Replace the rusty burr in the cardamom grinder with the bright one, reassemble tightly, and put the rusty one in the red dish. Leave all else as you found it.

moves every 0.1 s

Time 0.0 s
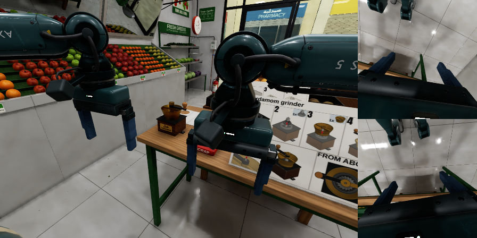C524 R520561306500600500408501538110e586509269 L460552327499600500408500539110e396503288 E522525

hold
B501501500
B503503500
B505506500
B507509500
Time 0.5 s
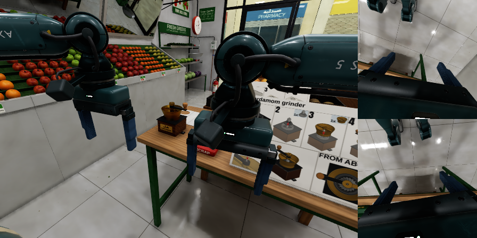C524 R520561306500600500408500538110e586509269 L460552327499600500408500539110e396503288 E522525

B510512500
B513516500
B516519500
B518521500
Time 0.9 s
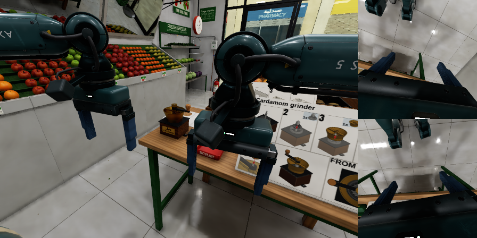C524 R520561306500600500408500538110e586509269 L460552327499600500408500539110e396503288 E522525

B520523500
B522526500
B524528500
B525530500
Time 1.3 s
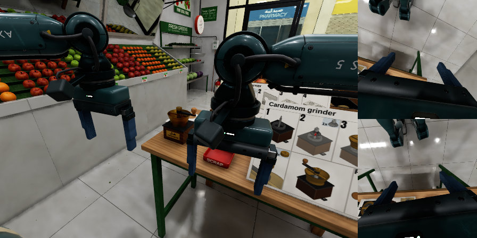C524 R520561306500600500408500538110e586509269 L460552327499600500408500539110e396503288 E522525

B527532500
B529534500
B530536500
B531537500
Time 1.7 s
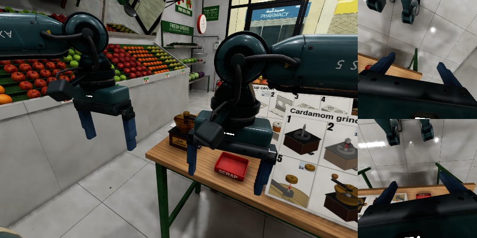C524 R520561306500600500408500538110e586509269 L460552327499600500408500539110e396503288 E522525

B532538500
B533539500
B533539500
B533540500
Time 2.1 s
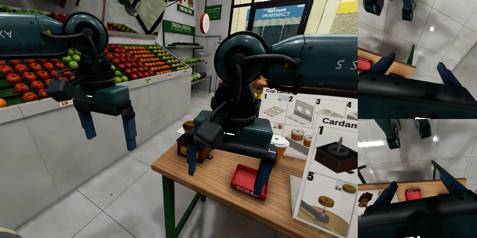C524 R520561306500600500408501538110e586509269 L460552327499600500408500539110e396503288 E522525

B533540500
B534540500
B534539501
B533539500
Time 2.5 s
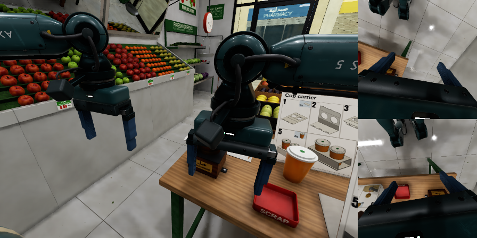C524 R520561306500600500408501538110e586509269 L460552327499600500408500539110e396503288 E522525

B532538500
B531537500
B530536500
B529535500
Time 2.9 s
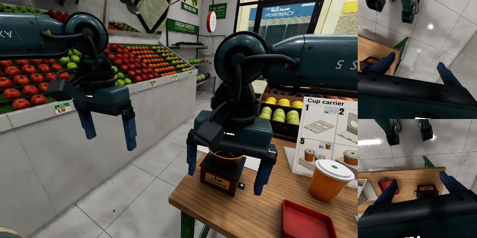C524 R520561306500600500408501538110e586509269 L460552327499600499408500539110e396503288 E522525

B527533500
B526530500
B524528500
B522526500
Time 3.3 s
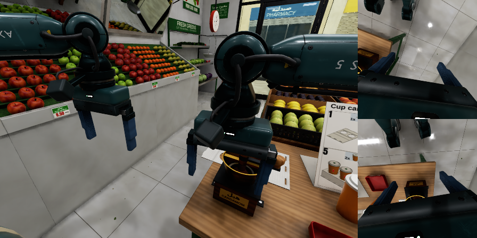C524 R520561306500600500408501538110e586509269 L460552327499600499408500539110e396503288 E522525

B520524500
B518521500
B515518500
B513516500
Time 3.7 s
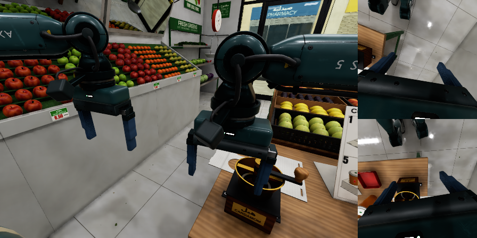C524 R520561306500600500408501538110e586509269 L460552327499600499408500539110e396503288 E522525

B511513500
B508510500
B505506500
B503503500
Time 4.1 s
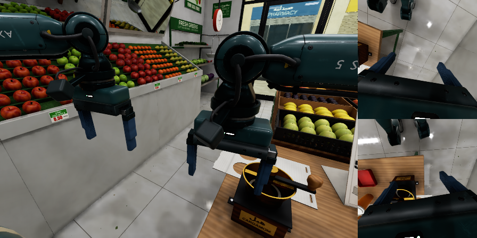C524 R520561306500600500408501538110e586509269 L460552327499600499408500539110e396503288 E522525

hold
hold
hold
hold
hold
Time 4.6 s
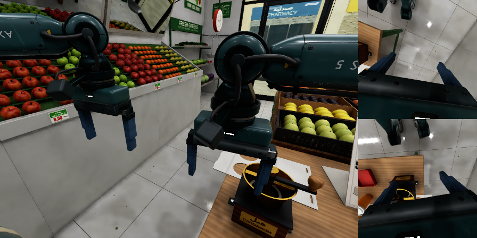C524 R520561306500600500408501538110e586509269 L460552327499600500408500539110e396503288 E522525

E492504
E468514
E434528
E402541
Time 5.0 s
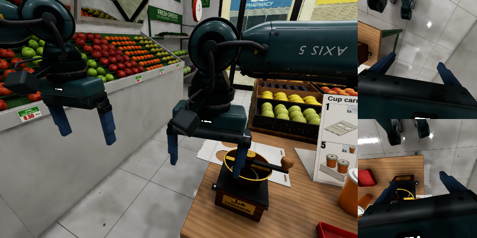C528 R508560308500600500403500523110e578508282 L444551320500600499403500524110e387501271 E513529

E383550
E383550
E401543
E434528
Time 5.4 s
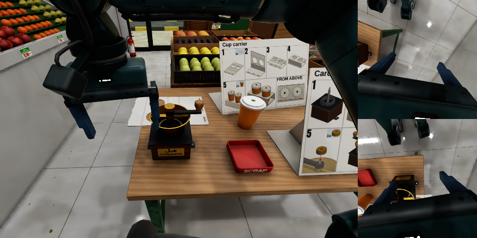C540 R470555304501600500403500476110e544503313 L409546286500600499403500477110e380497216 E486540

hold
hold
hold
hold
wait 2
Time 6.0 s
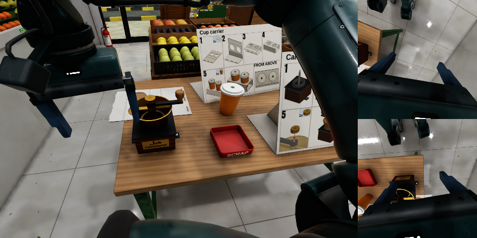C542 R464555302501600500405500469110e538503317 L404545279500600499405500470110e381496207 E482542

R502499505500508500460
R505498511500518501460
R508496515500528501460
R509496517500537500500
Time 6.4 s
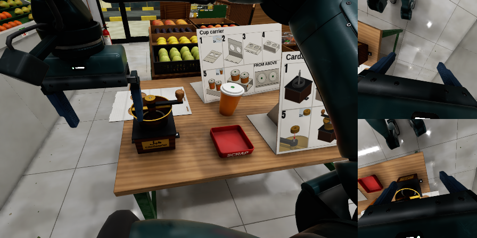C542 R466554306500600500400500492110e541502317 L404545279500600499405500470110e381496207 E482542

R509496519500544500500e511489495
R509496519499548500460e511487493
R509496517500549500463
R508497516500550500500
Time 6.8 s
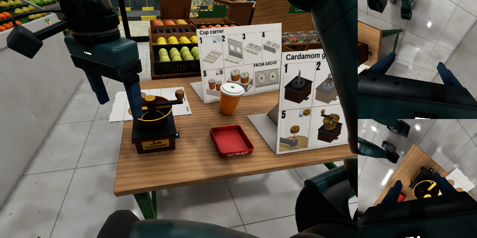C542 R470552314500600500418500558079e545497314 L404546279500600499405500470110e381496207 E482542

R508497516500550500500
R507497516500550500500e506489491
R507497515500550500500e505487490
R507497515500550500500e504488491
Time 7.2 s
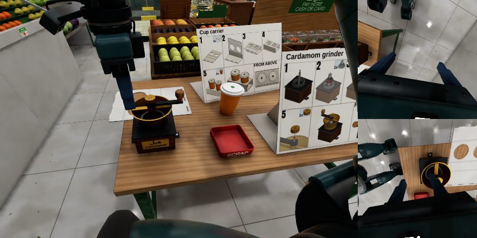C542 R473551320500600500479500598060e548492311 L404545279500600499405500470110e381496207 E482542

R508498516500550500500e504490491
R508498516500550500500e502491491
R507498516500549500500e501491491
R508498516500549500500e500491491
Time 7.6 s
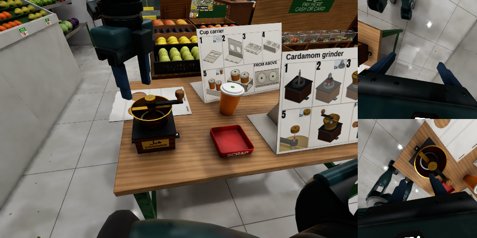C542 R477550327500600500551500586060e549488307 L404545279500600499405500470110e381496207 E482542

R509499518500550500500e500491492
R509499519500548500500e499492493
R509500518500542500500e499496496
R508501516500535500500e503503502
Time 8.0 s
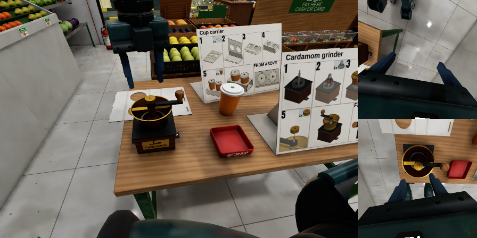C542 R481550335500600500594500533060e549485305 L404546279500600499405500470110e381496207 E482542

R506503512500525500500e503505505
R504504509500516500500
R502503504500508500500
hold
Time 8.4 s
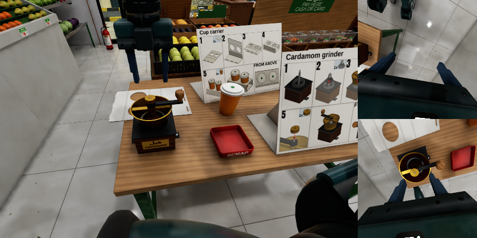C542 R483551339500600500600500507060e550487306 L404545279500600499405500470110e381496207 E482542

hold
R500500500
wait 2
R498506500500505500484e499504504
R495512500500510500500e498508508
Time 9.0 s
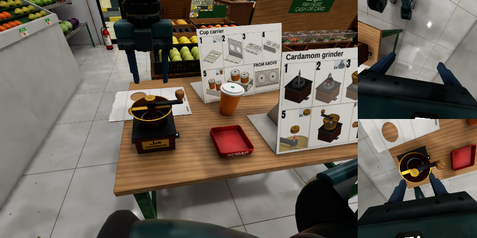C542 R482552339500600500600500504058e550487307 L404545279500600499405500470110e381496207 E482542

R495518501500511500500e496508508
R495521501500509500500
R497523500500506500500
R499522500
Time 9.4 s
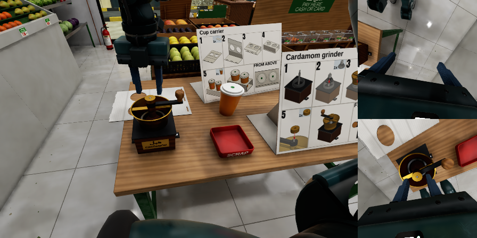C542 R480561339500600500600500491044e548490309 L404545279500600499405500470110e381496207 E482542

R500518500
R500513500
R500507500
hold
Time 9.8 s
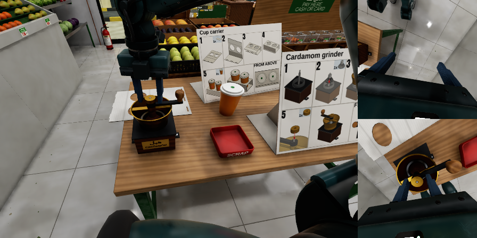C542 R480566339500600500600500490044e548492311 L404546279500600499405500470110e381496207 E482542

hold
R500500500500500500460
R500500500500500500460
R500500500500500500460
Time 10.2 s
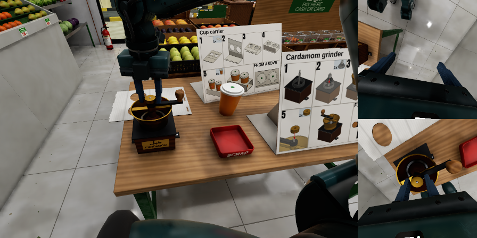C542 R480567339500600500600500490032e547492311 L404545279500600499405500470110e381496207 E482542

hold
hold
hold
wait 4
R501500500500476500500
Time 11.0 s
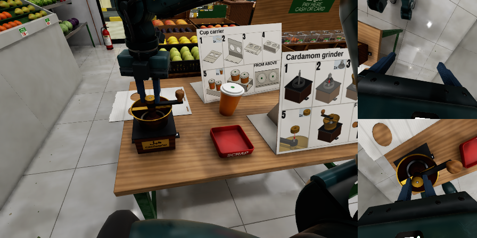C542 R480567339500600500600500490028e548492311 L404546279500600499405500470110e381496207 E482542

R501500500500453500500
R501500500500444500500
R501500500501443500500e506512509
R501500500501442500500
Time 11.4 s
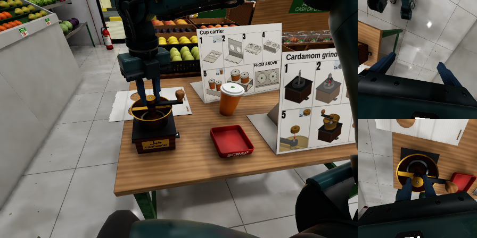C542 R480567339500600500579500561028e550498315 L404546279500600499405500470110e381496207 E482542

R501500500501442500500
R501500500501443500500
R501500500501443500500e503511507
R501500501501442500500
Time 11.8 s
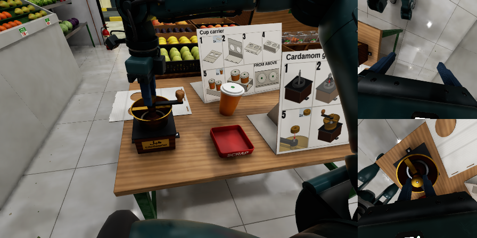C542 R480566339500600500507500600028e552503319 L404545279500600499405500470110e381496207 E482542

R501500501501442500500
R501500501501443500500e502510505
R501500501501443500500
R501500501501443500500
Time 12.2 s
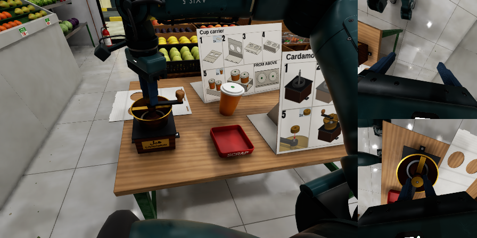C542 R480566339500600499430501571028e553508321 L404545279500600499405500470110e381496207 E482542

R501500501501442500500
R501500501501443501500e503508504
R502500501501443501500
R501500501501443501500
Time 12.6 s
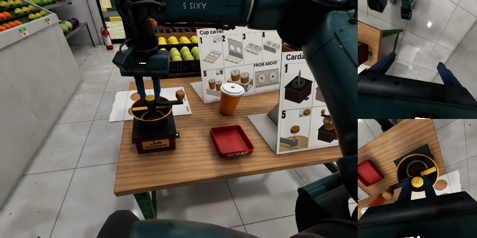C542 R480567339500600499400500494028e554512324 L404546279500600499405500470110e381496207 E482542

R501500501501443501500
R501500501501443501500e502508503
R502500501501446500500
R502500501501466500500
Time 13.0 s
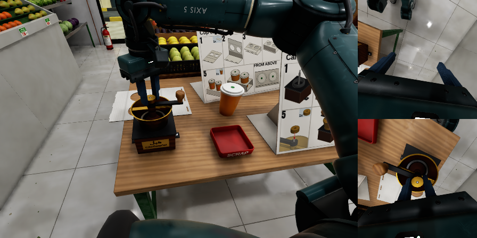C542 R480566339500600500437500422028e554516325 L404546279500600499405500470110e381496207 E482542

R502500501500488500500
hold
hold
R502500501500500500515
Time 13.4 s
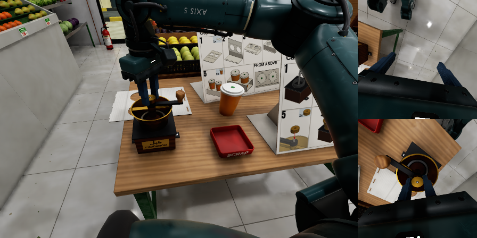C542 R480566339500600500446500416028e554517325 L404546279500600499405500470110e381496207 E482542

R502500501500500500511
hold
hold
R499500499500505500500
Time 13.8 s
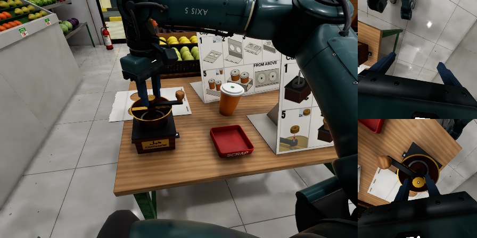C542 R480566339500600500446500416039e554517325 L404545279500600499405500470110e381496207 E482542

R499500500500525500500
R499500500500546500500e499491497
R500499500500556500500
R500499499500558500500
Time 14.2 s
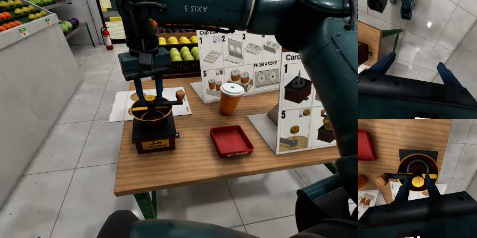C542 R480566339500600500405500468039e554514324 L404546279500600499405500470110e381496207 E482542

R500500500500559500500e500490495
R499501500499559501500
R499500500500559501500
R500499500500559500500e498488495
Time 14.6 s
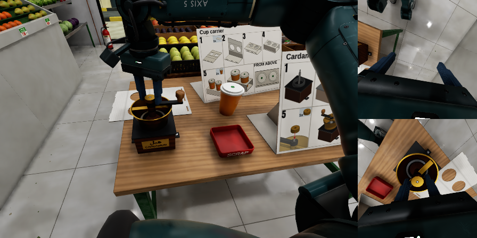C542 R480566339500600500415500552039e554510322 L404545279500600499405500470110e381496207 E482542

R500499499499559500500
R500500500499559500500
R500501500500559500500e497487493
R499500500500559500500
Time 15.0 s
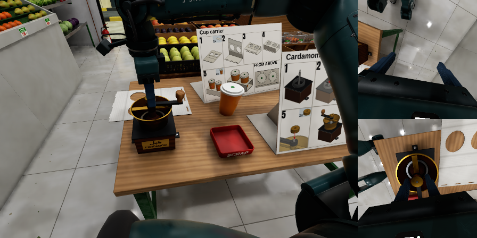C542 R480566339500600500485500599039e553505320 L404545279500600499405500470110e381496207 E482542

R499499499500558500500
R500500500500558500500e497486492
R500500500500559501500
R500500500500559500500
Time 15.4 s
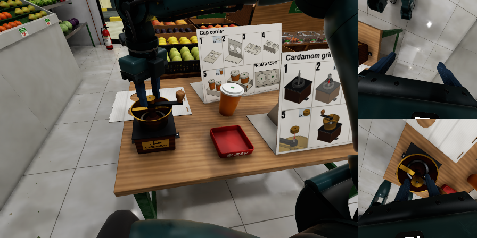C542 R480567339500600500566500575039e551500317 L404546279500600499405500470110e381496207 E482542

R500500500499559500500e493486489
R499500500500559500500
R500500499500559500500
R500500499500558500500e496491493
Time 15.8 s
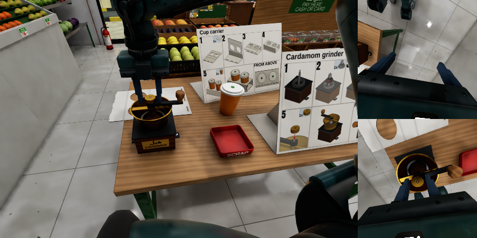C542 R480566339500600500600500497039e548493312 L404545279500600499405500470110e381496207 E482542

R500500500499558500500e497495496
R500500500499559500500e499498498
R500500500500559500500e501501500
R500500500500555500461
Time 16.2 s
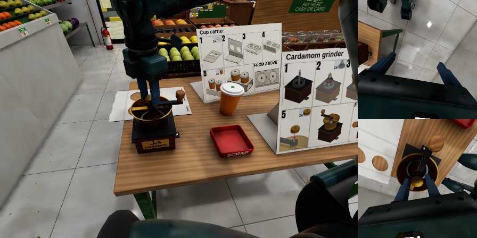C542 R480566339500600500563500422038e547492311 L404545279500600499405500470110e381496207 E482542

R500500500500535500500
hold
hold
R500500499500496500500
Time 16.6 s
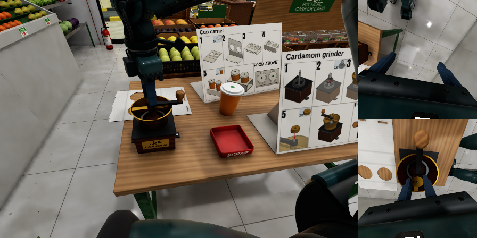C542 R480566339500600500546500411028e547491310 L404545279500600499405500470110e381496207 E482542

R500500499500477500500
R500499500500455500500
R500499500500445500500
R500499500500443500500
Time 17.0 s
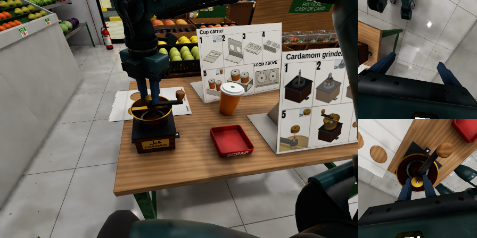C542 R480566339500600500590500457028e549495313 L404545279500600499405500470110e381496207 E482542

R500499500500443500500
R500499500500444500500
R500499500500444500500
R500499500501443500500
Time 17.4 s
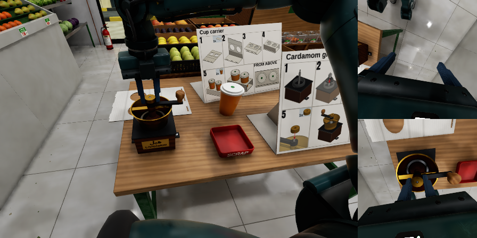C542 R480566339500600500592500538028e552502318 L404545279500600499405500470110e381496207 E482542

R499499500501443500500e503510506
R499499500501444500500
R499499500501444500500
R499499500501443500500
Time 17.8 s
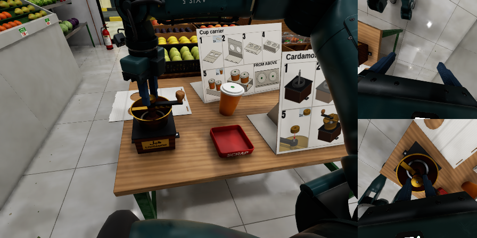C542 R480566339500600500534500594028e553507321 L404545279500600499405500470110e381496207 E482542

R499499500501443500500e501508504
R499499500501443500500
R499499500501443500500
R499499500501443501500
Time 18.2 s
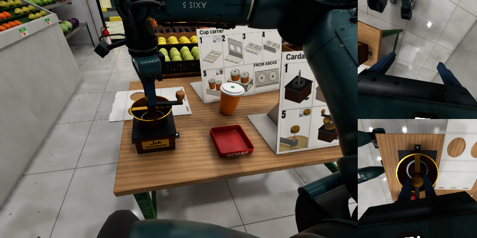C542 R480566339501600500452501588028e553511323 L404545279500600499405500470110e381496207 E482542

R499499499501443501500e501509504
R499499499501444501500
R499499499500444501500
R500499499500443500500e501506502
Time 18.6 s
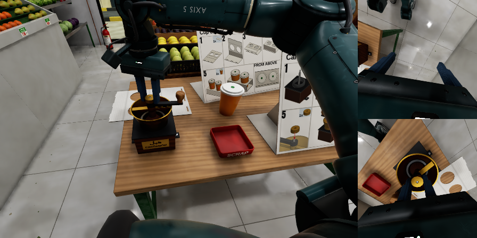C542 R480566339500600500403500523028e554516325 L404545279500600499405500470110e381496207 E482542

R500499499500443500500
R500499499500443500500
R500499499500443500500
R500499499500443500500e501506502
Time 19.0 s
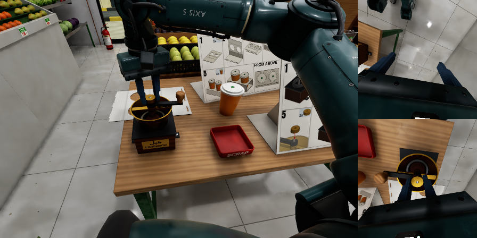C542 R480566339500600500418500443028e553519326 L404545279500600499405500470110e381496207 E482542

R500499499500443500500
R501500499500447501500
R501500499500467501500
R501500499500488500500
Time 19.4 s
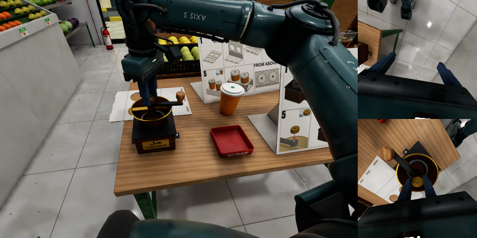C542 R480566339500600500465500406028e554522327 L404546279500600499405500470110e381496207 E482542

hold
hold
R501500500500500500514
R501500500500500500511
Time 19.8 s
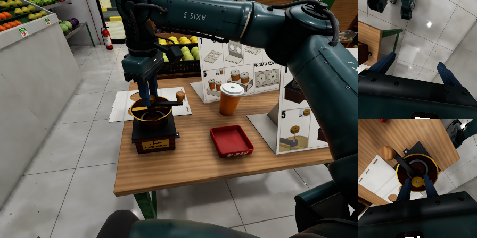C542 R480566339500600500466500406037e554522327 L404546279500600499405500470110e381496207 E482542

hold
R500500500
R500500500500505500500
R500500500500524500500
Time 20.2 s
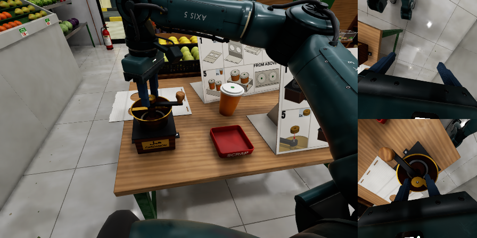C542 R480566339500600500460500408039e554522327 L404546279500600499405500470110e381496207 E482542

R500500500500544500500e501491497
R500500500500553500500
R500500500499555500500
R500500500499556500500
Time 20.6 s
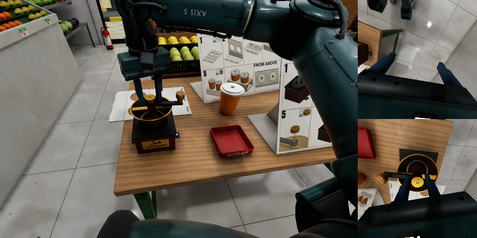C542 R480566339500600500407500463039e554518326 L404545279500600499405500470110e381496207 E482542

R500499500500556500500
R500500499500556500500e500491497
R500500500499556500500
R500500500499556500500
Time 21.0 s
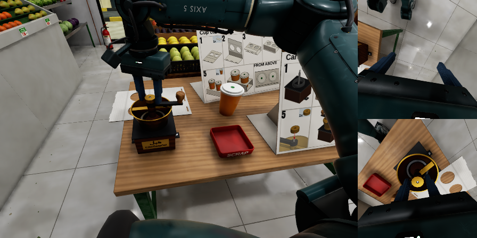C542 R480566339500600500410500544039e554515325 L404545279500600499405500470110e381496207 E482542

R499500500500556500500e500488495
R500500500500556500500
R500499500500556500500
R500500500500556500500
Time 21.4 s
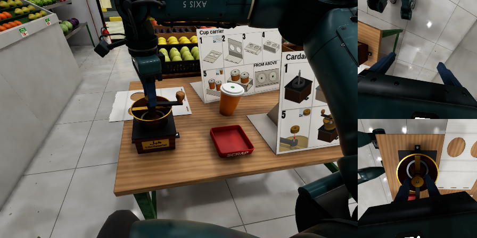C542 R480566339500600500472500596039e553511323 L404545279500600499405500470110e381496207 E482542

R499500500500556500500
R500500499500556500500e499488494
R500500500500556500500
R500500500500556501500
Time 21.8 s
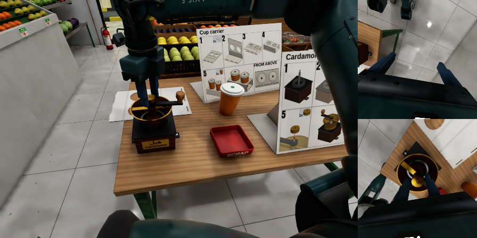C542 R480566339500600500552500585039e553506321 L404545279500600499405500470110e381496207 E482542

R500500500500556501500
R500500500499556500500e497487493
R500500500499555500500
R500500500500555500500
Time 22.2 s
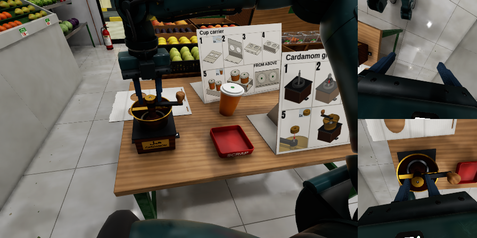C542 R480566339500600500598500520039e552502318 L404546279500600499405500470110e381496207 E482542

R500500500500556500500
R500499500500556500500
R500500500499556500500e493485489
R500500500499556500500
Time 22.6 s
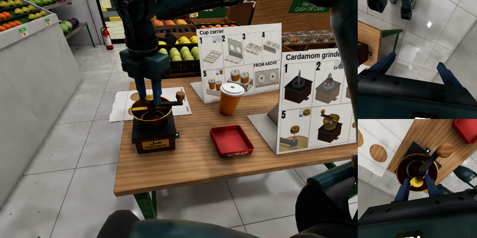C542 R480566339500600500580500441039e550496314 L404546279500600499405500470110e381496207 E482542

R499499500500556500500
R500500500500556500500
R500500500500552500461
R500500500500533500500
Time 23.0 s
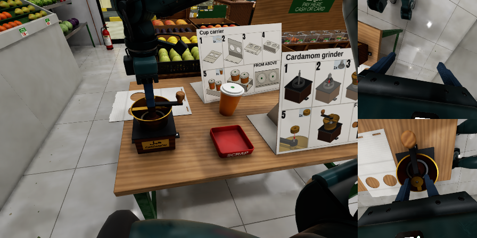C542 R480566339500600500516500401031e546491309 L404546279500600499405500470110e381496207 E482542

hold
hold
R500500499499496500500
R500500499499475500500
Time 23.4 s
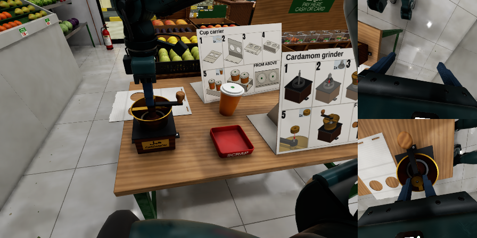C542 R480566339500600500518500402028e546490309 L404546279500600499405500470110e381496207 E482542

R500500499500453500500
R500500499500442500500
R500500500500440500500
R500500500500440500500e506513510
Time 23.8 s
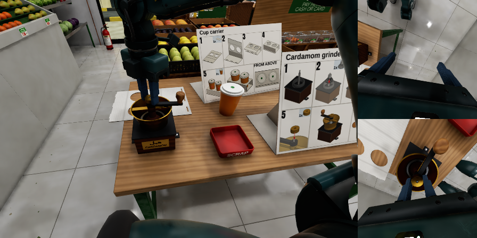C542 R480566339500600500586500448028e549496314 L404546279500600499405500470110e381496207 E482542

R500500500500440500500
R500500500501440500500
R500500500501441500500
R500500500501441500500
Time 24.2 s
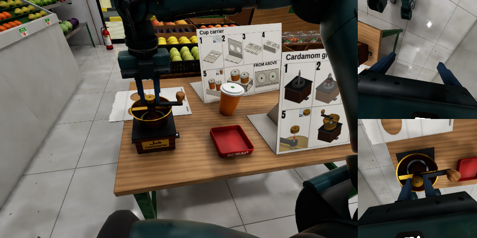C542 R480566339500600500594500533028e552502318 L404546279500600499405500470110e381496207 E482542

R500500500501440500500e503511506
R499500500501440500500
R499500500501440500500
R499500500501440500500
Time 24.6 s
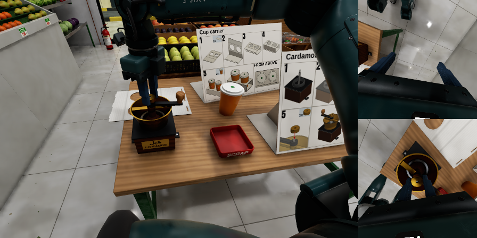C542 R480566339500600500534500594028e553507321 L404545279500600499405500470110e381496207 E482542

R499500500501440500500e501510505
R499500500501440500500
R499500500501440500500
R499500499501440500500
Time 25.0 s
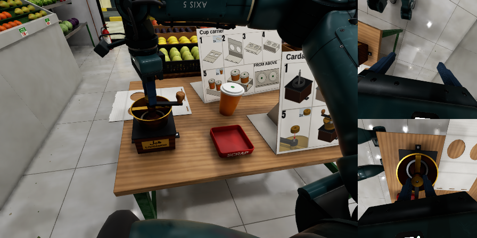C542 R480566339500600500448500586028e554512323 L404545279500600499405500470110e381496207 E482542

R499500499501440500500e501507503
R499500499500440501500
R499500499500440501500
R500500499500440500500
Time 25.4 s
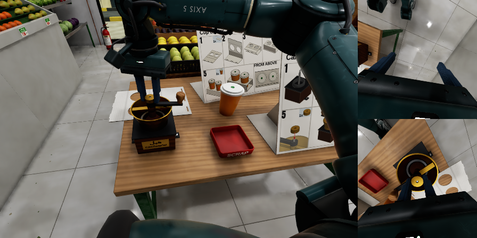C542 R480566339500600500401500514028e554516325 L404545279500600499405500470110e381496207 E482542

R500500499500440500500e501507502
R500500499500440501500
R500500499500440500500
R501500499500440500500
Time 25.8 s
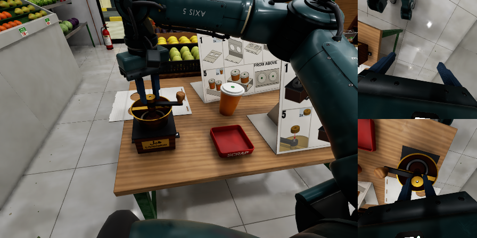C542 R480566339500600500427500432028e553519326 L404545279500600499405500470110e381496207 E482542

R501500499500445500500e501506502
R501500499500465500500
R501500499500487500500
hold
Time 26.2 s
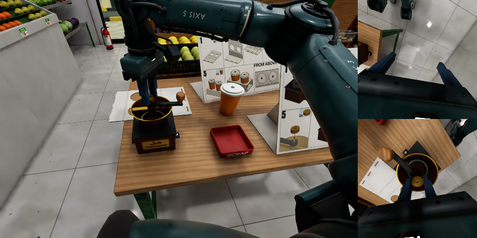C542 R480566339500600500461500408028e553521327 L404546279500600499405500470110e381496207 E482542

R501500499500500500500
R501500499500500500514
R501500499500500500511
hold
hold
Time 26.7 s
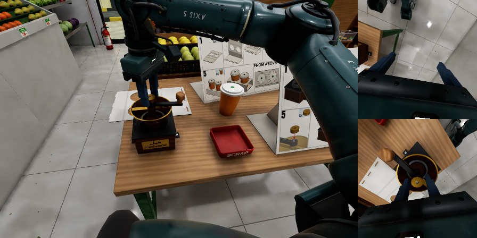C542 R480566339500600500462500408039e553521327 L404546279500600499405500470110e381496207 E482542

R500500501500505500500
R500500500500525500500
R500500500500547500500
R500500500500558500500e501491497
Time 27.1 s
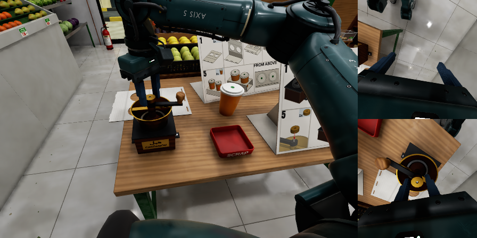C542 R480566339500600500432500427039e553521326 L404546279500600499405500470110e381496207 E482542

R500500500500559500500
R500500500500559500500
R500500500500560501500
R500500500499560501500e501491497
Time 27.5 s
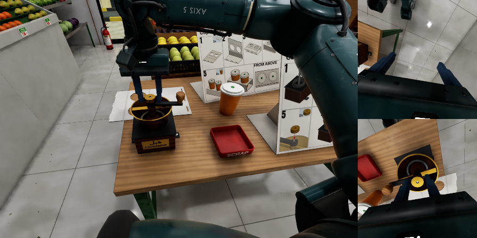C542 R480566339500600500400500506039e554517325 L404545279500600499405500470110e381496207 E482542

R500500500499560500500
R500500500500560500500
R500500500500560500500e500488495
R500499499500560500500
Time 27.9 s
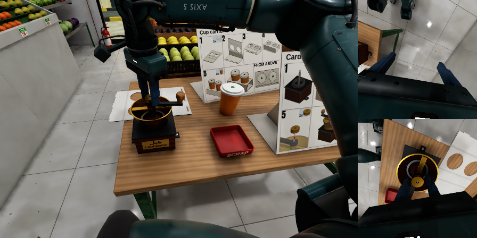C542 R480566339500600500442500582039e554512323 L404545279500600499405500470110e381496207 E482542

R499499500500559500500
R499500500500559501500
R500500500500560501500e500488494
R500500499499560500500
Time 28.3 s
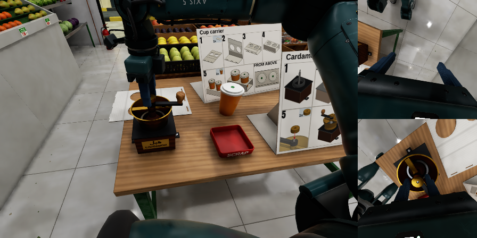C542 R480566339500600500526500596039e553508321 L404545279500600499405500470110e381496207 E482542

R500500500499560500500
R500500501500560500500
R500500500500559500500e497486492
R500500499500559500500
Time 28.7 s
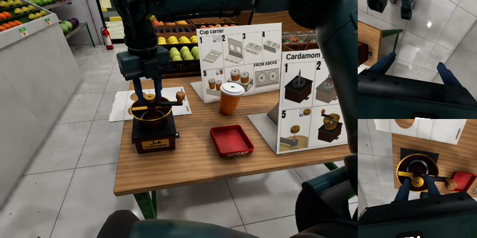C542 R480566339500600500591500541039e552503319 L404545279500600499405500470110e381496207 E482542

R500500500500560500500
R500500500499560500500
R500499500499560500500e494485490
R500500500500559500500
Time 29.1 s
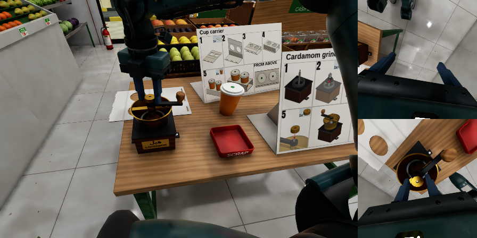C542 R480566339500600499589500455039e550497315 L404545279500600499405500470110e381496207 E482542

R499500500500559500500
R500500500500560500500
R500499500500556500461
R500500499500535500500
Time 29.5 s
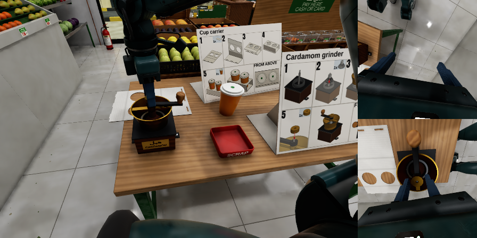C542 R480566339500600500523500403035e547491310 L404546279500600499405500470110e381496207 E482542

hold
R501500499499502500500
R501500499499496500500
R501500499500475500500
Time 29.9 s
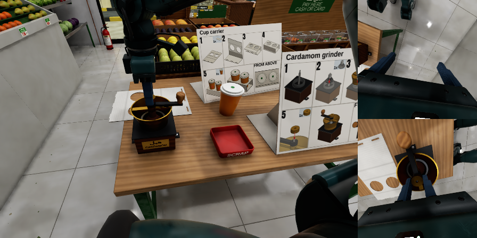C542 R480566339500600500514500401028e546491309 L404546279500600499405500470110e381496207 E482542

R501500499500452500500e506510509
R501500499500441499500
R501500500500440499500
R500500500500440500500
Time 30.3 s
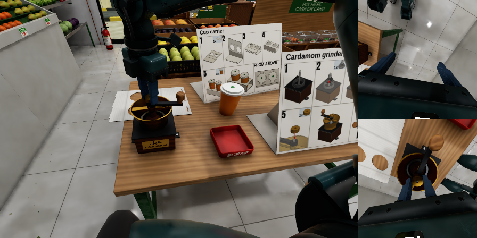C542 R480566339500600500579500439028e549496314 L404545279500600499405500470110e381496207 E482542

R500500500500440500500
R500500500501440500500
R500500501501440500500e504511507
R500500501501440500500
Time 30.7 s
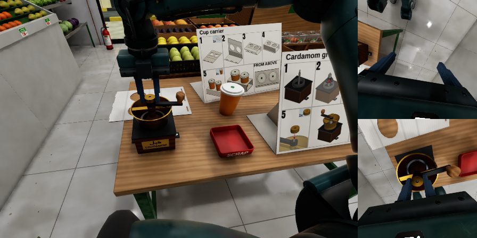C542 R480566339500600500597500523028e552502318 L404545279500600499405500470110e381496207 E482542

R499500501501440500500
R499500501501440500500
R499500500501440500500
R498500500501441500500e501510505
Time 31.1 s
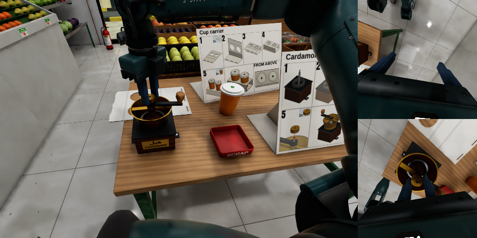C542 R480566339500600500544500590028e553508321 L404545279500600499405500470110e381496207 E482542

R498500500501441500500
R498500500501440501500
R498500499500439501500e501509504
R498500499500440501500
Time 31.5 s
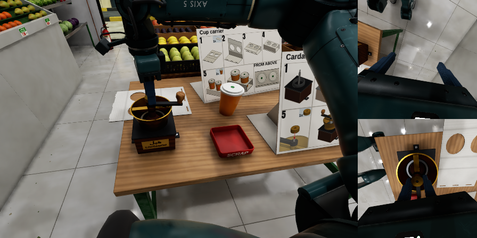C542 R480566339501600500458501591028e554512323 L404545279500600499405500470110e381496207 E482542

R498500499501440501500
R498500498501440501500
R499500498500440500500
R499500498500440500500e499508503
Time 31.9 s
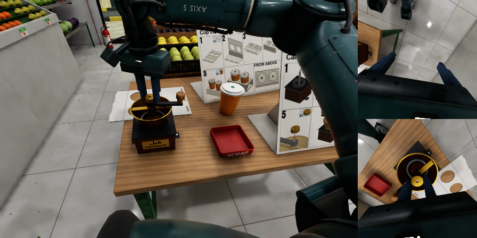C542 R480566339501600500403500525028e554516325 L404545279500600499405500470110e381496207 E482542

R499500498500440500500
R500500498500439500500
R500500498500439500500e501506502
R501500498500440500500
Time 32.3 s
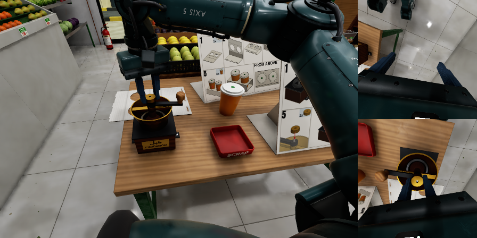C542 R480566339500600500420500441028e553520326 L404546279500600499405500470110e381496207 E482542

R501500498500444500500
R501500498500465500500
R501500499500487500500
hold
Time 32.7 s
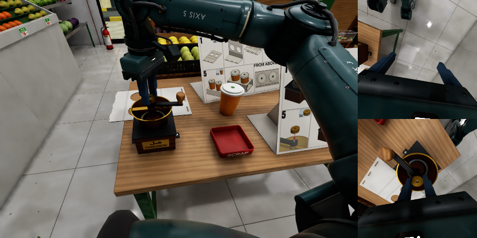C542 R480566339500600500461500408028e553522327 L404546279500600499405500470110e381496207 E482542

hold
R501500499500500500514
R502500499500500500511
R501500499
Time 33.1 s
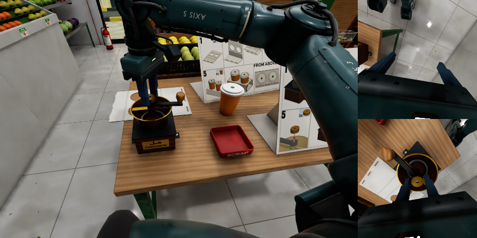C542 R480566339500600500462500408039e553522327 L404546279500600499405500470110e381496207 E482542

hold
R499500500500505500500
R500500500500524500500
R500500500500545500500e501491497
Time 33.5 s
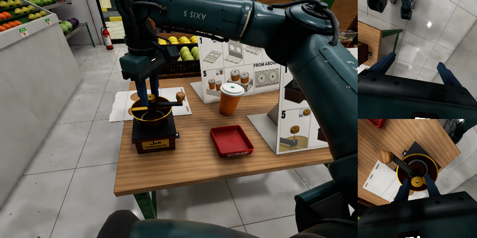C542 R480566339500600500448500414039e553521327 L404546279500600499405500470110e381496207 E482542

R500500500500556500500
R500500500499558500500
R500500500499558500500
R500500500500558500500
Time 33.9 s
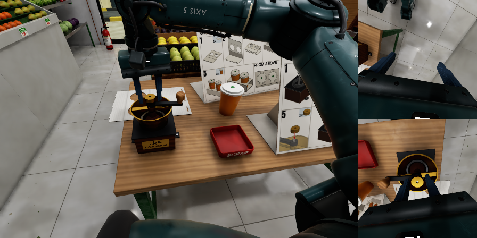C542 R480566339500600500402500482039e553518325 L404545279500600499405500470110e381496207 E482542

R500500499500557500500e501491497
R500500500500557500500
R500500500500558500500
R500500500500558501500e500490496
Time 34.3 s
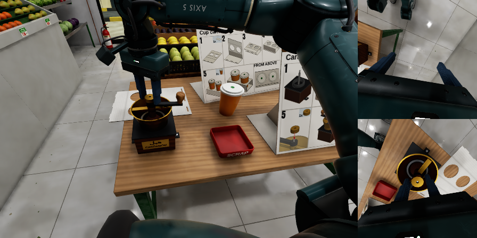C542 R480566339500600500422500562039e553515324 L404546279500600499405500470110e381496207 E482542

R500500500500557501500
R500499500499558500500
R500500500499558500500e498489495
R500500500500558500500
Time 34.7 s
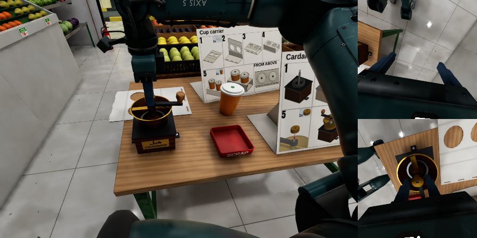C542 R480566339500600500496500600039e553510322 L404545279500600499405500470110e381496207 E482542

R500500499500557500500
R500500500500557500500
R500500500500558500500e498488494
R500499500500558500500
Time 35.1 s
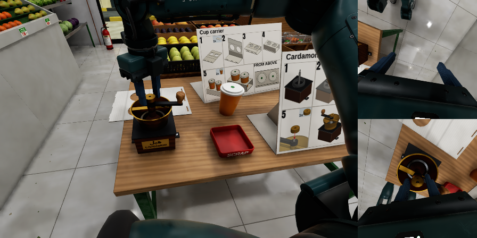C542 R480566339500600500572500569039e553505320 L404545279500600499405500470110e381496207 E482542

R500500500500558500500
R499500500500558501500e496486492
R500500500500557500500
R500500500499553500461
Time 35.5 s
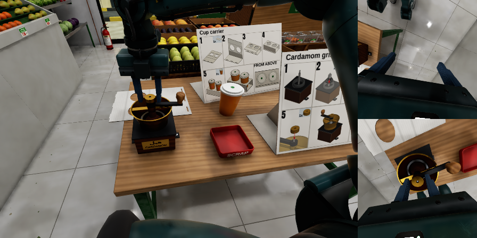C542 R480566339500600500600500490039e551500317 L404546279500600499405500470110e381496207 E482542

R500500500500534500500
R500500500500513500500
R500500500
hold
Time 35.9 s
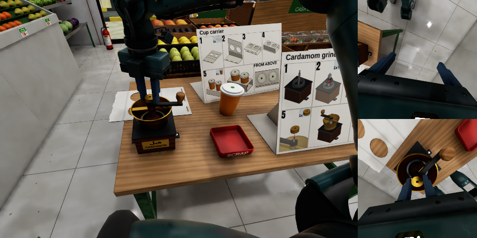C542 R480566339500600500592500461028e550498316 L404546279500600499405500470110e381496207 E482542

hold
R500500500500496500500
R500500500500476500500
R500500500500454500500
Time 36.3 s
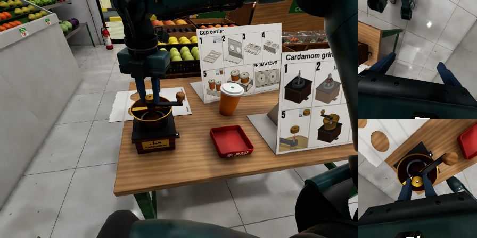C542 R480566339500600500599500484028e551499316 L404546279500600499405500470110e381496207 E482542

R500500500500443500500e504511507
R500500500500441500500
R500500500500441500500
R499500500500442500500
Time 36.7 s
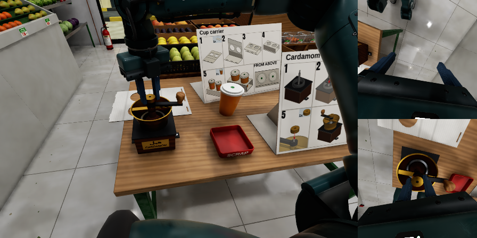C542 R480566339500600500576500565028e552505320 L404546279500600499405500470110e381496207 E482542

R499500500501442500500e502510505
R499500500501441500500
R499500500500441500500
R499500500500441500500
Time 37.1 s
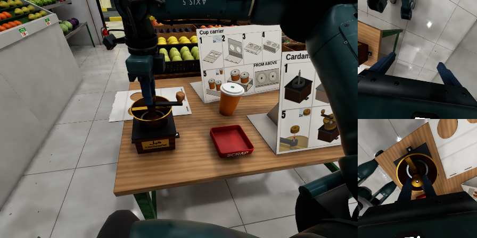C542 R480566339501600500500500600028e553509322 L404545279500600499405500470110e381496207 E482542

R499500500501441501500e501508504
R499500500501441501500
R499500499501441500500
R499500499501441500500
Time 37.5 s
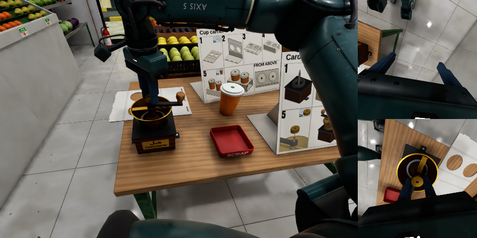C542 R480566339500600500423500564028e554514324 L404546279500600499405500470110e381496207 E482542

R499500499500441500500
R500500499500441500500e501507502
R500500499500442501500
R500500499500442500500
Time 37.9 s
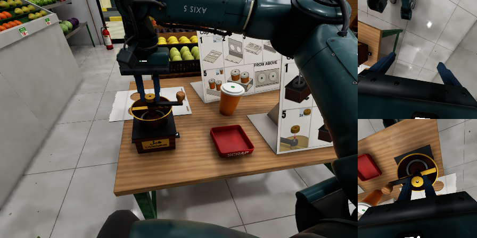C542 R480565339500600500401500483028e554517325 L404545279500600499405500470110e381496207 E482542

R500500499500441500500
R500500499500441500500e500506502
R500500499500441500500
R500499499500445500500
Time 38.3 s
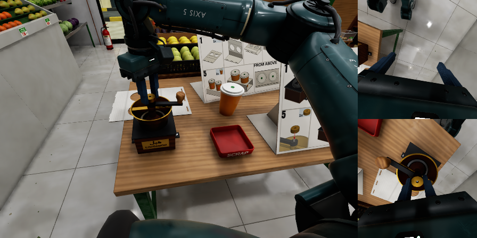C542 R480565339500600500449500414028e553521326 L404545279500600499405500470110e381496207 E482542

R501497500500465500500
R501495500
R501496500
hold
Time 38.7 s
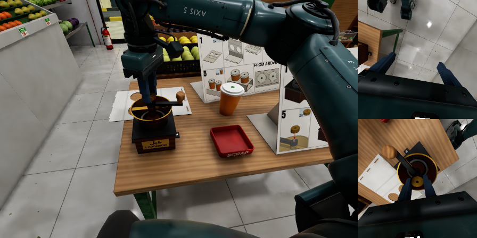C542 R480564339500600500468500405028e553521327 L404545279500600499405500470110e381496207 E482542

hold
R501494499
R502490498
R509493493500501500500
R515500488500503500500
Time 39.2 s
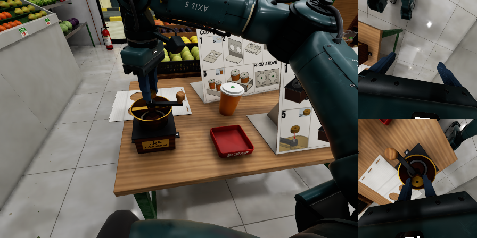C542 R481562338500600500467500406028e555520326 L404545279500600499405500470110e381496207 E482542

R523506481500507500500
R530511475500510500500e534500496
R537519471500513500500
R540528469499517500500
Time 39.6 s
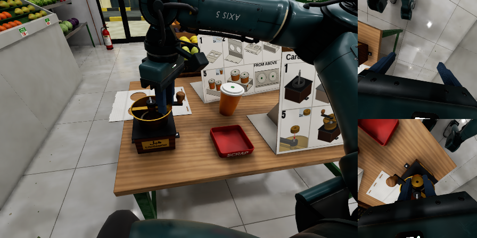C542 R494566328500600501454501411028e569521325 L404545279500600499405500470110e381496207 E482542

R537538471499519499500
R532545474499519499500
R524551480499518500500
R517553486500517500500e517521497
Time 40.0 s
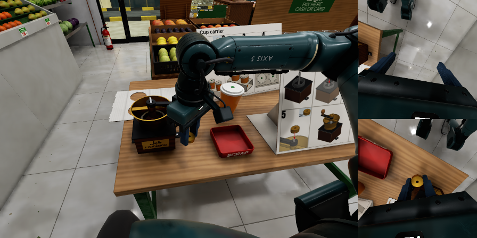C542 R507585316500600500432500427028e582530322 L404545279500600499405500470110e381496207 E482542

R510548492500513500500
R505540496500508500500
R502529499500505500500
R501519500
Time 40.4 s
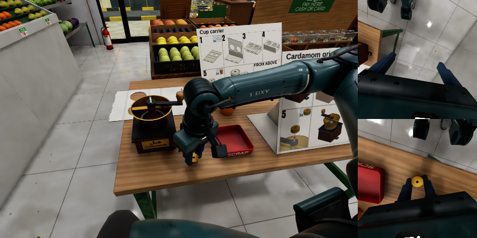C542 R510602314500600500422500438028e584537322 L404545279500600499405500470110e381496207 E482542

R500509500
hold
R500502500
hold
R500502500500500500516
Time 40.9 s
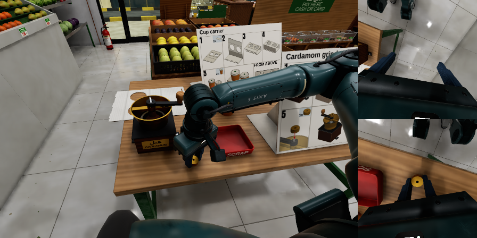C542 R510605314500600500422500438028e584538322 L404545279500600499405500470110e381496207 E482542

hold
hold
hold
R500498500
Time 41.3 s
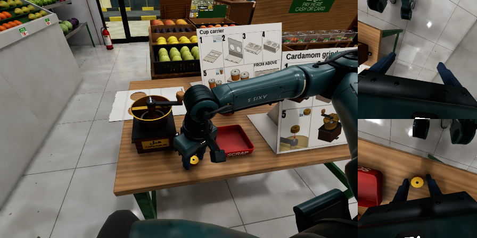C542 R510605314500600500422500438044e584539322 L404545279500600499405500470110e381496207 E482542

R500490500
R500480500500503500500
R499470500499511500500
R497464502499520500500
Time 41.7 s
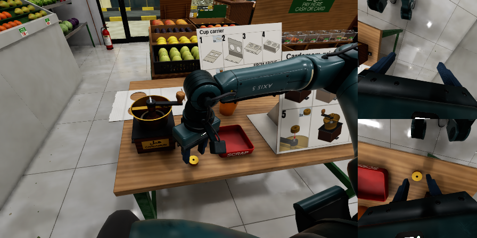C542 R510595314500600500415500447044e585535322 L404545279500600499405500470110e381496207 E482542

R494458505500531500500e496476499
R491455507500539500500e492473499
R487456510500545500500e488474500
R484459513499548500500e485475500
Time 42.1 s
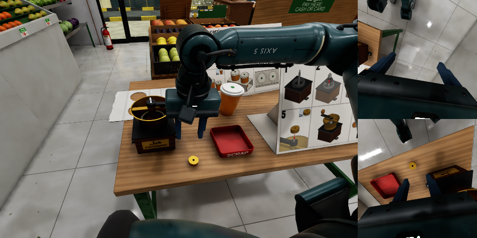C542 R506577318500600500400500504044e582525321 L404546279500600499405500470110e381496207 E482542

R481462516499549500500
R478466518500550500500
R474470521500550500500
R471474523500548500500
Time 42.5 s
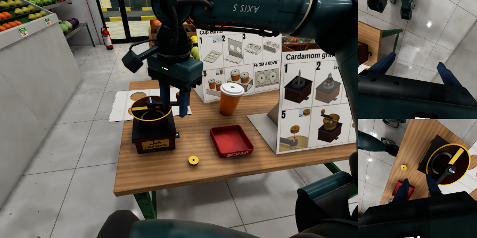C542 R495563326500600499429501570044e572516322 L404545279500600499405500470110e381496207 E482542

R470480525500544500500e469481499
R470486525500539500500
R473494523501531501500
R477502519501522501500
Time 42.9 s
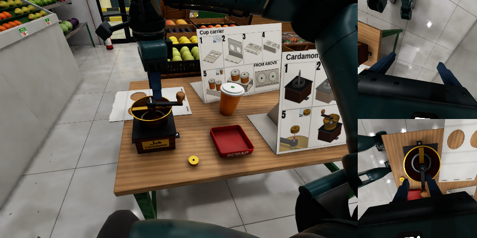C542 R483558336500600500474500597044e558510322 L404545279500600499405500470110e381496207 E482542

R485509512500514500500
R492511506500509500500
R498507503
R500502501
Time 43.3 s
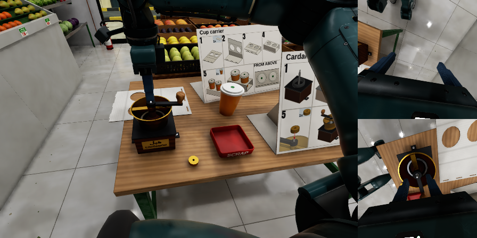C542 R480561339500600500485500599044e554511323 L404545279500600499405500470110e381496207 E482542

hold
hold
hold
R500503500500500503500
R499507500499500506500
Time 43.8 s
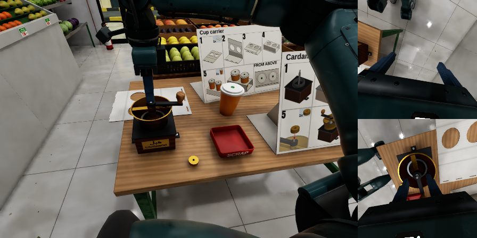C542 R480562339497600500485500599044e555511323 L404545279500600499405500470110e381496207 E482542

R500512500499500507500
R500516500499500507500
R500516500
R500514500
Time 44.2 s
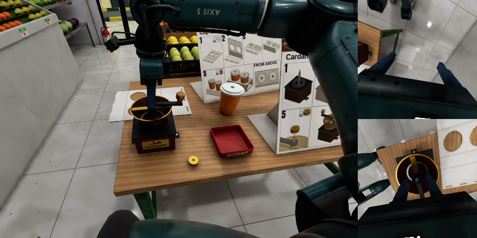C542 R480568339490599498485500599044e559516324 L404545279500600499405500470110e381496207 E482542

R499508500
hold
R500500500
R501500500500500500460
R501500500500500500460
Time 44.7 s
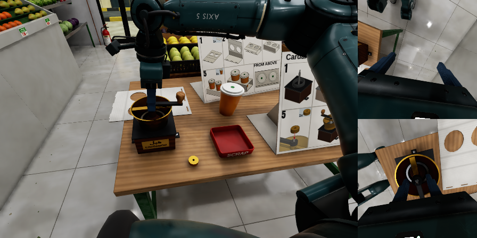C542 R480570339490599498485500599044e560517325 L404545279500600499405500470110e381496207 E482542

R500500500500500500460
R500500500500500500465
hold
R500500500
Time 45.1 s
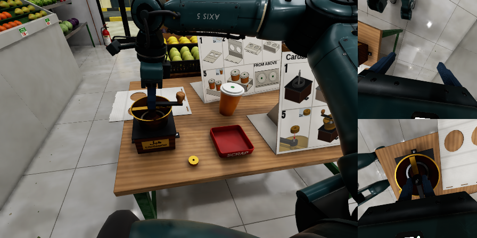C542 R480570339490599498485500599025e560517325 L404545279500600499405500470110e381496207 E482542

hold
hold
R499496500500500497500
R499491500501500494500
R499483500501500493500
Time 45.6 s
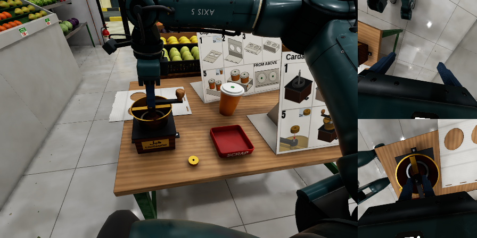C542 R480567339495600499485500599025e557515324 L404545279500600499405500470110e381496207 E482542

R499478500501500494500
R499478500501500496500
R500481500
R500488500
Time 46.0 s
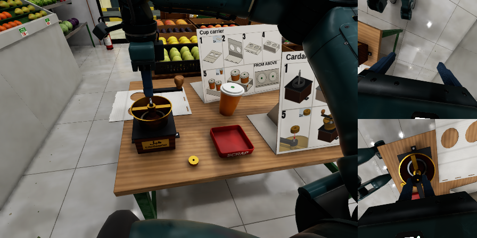C542 R480558339500600500485500599025e553511323 L404545279500600499405500470110e381496207 E482542

hold
hold
hold
R508502503500504500500
R517504506500508500500
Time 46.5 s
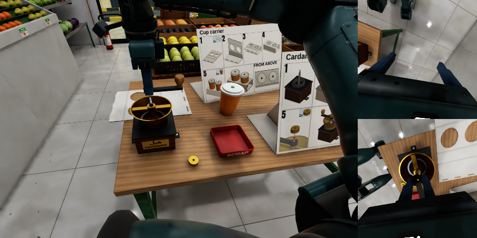C542 R481559339500600500487500599025e554510323 L404545279500600499405500470110e381496207 E482542

R525508509500514500500e523500498
R530511511500520499500
R535517513500529499500
R539523515500536500500
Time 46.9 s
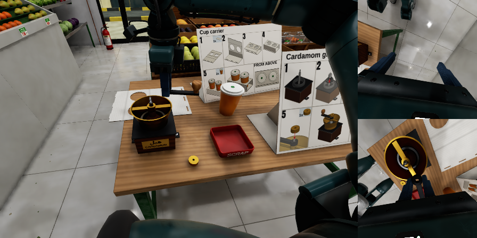C542 R493563344500600500517500598025e565511322 L404545279500600499405500470110e381496207 E482542

R539530515500541500500
R536536514500545500500
R530542511499547500500e523512497
R525546509499546500500
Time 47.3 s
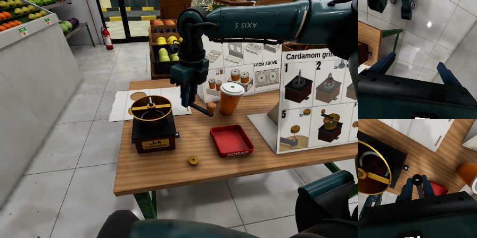C542 R509579350500600500574500568025e578517320 L404545279500600499405500470110e381496207 E482542

R518546507500540499500
R511544504500533499500
R506538502500525500500
R504532501500517500500
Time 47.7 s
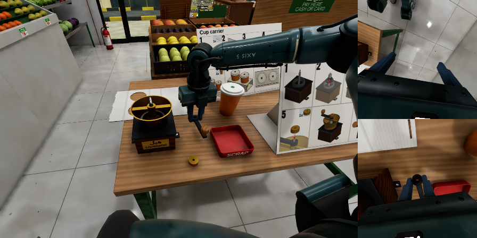C542 R514598352500600500597500523025e581524321 L404545279500600499405500470110e381496207 E482542

R502523501500509500500
R500516500500504500500
R499508500
hold
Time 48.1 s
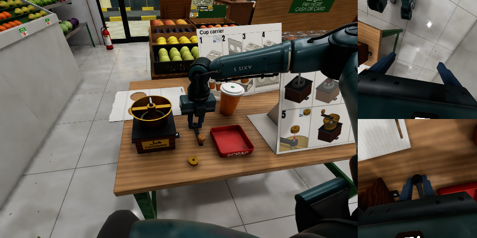C542 R515605352500600500599500515025e580527322 L404545279500600499405500470110e381496207 E482542

hold
R500501500500500500519
hold
hold
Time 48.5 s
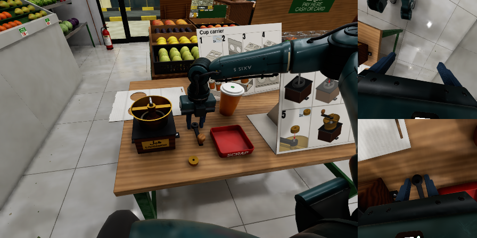C542 R515606352500600500599500515040e580527322 L404545279500600499405500470110e381496207 E482542

hold
hold
hold
R500494500500499500500
R500484500500498500500
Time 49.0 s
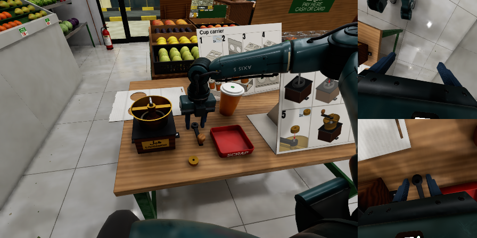C542 R515605352500600500599500515044e580527322 L404545279500600499405500470110e381496207 E482542

R499473500500493500500e502486496
R497463499500486500500
R493455497500476500500
R488449495500467500500
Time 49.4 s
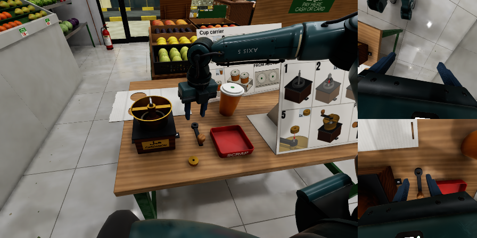C542 R513590351500600500594500535044e581521321 L404546279500600499405500470110e381496207 E482542

R480447492500459500500
R473448489500453500500
R465454486500451499500e471482502
R459462484500452499500e465484503
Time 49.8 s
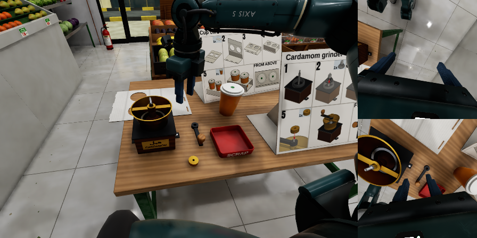C542 R502568347500600500552500585044e573513321 L404546279500600499405500470110e381496207 E482542

R457474484500458500500e463489504
R459487485500466500500
R465500487500473500500
R473512490500479500500
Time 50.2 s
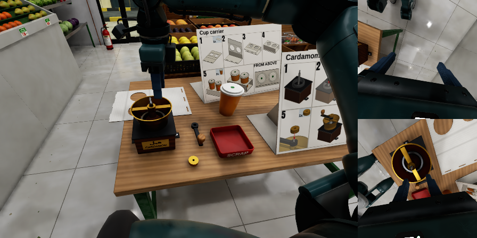C542 R485561341501600500501500600044e558511323 L404546279500600499405500470110e381496207 E482542

R482520494500486501500
R491524497500491501500
R497524499500495500500
R500521500
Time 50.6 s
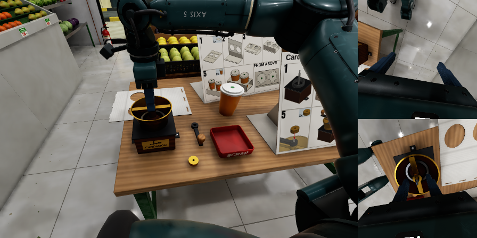C542 R480571339500600500485500599044e554515325 L404546279500600499405500470110e381496207 E482542

R500514500500500500460
R500506500500500500460
R500501500500500500460
hold
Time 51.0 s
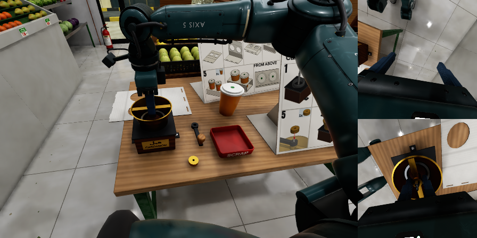C542 R480574339500600500485500599023e554517325 L404546279500600499405500470110e381496207 E482542

hold
hold
hold
hold
R500490500
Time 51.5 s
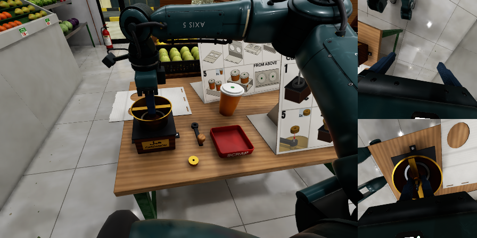C542 R480574339501600500485500599022e554517325 L404546279500600499405500470110e381496207 E482542

R500480500
R500470500
R500465500
R500462500e498482492
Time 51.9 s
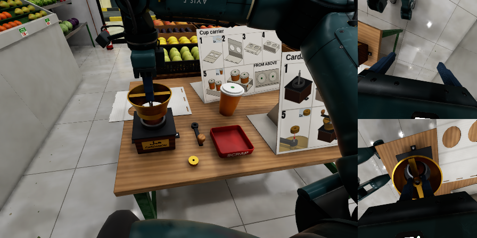C542 R480561339500600500485500599022e553513323 L404546279500600499405500470110e381496207 E482542

R500464499e497483492
R500470499e497487493
R500478500e498491495
R500487500
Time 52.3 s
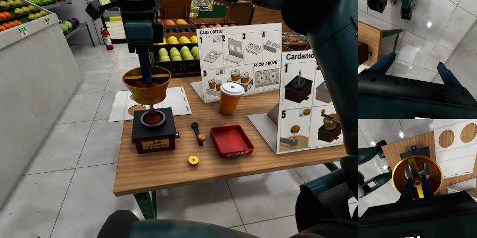C542 R480549339500600500485500599022e552506321 L404545279500600499405500470110e381496207 E482542

hold
hold
hold
R501495505500501501500
R504492511500502501500
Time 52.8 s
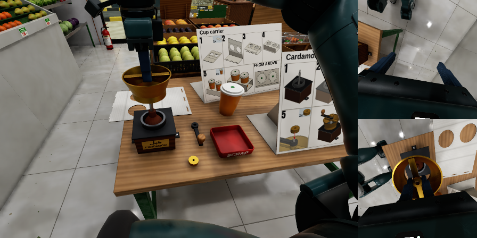C542 R480548340500600500486500599022e552506320 L404545279500600499405500470110e381496207 E482542

R507496520500504500500
R510505529500506499500
R513516538500509500500
R515524544500511500500
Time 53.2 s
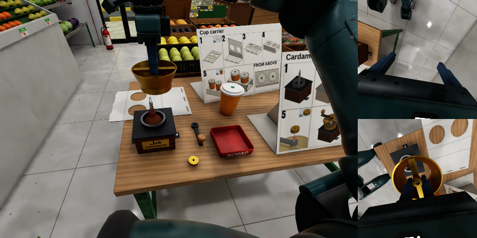C542 R484550351500600500495500600022e552509322 L404545279500600499405500470110e381496207 E482542

R516530545500513500500
R516534544501515500500
R515539542501516500500
R513543538501516500500
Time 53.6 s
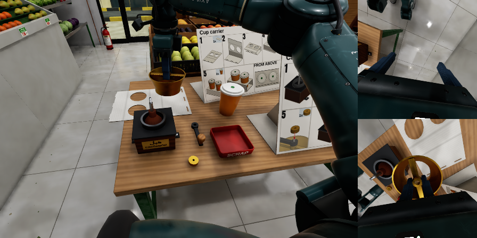C542 R491565370500600500516500599022e551517325 L404545279500600499405500470110e381496207 E482542

R510546532500514500500
R508547526500512500500
R505543517501510500500
R503537509501507500500
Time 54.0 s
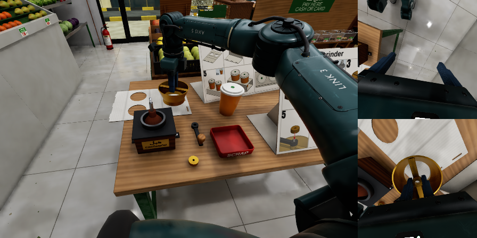C542 R495585381500600500534500594022e548528328 L404545279500600499405500470110e381496207 E482542

R501527503
R500518501500501500500
R500508500
hold
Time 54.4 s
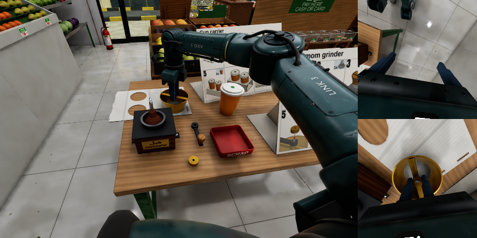C542 R495593382500600500536500593022e548533329 L404545279500600499405500470110e381496207 E482542

hold
R500501500500500500521
hold
hold
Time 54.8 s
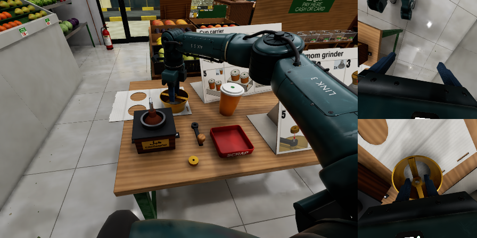C542 R495594382500600500536500593039e548533329 L404545279500600499405500470110e381496207 E482542

hold
hold
hold
R500494500
R500485500
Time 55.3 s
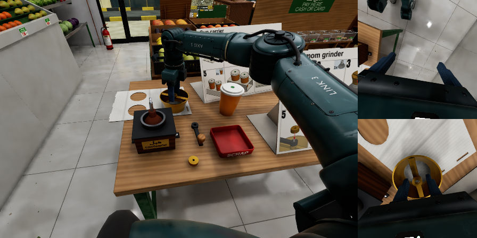C542 R495592382500600500536500593043e548532329 L404545279500600499405500470110e381496207 E482542

R499473499
R499463496e499479496
R497454492
R495448484
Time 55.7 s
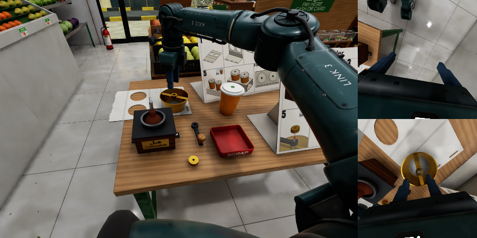C542 R494575380500600500537500593043e548524327 L404545279500600499405500470110e381496207 E482542

R491448475
R489452466
R486461458
R483472451
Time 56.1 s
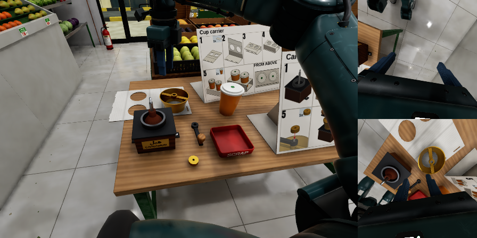C542 R489556364500600501537499593043e551513324 L404545279500600499405500470110e381496207 E482542

R482486449
R483499450
R485514456e504495498
R487526465
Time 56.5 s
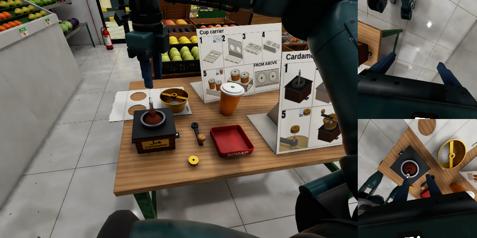C542 R482558344500600501537499593043e553509322 L404545279500600499405500470110e381496207 E482542

R491533476
R495535486
R498533494
R499528498
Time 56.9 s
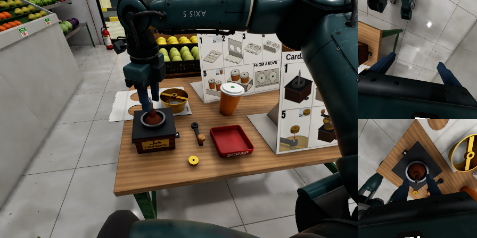C542 R480572339500600500537500593043e554513324 L404545279500600499405500470110e381496207 E482542

R500523500
R500519500
R500513501500500500460
R500506500500500500460
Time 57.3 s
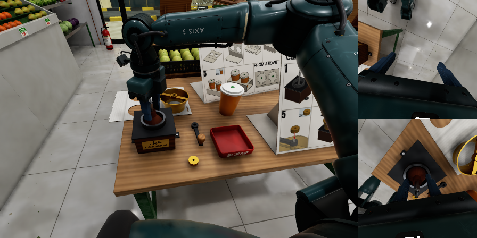C542 R480579339500600500537500593038e554517325 L404545279500600499405500470110e381496207 E482542

R500501500500500500460
R500500500500500500466
hold
hold
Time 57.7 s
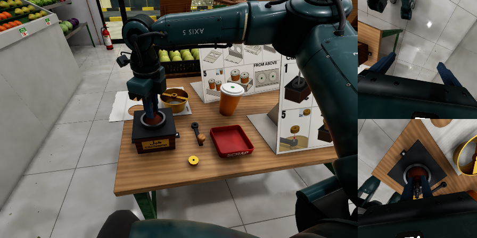C542 R480579339500600500537500593019e554517325 L404545279500600499405500470110e381496207 E482542

hold
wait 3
R500491500
R500480500
R500470500
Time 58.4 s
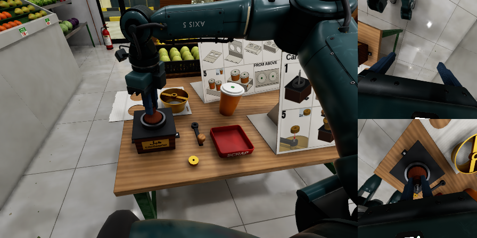C542 R480574339500600500537500593019e554515325 L404545279500600499405500470110e381496207 E482542

R500465500
R500463500500500500500e499482492
R500463500
R500469500
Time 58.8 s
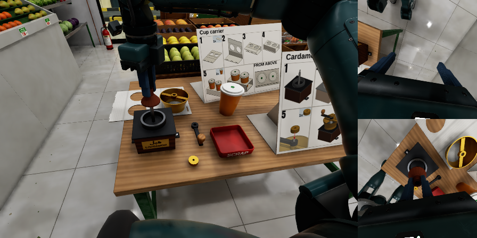C542 R480558339500600500537500593019e553508322 L404545279500600499405500470110e381496207 E482542

R500477500
R500488500
hold
hold
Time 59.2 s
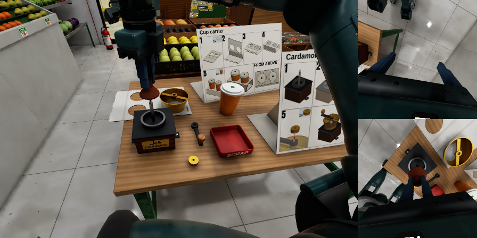C542 R480554339500600500537500593019e553506321 L404545279500600499405500470110e381496207 E482542

R506499500
R513499499
R523503498500499500500
R532509497500498500500
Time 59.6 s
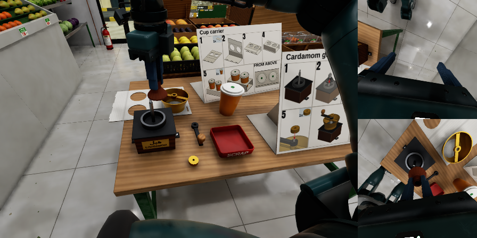C542 R487555338500600500536500593019e558507320 L404545279500600499405500470110e381496207 E482542

R542515496500497500500
R549520496500496500500
R553523496500496500500e551515491
R554525495499496499500e551517487
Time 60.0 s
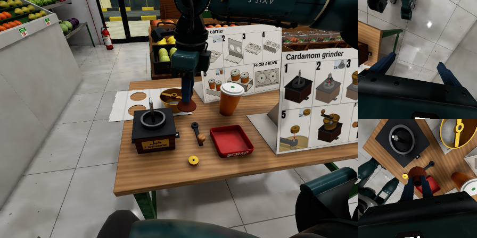C542 R508564336499600500530500595019e579512318 L404545279500600499405500470110e381496207 E482542

R553526495499495499500e549520484
R552528495500495499500e548524481
R550529496500496500500e546524477
R547530496500496500500
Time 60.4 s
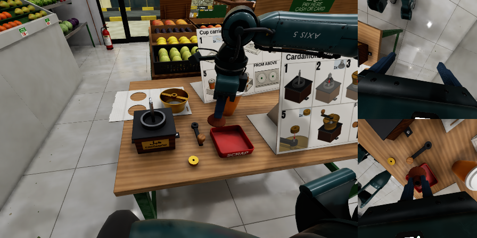C542 R530576334499600500524500597019e599522310 L404545279500600499405500470110e381496207 E482542

R539528496
R530525497500498499500
R519520499
R510515500
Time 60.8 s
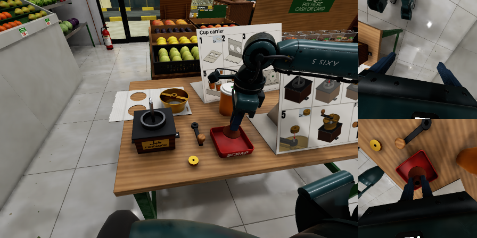C542 R542587333500600500521500598019e610530302 L404545279500600499405500470110e381496207 E482542

R504508500
hold
R500499500500499500500
hold
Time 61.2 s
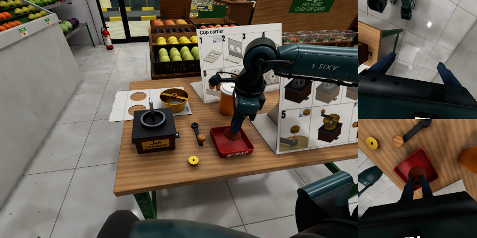C542 R542588333500600500520500598019e611531301 L404545279500600499405500470110e381496207 E482542

hold
R500506499
R500514498
R501518498
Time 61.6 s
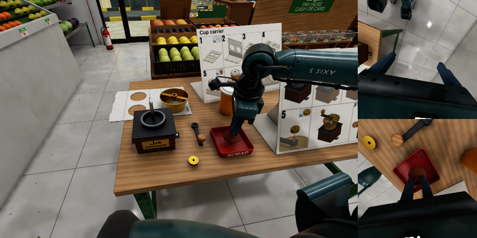C542 R542592333500600500520500598019e611532301 L404545279500600499405500470110e381496207 E482542

R501518498
R500516499
R500512500
R500506500
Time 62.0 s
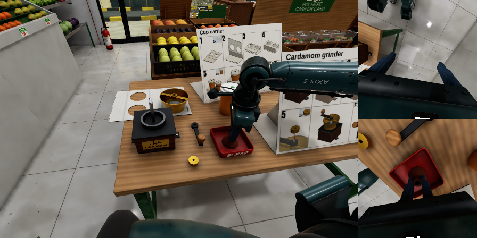C542 R543598332500600500520500598019e611534302 L404545279500600499405500470110e381496207 E482542

hold
hold
R500503500500500500525
hold
hold
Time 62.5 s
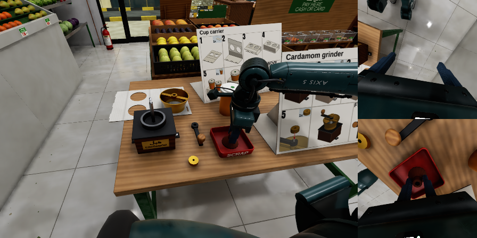C542 R542598332500600500520500598033e611534302 L404546279500600499405500470110e381496207 E482542

hold
hold
hold
R500494500
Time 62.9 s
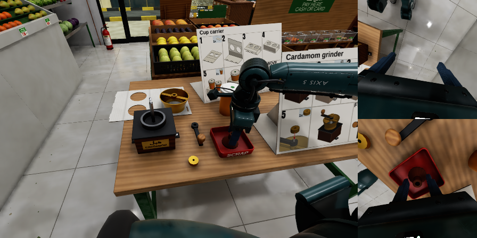C542 R542598332500600500520500598044e611534302 L404545279500600499405500470110e381496207 E482542

R500484500
R501472503e500490498
R502462508e500487498
R504454516e496485501
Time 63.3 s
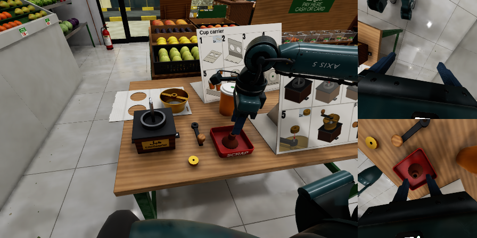C542 R543585335500600500520500598044e611531301 L404545279500600499405500470110e381496207 E482542

R507450525
R508448532
R509449535
R510450537
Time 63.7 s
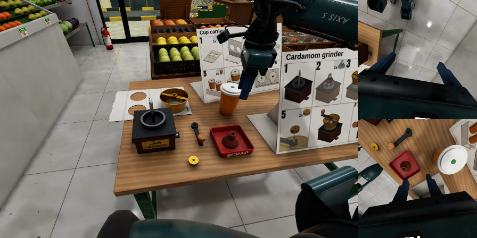C542 R547563349500600500520500598044e607524304 L404545279500600499405500470110e381496207 E482542

R510452539
R510454541e476477512
R511457541
R510462538
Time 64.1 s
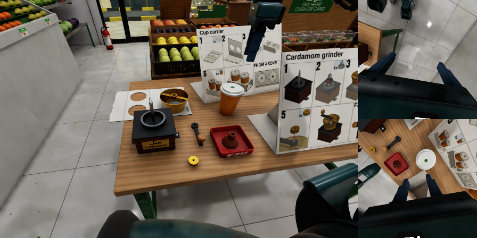C542 R551543366500600499520501598044e596515309 L404546279500600499405500470110e381496207 E482542

R508470533e470478509
R507481526e476482505
R505490518
R503497510
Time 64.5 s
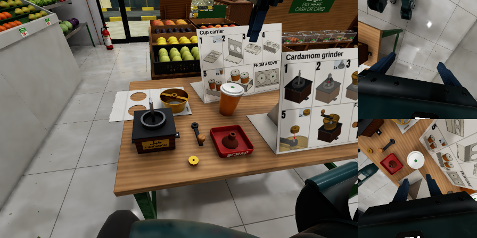C542 R554536375500600499520501598044e586508313 L404546279500600499405500470110e381496207 E482542

hold
R501500501
hold
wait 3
B499499500
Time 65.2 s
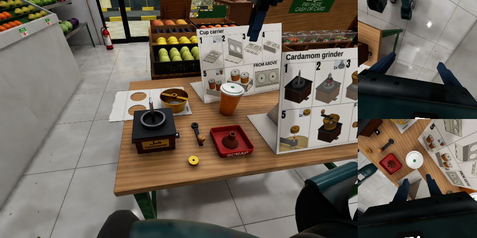C542 R554536376500600500521500598044e585508313 L404546279500600499405500470110e381496207 E482542

B499497501
R500500500 B498494503
B497492504
B496490504
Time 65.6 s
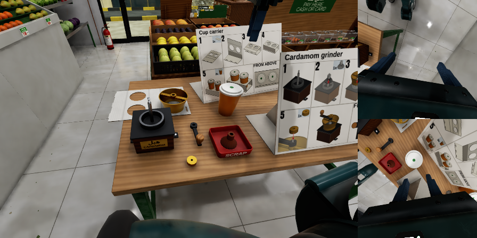C542 R554536376500600500521500598044e585508313 L404546279500600499405500470110e381496207 E482542

B495488505
B494485506
B494483508
B493481508
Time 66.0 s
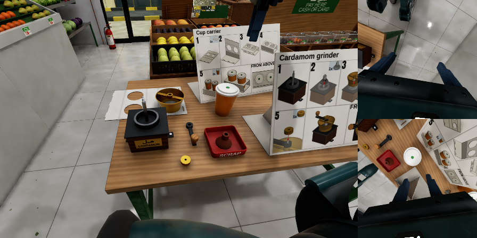C542 R554536376500600500521500598044e585508313 L404546279500600499405500470110e381496207 E482542

B492480509
B491478510
B490476511
B490473512
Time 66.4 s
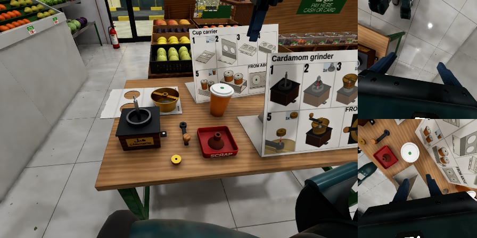C542 R554536376501600500521500598044e585508313 L404546279500600499405500470110e381496207 E482542

B489472512
B489470513
B488469514
B488467514
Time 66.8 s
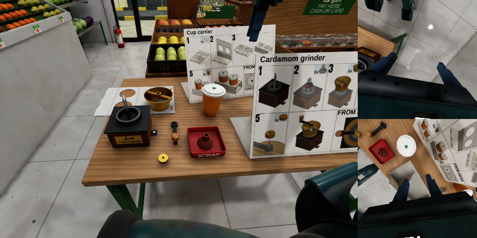C542 R554536376501600500521500598044e585508313 L404546279500600499405500470110e381496207 E482542

B487466515
B487465515
B486464516
B486463516
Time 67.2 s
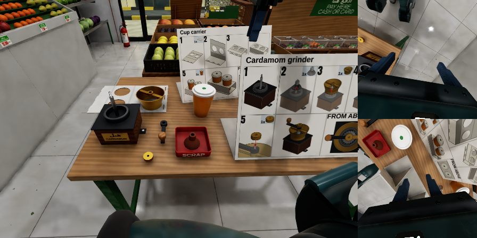C542 R554536376501600500521500598044e585508313 L404546279500600499405500470110e381496207 E482542

B485461517
B485461517
B485460518
B485460518
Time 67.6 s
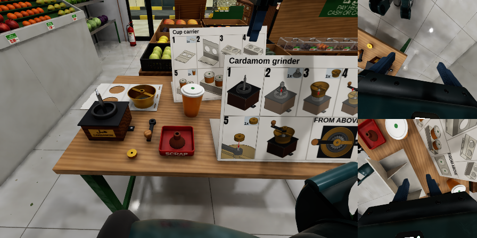C542 R554536376500600500521500598044e585508313 L404546279500600499405500470110e381496207 E482542

B484459518
B484459518
B484459518
B485459518
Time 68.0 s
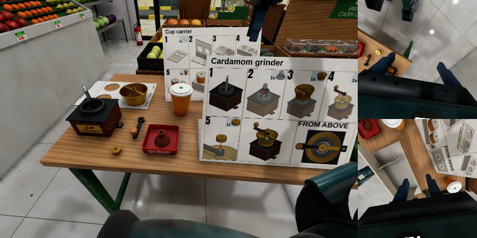C542 R554536376500600500521500598044e585508313 L404545279500600499405500470110e381496207 E482542

B485459518
B485459518
B484459518
B484460517
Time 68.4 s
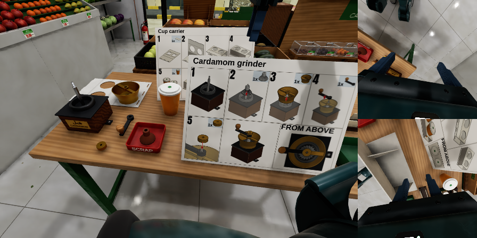C542 R554536376501600500521500598044e585508313 L404546279500600499405500470110e381496207 E482542

B485460517
B486461517
B486462517
B486464516
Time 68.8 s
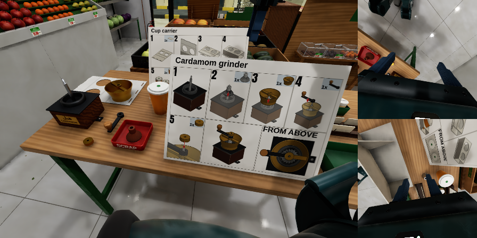C542 R554536376500600500521500598044e585508313 L404545279500600499405500470110e381496207 E482542

B486464516
B487465515
B487467515
B488469514
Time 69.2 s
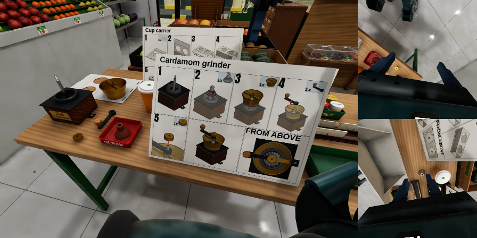C542 R554536376500600500521500598044e585508313 L404545279500600499405500470110e381496207 E482542

B488470513
B489471512
B490473512
B490474512
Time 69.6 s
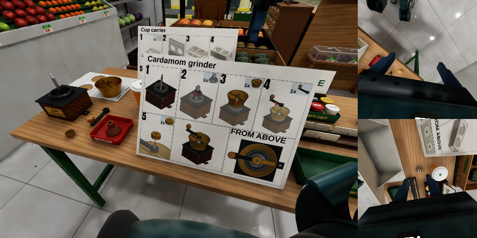C542 R554536376500600500521500598044e585508313 L404545279500600499405500470110e381496207 E482542

B491476510
B492479509
B493481508
B493483508
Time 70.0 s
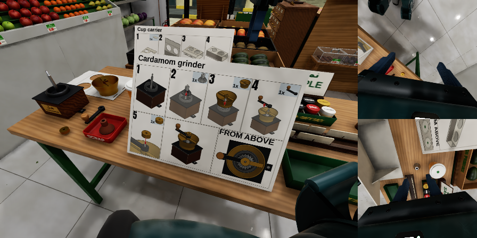C542 R554536376500600500521500598044e585508313 L404546279500600499405500470110e381496207 E482542

B494485507
B495487506
B496489505
B496491504
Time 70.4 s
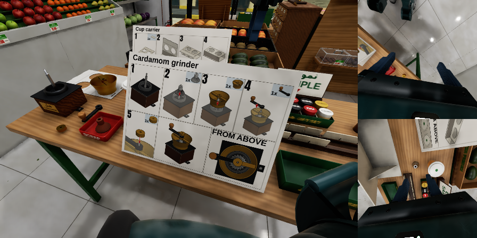C542 R554536376500600500521500598044e585508313 L404546279500600499405500470110e381496207 E482542

B497493503
B498496502
hold
hold
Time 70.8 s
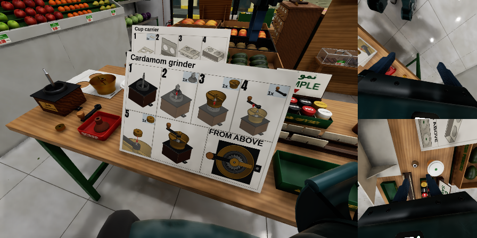C542 R554536376500600500521500598044e585508313 L404545279500600499405500470110e381496207 E482542

hold
hold
R501508499500503500500
R502518497500507500500
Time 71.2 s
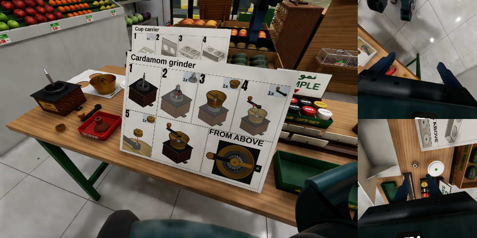C542 R554537376500600500522500598044e586509313 L404546279500600499405500470110e381496207 E482542

R504527496500512500500
R505534496500517500500
R505541495500524500500
R505547494500530500500
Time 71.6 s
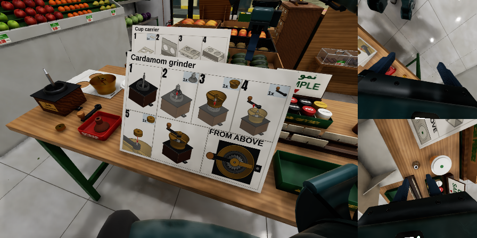C542 R556551374501600500546499589044e593515311 L404546279500600499405500470110e381496207 E482542

R506551493500535501500
R506552493500537501500e518518493
R506549494500534500500e514513493
R505545494500529500500
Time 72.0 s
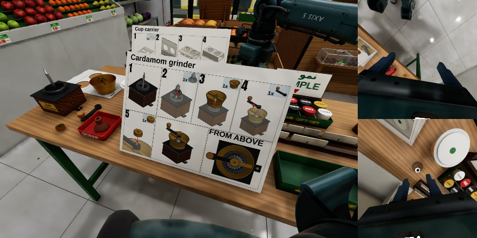C542 R558573371501600500584499555044e601522309 L404546279500600499405500470110e381496207 E482542

R504538495500522501500
R503531497500516501500
R502522498500510500500
R501515498500506500500
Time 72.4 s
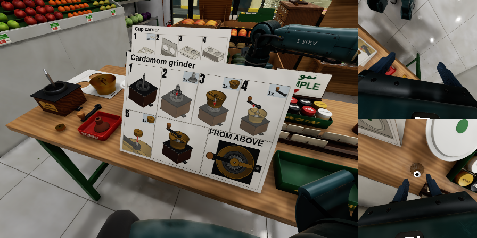C542 R560587369500600500595500532044e603527308 L404546279500600499405500470110e381496207 E482542

R501508499
hold
hold
hold
hold
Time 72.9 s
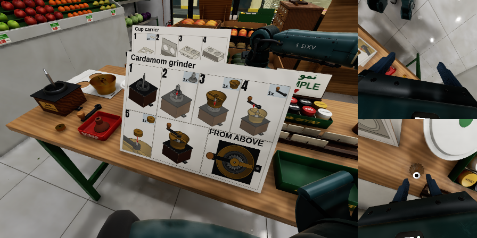C542 R560589369500600500596500530044e604528308 L404546279500600499405500470110e381496207 E482542

R499506500
R499514501
R499518501
R500518500
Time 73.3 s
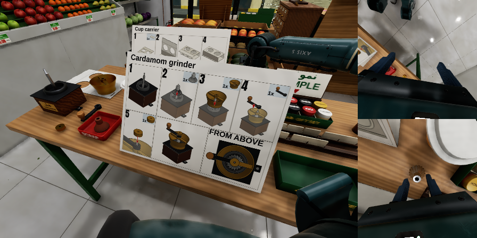C542 R560595369500600500595500530044e603529308 L404546279500600499405500470110e381496207 E482542

R500515500
R500512500
R500506500
hold
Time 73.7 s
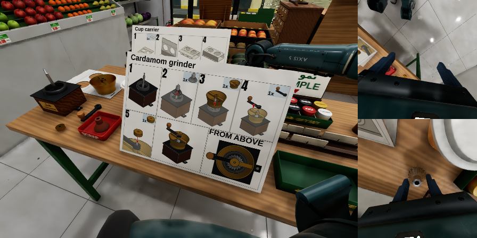C542 R560599369500600500595500530044e603531309 L404546279500600499405500470110e381496207 E482542

hold
R500500500500500500460
R500500500500500500460
R500500500500500500460
hold
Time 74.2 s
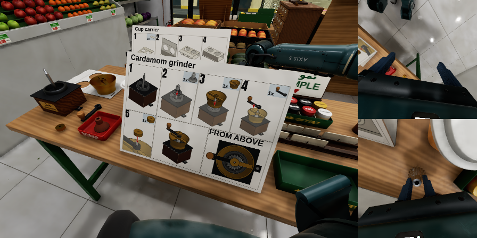C542 R560599369500600500595500530023e603531309 L404546279500600499405500470110e381496207 E482542

hold
hold
hold
hold
R500490500
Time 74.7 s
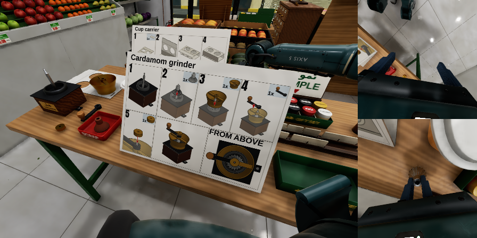C542 R560599369500600500595500530019e603531309 L404546279500600499405500470110e381496207 E482542

R500480500
R500475500
R500477500
R500486500
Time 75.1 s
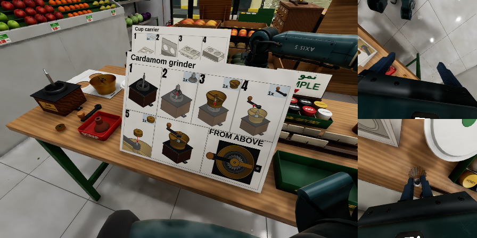C542 R560589369500600500596500530019e604529308 L404546279500600499405500470110e381496207 E482542

R499494500
hold
hold
R499489501e497493501
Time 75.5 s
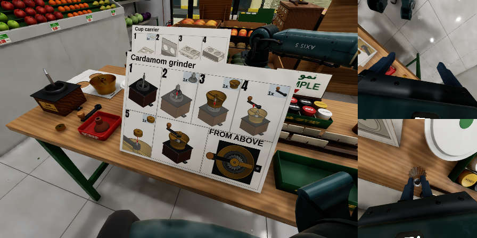C542 R560588369500600500595500530019e604528308 L404546279500600499405500470110e381496207 E482542

R497477503
R496463505
R495453506
R494444508
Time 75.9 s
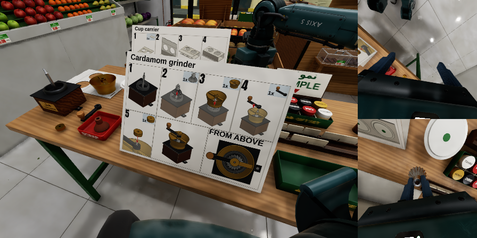C542 R558571371500600500596500530019e601523309 L404545279500600499405500470110e381496207 E482542

R492440509
R492439509e476473507
R493441508e474473506
R494449507e475477505
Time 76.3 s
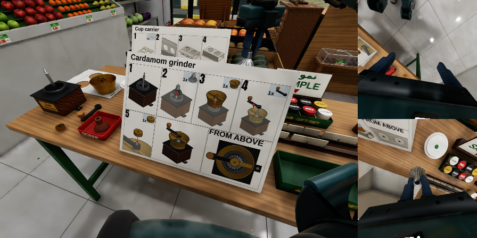C542 R555546375500600500596500530019e591512312 L404545279500600499405500470110e381496207 E482542

R495460506
R496474505
R497485503
R499494502
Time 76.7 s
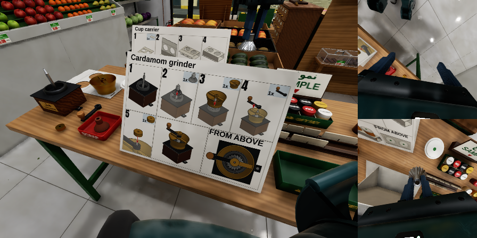C542 R553536377500600500596500530019e584507313 L404546279500600499405500470110e381496207 E482542

hold
R500500500
hold
hold
B501501500
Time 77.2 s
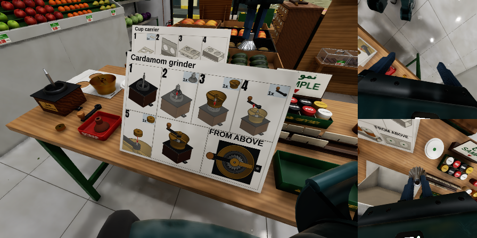C542 R553536377500600500596500530019e583507313 L404546279500600499405500470110e381496207 E482542

B501503499
B502506497
B503508496
B504510495
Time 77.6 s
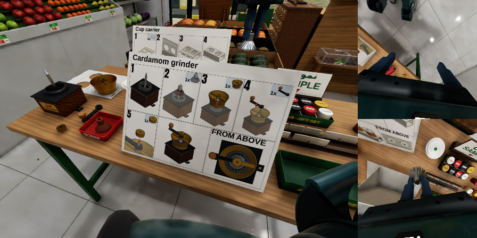C542 R553536377500600500596500530019e584507313 L404546279500600499405500470110e382496207 E482542

B505512495
B506515494
B507517492
B508519491
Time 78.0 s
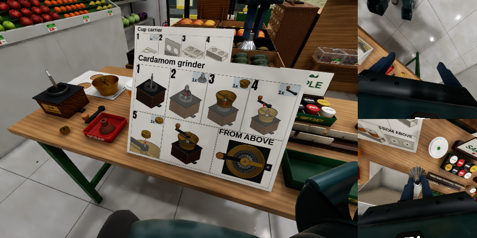C542 R553536377500600500596500529019e584507314 L404546279500600499405500470110e382496207 E482542

B509520491
B510522490
B511524489
B511526488
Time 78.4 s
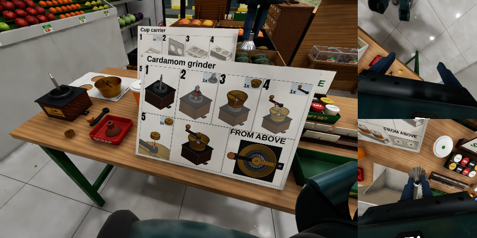C542 R553536377500600500596500529019e584507313 L404546279500600499405500470110e383496207 E482542

B512528487
B512530486
B513531486
B514532485
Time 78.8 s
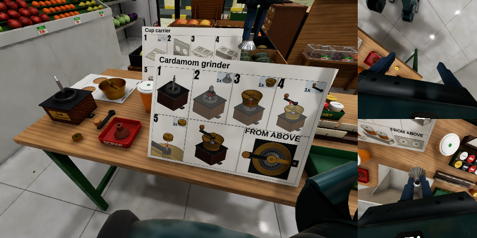C542 R553536377500600500596500529019e585507314 L404546279500600499405500470110e383496207 E482542

B515534484
B515535484
B515536484
B516537483
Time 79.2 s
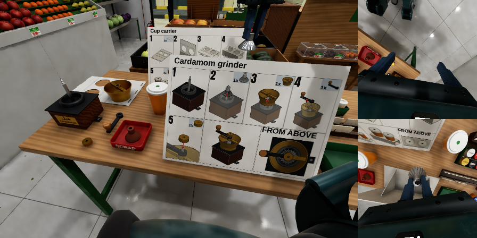C542 R553536377500600500596500530019e585507314 L404546279500600499405500470110e383496206 E482542

B517538482
B517539482
B517539482
B517540482
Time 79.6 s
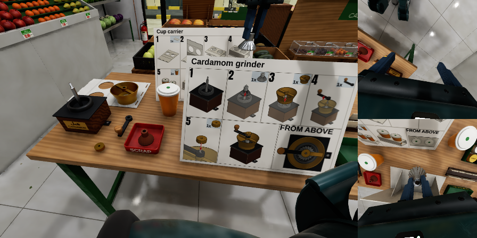C542 R553536377500600500596500529019e585507314 L404546279500600499405500470110e384496206 E482542

B517540482
B518541481
B518541481
B518541481
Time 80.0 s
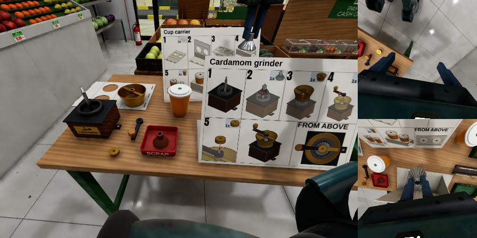C542 R553536377500600500596500529019e585507314 L404546279500600499405500470110e384496206 E482542

B517540482
B517540482
B517540482
B517540481
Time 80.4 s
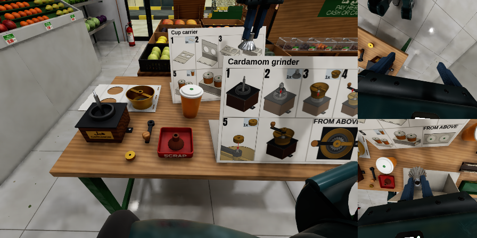C542 R553536377500600500596500529019e585507314 L404546279500600499405500470110e384496206 E482542

B517539482
B517538483
B516537483
B516536483
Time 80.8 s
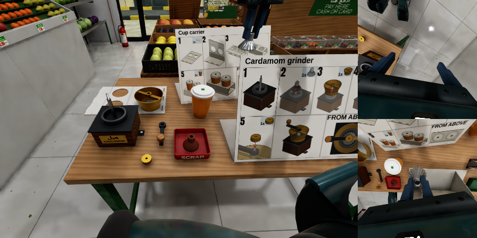C542 R553536377500600500596500529019e585507314 L404546279500600499405500470110e383496206 E482542

B515535484
B514533485
B514532485
B514531485
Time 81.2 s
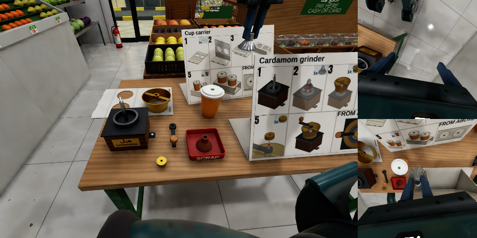C542 R553536377500600500596500529019e585507314 L404545279500600499405500470110e383496207 E482542

B513530486
B512528487
B511526488
B510524489
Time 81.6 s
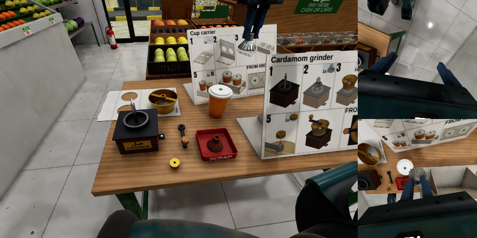C542 R553536377500600500596500529019e584507314 L404546279500600499405500470110e383496207 E482542

B509523490
B509521491
B508519492
B507516492
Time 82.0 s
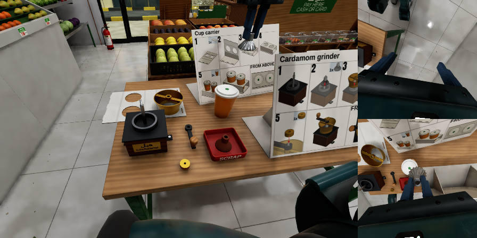C542 R553536377500600500596500529019e584507313 L404546279500600499405500470110e382496207 E482542

B506514493
B505512494
B504510496
B503508497
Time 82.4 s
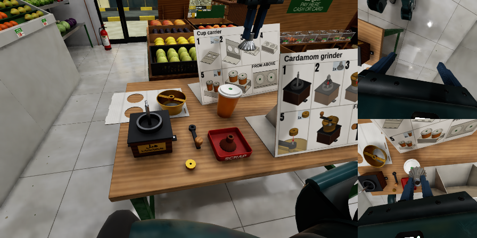C542 R553536377500600500596500529019e584507313 L404546279500600499405500470110e382496207 E482542

B502506497
hold
B501501499
hold
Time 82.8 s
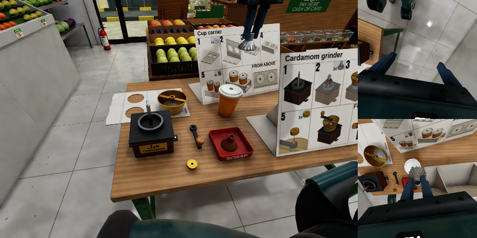C542 R553536377500600500596500529019e583507313 L404545279500600499405500470110e381496207 E482542

hold
hold
hold
hold
R491501495500496500500
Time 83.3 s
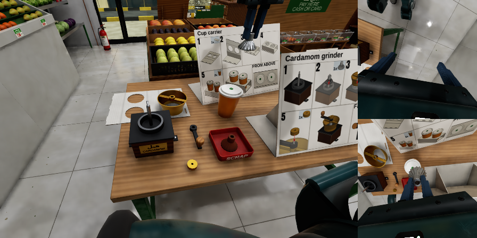C542 R553536377500600500595500530019e583507313 L404546279500600499405500470110e381496207 E482542

R481503489500490500500
R470504484500482500500
R463506480500475500500
R455508476500465500500
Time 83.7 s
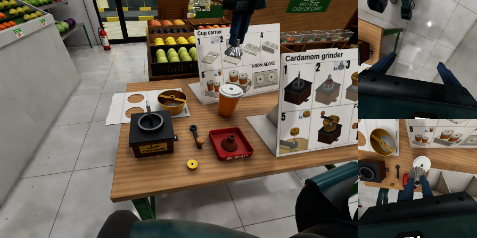C542 R539539370501600500582499558019e584507313 L404546279500600499405500470110e381496207 E482542

R450509472500457500500
R447509471500451500500
R447510471500448500500e482499507
R446511471500446500500e477498508
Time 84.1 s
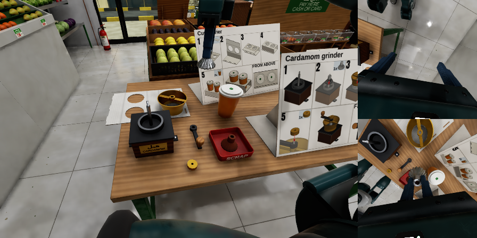C542 R517543358500600501521499598019e578508316 L404546279500600499405500470110e381496207 E482542

R446512471500447500500e473501510
R448512472500452500500e470502510
R452512474499458500500e470504509
R458511477500467500500e472503507
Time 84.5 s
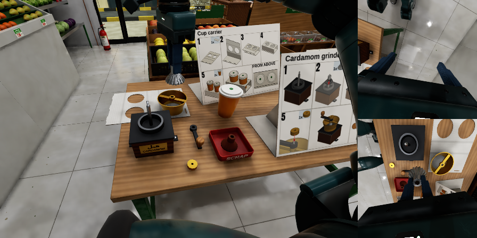C542 R495549346501600500455500589019e566508320 L404546279500600499405500470110e381496207 E482542

R466511481500476500500e476502505
R476510487500484500500
R485508492500491500500
R493505496500496500500
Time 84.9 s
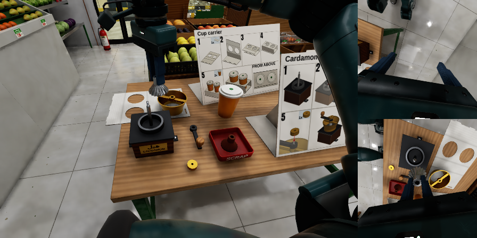C542 R486553341501600500437500578019e557510322 L404546279500600499405500470110e381496207 E482542

hold
hold
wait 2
R495500495
R489500490
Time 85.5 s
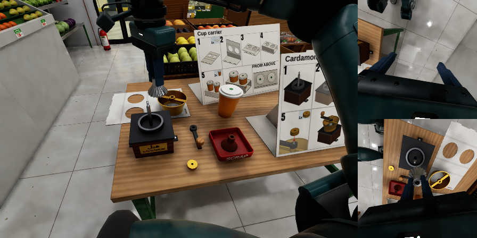C542 R485553340501600500437500578019e557510322 L404546279500600499405500470110e381496207 E482542

R485501488
R485502488
R490503492
R495504496
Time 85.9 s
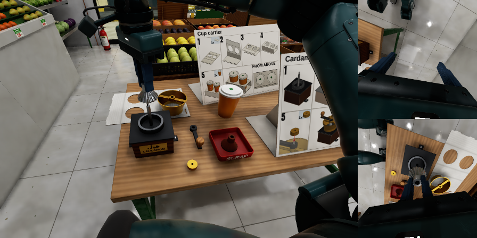C542 R479554336501600500437500577019e552509322 L404546279500600499405500470110e381496207 E482542

hold
R500501499
hold
R500499500
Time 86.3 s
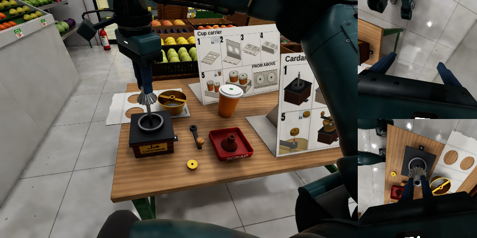C542 R479555335501600500437500578019e552510322 L404546279500600499405500470110e381496207 E482542

R500500501
R500505500
R500510500
R500513501
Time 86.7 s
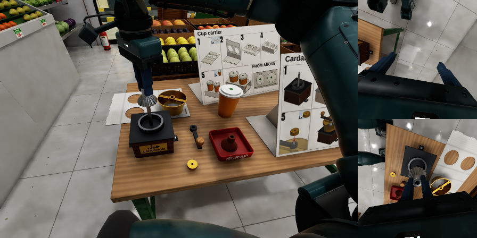C542 R479557335501600501437500578019e552511323 L404546279500600499405500470110e381496207 E482542

R500514501
R501513500
R500510500
R500507500
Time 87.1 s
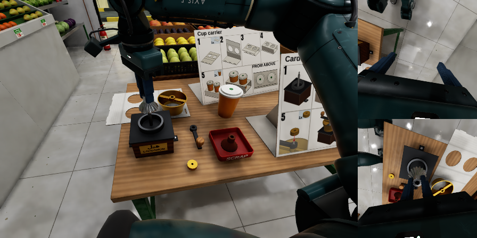C542 R479563335500600500437500577019e553513324 L404546279500600499405500470110e381496207 E482542

hold
hold
hold
R500506500
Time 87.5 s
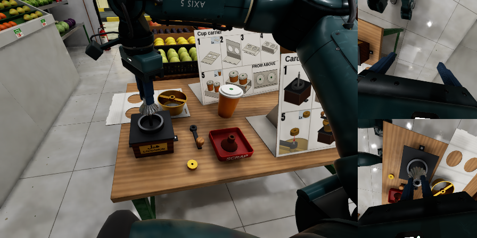C542 R479564335501600500437500577019e553514324 L404546279500600499405500470110e381496207 E482542

R500514501
R501520501
R501521501
R500523501e501507502
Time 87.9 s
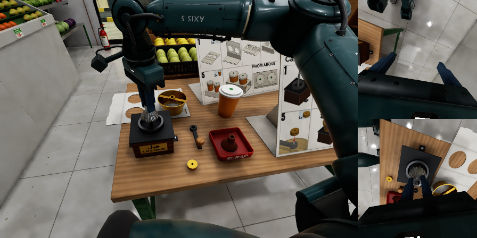C542 R479571335500600500437500577019e553517325 L404546279500600499405500470110e381496207 E482542

R500522501e500507502
R500518501e501507502
R501513501e502504501
hold
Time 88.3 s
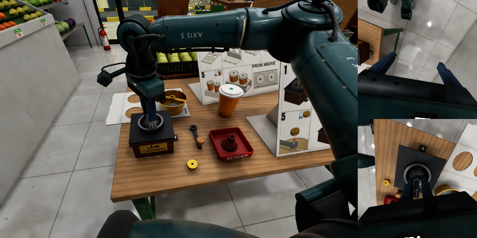C542 R479579335500600500437500577019e553520326 L404546279500600499405500470110e381496207 E482542

hold
hold
R500503501501500500525
hold
hold
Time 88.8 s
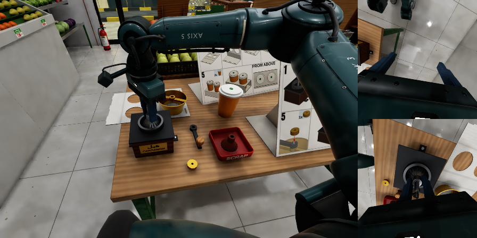C542 R479579336500600500437500577029e553520326 L404545279500600499405500470110e381496207 E482542

hold
R500500499
hold
R500495500
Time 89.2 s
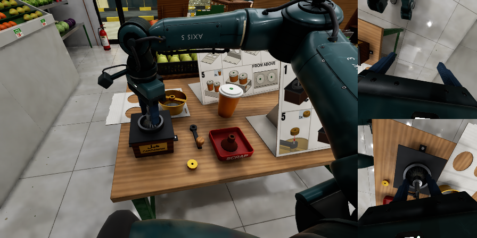C542 R479579335500600501437500577044e553520326 L404545279500600499405500470110e381496207 E482542

R500485500
R500475501500502500500
R501467502499506500500
R502465506499511500500
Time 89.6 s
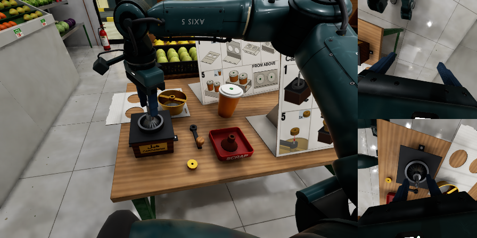C542 R479570336500600500440500580044e553516325 L404545279500600499405500470110e381496207 E482542

R504465511500514500500
R506473518500515500500
R508484525500516500500
R510496533500519500500
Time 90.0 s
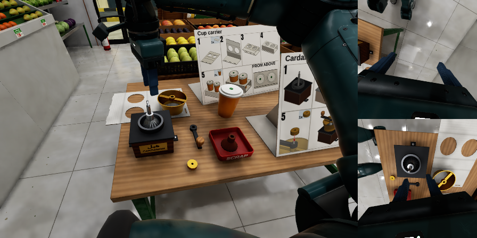C542 R481558343500600500459500591044e553512323 L404545279500600499405500470110e381496207 E482542

R513507539500523500500
R514518543500527500500
R515527545500530500500
R514532543500529500500
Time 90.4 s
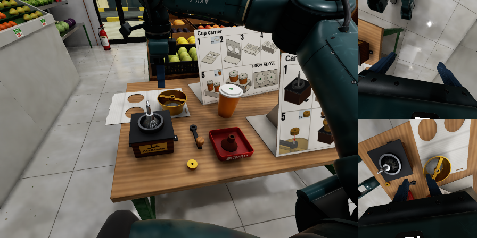C542 R487565361500600499497501600044e553516325 L404545279500600499405500470110e381496207 E482542

R513534540501526500500
R510532533501521500500
R508529527501516500500
R506523519501511500500
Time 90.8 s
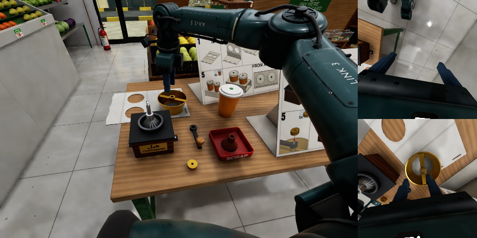C542 R492578376500600500529500596044e550524327 L404545279500600499405500470110e381496207 E482542

R504517512500506500500e495506501
R501510506500503500500
R500504502
hold
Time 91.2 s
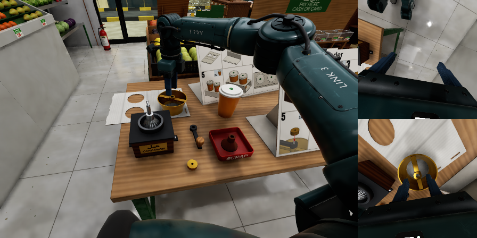C542 R493583379500600500535500594044e548526328 L404546279500600499405500470110e381496207 E482542

hold
hold
R500506501
R501513501
R501518501
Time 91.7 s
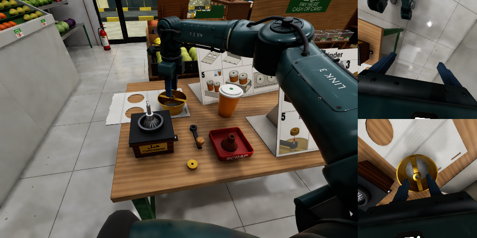C542 R493586379500600500535500594044e548527328 L404546279500600499405500470110e381496207 E482542

R500518500
R500516500
R500512500
hold
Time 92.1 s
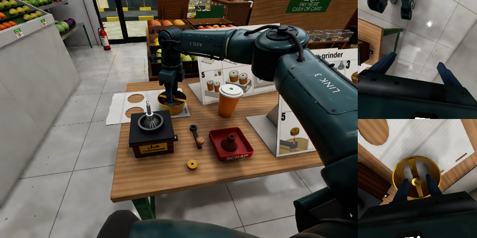C542 R493593379500600500535500594044e548530328 L404546279500600499405500470110e381496207 E482542

R500502500
hold
R500500500500500500460
R500500500500500500460
R500500500500500500460
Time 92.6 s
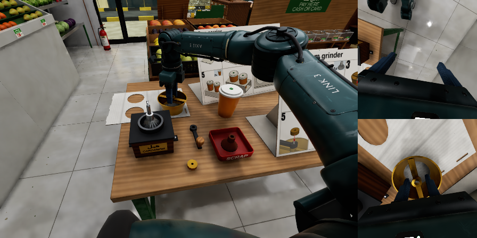C542 R493593379500600500535500594035e548531329 L404546279500600499405500470110e381496207 E482542

R500500500500500500465
hold
hold
hold
hold
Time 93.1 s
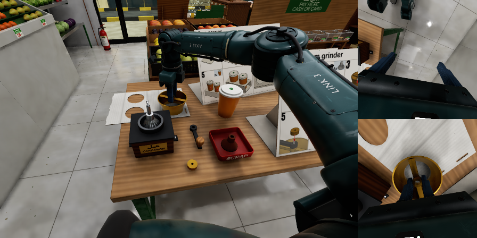C542 R493593379500600500535500594022e548531329 L404546279500600499405500470110e381496207 E482542

R500490500
R500480500
R499474500
R500477499
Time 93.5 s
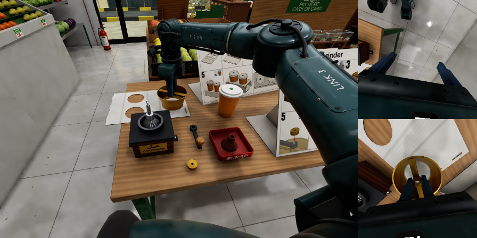C542 R493586379500600500535500594022e548528328 L404545279500600499405500470110e381496207 E482542

R500485500
hold
hold
hold
R498492493500499500500
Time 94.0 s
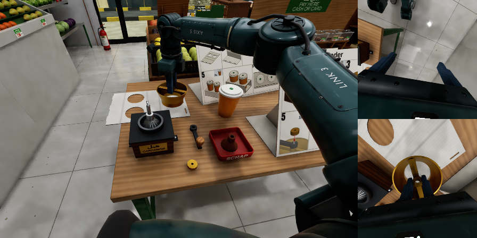C542 R493583379500600500535500594022e548526328 L404545279500600499405500470110e381496207 E482542

R495483485500497500500
R493474477501494500500
R491469471500491500500
R489463465500487500500
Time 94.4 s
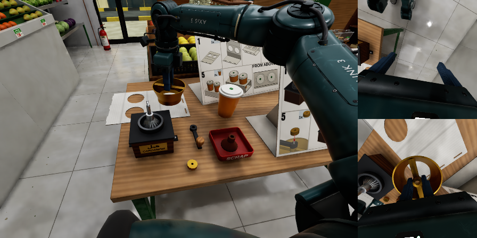C542 R490574370500600501527499596022e552520326 L404545279500600499405500470110e381496207 E482542

R487459461500484500500
R486458458499483500500
R486459457499483499500
R486463457500484499500e497478490
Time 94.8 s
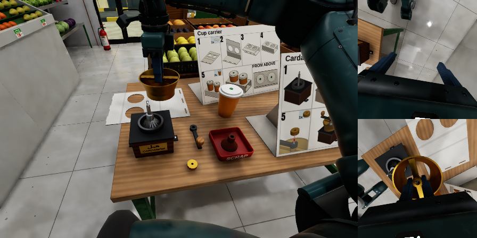C542 R485556353500600500503500600022e553511323 L404546279500600499405500470110e381496207 E482542

R486469460500486500500e496480490
R489479465499490500500
R491490472499493500500
R493503481500495500500
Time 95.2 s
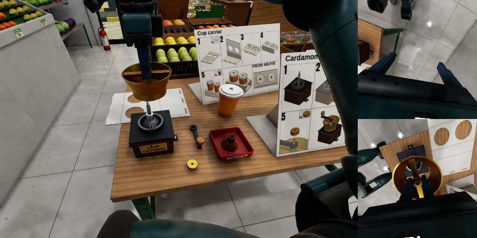C542 R480547338501600500487500599022e551505320 L404546279500600499405500470110e381496207 E482542

R496514489500497500500
R498524496
R500528499
R500525500
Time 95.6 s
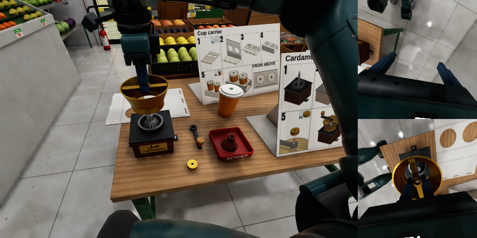C542 R478556335501600500484500599022e552508321 L404545279500600499405500470110e381496207 E482542

R500518500
R500509500
hold
hold
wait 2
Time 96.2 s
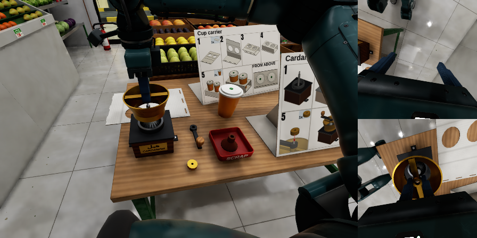C542 R478561335501600500484500599022e552510322 L404545279500600499405500470110e381496207 E482542

R500505500
R501512500
R501516500
R500516500
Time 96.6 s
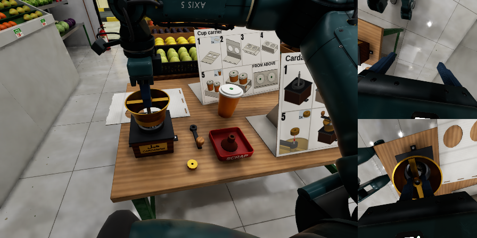C542 R479566335500600500484500599022e553512323 L404545279500600499405500470110e381496207 E482542

R500516500
R500515500
R501515500e501505502
R501513500e500502501
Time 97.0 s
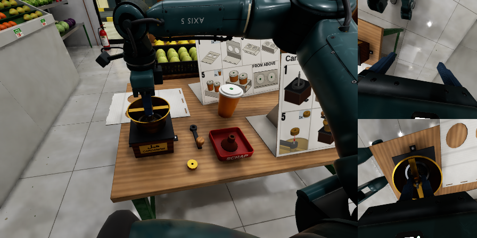C542 R479573335500600500484500599022e553515324 L404546279500600499405500470110e381496207 E482542

R501507500
hold
R501501500
hold
R501502500500499500521
hold
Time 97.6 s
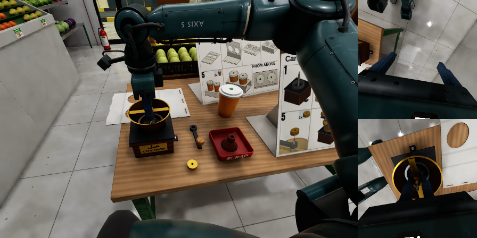C542 R479574335500600500484500599024e553515325 L404546279500600499405500470110e381496207 E482542

hold
hold
hold
hold
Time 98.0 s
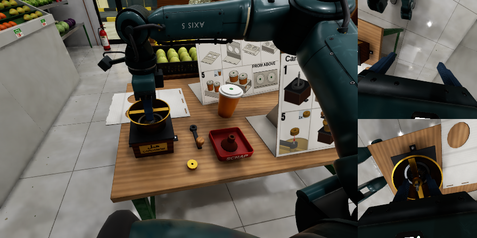C542 R479575335500600500483500599043e553515325 L404546279500600499405500470110e381496207 E482542

R500498500
R499489500
R501480500500502500500
R507477502500507500500
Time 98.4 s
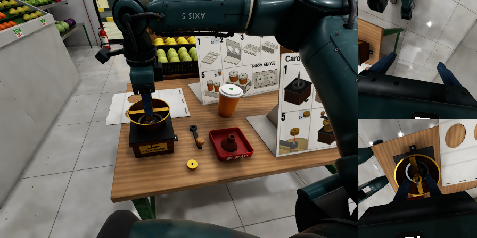C542 R479569335500600500486500599043e553514324 L404546279500600499405500470110e381496207 E482542

R515479506500512500500
R526485511500520500500
R536492515500529500500
R543503518500537500500
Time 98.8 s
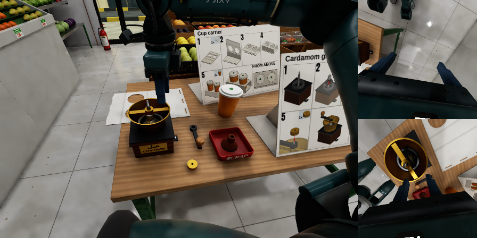C542 R492564341500600501521499598043e563511322 L404546279500600499405500470110e381496207 E482542

R545515518500543500500e537503493
R541527517499547500500e533506494
R536535515500548500500
R528542512500546500500
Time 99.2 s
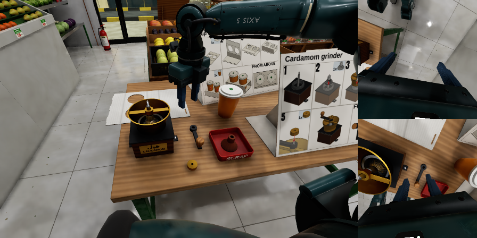C542 R509576347500600500578500562043e577514320 L404546279500600499405500470110e381496207 E482542

R520545509500542500500
R512542505500533500500
R506537503500524500500
R503528501500516500500
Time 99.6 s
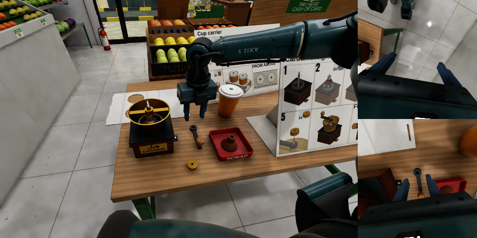C542 R513594349500600500598500522043e581521321 L404546279500600499405500470110e381496207 E482542

R501518501500509500500e497503502
R500509500500504500500
hold
hold
hold
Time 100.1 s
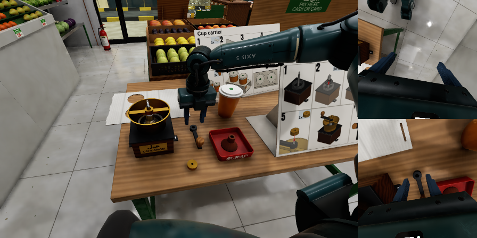C542 R513597349500600500599500516043e580521321 L404546279500600499405500470110e381496207 E482542

R500509501
R500518501
R500521501
R500517501
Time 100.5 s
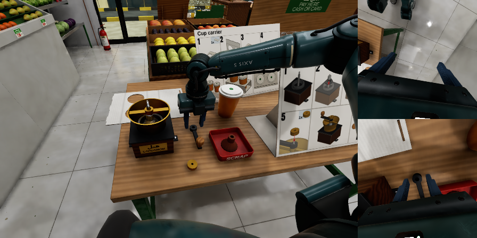C542 R513603349500600500599500517043e579524322 L404546279500600499405500470110e381496207 E482542

R500510500
hold
hold
R500500500500500500460
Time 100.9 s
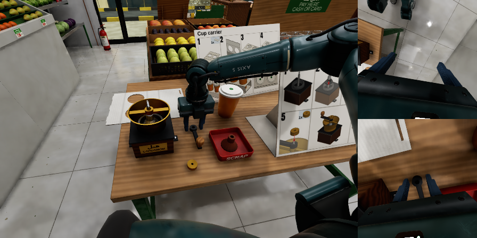C542 R513605349500600500599500517043e579525323 L404546279500600499405500470110e381496207 E482542

R500500500500500500460
R500500500500500500460
hold
hold
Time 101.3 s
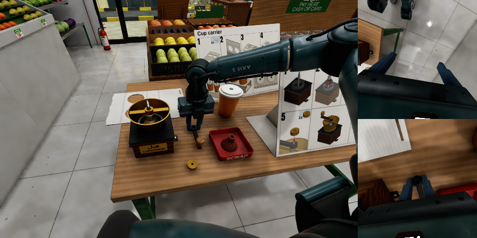C542 R513605349500600500599500517025e579525323 L404546279500600499405500470110e381496207 E482542

hold
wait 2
R500490500
R500480500
R499475500
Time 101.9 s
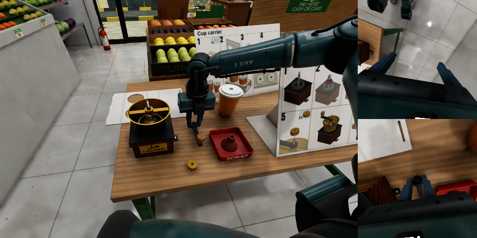C542 R513600350500600500599500517025e580524322 L404546279500600499405500470110e381496207 E482542

R500478499
R500487500
R500495500
hold
hold
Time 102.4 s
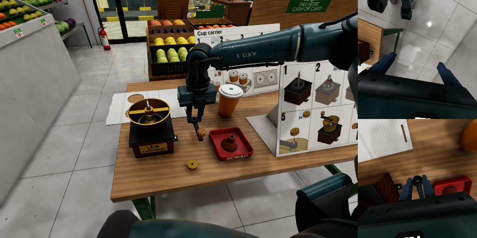C542 R513595349500600500599500516025e580521321 L404546279500600499405500470110e381496207 E482542

R499490499500496500500
R498480499500490500500
R494470497500482500500
R489464495500474500500e493485497
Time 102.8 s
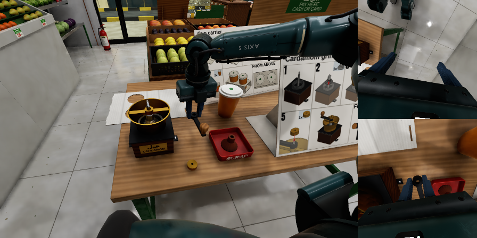C542 R512588349500600500595500531025e580519320 L404546279500600499405500470110e381496207 E482542

R481459492500463499500
R474457489500455499500
R468460486499451500500
R464464485499449500500
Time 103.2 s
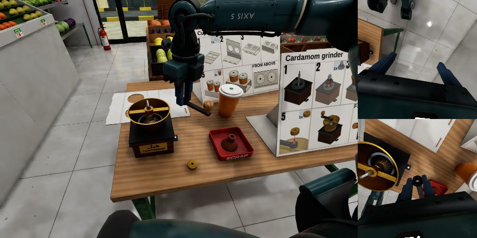C542 R502570345500600500559500581025e573513320 L404545279500600499405500470110e381496207 E482542

R461470484500452500500e466489503
R460476483500458500500e465489502
R464482485500467500500
R469489487500475500500
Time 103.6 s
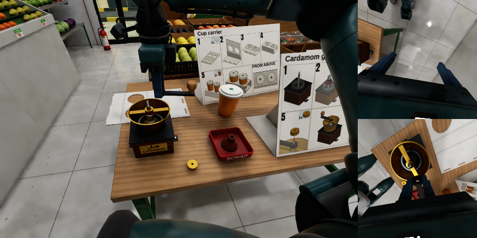C542 R485559338501600500501500600025e558509322 L404546279500600499405500470110e381496207 E482542

R477497491500484500500
R486502494500491500500
R494502497
R498501499500499500500
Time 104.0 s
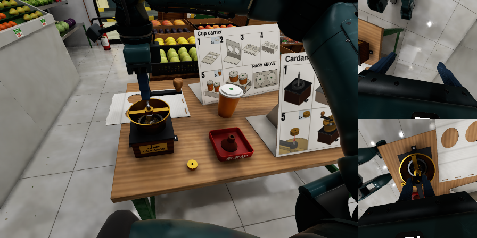C542 R478559335500600500484500599025e552509322 L404546279500600499405500470110e381496207 E482542

hold
hold
R501505500
R501510500500499500500
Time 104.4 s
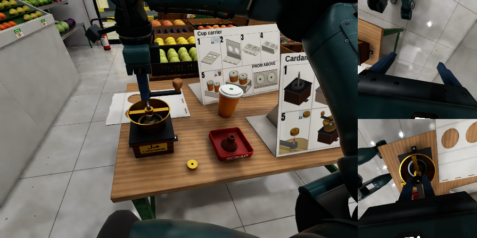C542 R478560335500600500484500599025e552510322 L404546279500600499405500470110e381496207 E482542

R501513500
R500513501500499500500
R500514501
R500514500
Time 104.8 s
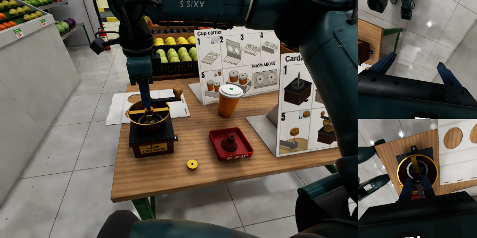C542 R478566335500600500482500598025e552512323 L404546279500600499405500470110e381496207 E482542

R501512500
R501510500
R500507500
hold
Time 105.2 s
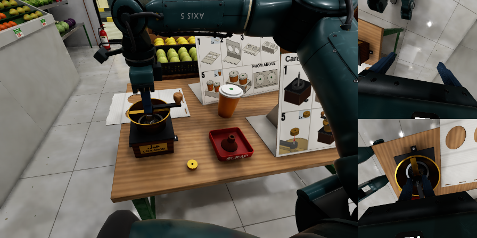C542 R478570335500600500482500598025e553514324 L404546279500600499405500470110e381496207 E482542

hold
R501501500500500500519
hold
hold
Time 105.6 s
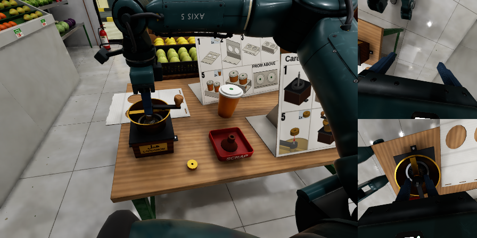C542 R478570335500600500482500598039e553514324 L404546279500600499405500470110e381496207 E482542

hold
hold
hold
R499494500501499500500
R500485500501498500500
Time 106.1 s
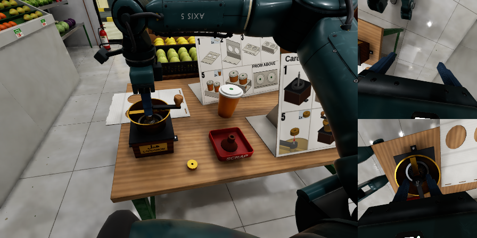C542 R478569335500600500482500598044e553514324 L404546279500600499405500470110e381496207 E482542

R503478497500493500500
R508478494500487500500
R514483489500481500500
R521492483500475499500e521497497
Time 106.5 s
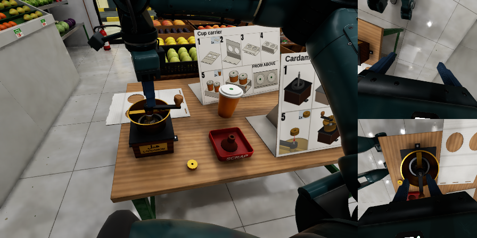C542 R482561333500600501465499593044e556511323 L404546279500600499405500470110e381496207 E482542

R527502479500467499500e527502498
R531511477500459500500e532510499
R531519477499453500500e532515500
R530524477499450499500e529520501
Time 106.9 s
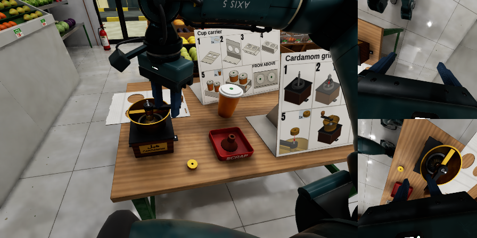C542 R494564323500600500419500558044e569514322 L404545279500600499405500470110e381496207 E482542

R527528479500449499500e526523501
R525531481500449499500e524524500
R522535483500450499500e520525500
R519538485500453499500e517525500
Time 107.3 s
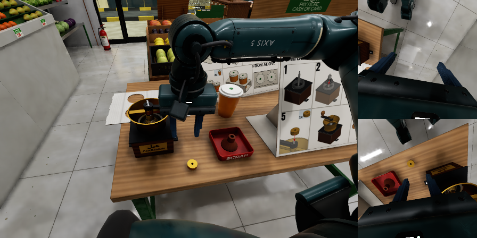C542 R505577314500600501401500487044e579524322 L404545279500600499405500470110e381496207 E482542

R515538489500460500500e513522499
R510535493500469500500e508517499
R505528496500478499500e503513501
R502521498500486499500
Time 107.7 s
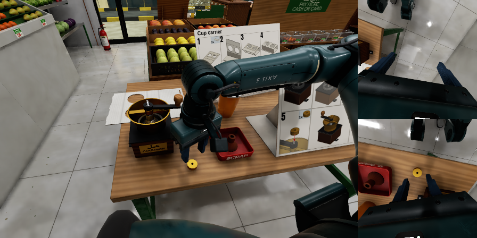C542 R509592311500600501418501442044e583532322 L404545279500600499405500470110e381496207 E482542

R501513499500492500500
hold
hold
hold
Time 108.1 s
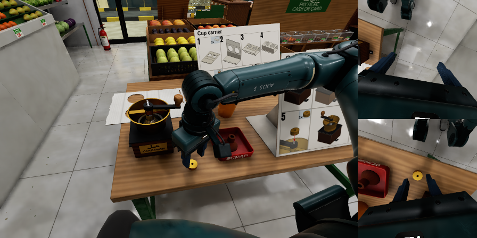C542 R510596310500600501423501436044e584534322 L404545279500600499405500470110e381496207 E482542

R501506500
R502513499500499500500
R502517498
R501517499
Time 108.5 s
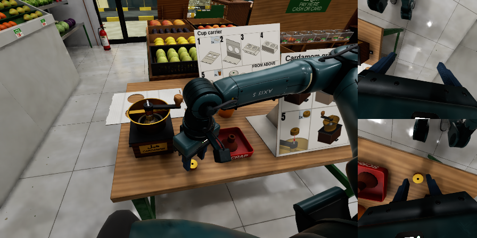C542 R510600310500600501423501436044e584537322 L404545279500600499405500470110e381496207 E482542

R500515500
R500511500
R500506500
hold
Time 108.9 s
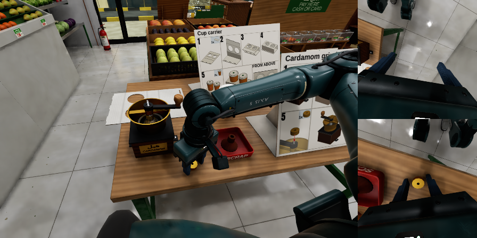C542 R510605310500600501423501436044e584539323 L404545279500600499405500470110e381496207 E482542

hold
R500500500500500500460
R500500500500500500460
R500500500500500500460
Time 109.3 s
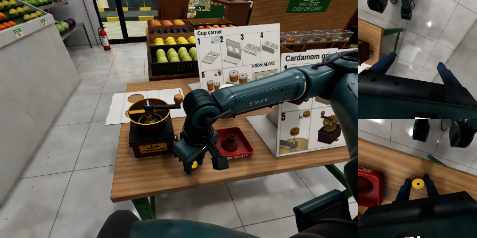C542 R510605310500600501423501436031e584539323 L404545279500600499405500470110e381496207 E482542

hold
hold
hold
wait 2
R500489499
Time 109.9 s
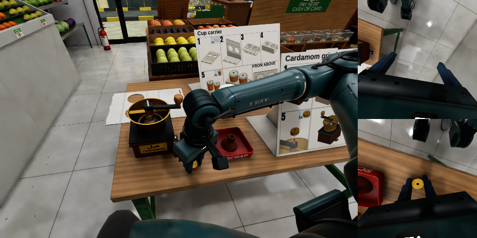C542 R510605310500600500423501436028e584539323 L404545279500600499405500470110e381496207 E482542

R500479499
R500476500
R500479500
R500487500
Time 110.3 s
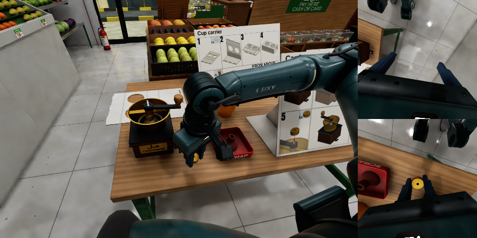C542 R510595310500600501423501436028e584535322 L404545279500600499405500470110e381496207 E482542

hold
hold
hold
R499490501500498500500
R498480502500496500500
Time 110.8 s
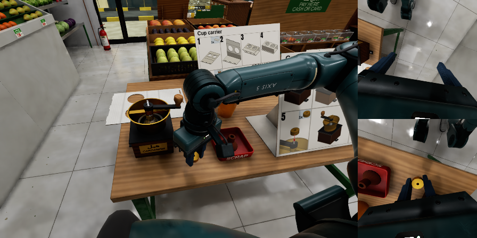C542 R510594310500600501424500435028e584534322 L404545279500600499405500470110e381496207 E482542

R495471504500494500500e496482499
R490465507499491500500
R483460513500487500500
R476458519500484500500
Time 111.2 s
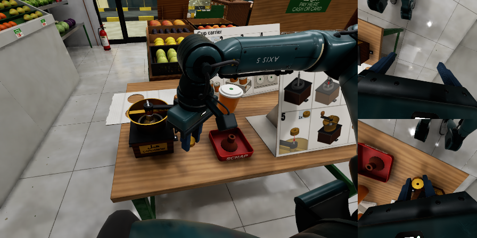C542 R506579313500600500434500425028e581527322 L404546279500600499405500470110e381496207 E482542

R470460524500483500500
R466465527500482500500
R464472528501483500500
R465479528501485500500
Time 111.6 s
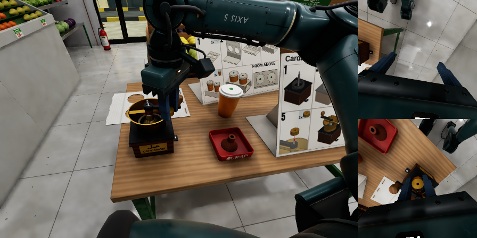C542 R492564325500600500455500411028e566521325 L404546279500600499405500470110e381496207 E482542

R469486526501488500500
R474492522500492500500e473493500
R482499515501495500500e481497500
R488503509e488502501
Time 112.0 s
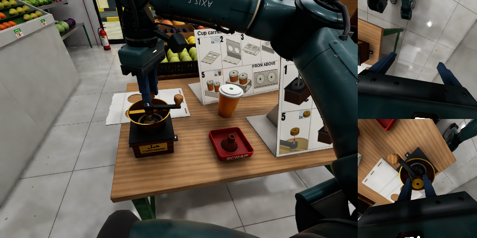C542 R481560334501600500467500405028e554519326 L404546279500600499405500470110e381496207 E482542

R495504505e495502501
hold
R500500500
hold
R500501500
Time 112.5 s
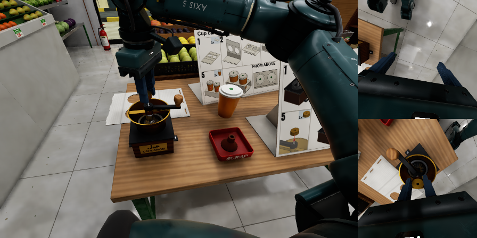C542 R479561335501600501468501405028e553520326 L404546279500600499405500470110e381496207 E482542

R500506500
R500511500
R500512500
R500511500
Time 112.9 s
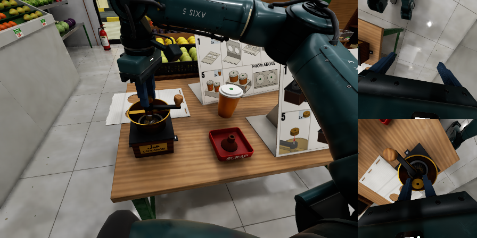C542 R479565335501600501468501405028e553522327 L404546279500600499405500470110e381496207 E482542

R500507500
hold
hold
R500502500499524500500
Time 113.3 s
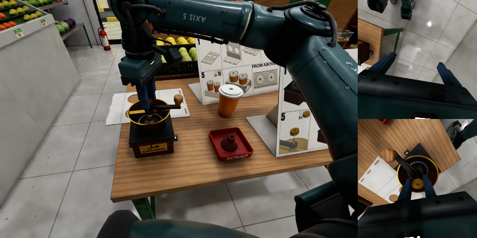C542 R479566335501600501464501407028e553522327 L404546279500600499405500470110e381496207 E482542

R500502500499549501500
R500502501500559501500e503491497
R500502501500560500500
R501502502499561500500
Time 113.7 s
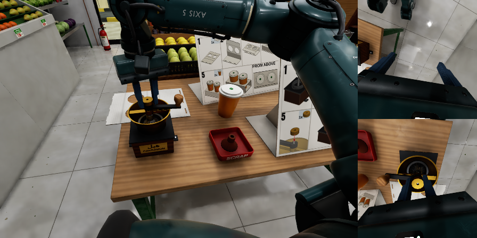C542 R479566334500600500406501465028e553519326 L404545279500600499405500470110e381496208 E482542

R502502502500561500500
R502502503500561500500
R503501503500561500500e503489496
R504501503500561500500
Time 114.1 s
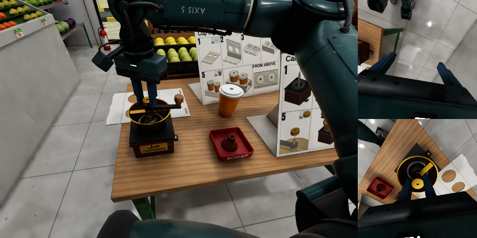C542 R478566334500600500414500550028e553516325 L404546279500600499405500470110e382496207 E482542

R505501503500561500500
R506501502500561500500
R507501501500562499500e503488495
R507501501500561499500e502487494
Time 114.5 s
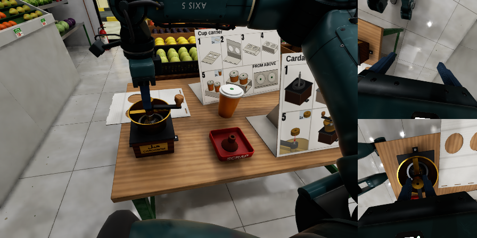C542 R478566335499600500485499599028e554512323 L404546279500600499405500470110e382496207 E482542

R507501500499561498500e501487494
R508501499499561498500e500488494
R508501498498561498500e500487494
R507501497498561498500
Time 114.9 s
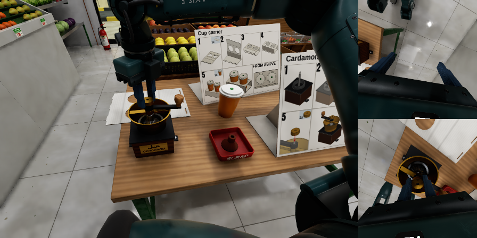C542 R478566336498600501567500574028e553506320 L404546279500600499405500470110e382496207 E482542

R507501496498560498500
R506501495498560499500
R505501495498560499500
R505501494497560500500e496485490
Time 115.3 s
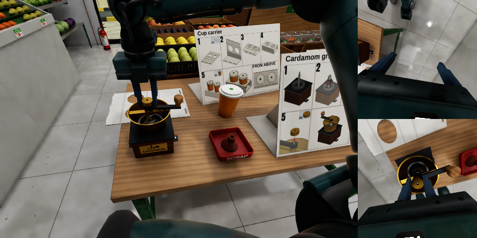C542 R479566336500600502600500495028e552501317 L404546279500600499405500470110e381496207 E482542

R504501494497560500500
R503501494498560500500
R502501494498560500500
R501501495498561500500
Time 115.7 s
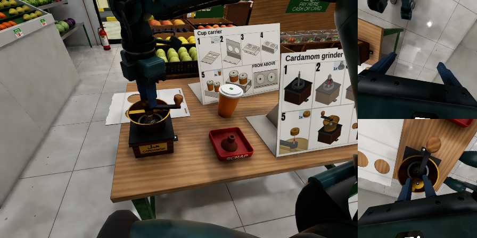C542 R479566336500600501559501419028e549495313 L404546279500600499405500470110e381496207 E482542

R500501495498557501500
R500501496499536501500
R500501497499513500500
hold
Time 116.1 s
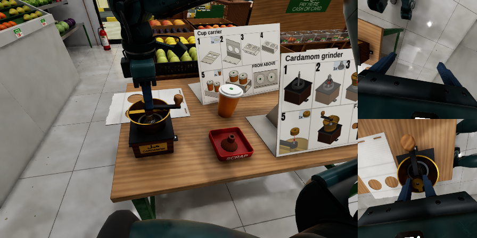C542 R480566336500600501520501402028e548491310 L404546279500600499405500470110e381496207 E482542

hold
R499501497499500500514
R499501497499500500511
hold
hold
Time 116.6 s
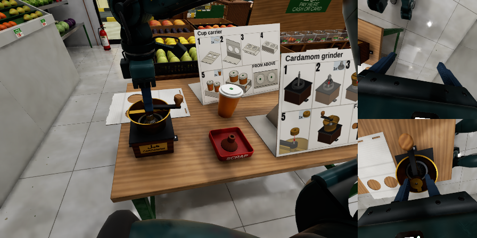C542 R479567335501600500520500402039e548491310 L404546279500600499405500470110e381496207 E482542

R500499500500487500500
R500499500500464500500
R500500501500448500500e506512510
R500501501500442500500
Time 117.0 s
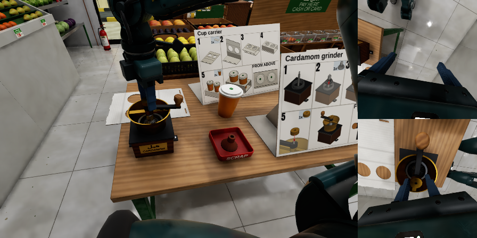C542 R479566335500600500561500421039e549494313 L404545279500600499405500470110e381496207 E482542

R500500500500441500500
R500500500500441500500
R500500501501441500500
R500500501501441500500e503511507
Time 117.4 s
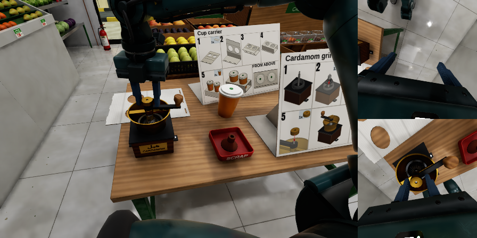C542 R479566335500600500600500496039e552501317 L404545279500600499405500470110e381496207 E482542

R500499500500441499500
R500499500500442499500
R500500500500442500500
R500500500500441500500
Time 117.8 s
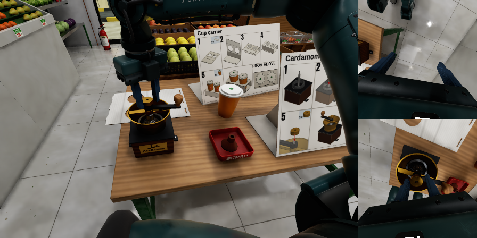C542 R479566335500600500568500574039e553506320 L404545279500600499405500470110e381496207 E482542

R500500500500441500500e501510505
R499500501500441500500
R499500501500441500500
R500500500500441500500
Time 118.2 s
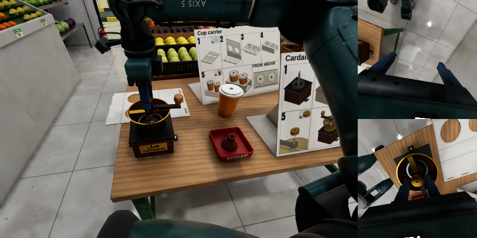C542 R479566335500600500487500599039e553511323 L404545279500600499405500470110e381496207 E482542

R500500500500442500500e501508504
R500500500500442500500
R499500500500441500500
R500500500501441500500
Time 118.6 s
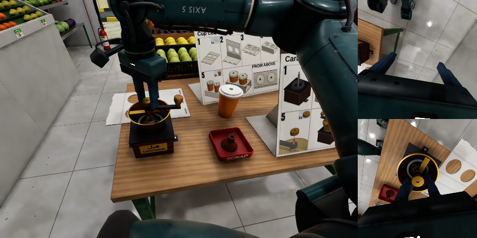C542 R479566335500600500416500554039e553516325 L404546279500600499405500470110e381496207 E482542

R500500500501441500500
R500500500500441499500e499507502
R500500500500441499500
R500499501500441500500
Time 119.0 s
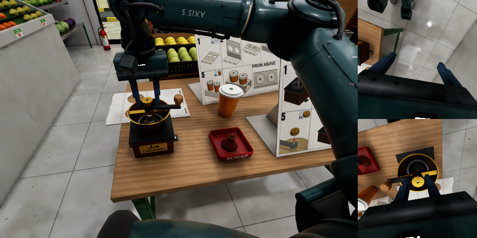C542 R479566335500600500405500470039e553519326 L404546279500600499405500470110e381496207 E482542

R500500501500454500461
R500501500500478500500
hold
R501500501500500499500
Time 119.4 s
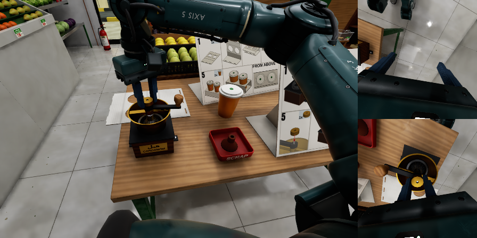C542 R479566335500600500425500434029e553521327 L404546279500600499405500470110e381496207 E482542

hold
hold
R501500501500513500500e501494498
R501500501500536500500
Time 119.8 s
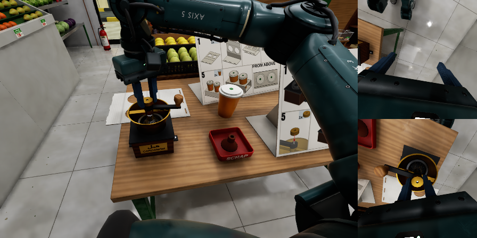C542 R478566335500600500421500438028e553520326 L404546279500600499405500470110e381496207 E482542

R501500501500552499500
R501500501500557500500
R501500501500558500500
R501500501500559500500e501488496
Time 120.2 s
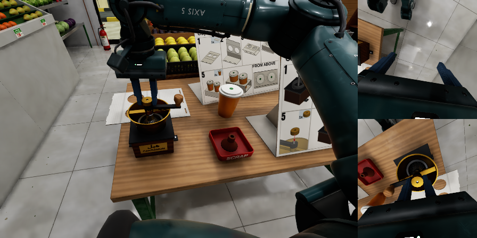C542 R479566335500600500401500512028e553517325 L404545279500600499405500470110e381496207 E482542

R501500501500559500500
R501500501500559500500
R501500501500558500500
R501500501500558500500
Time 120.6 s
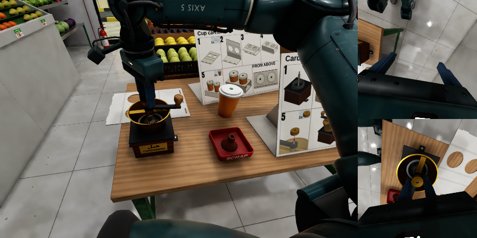C542 R479566335500600500444500583028e553513324 L404546279500600499405500470110e381496207 E482542

R501500501500559500500e500488495
R501500501500559500500
R501500501500559501500
R501500501500558501500
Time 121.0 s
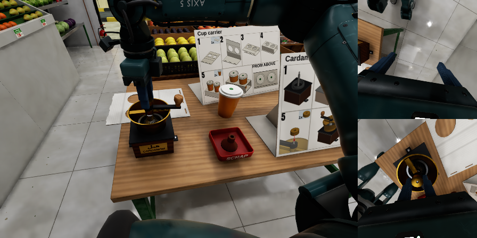C542 R479566335500600500525500597028e553509322 L404546279500600499405500470110e381496207 E482542

R501500501500558500500e499487493
R501500501500559500500
R501500501500559500500
R501500501500558501500
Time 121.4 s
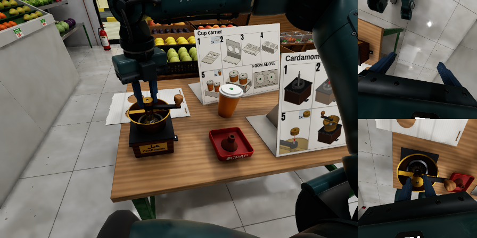C542 R479566335501600500589499545028e552504319 L404545279500600499405500470110e381496207 E482542

R501500501500558501500e498486492
R500500500500559501500
R500500500500559500500
R500500500500559501500
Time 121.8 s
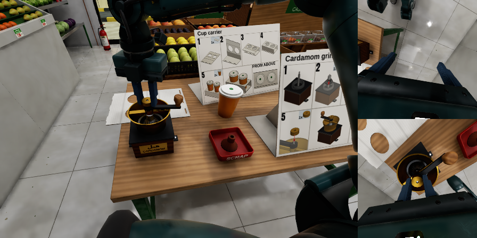C542 R479566335501600500593499463028e550499316 L404546279500600499405500470110e381496207 E482542

R500500500500558501500e495485489
R500500500500557500500
R500500500500557501500
R500500500500557501500
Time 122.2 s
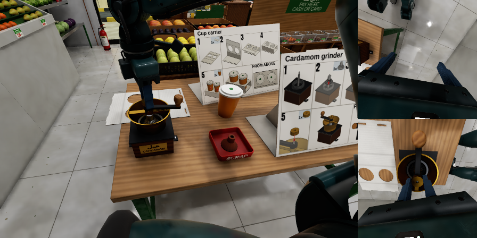C542 R479566335500600500533500406028e548493311 L404546279500600499405500470110e381496207 E482542

R500500500500545500500
R500500500500522500500
hold
hold
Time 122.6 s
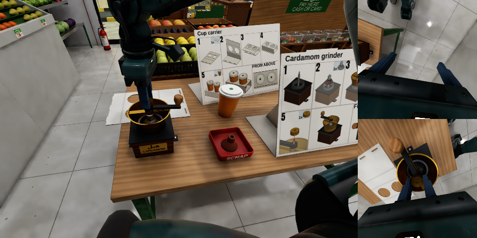C542 R479566335500600500493500400028e546490309 L404546279500600499405500470110e381496207 E482542

R500500500500500500514
R500500500500500500511
hold
hold
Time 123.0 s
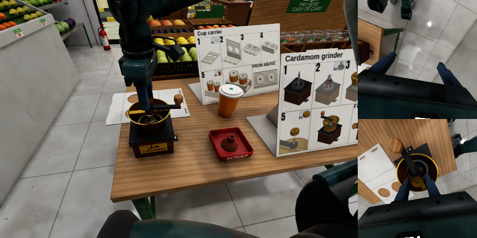C542 R479566335500600500493500400039e546490309 L404546279500600499405500470110e381496207 E482542

R500500500500496500500
R500500500500476500500
R500500500500453500500
R501500501500442500500
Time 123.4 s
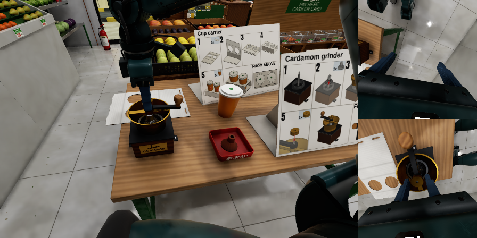C542 R479566335500600500528500404039e547493311 L404546279500600499405500470110e381496207 E482542

R501500501500441500500e507513510
R500500500500441500500
R500500500501440500500
R500500500501440500500
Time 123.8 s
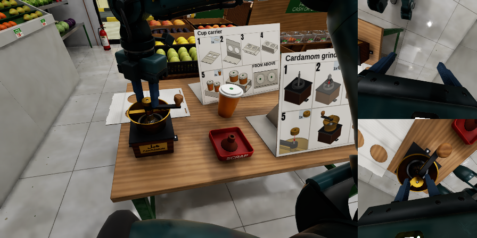C542 R479566335500600500592500461039e550498316 L404545279500600499405500470110e381496207 E482542

R500500500500440500500
R500500500500441499500
R500500500500441500500e502511507
R500500500500440500500
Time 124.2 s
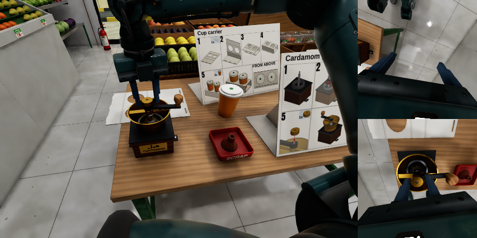C542 R479566335500600500589500546039e552504320 L404545279500600499405500470110e381496207 E482542

R500501500501440500500
R500501500501441500500
R500500500500441500500e501510505
R500500500500440499500
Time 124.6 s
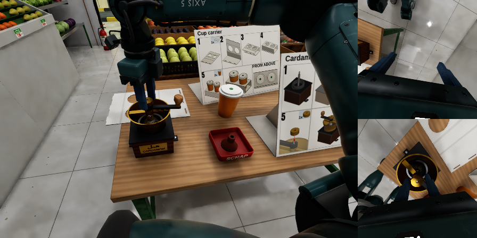C542 R479566335500600500520500598039e553510322 L404546279500600499405500470110e381496207 E482542

R500500500500440499500
R500500500500440500500
R501500500500440500500e501510504
R500500500500440500500
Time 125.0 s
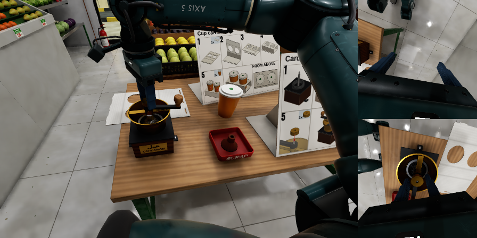C542 R479566335500600500437500577039e553514324 L404546279500600499405500470110e381496207 E482542

R500500500500441500500
R500501500500441500500e499508503
R500500500500440499500
R500500500500440499500
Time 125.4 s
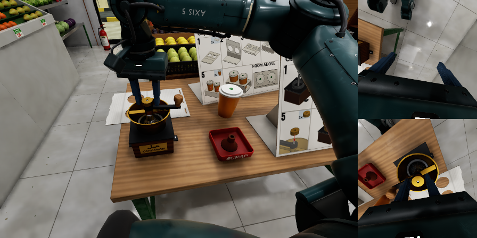C542 R479566335500600500400500500039e553518326 L404546279500600499405500470110e381496207 E482542

R500500500500440500500
R500500500500440500500e500506502
R500500500500444500461
R499500500500465500500
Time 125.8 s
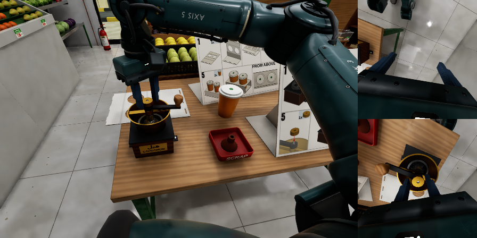C542 R479566335500600500435500424035e553522327 L404546279500600499405500470110e381496207 E482542

hold
hold
R501501501501504500500
R501501501501524500500
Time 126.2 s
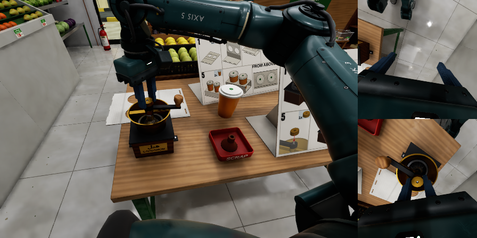C542 R479566335500600500442500418028e553522327 L404546279500600499405500470110e381496207 E482542

R501501501500547500500
R501501501500558500500e501490497
R501501501500561500500
R501501501500561500500
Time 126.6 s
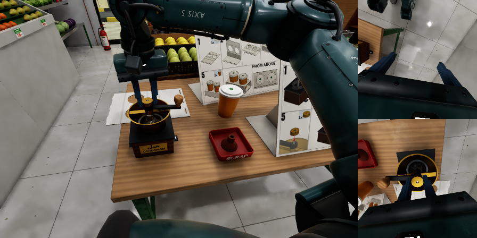C542 R479566335500600500402500481028e553519326 L404546279500600499405500470110e381496208 E482542

R501501501500561500500
R501501501500561500500e501490496
R501501501500561500500
R501501501500561500500
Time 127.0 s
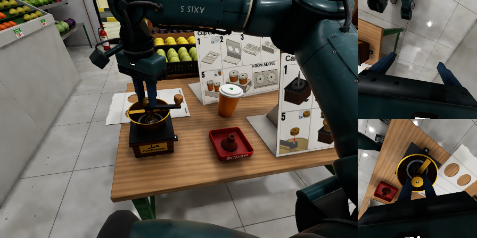C542 R479566335501600500423500564028e553515325 L404545279500600499405500470110e381496207 E482542

R501501501500561501500
R501501501500561501500e501488495
R501501501500561501500
R501501501500561500500
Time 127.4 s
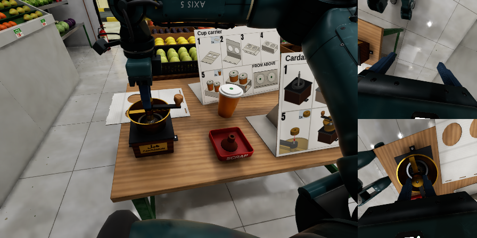C542 R479566335500600500501500600028e553510323 L404545279500600499405500470110e381496207 E482542

R501501501500561500500
R501501500500561500500e499487494
R501501500500561500500
R501501500500561500500
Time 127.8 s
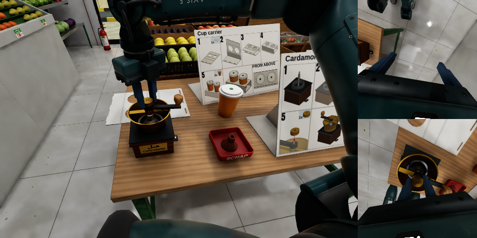C542 R479566335501600500578499562028e552506320 L404546279500600499405500470110e381496207 E482542

R501501500500560501500e498486492
R500501500500560501500
R500501500500561501500
R500501500500561501500
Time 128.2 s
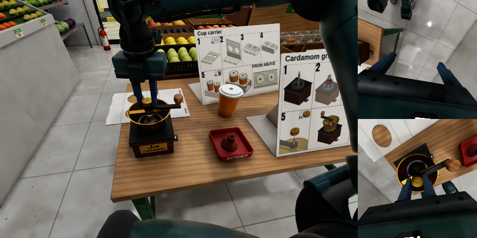C542 R479566335501600500598499478028e551500317 L404546279500600499405500470110e381496207 E482542

R500501500500560501500
R500501500500559501500e495484488
R500501500500559501500
R500501500500560501500
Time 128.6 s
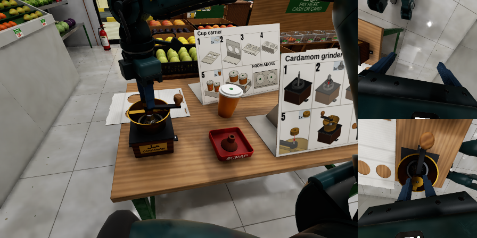C542 R479566335501600500545500411028e548494312 L404546279500600499405500470110e381496207 E482542

R500501500500556501500
R500501500500535500500
R500501500500513500500
hold
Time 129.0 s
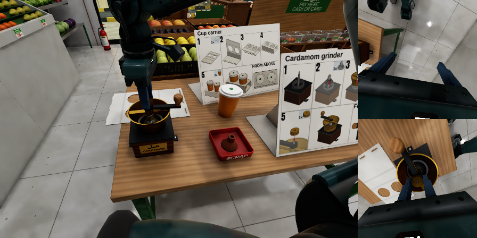C542 R479566335500600500493500400028e546490309 L404546279500600499405500470110e381496207 E482542

hold
R500501500500500500514
R500501500500500500511
R500500500500499500500
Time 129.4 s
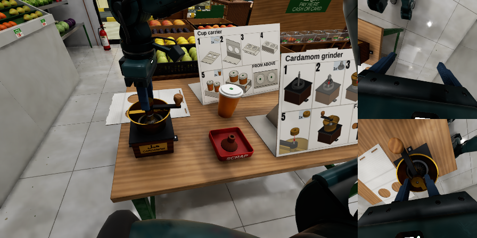C542 R479566335500600500492500400039e546490309 L404546279500600499405500470110e381496207 E482542

hold
R500499500500496500500
R500500500500477500500
R500500500500456500500
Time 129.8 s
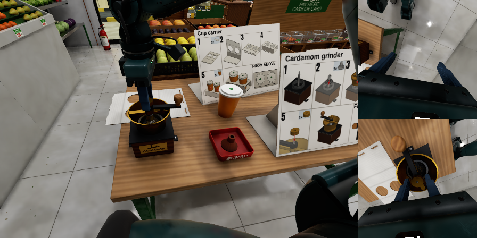C542 R479566335500600500507500400039e547491310 L404546279500600499405500470110e381496207 E482542

R500500501500446500500
R500500501500445500500
R500500500501445500500
R500500500501444500500e505511508
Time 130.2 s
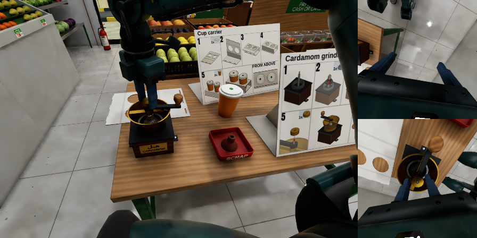C542 R479566335500600500577500436039e550497315 L404546279500600499405500470110e381496207 E482542

R500500500500444500500
R500500500500444500500
R500500500500444500500
R500500500501444499500
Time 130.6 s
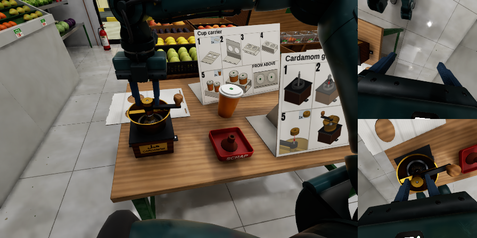C542 R479566335500600500599500514039e552503319 L404546279500600499405500470110e381496207 E482542

R500500501501445500500e503509505
R500501500500445500500
R500501500500444500500
R500500500500444499500
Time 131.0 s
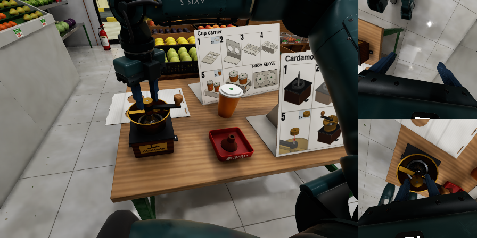C542 R479566336500600500557500582039e553508321 L404546279500600499405500470110e381496207 E482542

R500500500500444499500
R500500500500444500500e501508504
R501500500500445500500
R500500500500445500500
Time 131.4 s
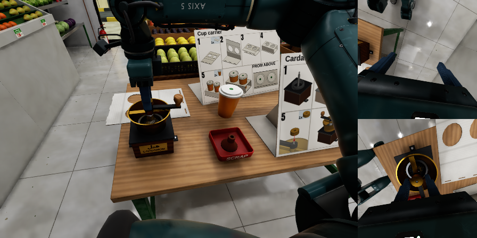C542 R479566335500600500478500598039e553512323 L404546279500600499405500470110e381496207 E482542

R500501500500444500500
R500500500500444500500
R500500500500444500500e500507502
R500500500500444500500
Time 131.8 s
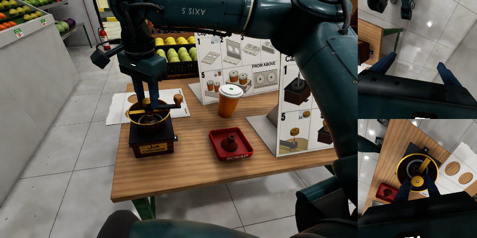C542 R479566335500600500413500550039e553516325 L404546279500600499405500469110e381496207 E482542

R500500500500445500500
R500500500501444499500
R500500500501444499500
R500500500500444500500e499505502
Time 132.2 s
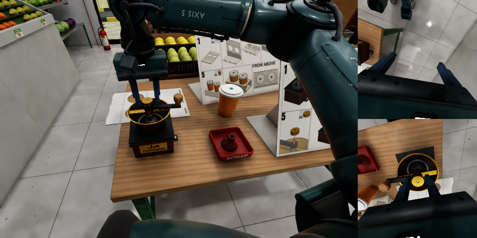C542 R479566335501600501405501470039e553520326 L404545279500600499405500470110e381496207 E482542

R500501500499445500500
R500500500500448500461
R500500500501467500500
R500500500500488500500
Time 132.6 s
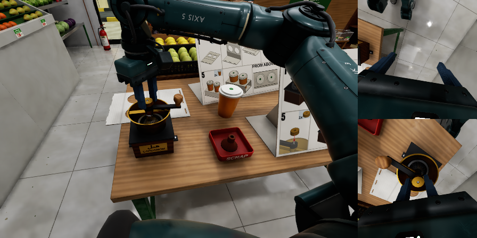C542 R479566335500600500446500416030e553523327 L404546279500600499405500470110e381496207 E482542

hold
R501500501500504500500
R501500501500525500500
R501500501500548500500
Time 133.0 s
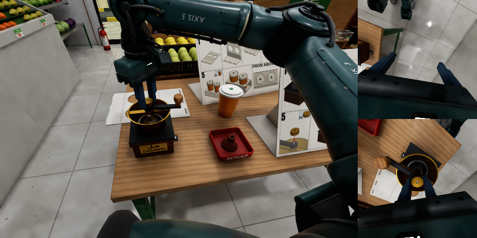C542 R479566335500600500436500423028e553522327 L404546279500600499405500470110e381496207 E482542

R501500501500559500500e501490497
R501500501500561500500
R501500501500561500500
R501500501500562500500
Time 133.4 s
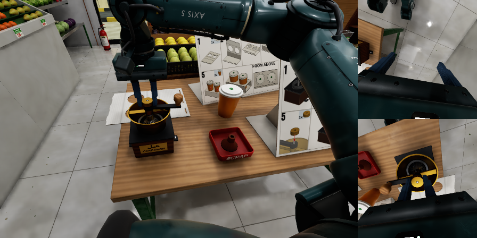C542 R479566335500600500400500498028e553519326 L404546279500600499405500470110e381496207 E482542

R501500501500562500500e501489496
R501500501500561501500
R501500501500561501500
R501500501500561501500
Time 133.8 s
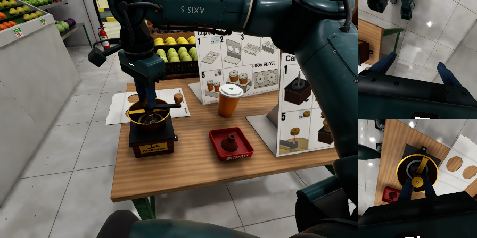C542 R479566335501600500436500577028e553515324 L404545279500600499405500470110e381496207 E482542

R501500501500561501500e501487495
R501500501500562500500
R501500501500562500500
R501500501500561500500
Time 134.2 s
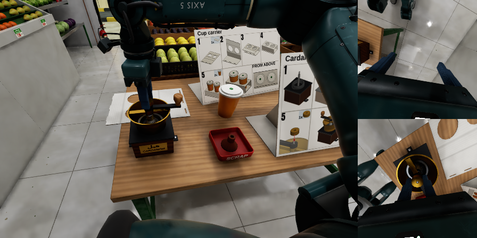C542 R478566335500600500519500598028e553510323 L404545279500600499405500470110e381496207 E482542

R501500500500561500500
R501500500500561500500e499486493
R501500500500561501500
R501500500500561501500
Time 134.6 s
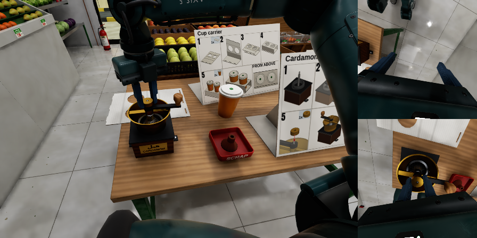C542 R479566335500600500588499547028e552505320 L404546279500600499405500470110e381496207 E482542

R501500500500561500500
R500500500499561500500e496485491
R500500500500560501500
R500500500500560501500
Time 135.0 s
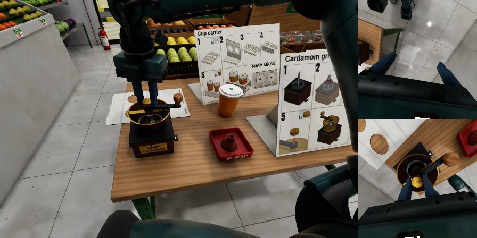C542 R479567335501600500592500461028e550499317 L404546279500600499405500470110e381496207 E482542

R500500500500560501500
R500500500500560501500
R500500500500560500500
R500500500500556500500e492485486
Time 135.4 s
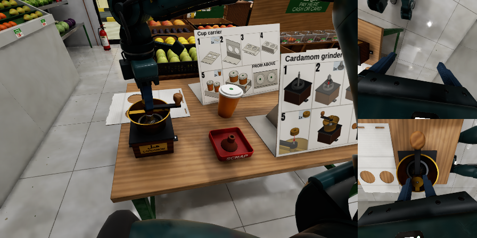C542 R479567335501600500528500404028e548494312 L404546279500600499405500470110e381496207 E482542

R500500500500535500500
R500500500500513500500
hold
hold
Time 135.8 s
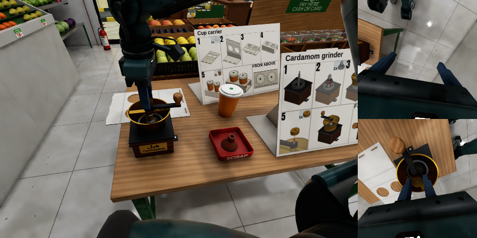C542 R479566335501600500496500400028e546491310 L404545279500600499405500470110e381496207 E482542

R500500500500499500514
R500500500500499500511
hold
hold
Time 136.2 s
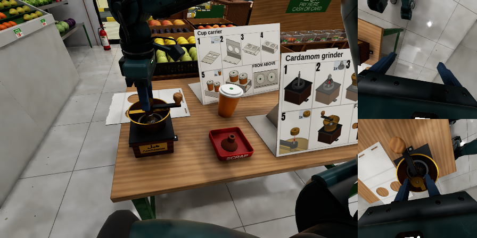C542 R479566335501600500497500400039e546491310 L404545279500600499405500470110e381496207 E482542

R500500500500496500500
R500500500500477500500
R500500500500455500500
R500500500500444500500
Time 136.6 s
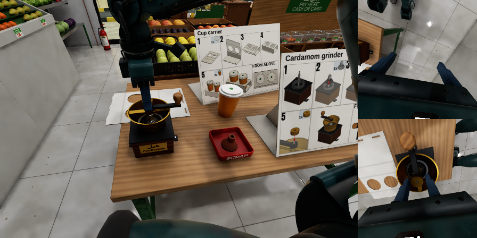C542 R479566335501600500530500405039e548493312 L404545279500600499405500470110e381496207 E482542

R500500501500443500500
R500500500500443500500
R500500500500442500500
R500500500501442500500e504511508
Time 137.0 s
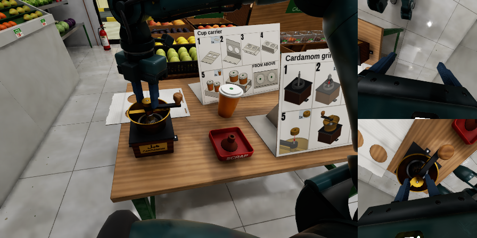C542 R479566335500600500592499460039e551500317 L404545279500600499405500470110e381496207 E482542

R500500501501442500500
R500500500500442500500
R500501500500443500500
R501501500500443500500e502510505
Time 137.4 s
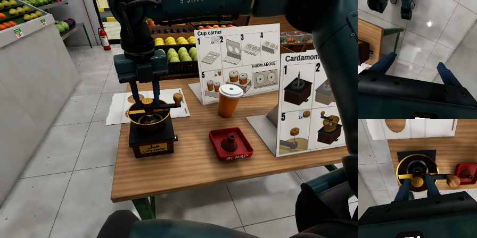C542 R479567335500600500590500543039e552506320 L404546279500600499405500470110e381496207 E482542

R500500500500442499500
R500499500500442500500
R500500500500443500500
R500501500501443500500
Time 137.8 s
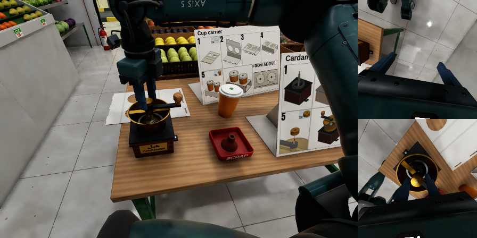C542 R479566335500600500526500596039e553510322 L404545279500600499405500470110e381496207 E482542

R500501500500442500500e501508504
R500500500500442500500
R500500500500442500500
R500501500500442499500
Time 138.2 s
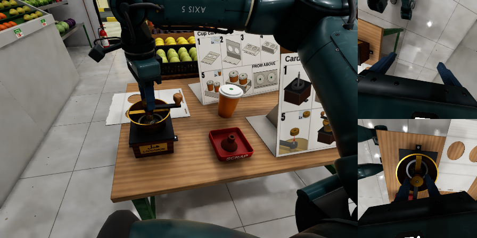C542 R479567335500600500444500583039e553515324 L404546279500600499405500470110e381496207 E482542

R500500500500442499500
R500500500500443500500
R500500500500447500461e501504501
R500500500500466500500
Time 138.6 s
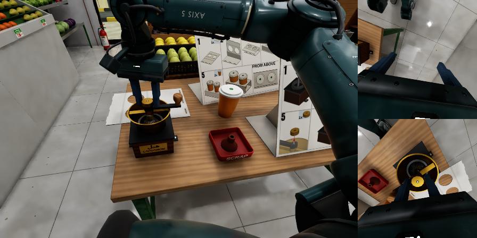C542 R479567335500600500401500515038e553518326 L404546279500600499405500470110e381496207 E482542

R500499500500487500500
hold
R501500499500504500500
R501500499500524500500
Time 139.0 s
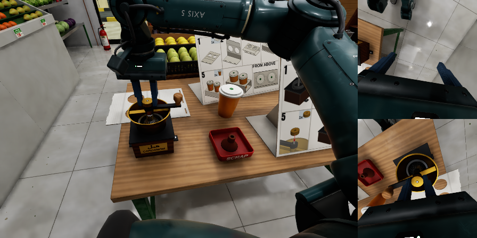C542 R479567335500600500400500505028e553518326 L404546279500600499405500470110e381496207 E482542

R501500499500546500500
R501500499500557500500
R500500499500559500500
R500500500500559500500
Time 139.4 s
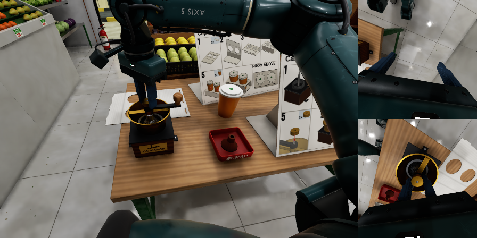C542 R479567335501600500430500571028e553516325 L404546279500600499405500470110e381496207 E482542

R500500500500559501500e500487495
R500500500500559501500
R500500500500558501500
R500500500500558501500
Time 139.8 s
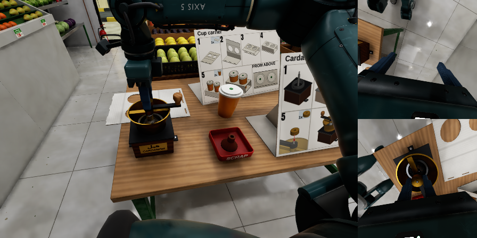C542 R479567335501600500509500600028e553511323 L404546279500600499405500470110e381496207 E482542

R499500501500556501500
R499500501500548500500
R500500501500539500500e499490495
R500500501500532500500
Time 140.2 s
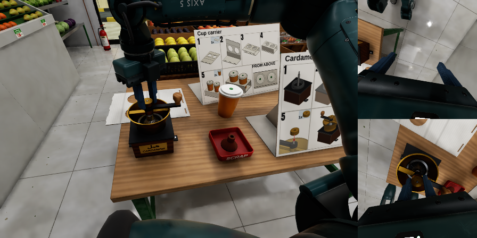C542 R479567335501600500572499569028e552507321 L404546279500600499405500470110e381496207 E482542

R500500501500530501500
R500500501500529501500
R500500501500529500500
R500500501500529500500
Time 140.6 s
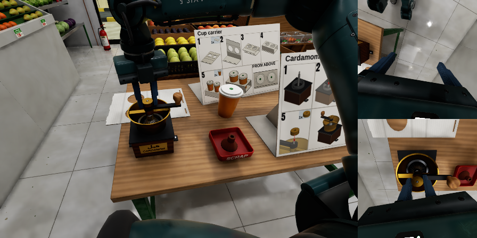C542 R479567335501600500594499533028e552505320 L404546279500600499405500470110e381496207 E482542

R500500502500530500500
R500500502500530501500
R500500502500528501500
R500500501500518500500
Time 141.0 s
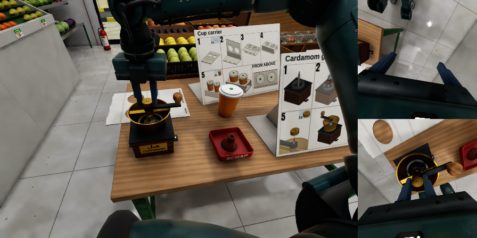C542 R479567335500600500600500492028e551503319 L404546279500600499405500470110e381496207 E482542

R501500501500508500500
hold
hold
R500500501500502500516
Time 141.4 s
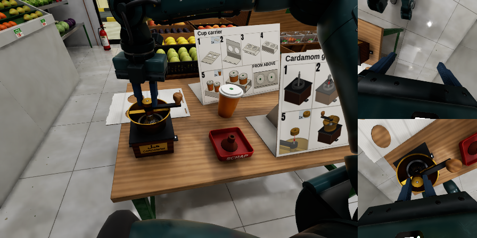C542 R479567335500600500599500487028e551502318 L404546279500600499405500470110e381496207 E482542

hold
R500500500
hold
R500495500
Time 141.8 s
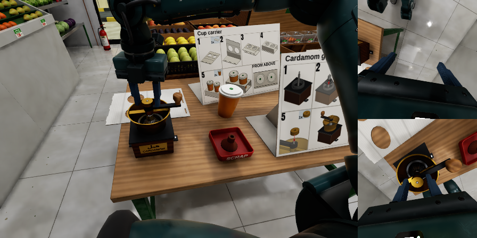C542 R479567335500600500599500485044e551502318 L404546279500600499405500470110e381496207 E482542

R500486500
R499479495e500489493
R498477488e499486491
R496477477500500500540
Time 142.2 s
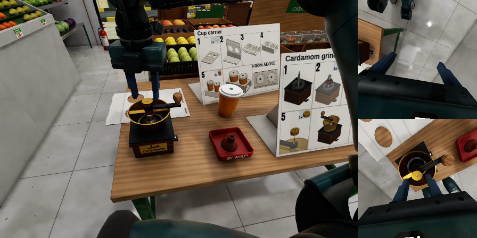C542 R478559333500600500599500485044e551498316 L404546279500600499405500470110e381496207 E482542

R493478464500500500540
R491481454500500500540
R489486449500500500536
R490491451
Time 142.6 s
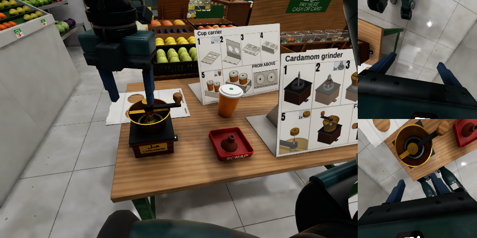C542 R474551315500600501599500485072e550492311 L404546279500600499405500470110e381496207 E482542

R492496457
R494501468
R496505480
R497505489
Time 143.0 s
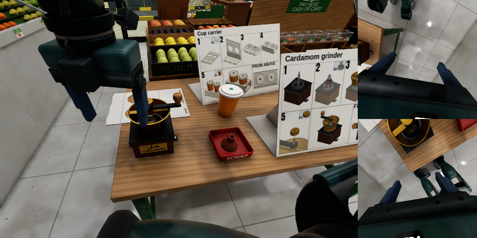C542 R472551301500600501599500485090e546488307 L404546279500600499405500470110e381496207 E482542

hold
R500501499
hold
hold
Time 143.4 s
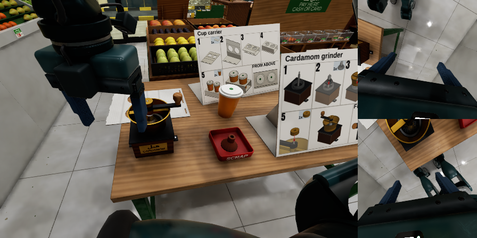C542 R471552300500600500599500485090e546488307 L404546279500600499405500470110e381496207 E482542

hold
hold
hold
hold
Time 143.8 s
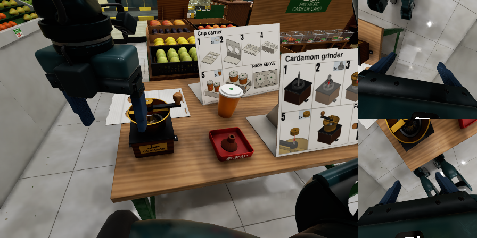C542 R471552300500600500599500485090e546488307 L404546279500600499405500470110e381496207 E482542

hold
hold
hold
hold
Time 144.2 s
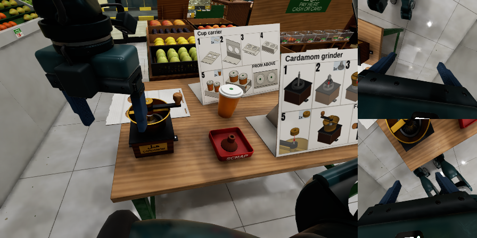C542 R471552300500600500599500485090e546488307 L404546279500600499405500470110e381496207 E482542

done
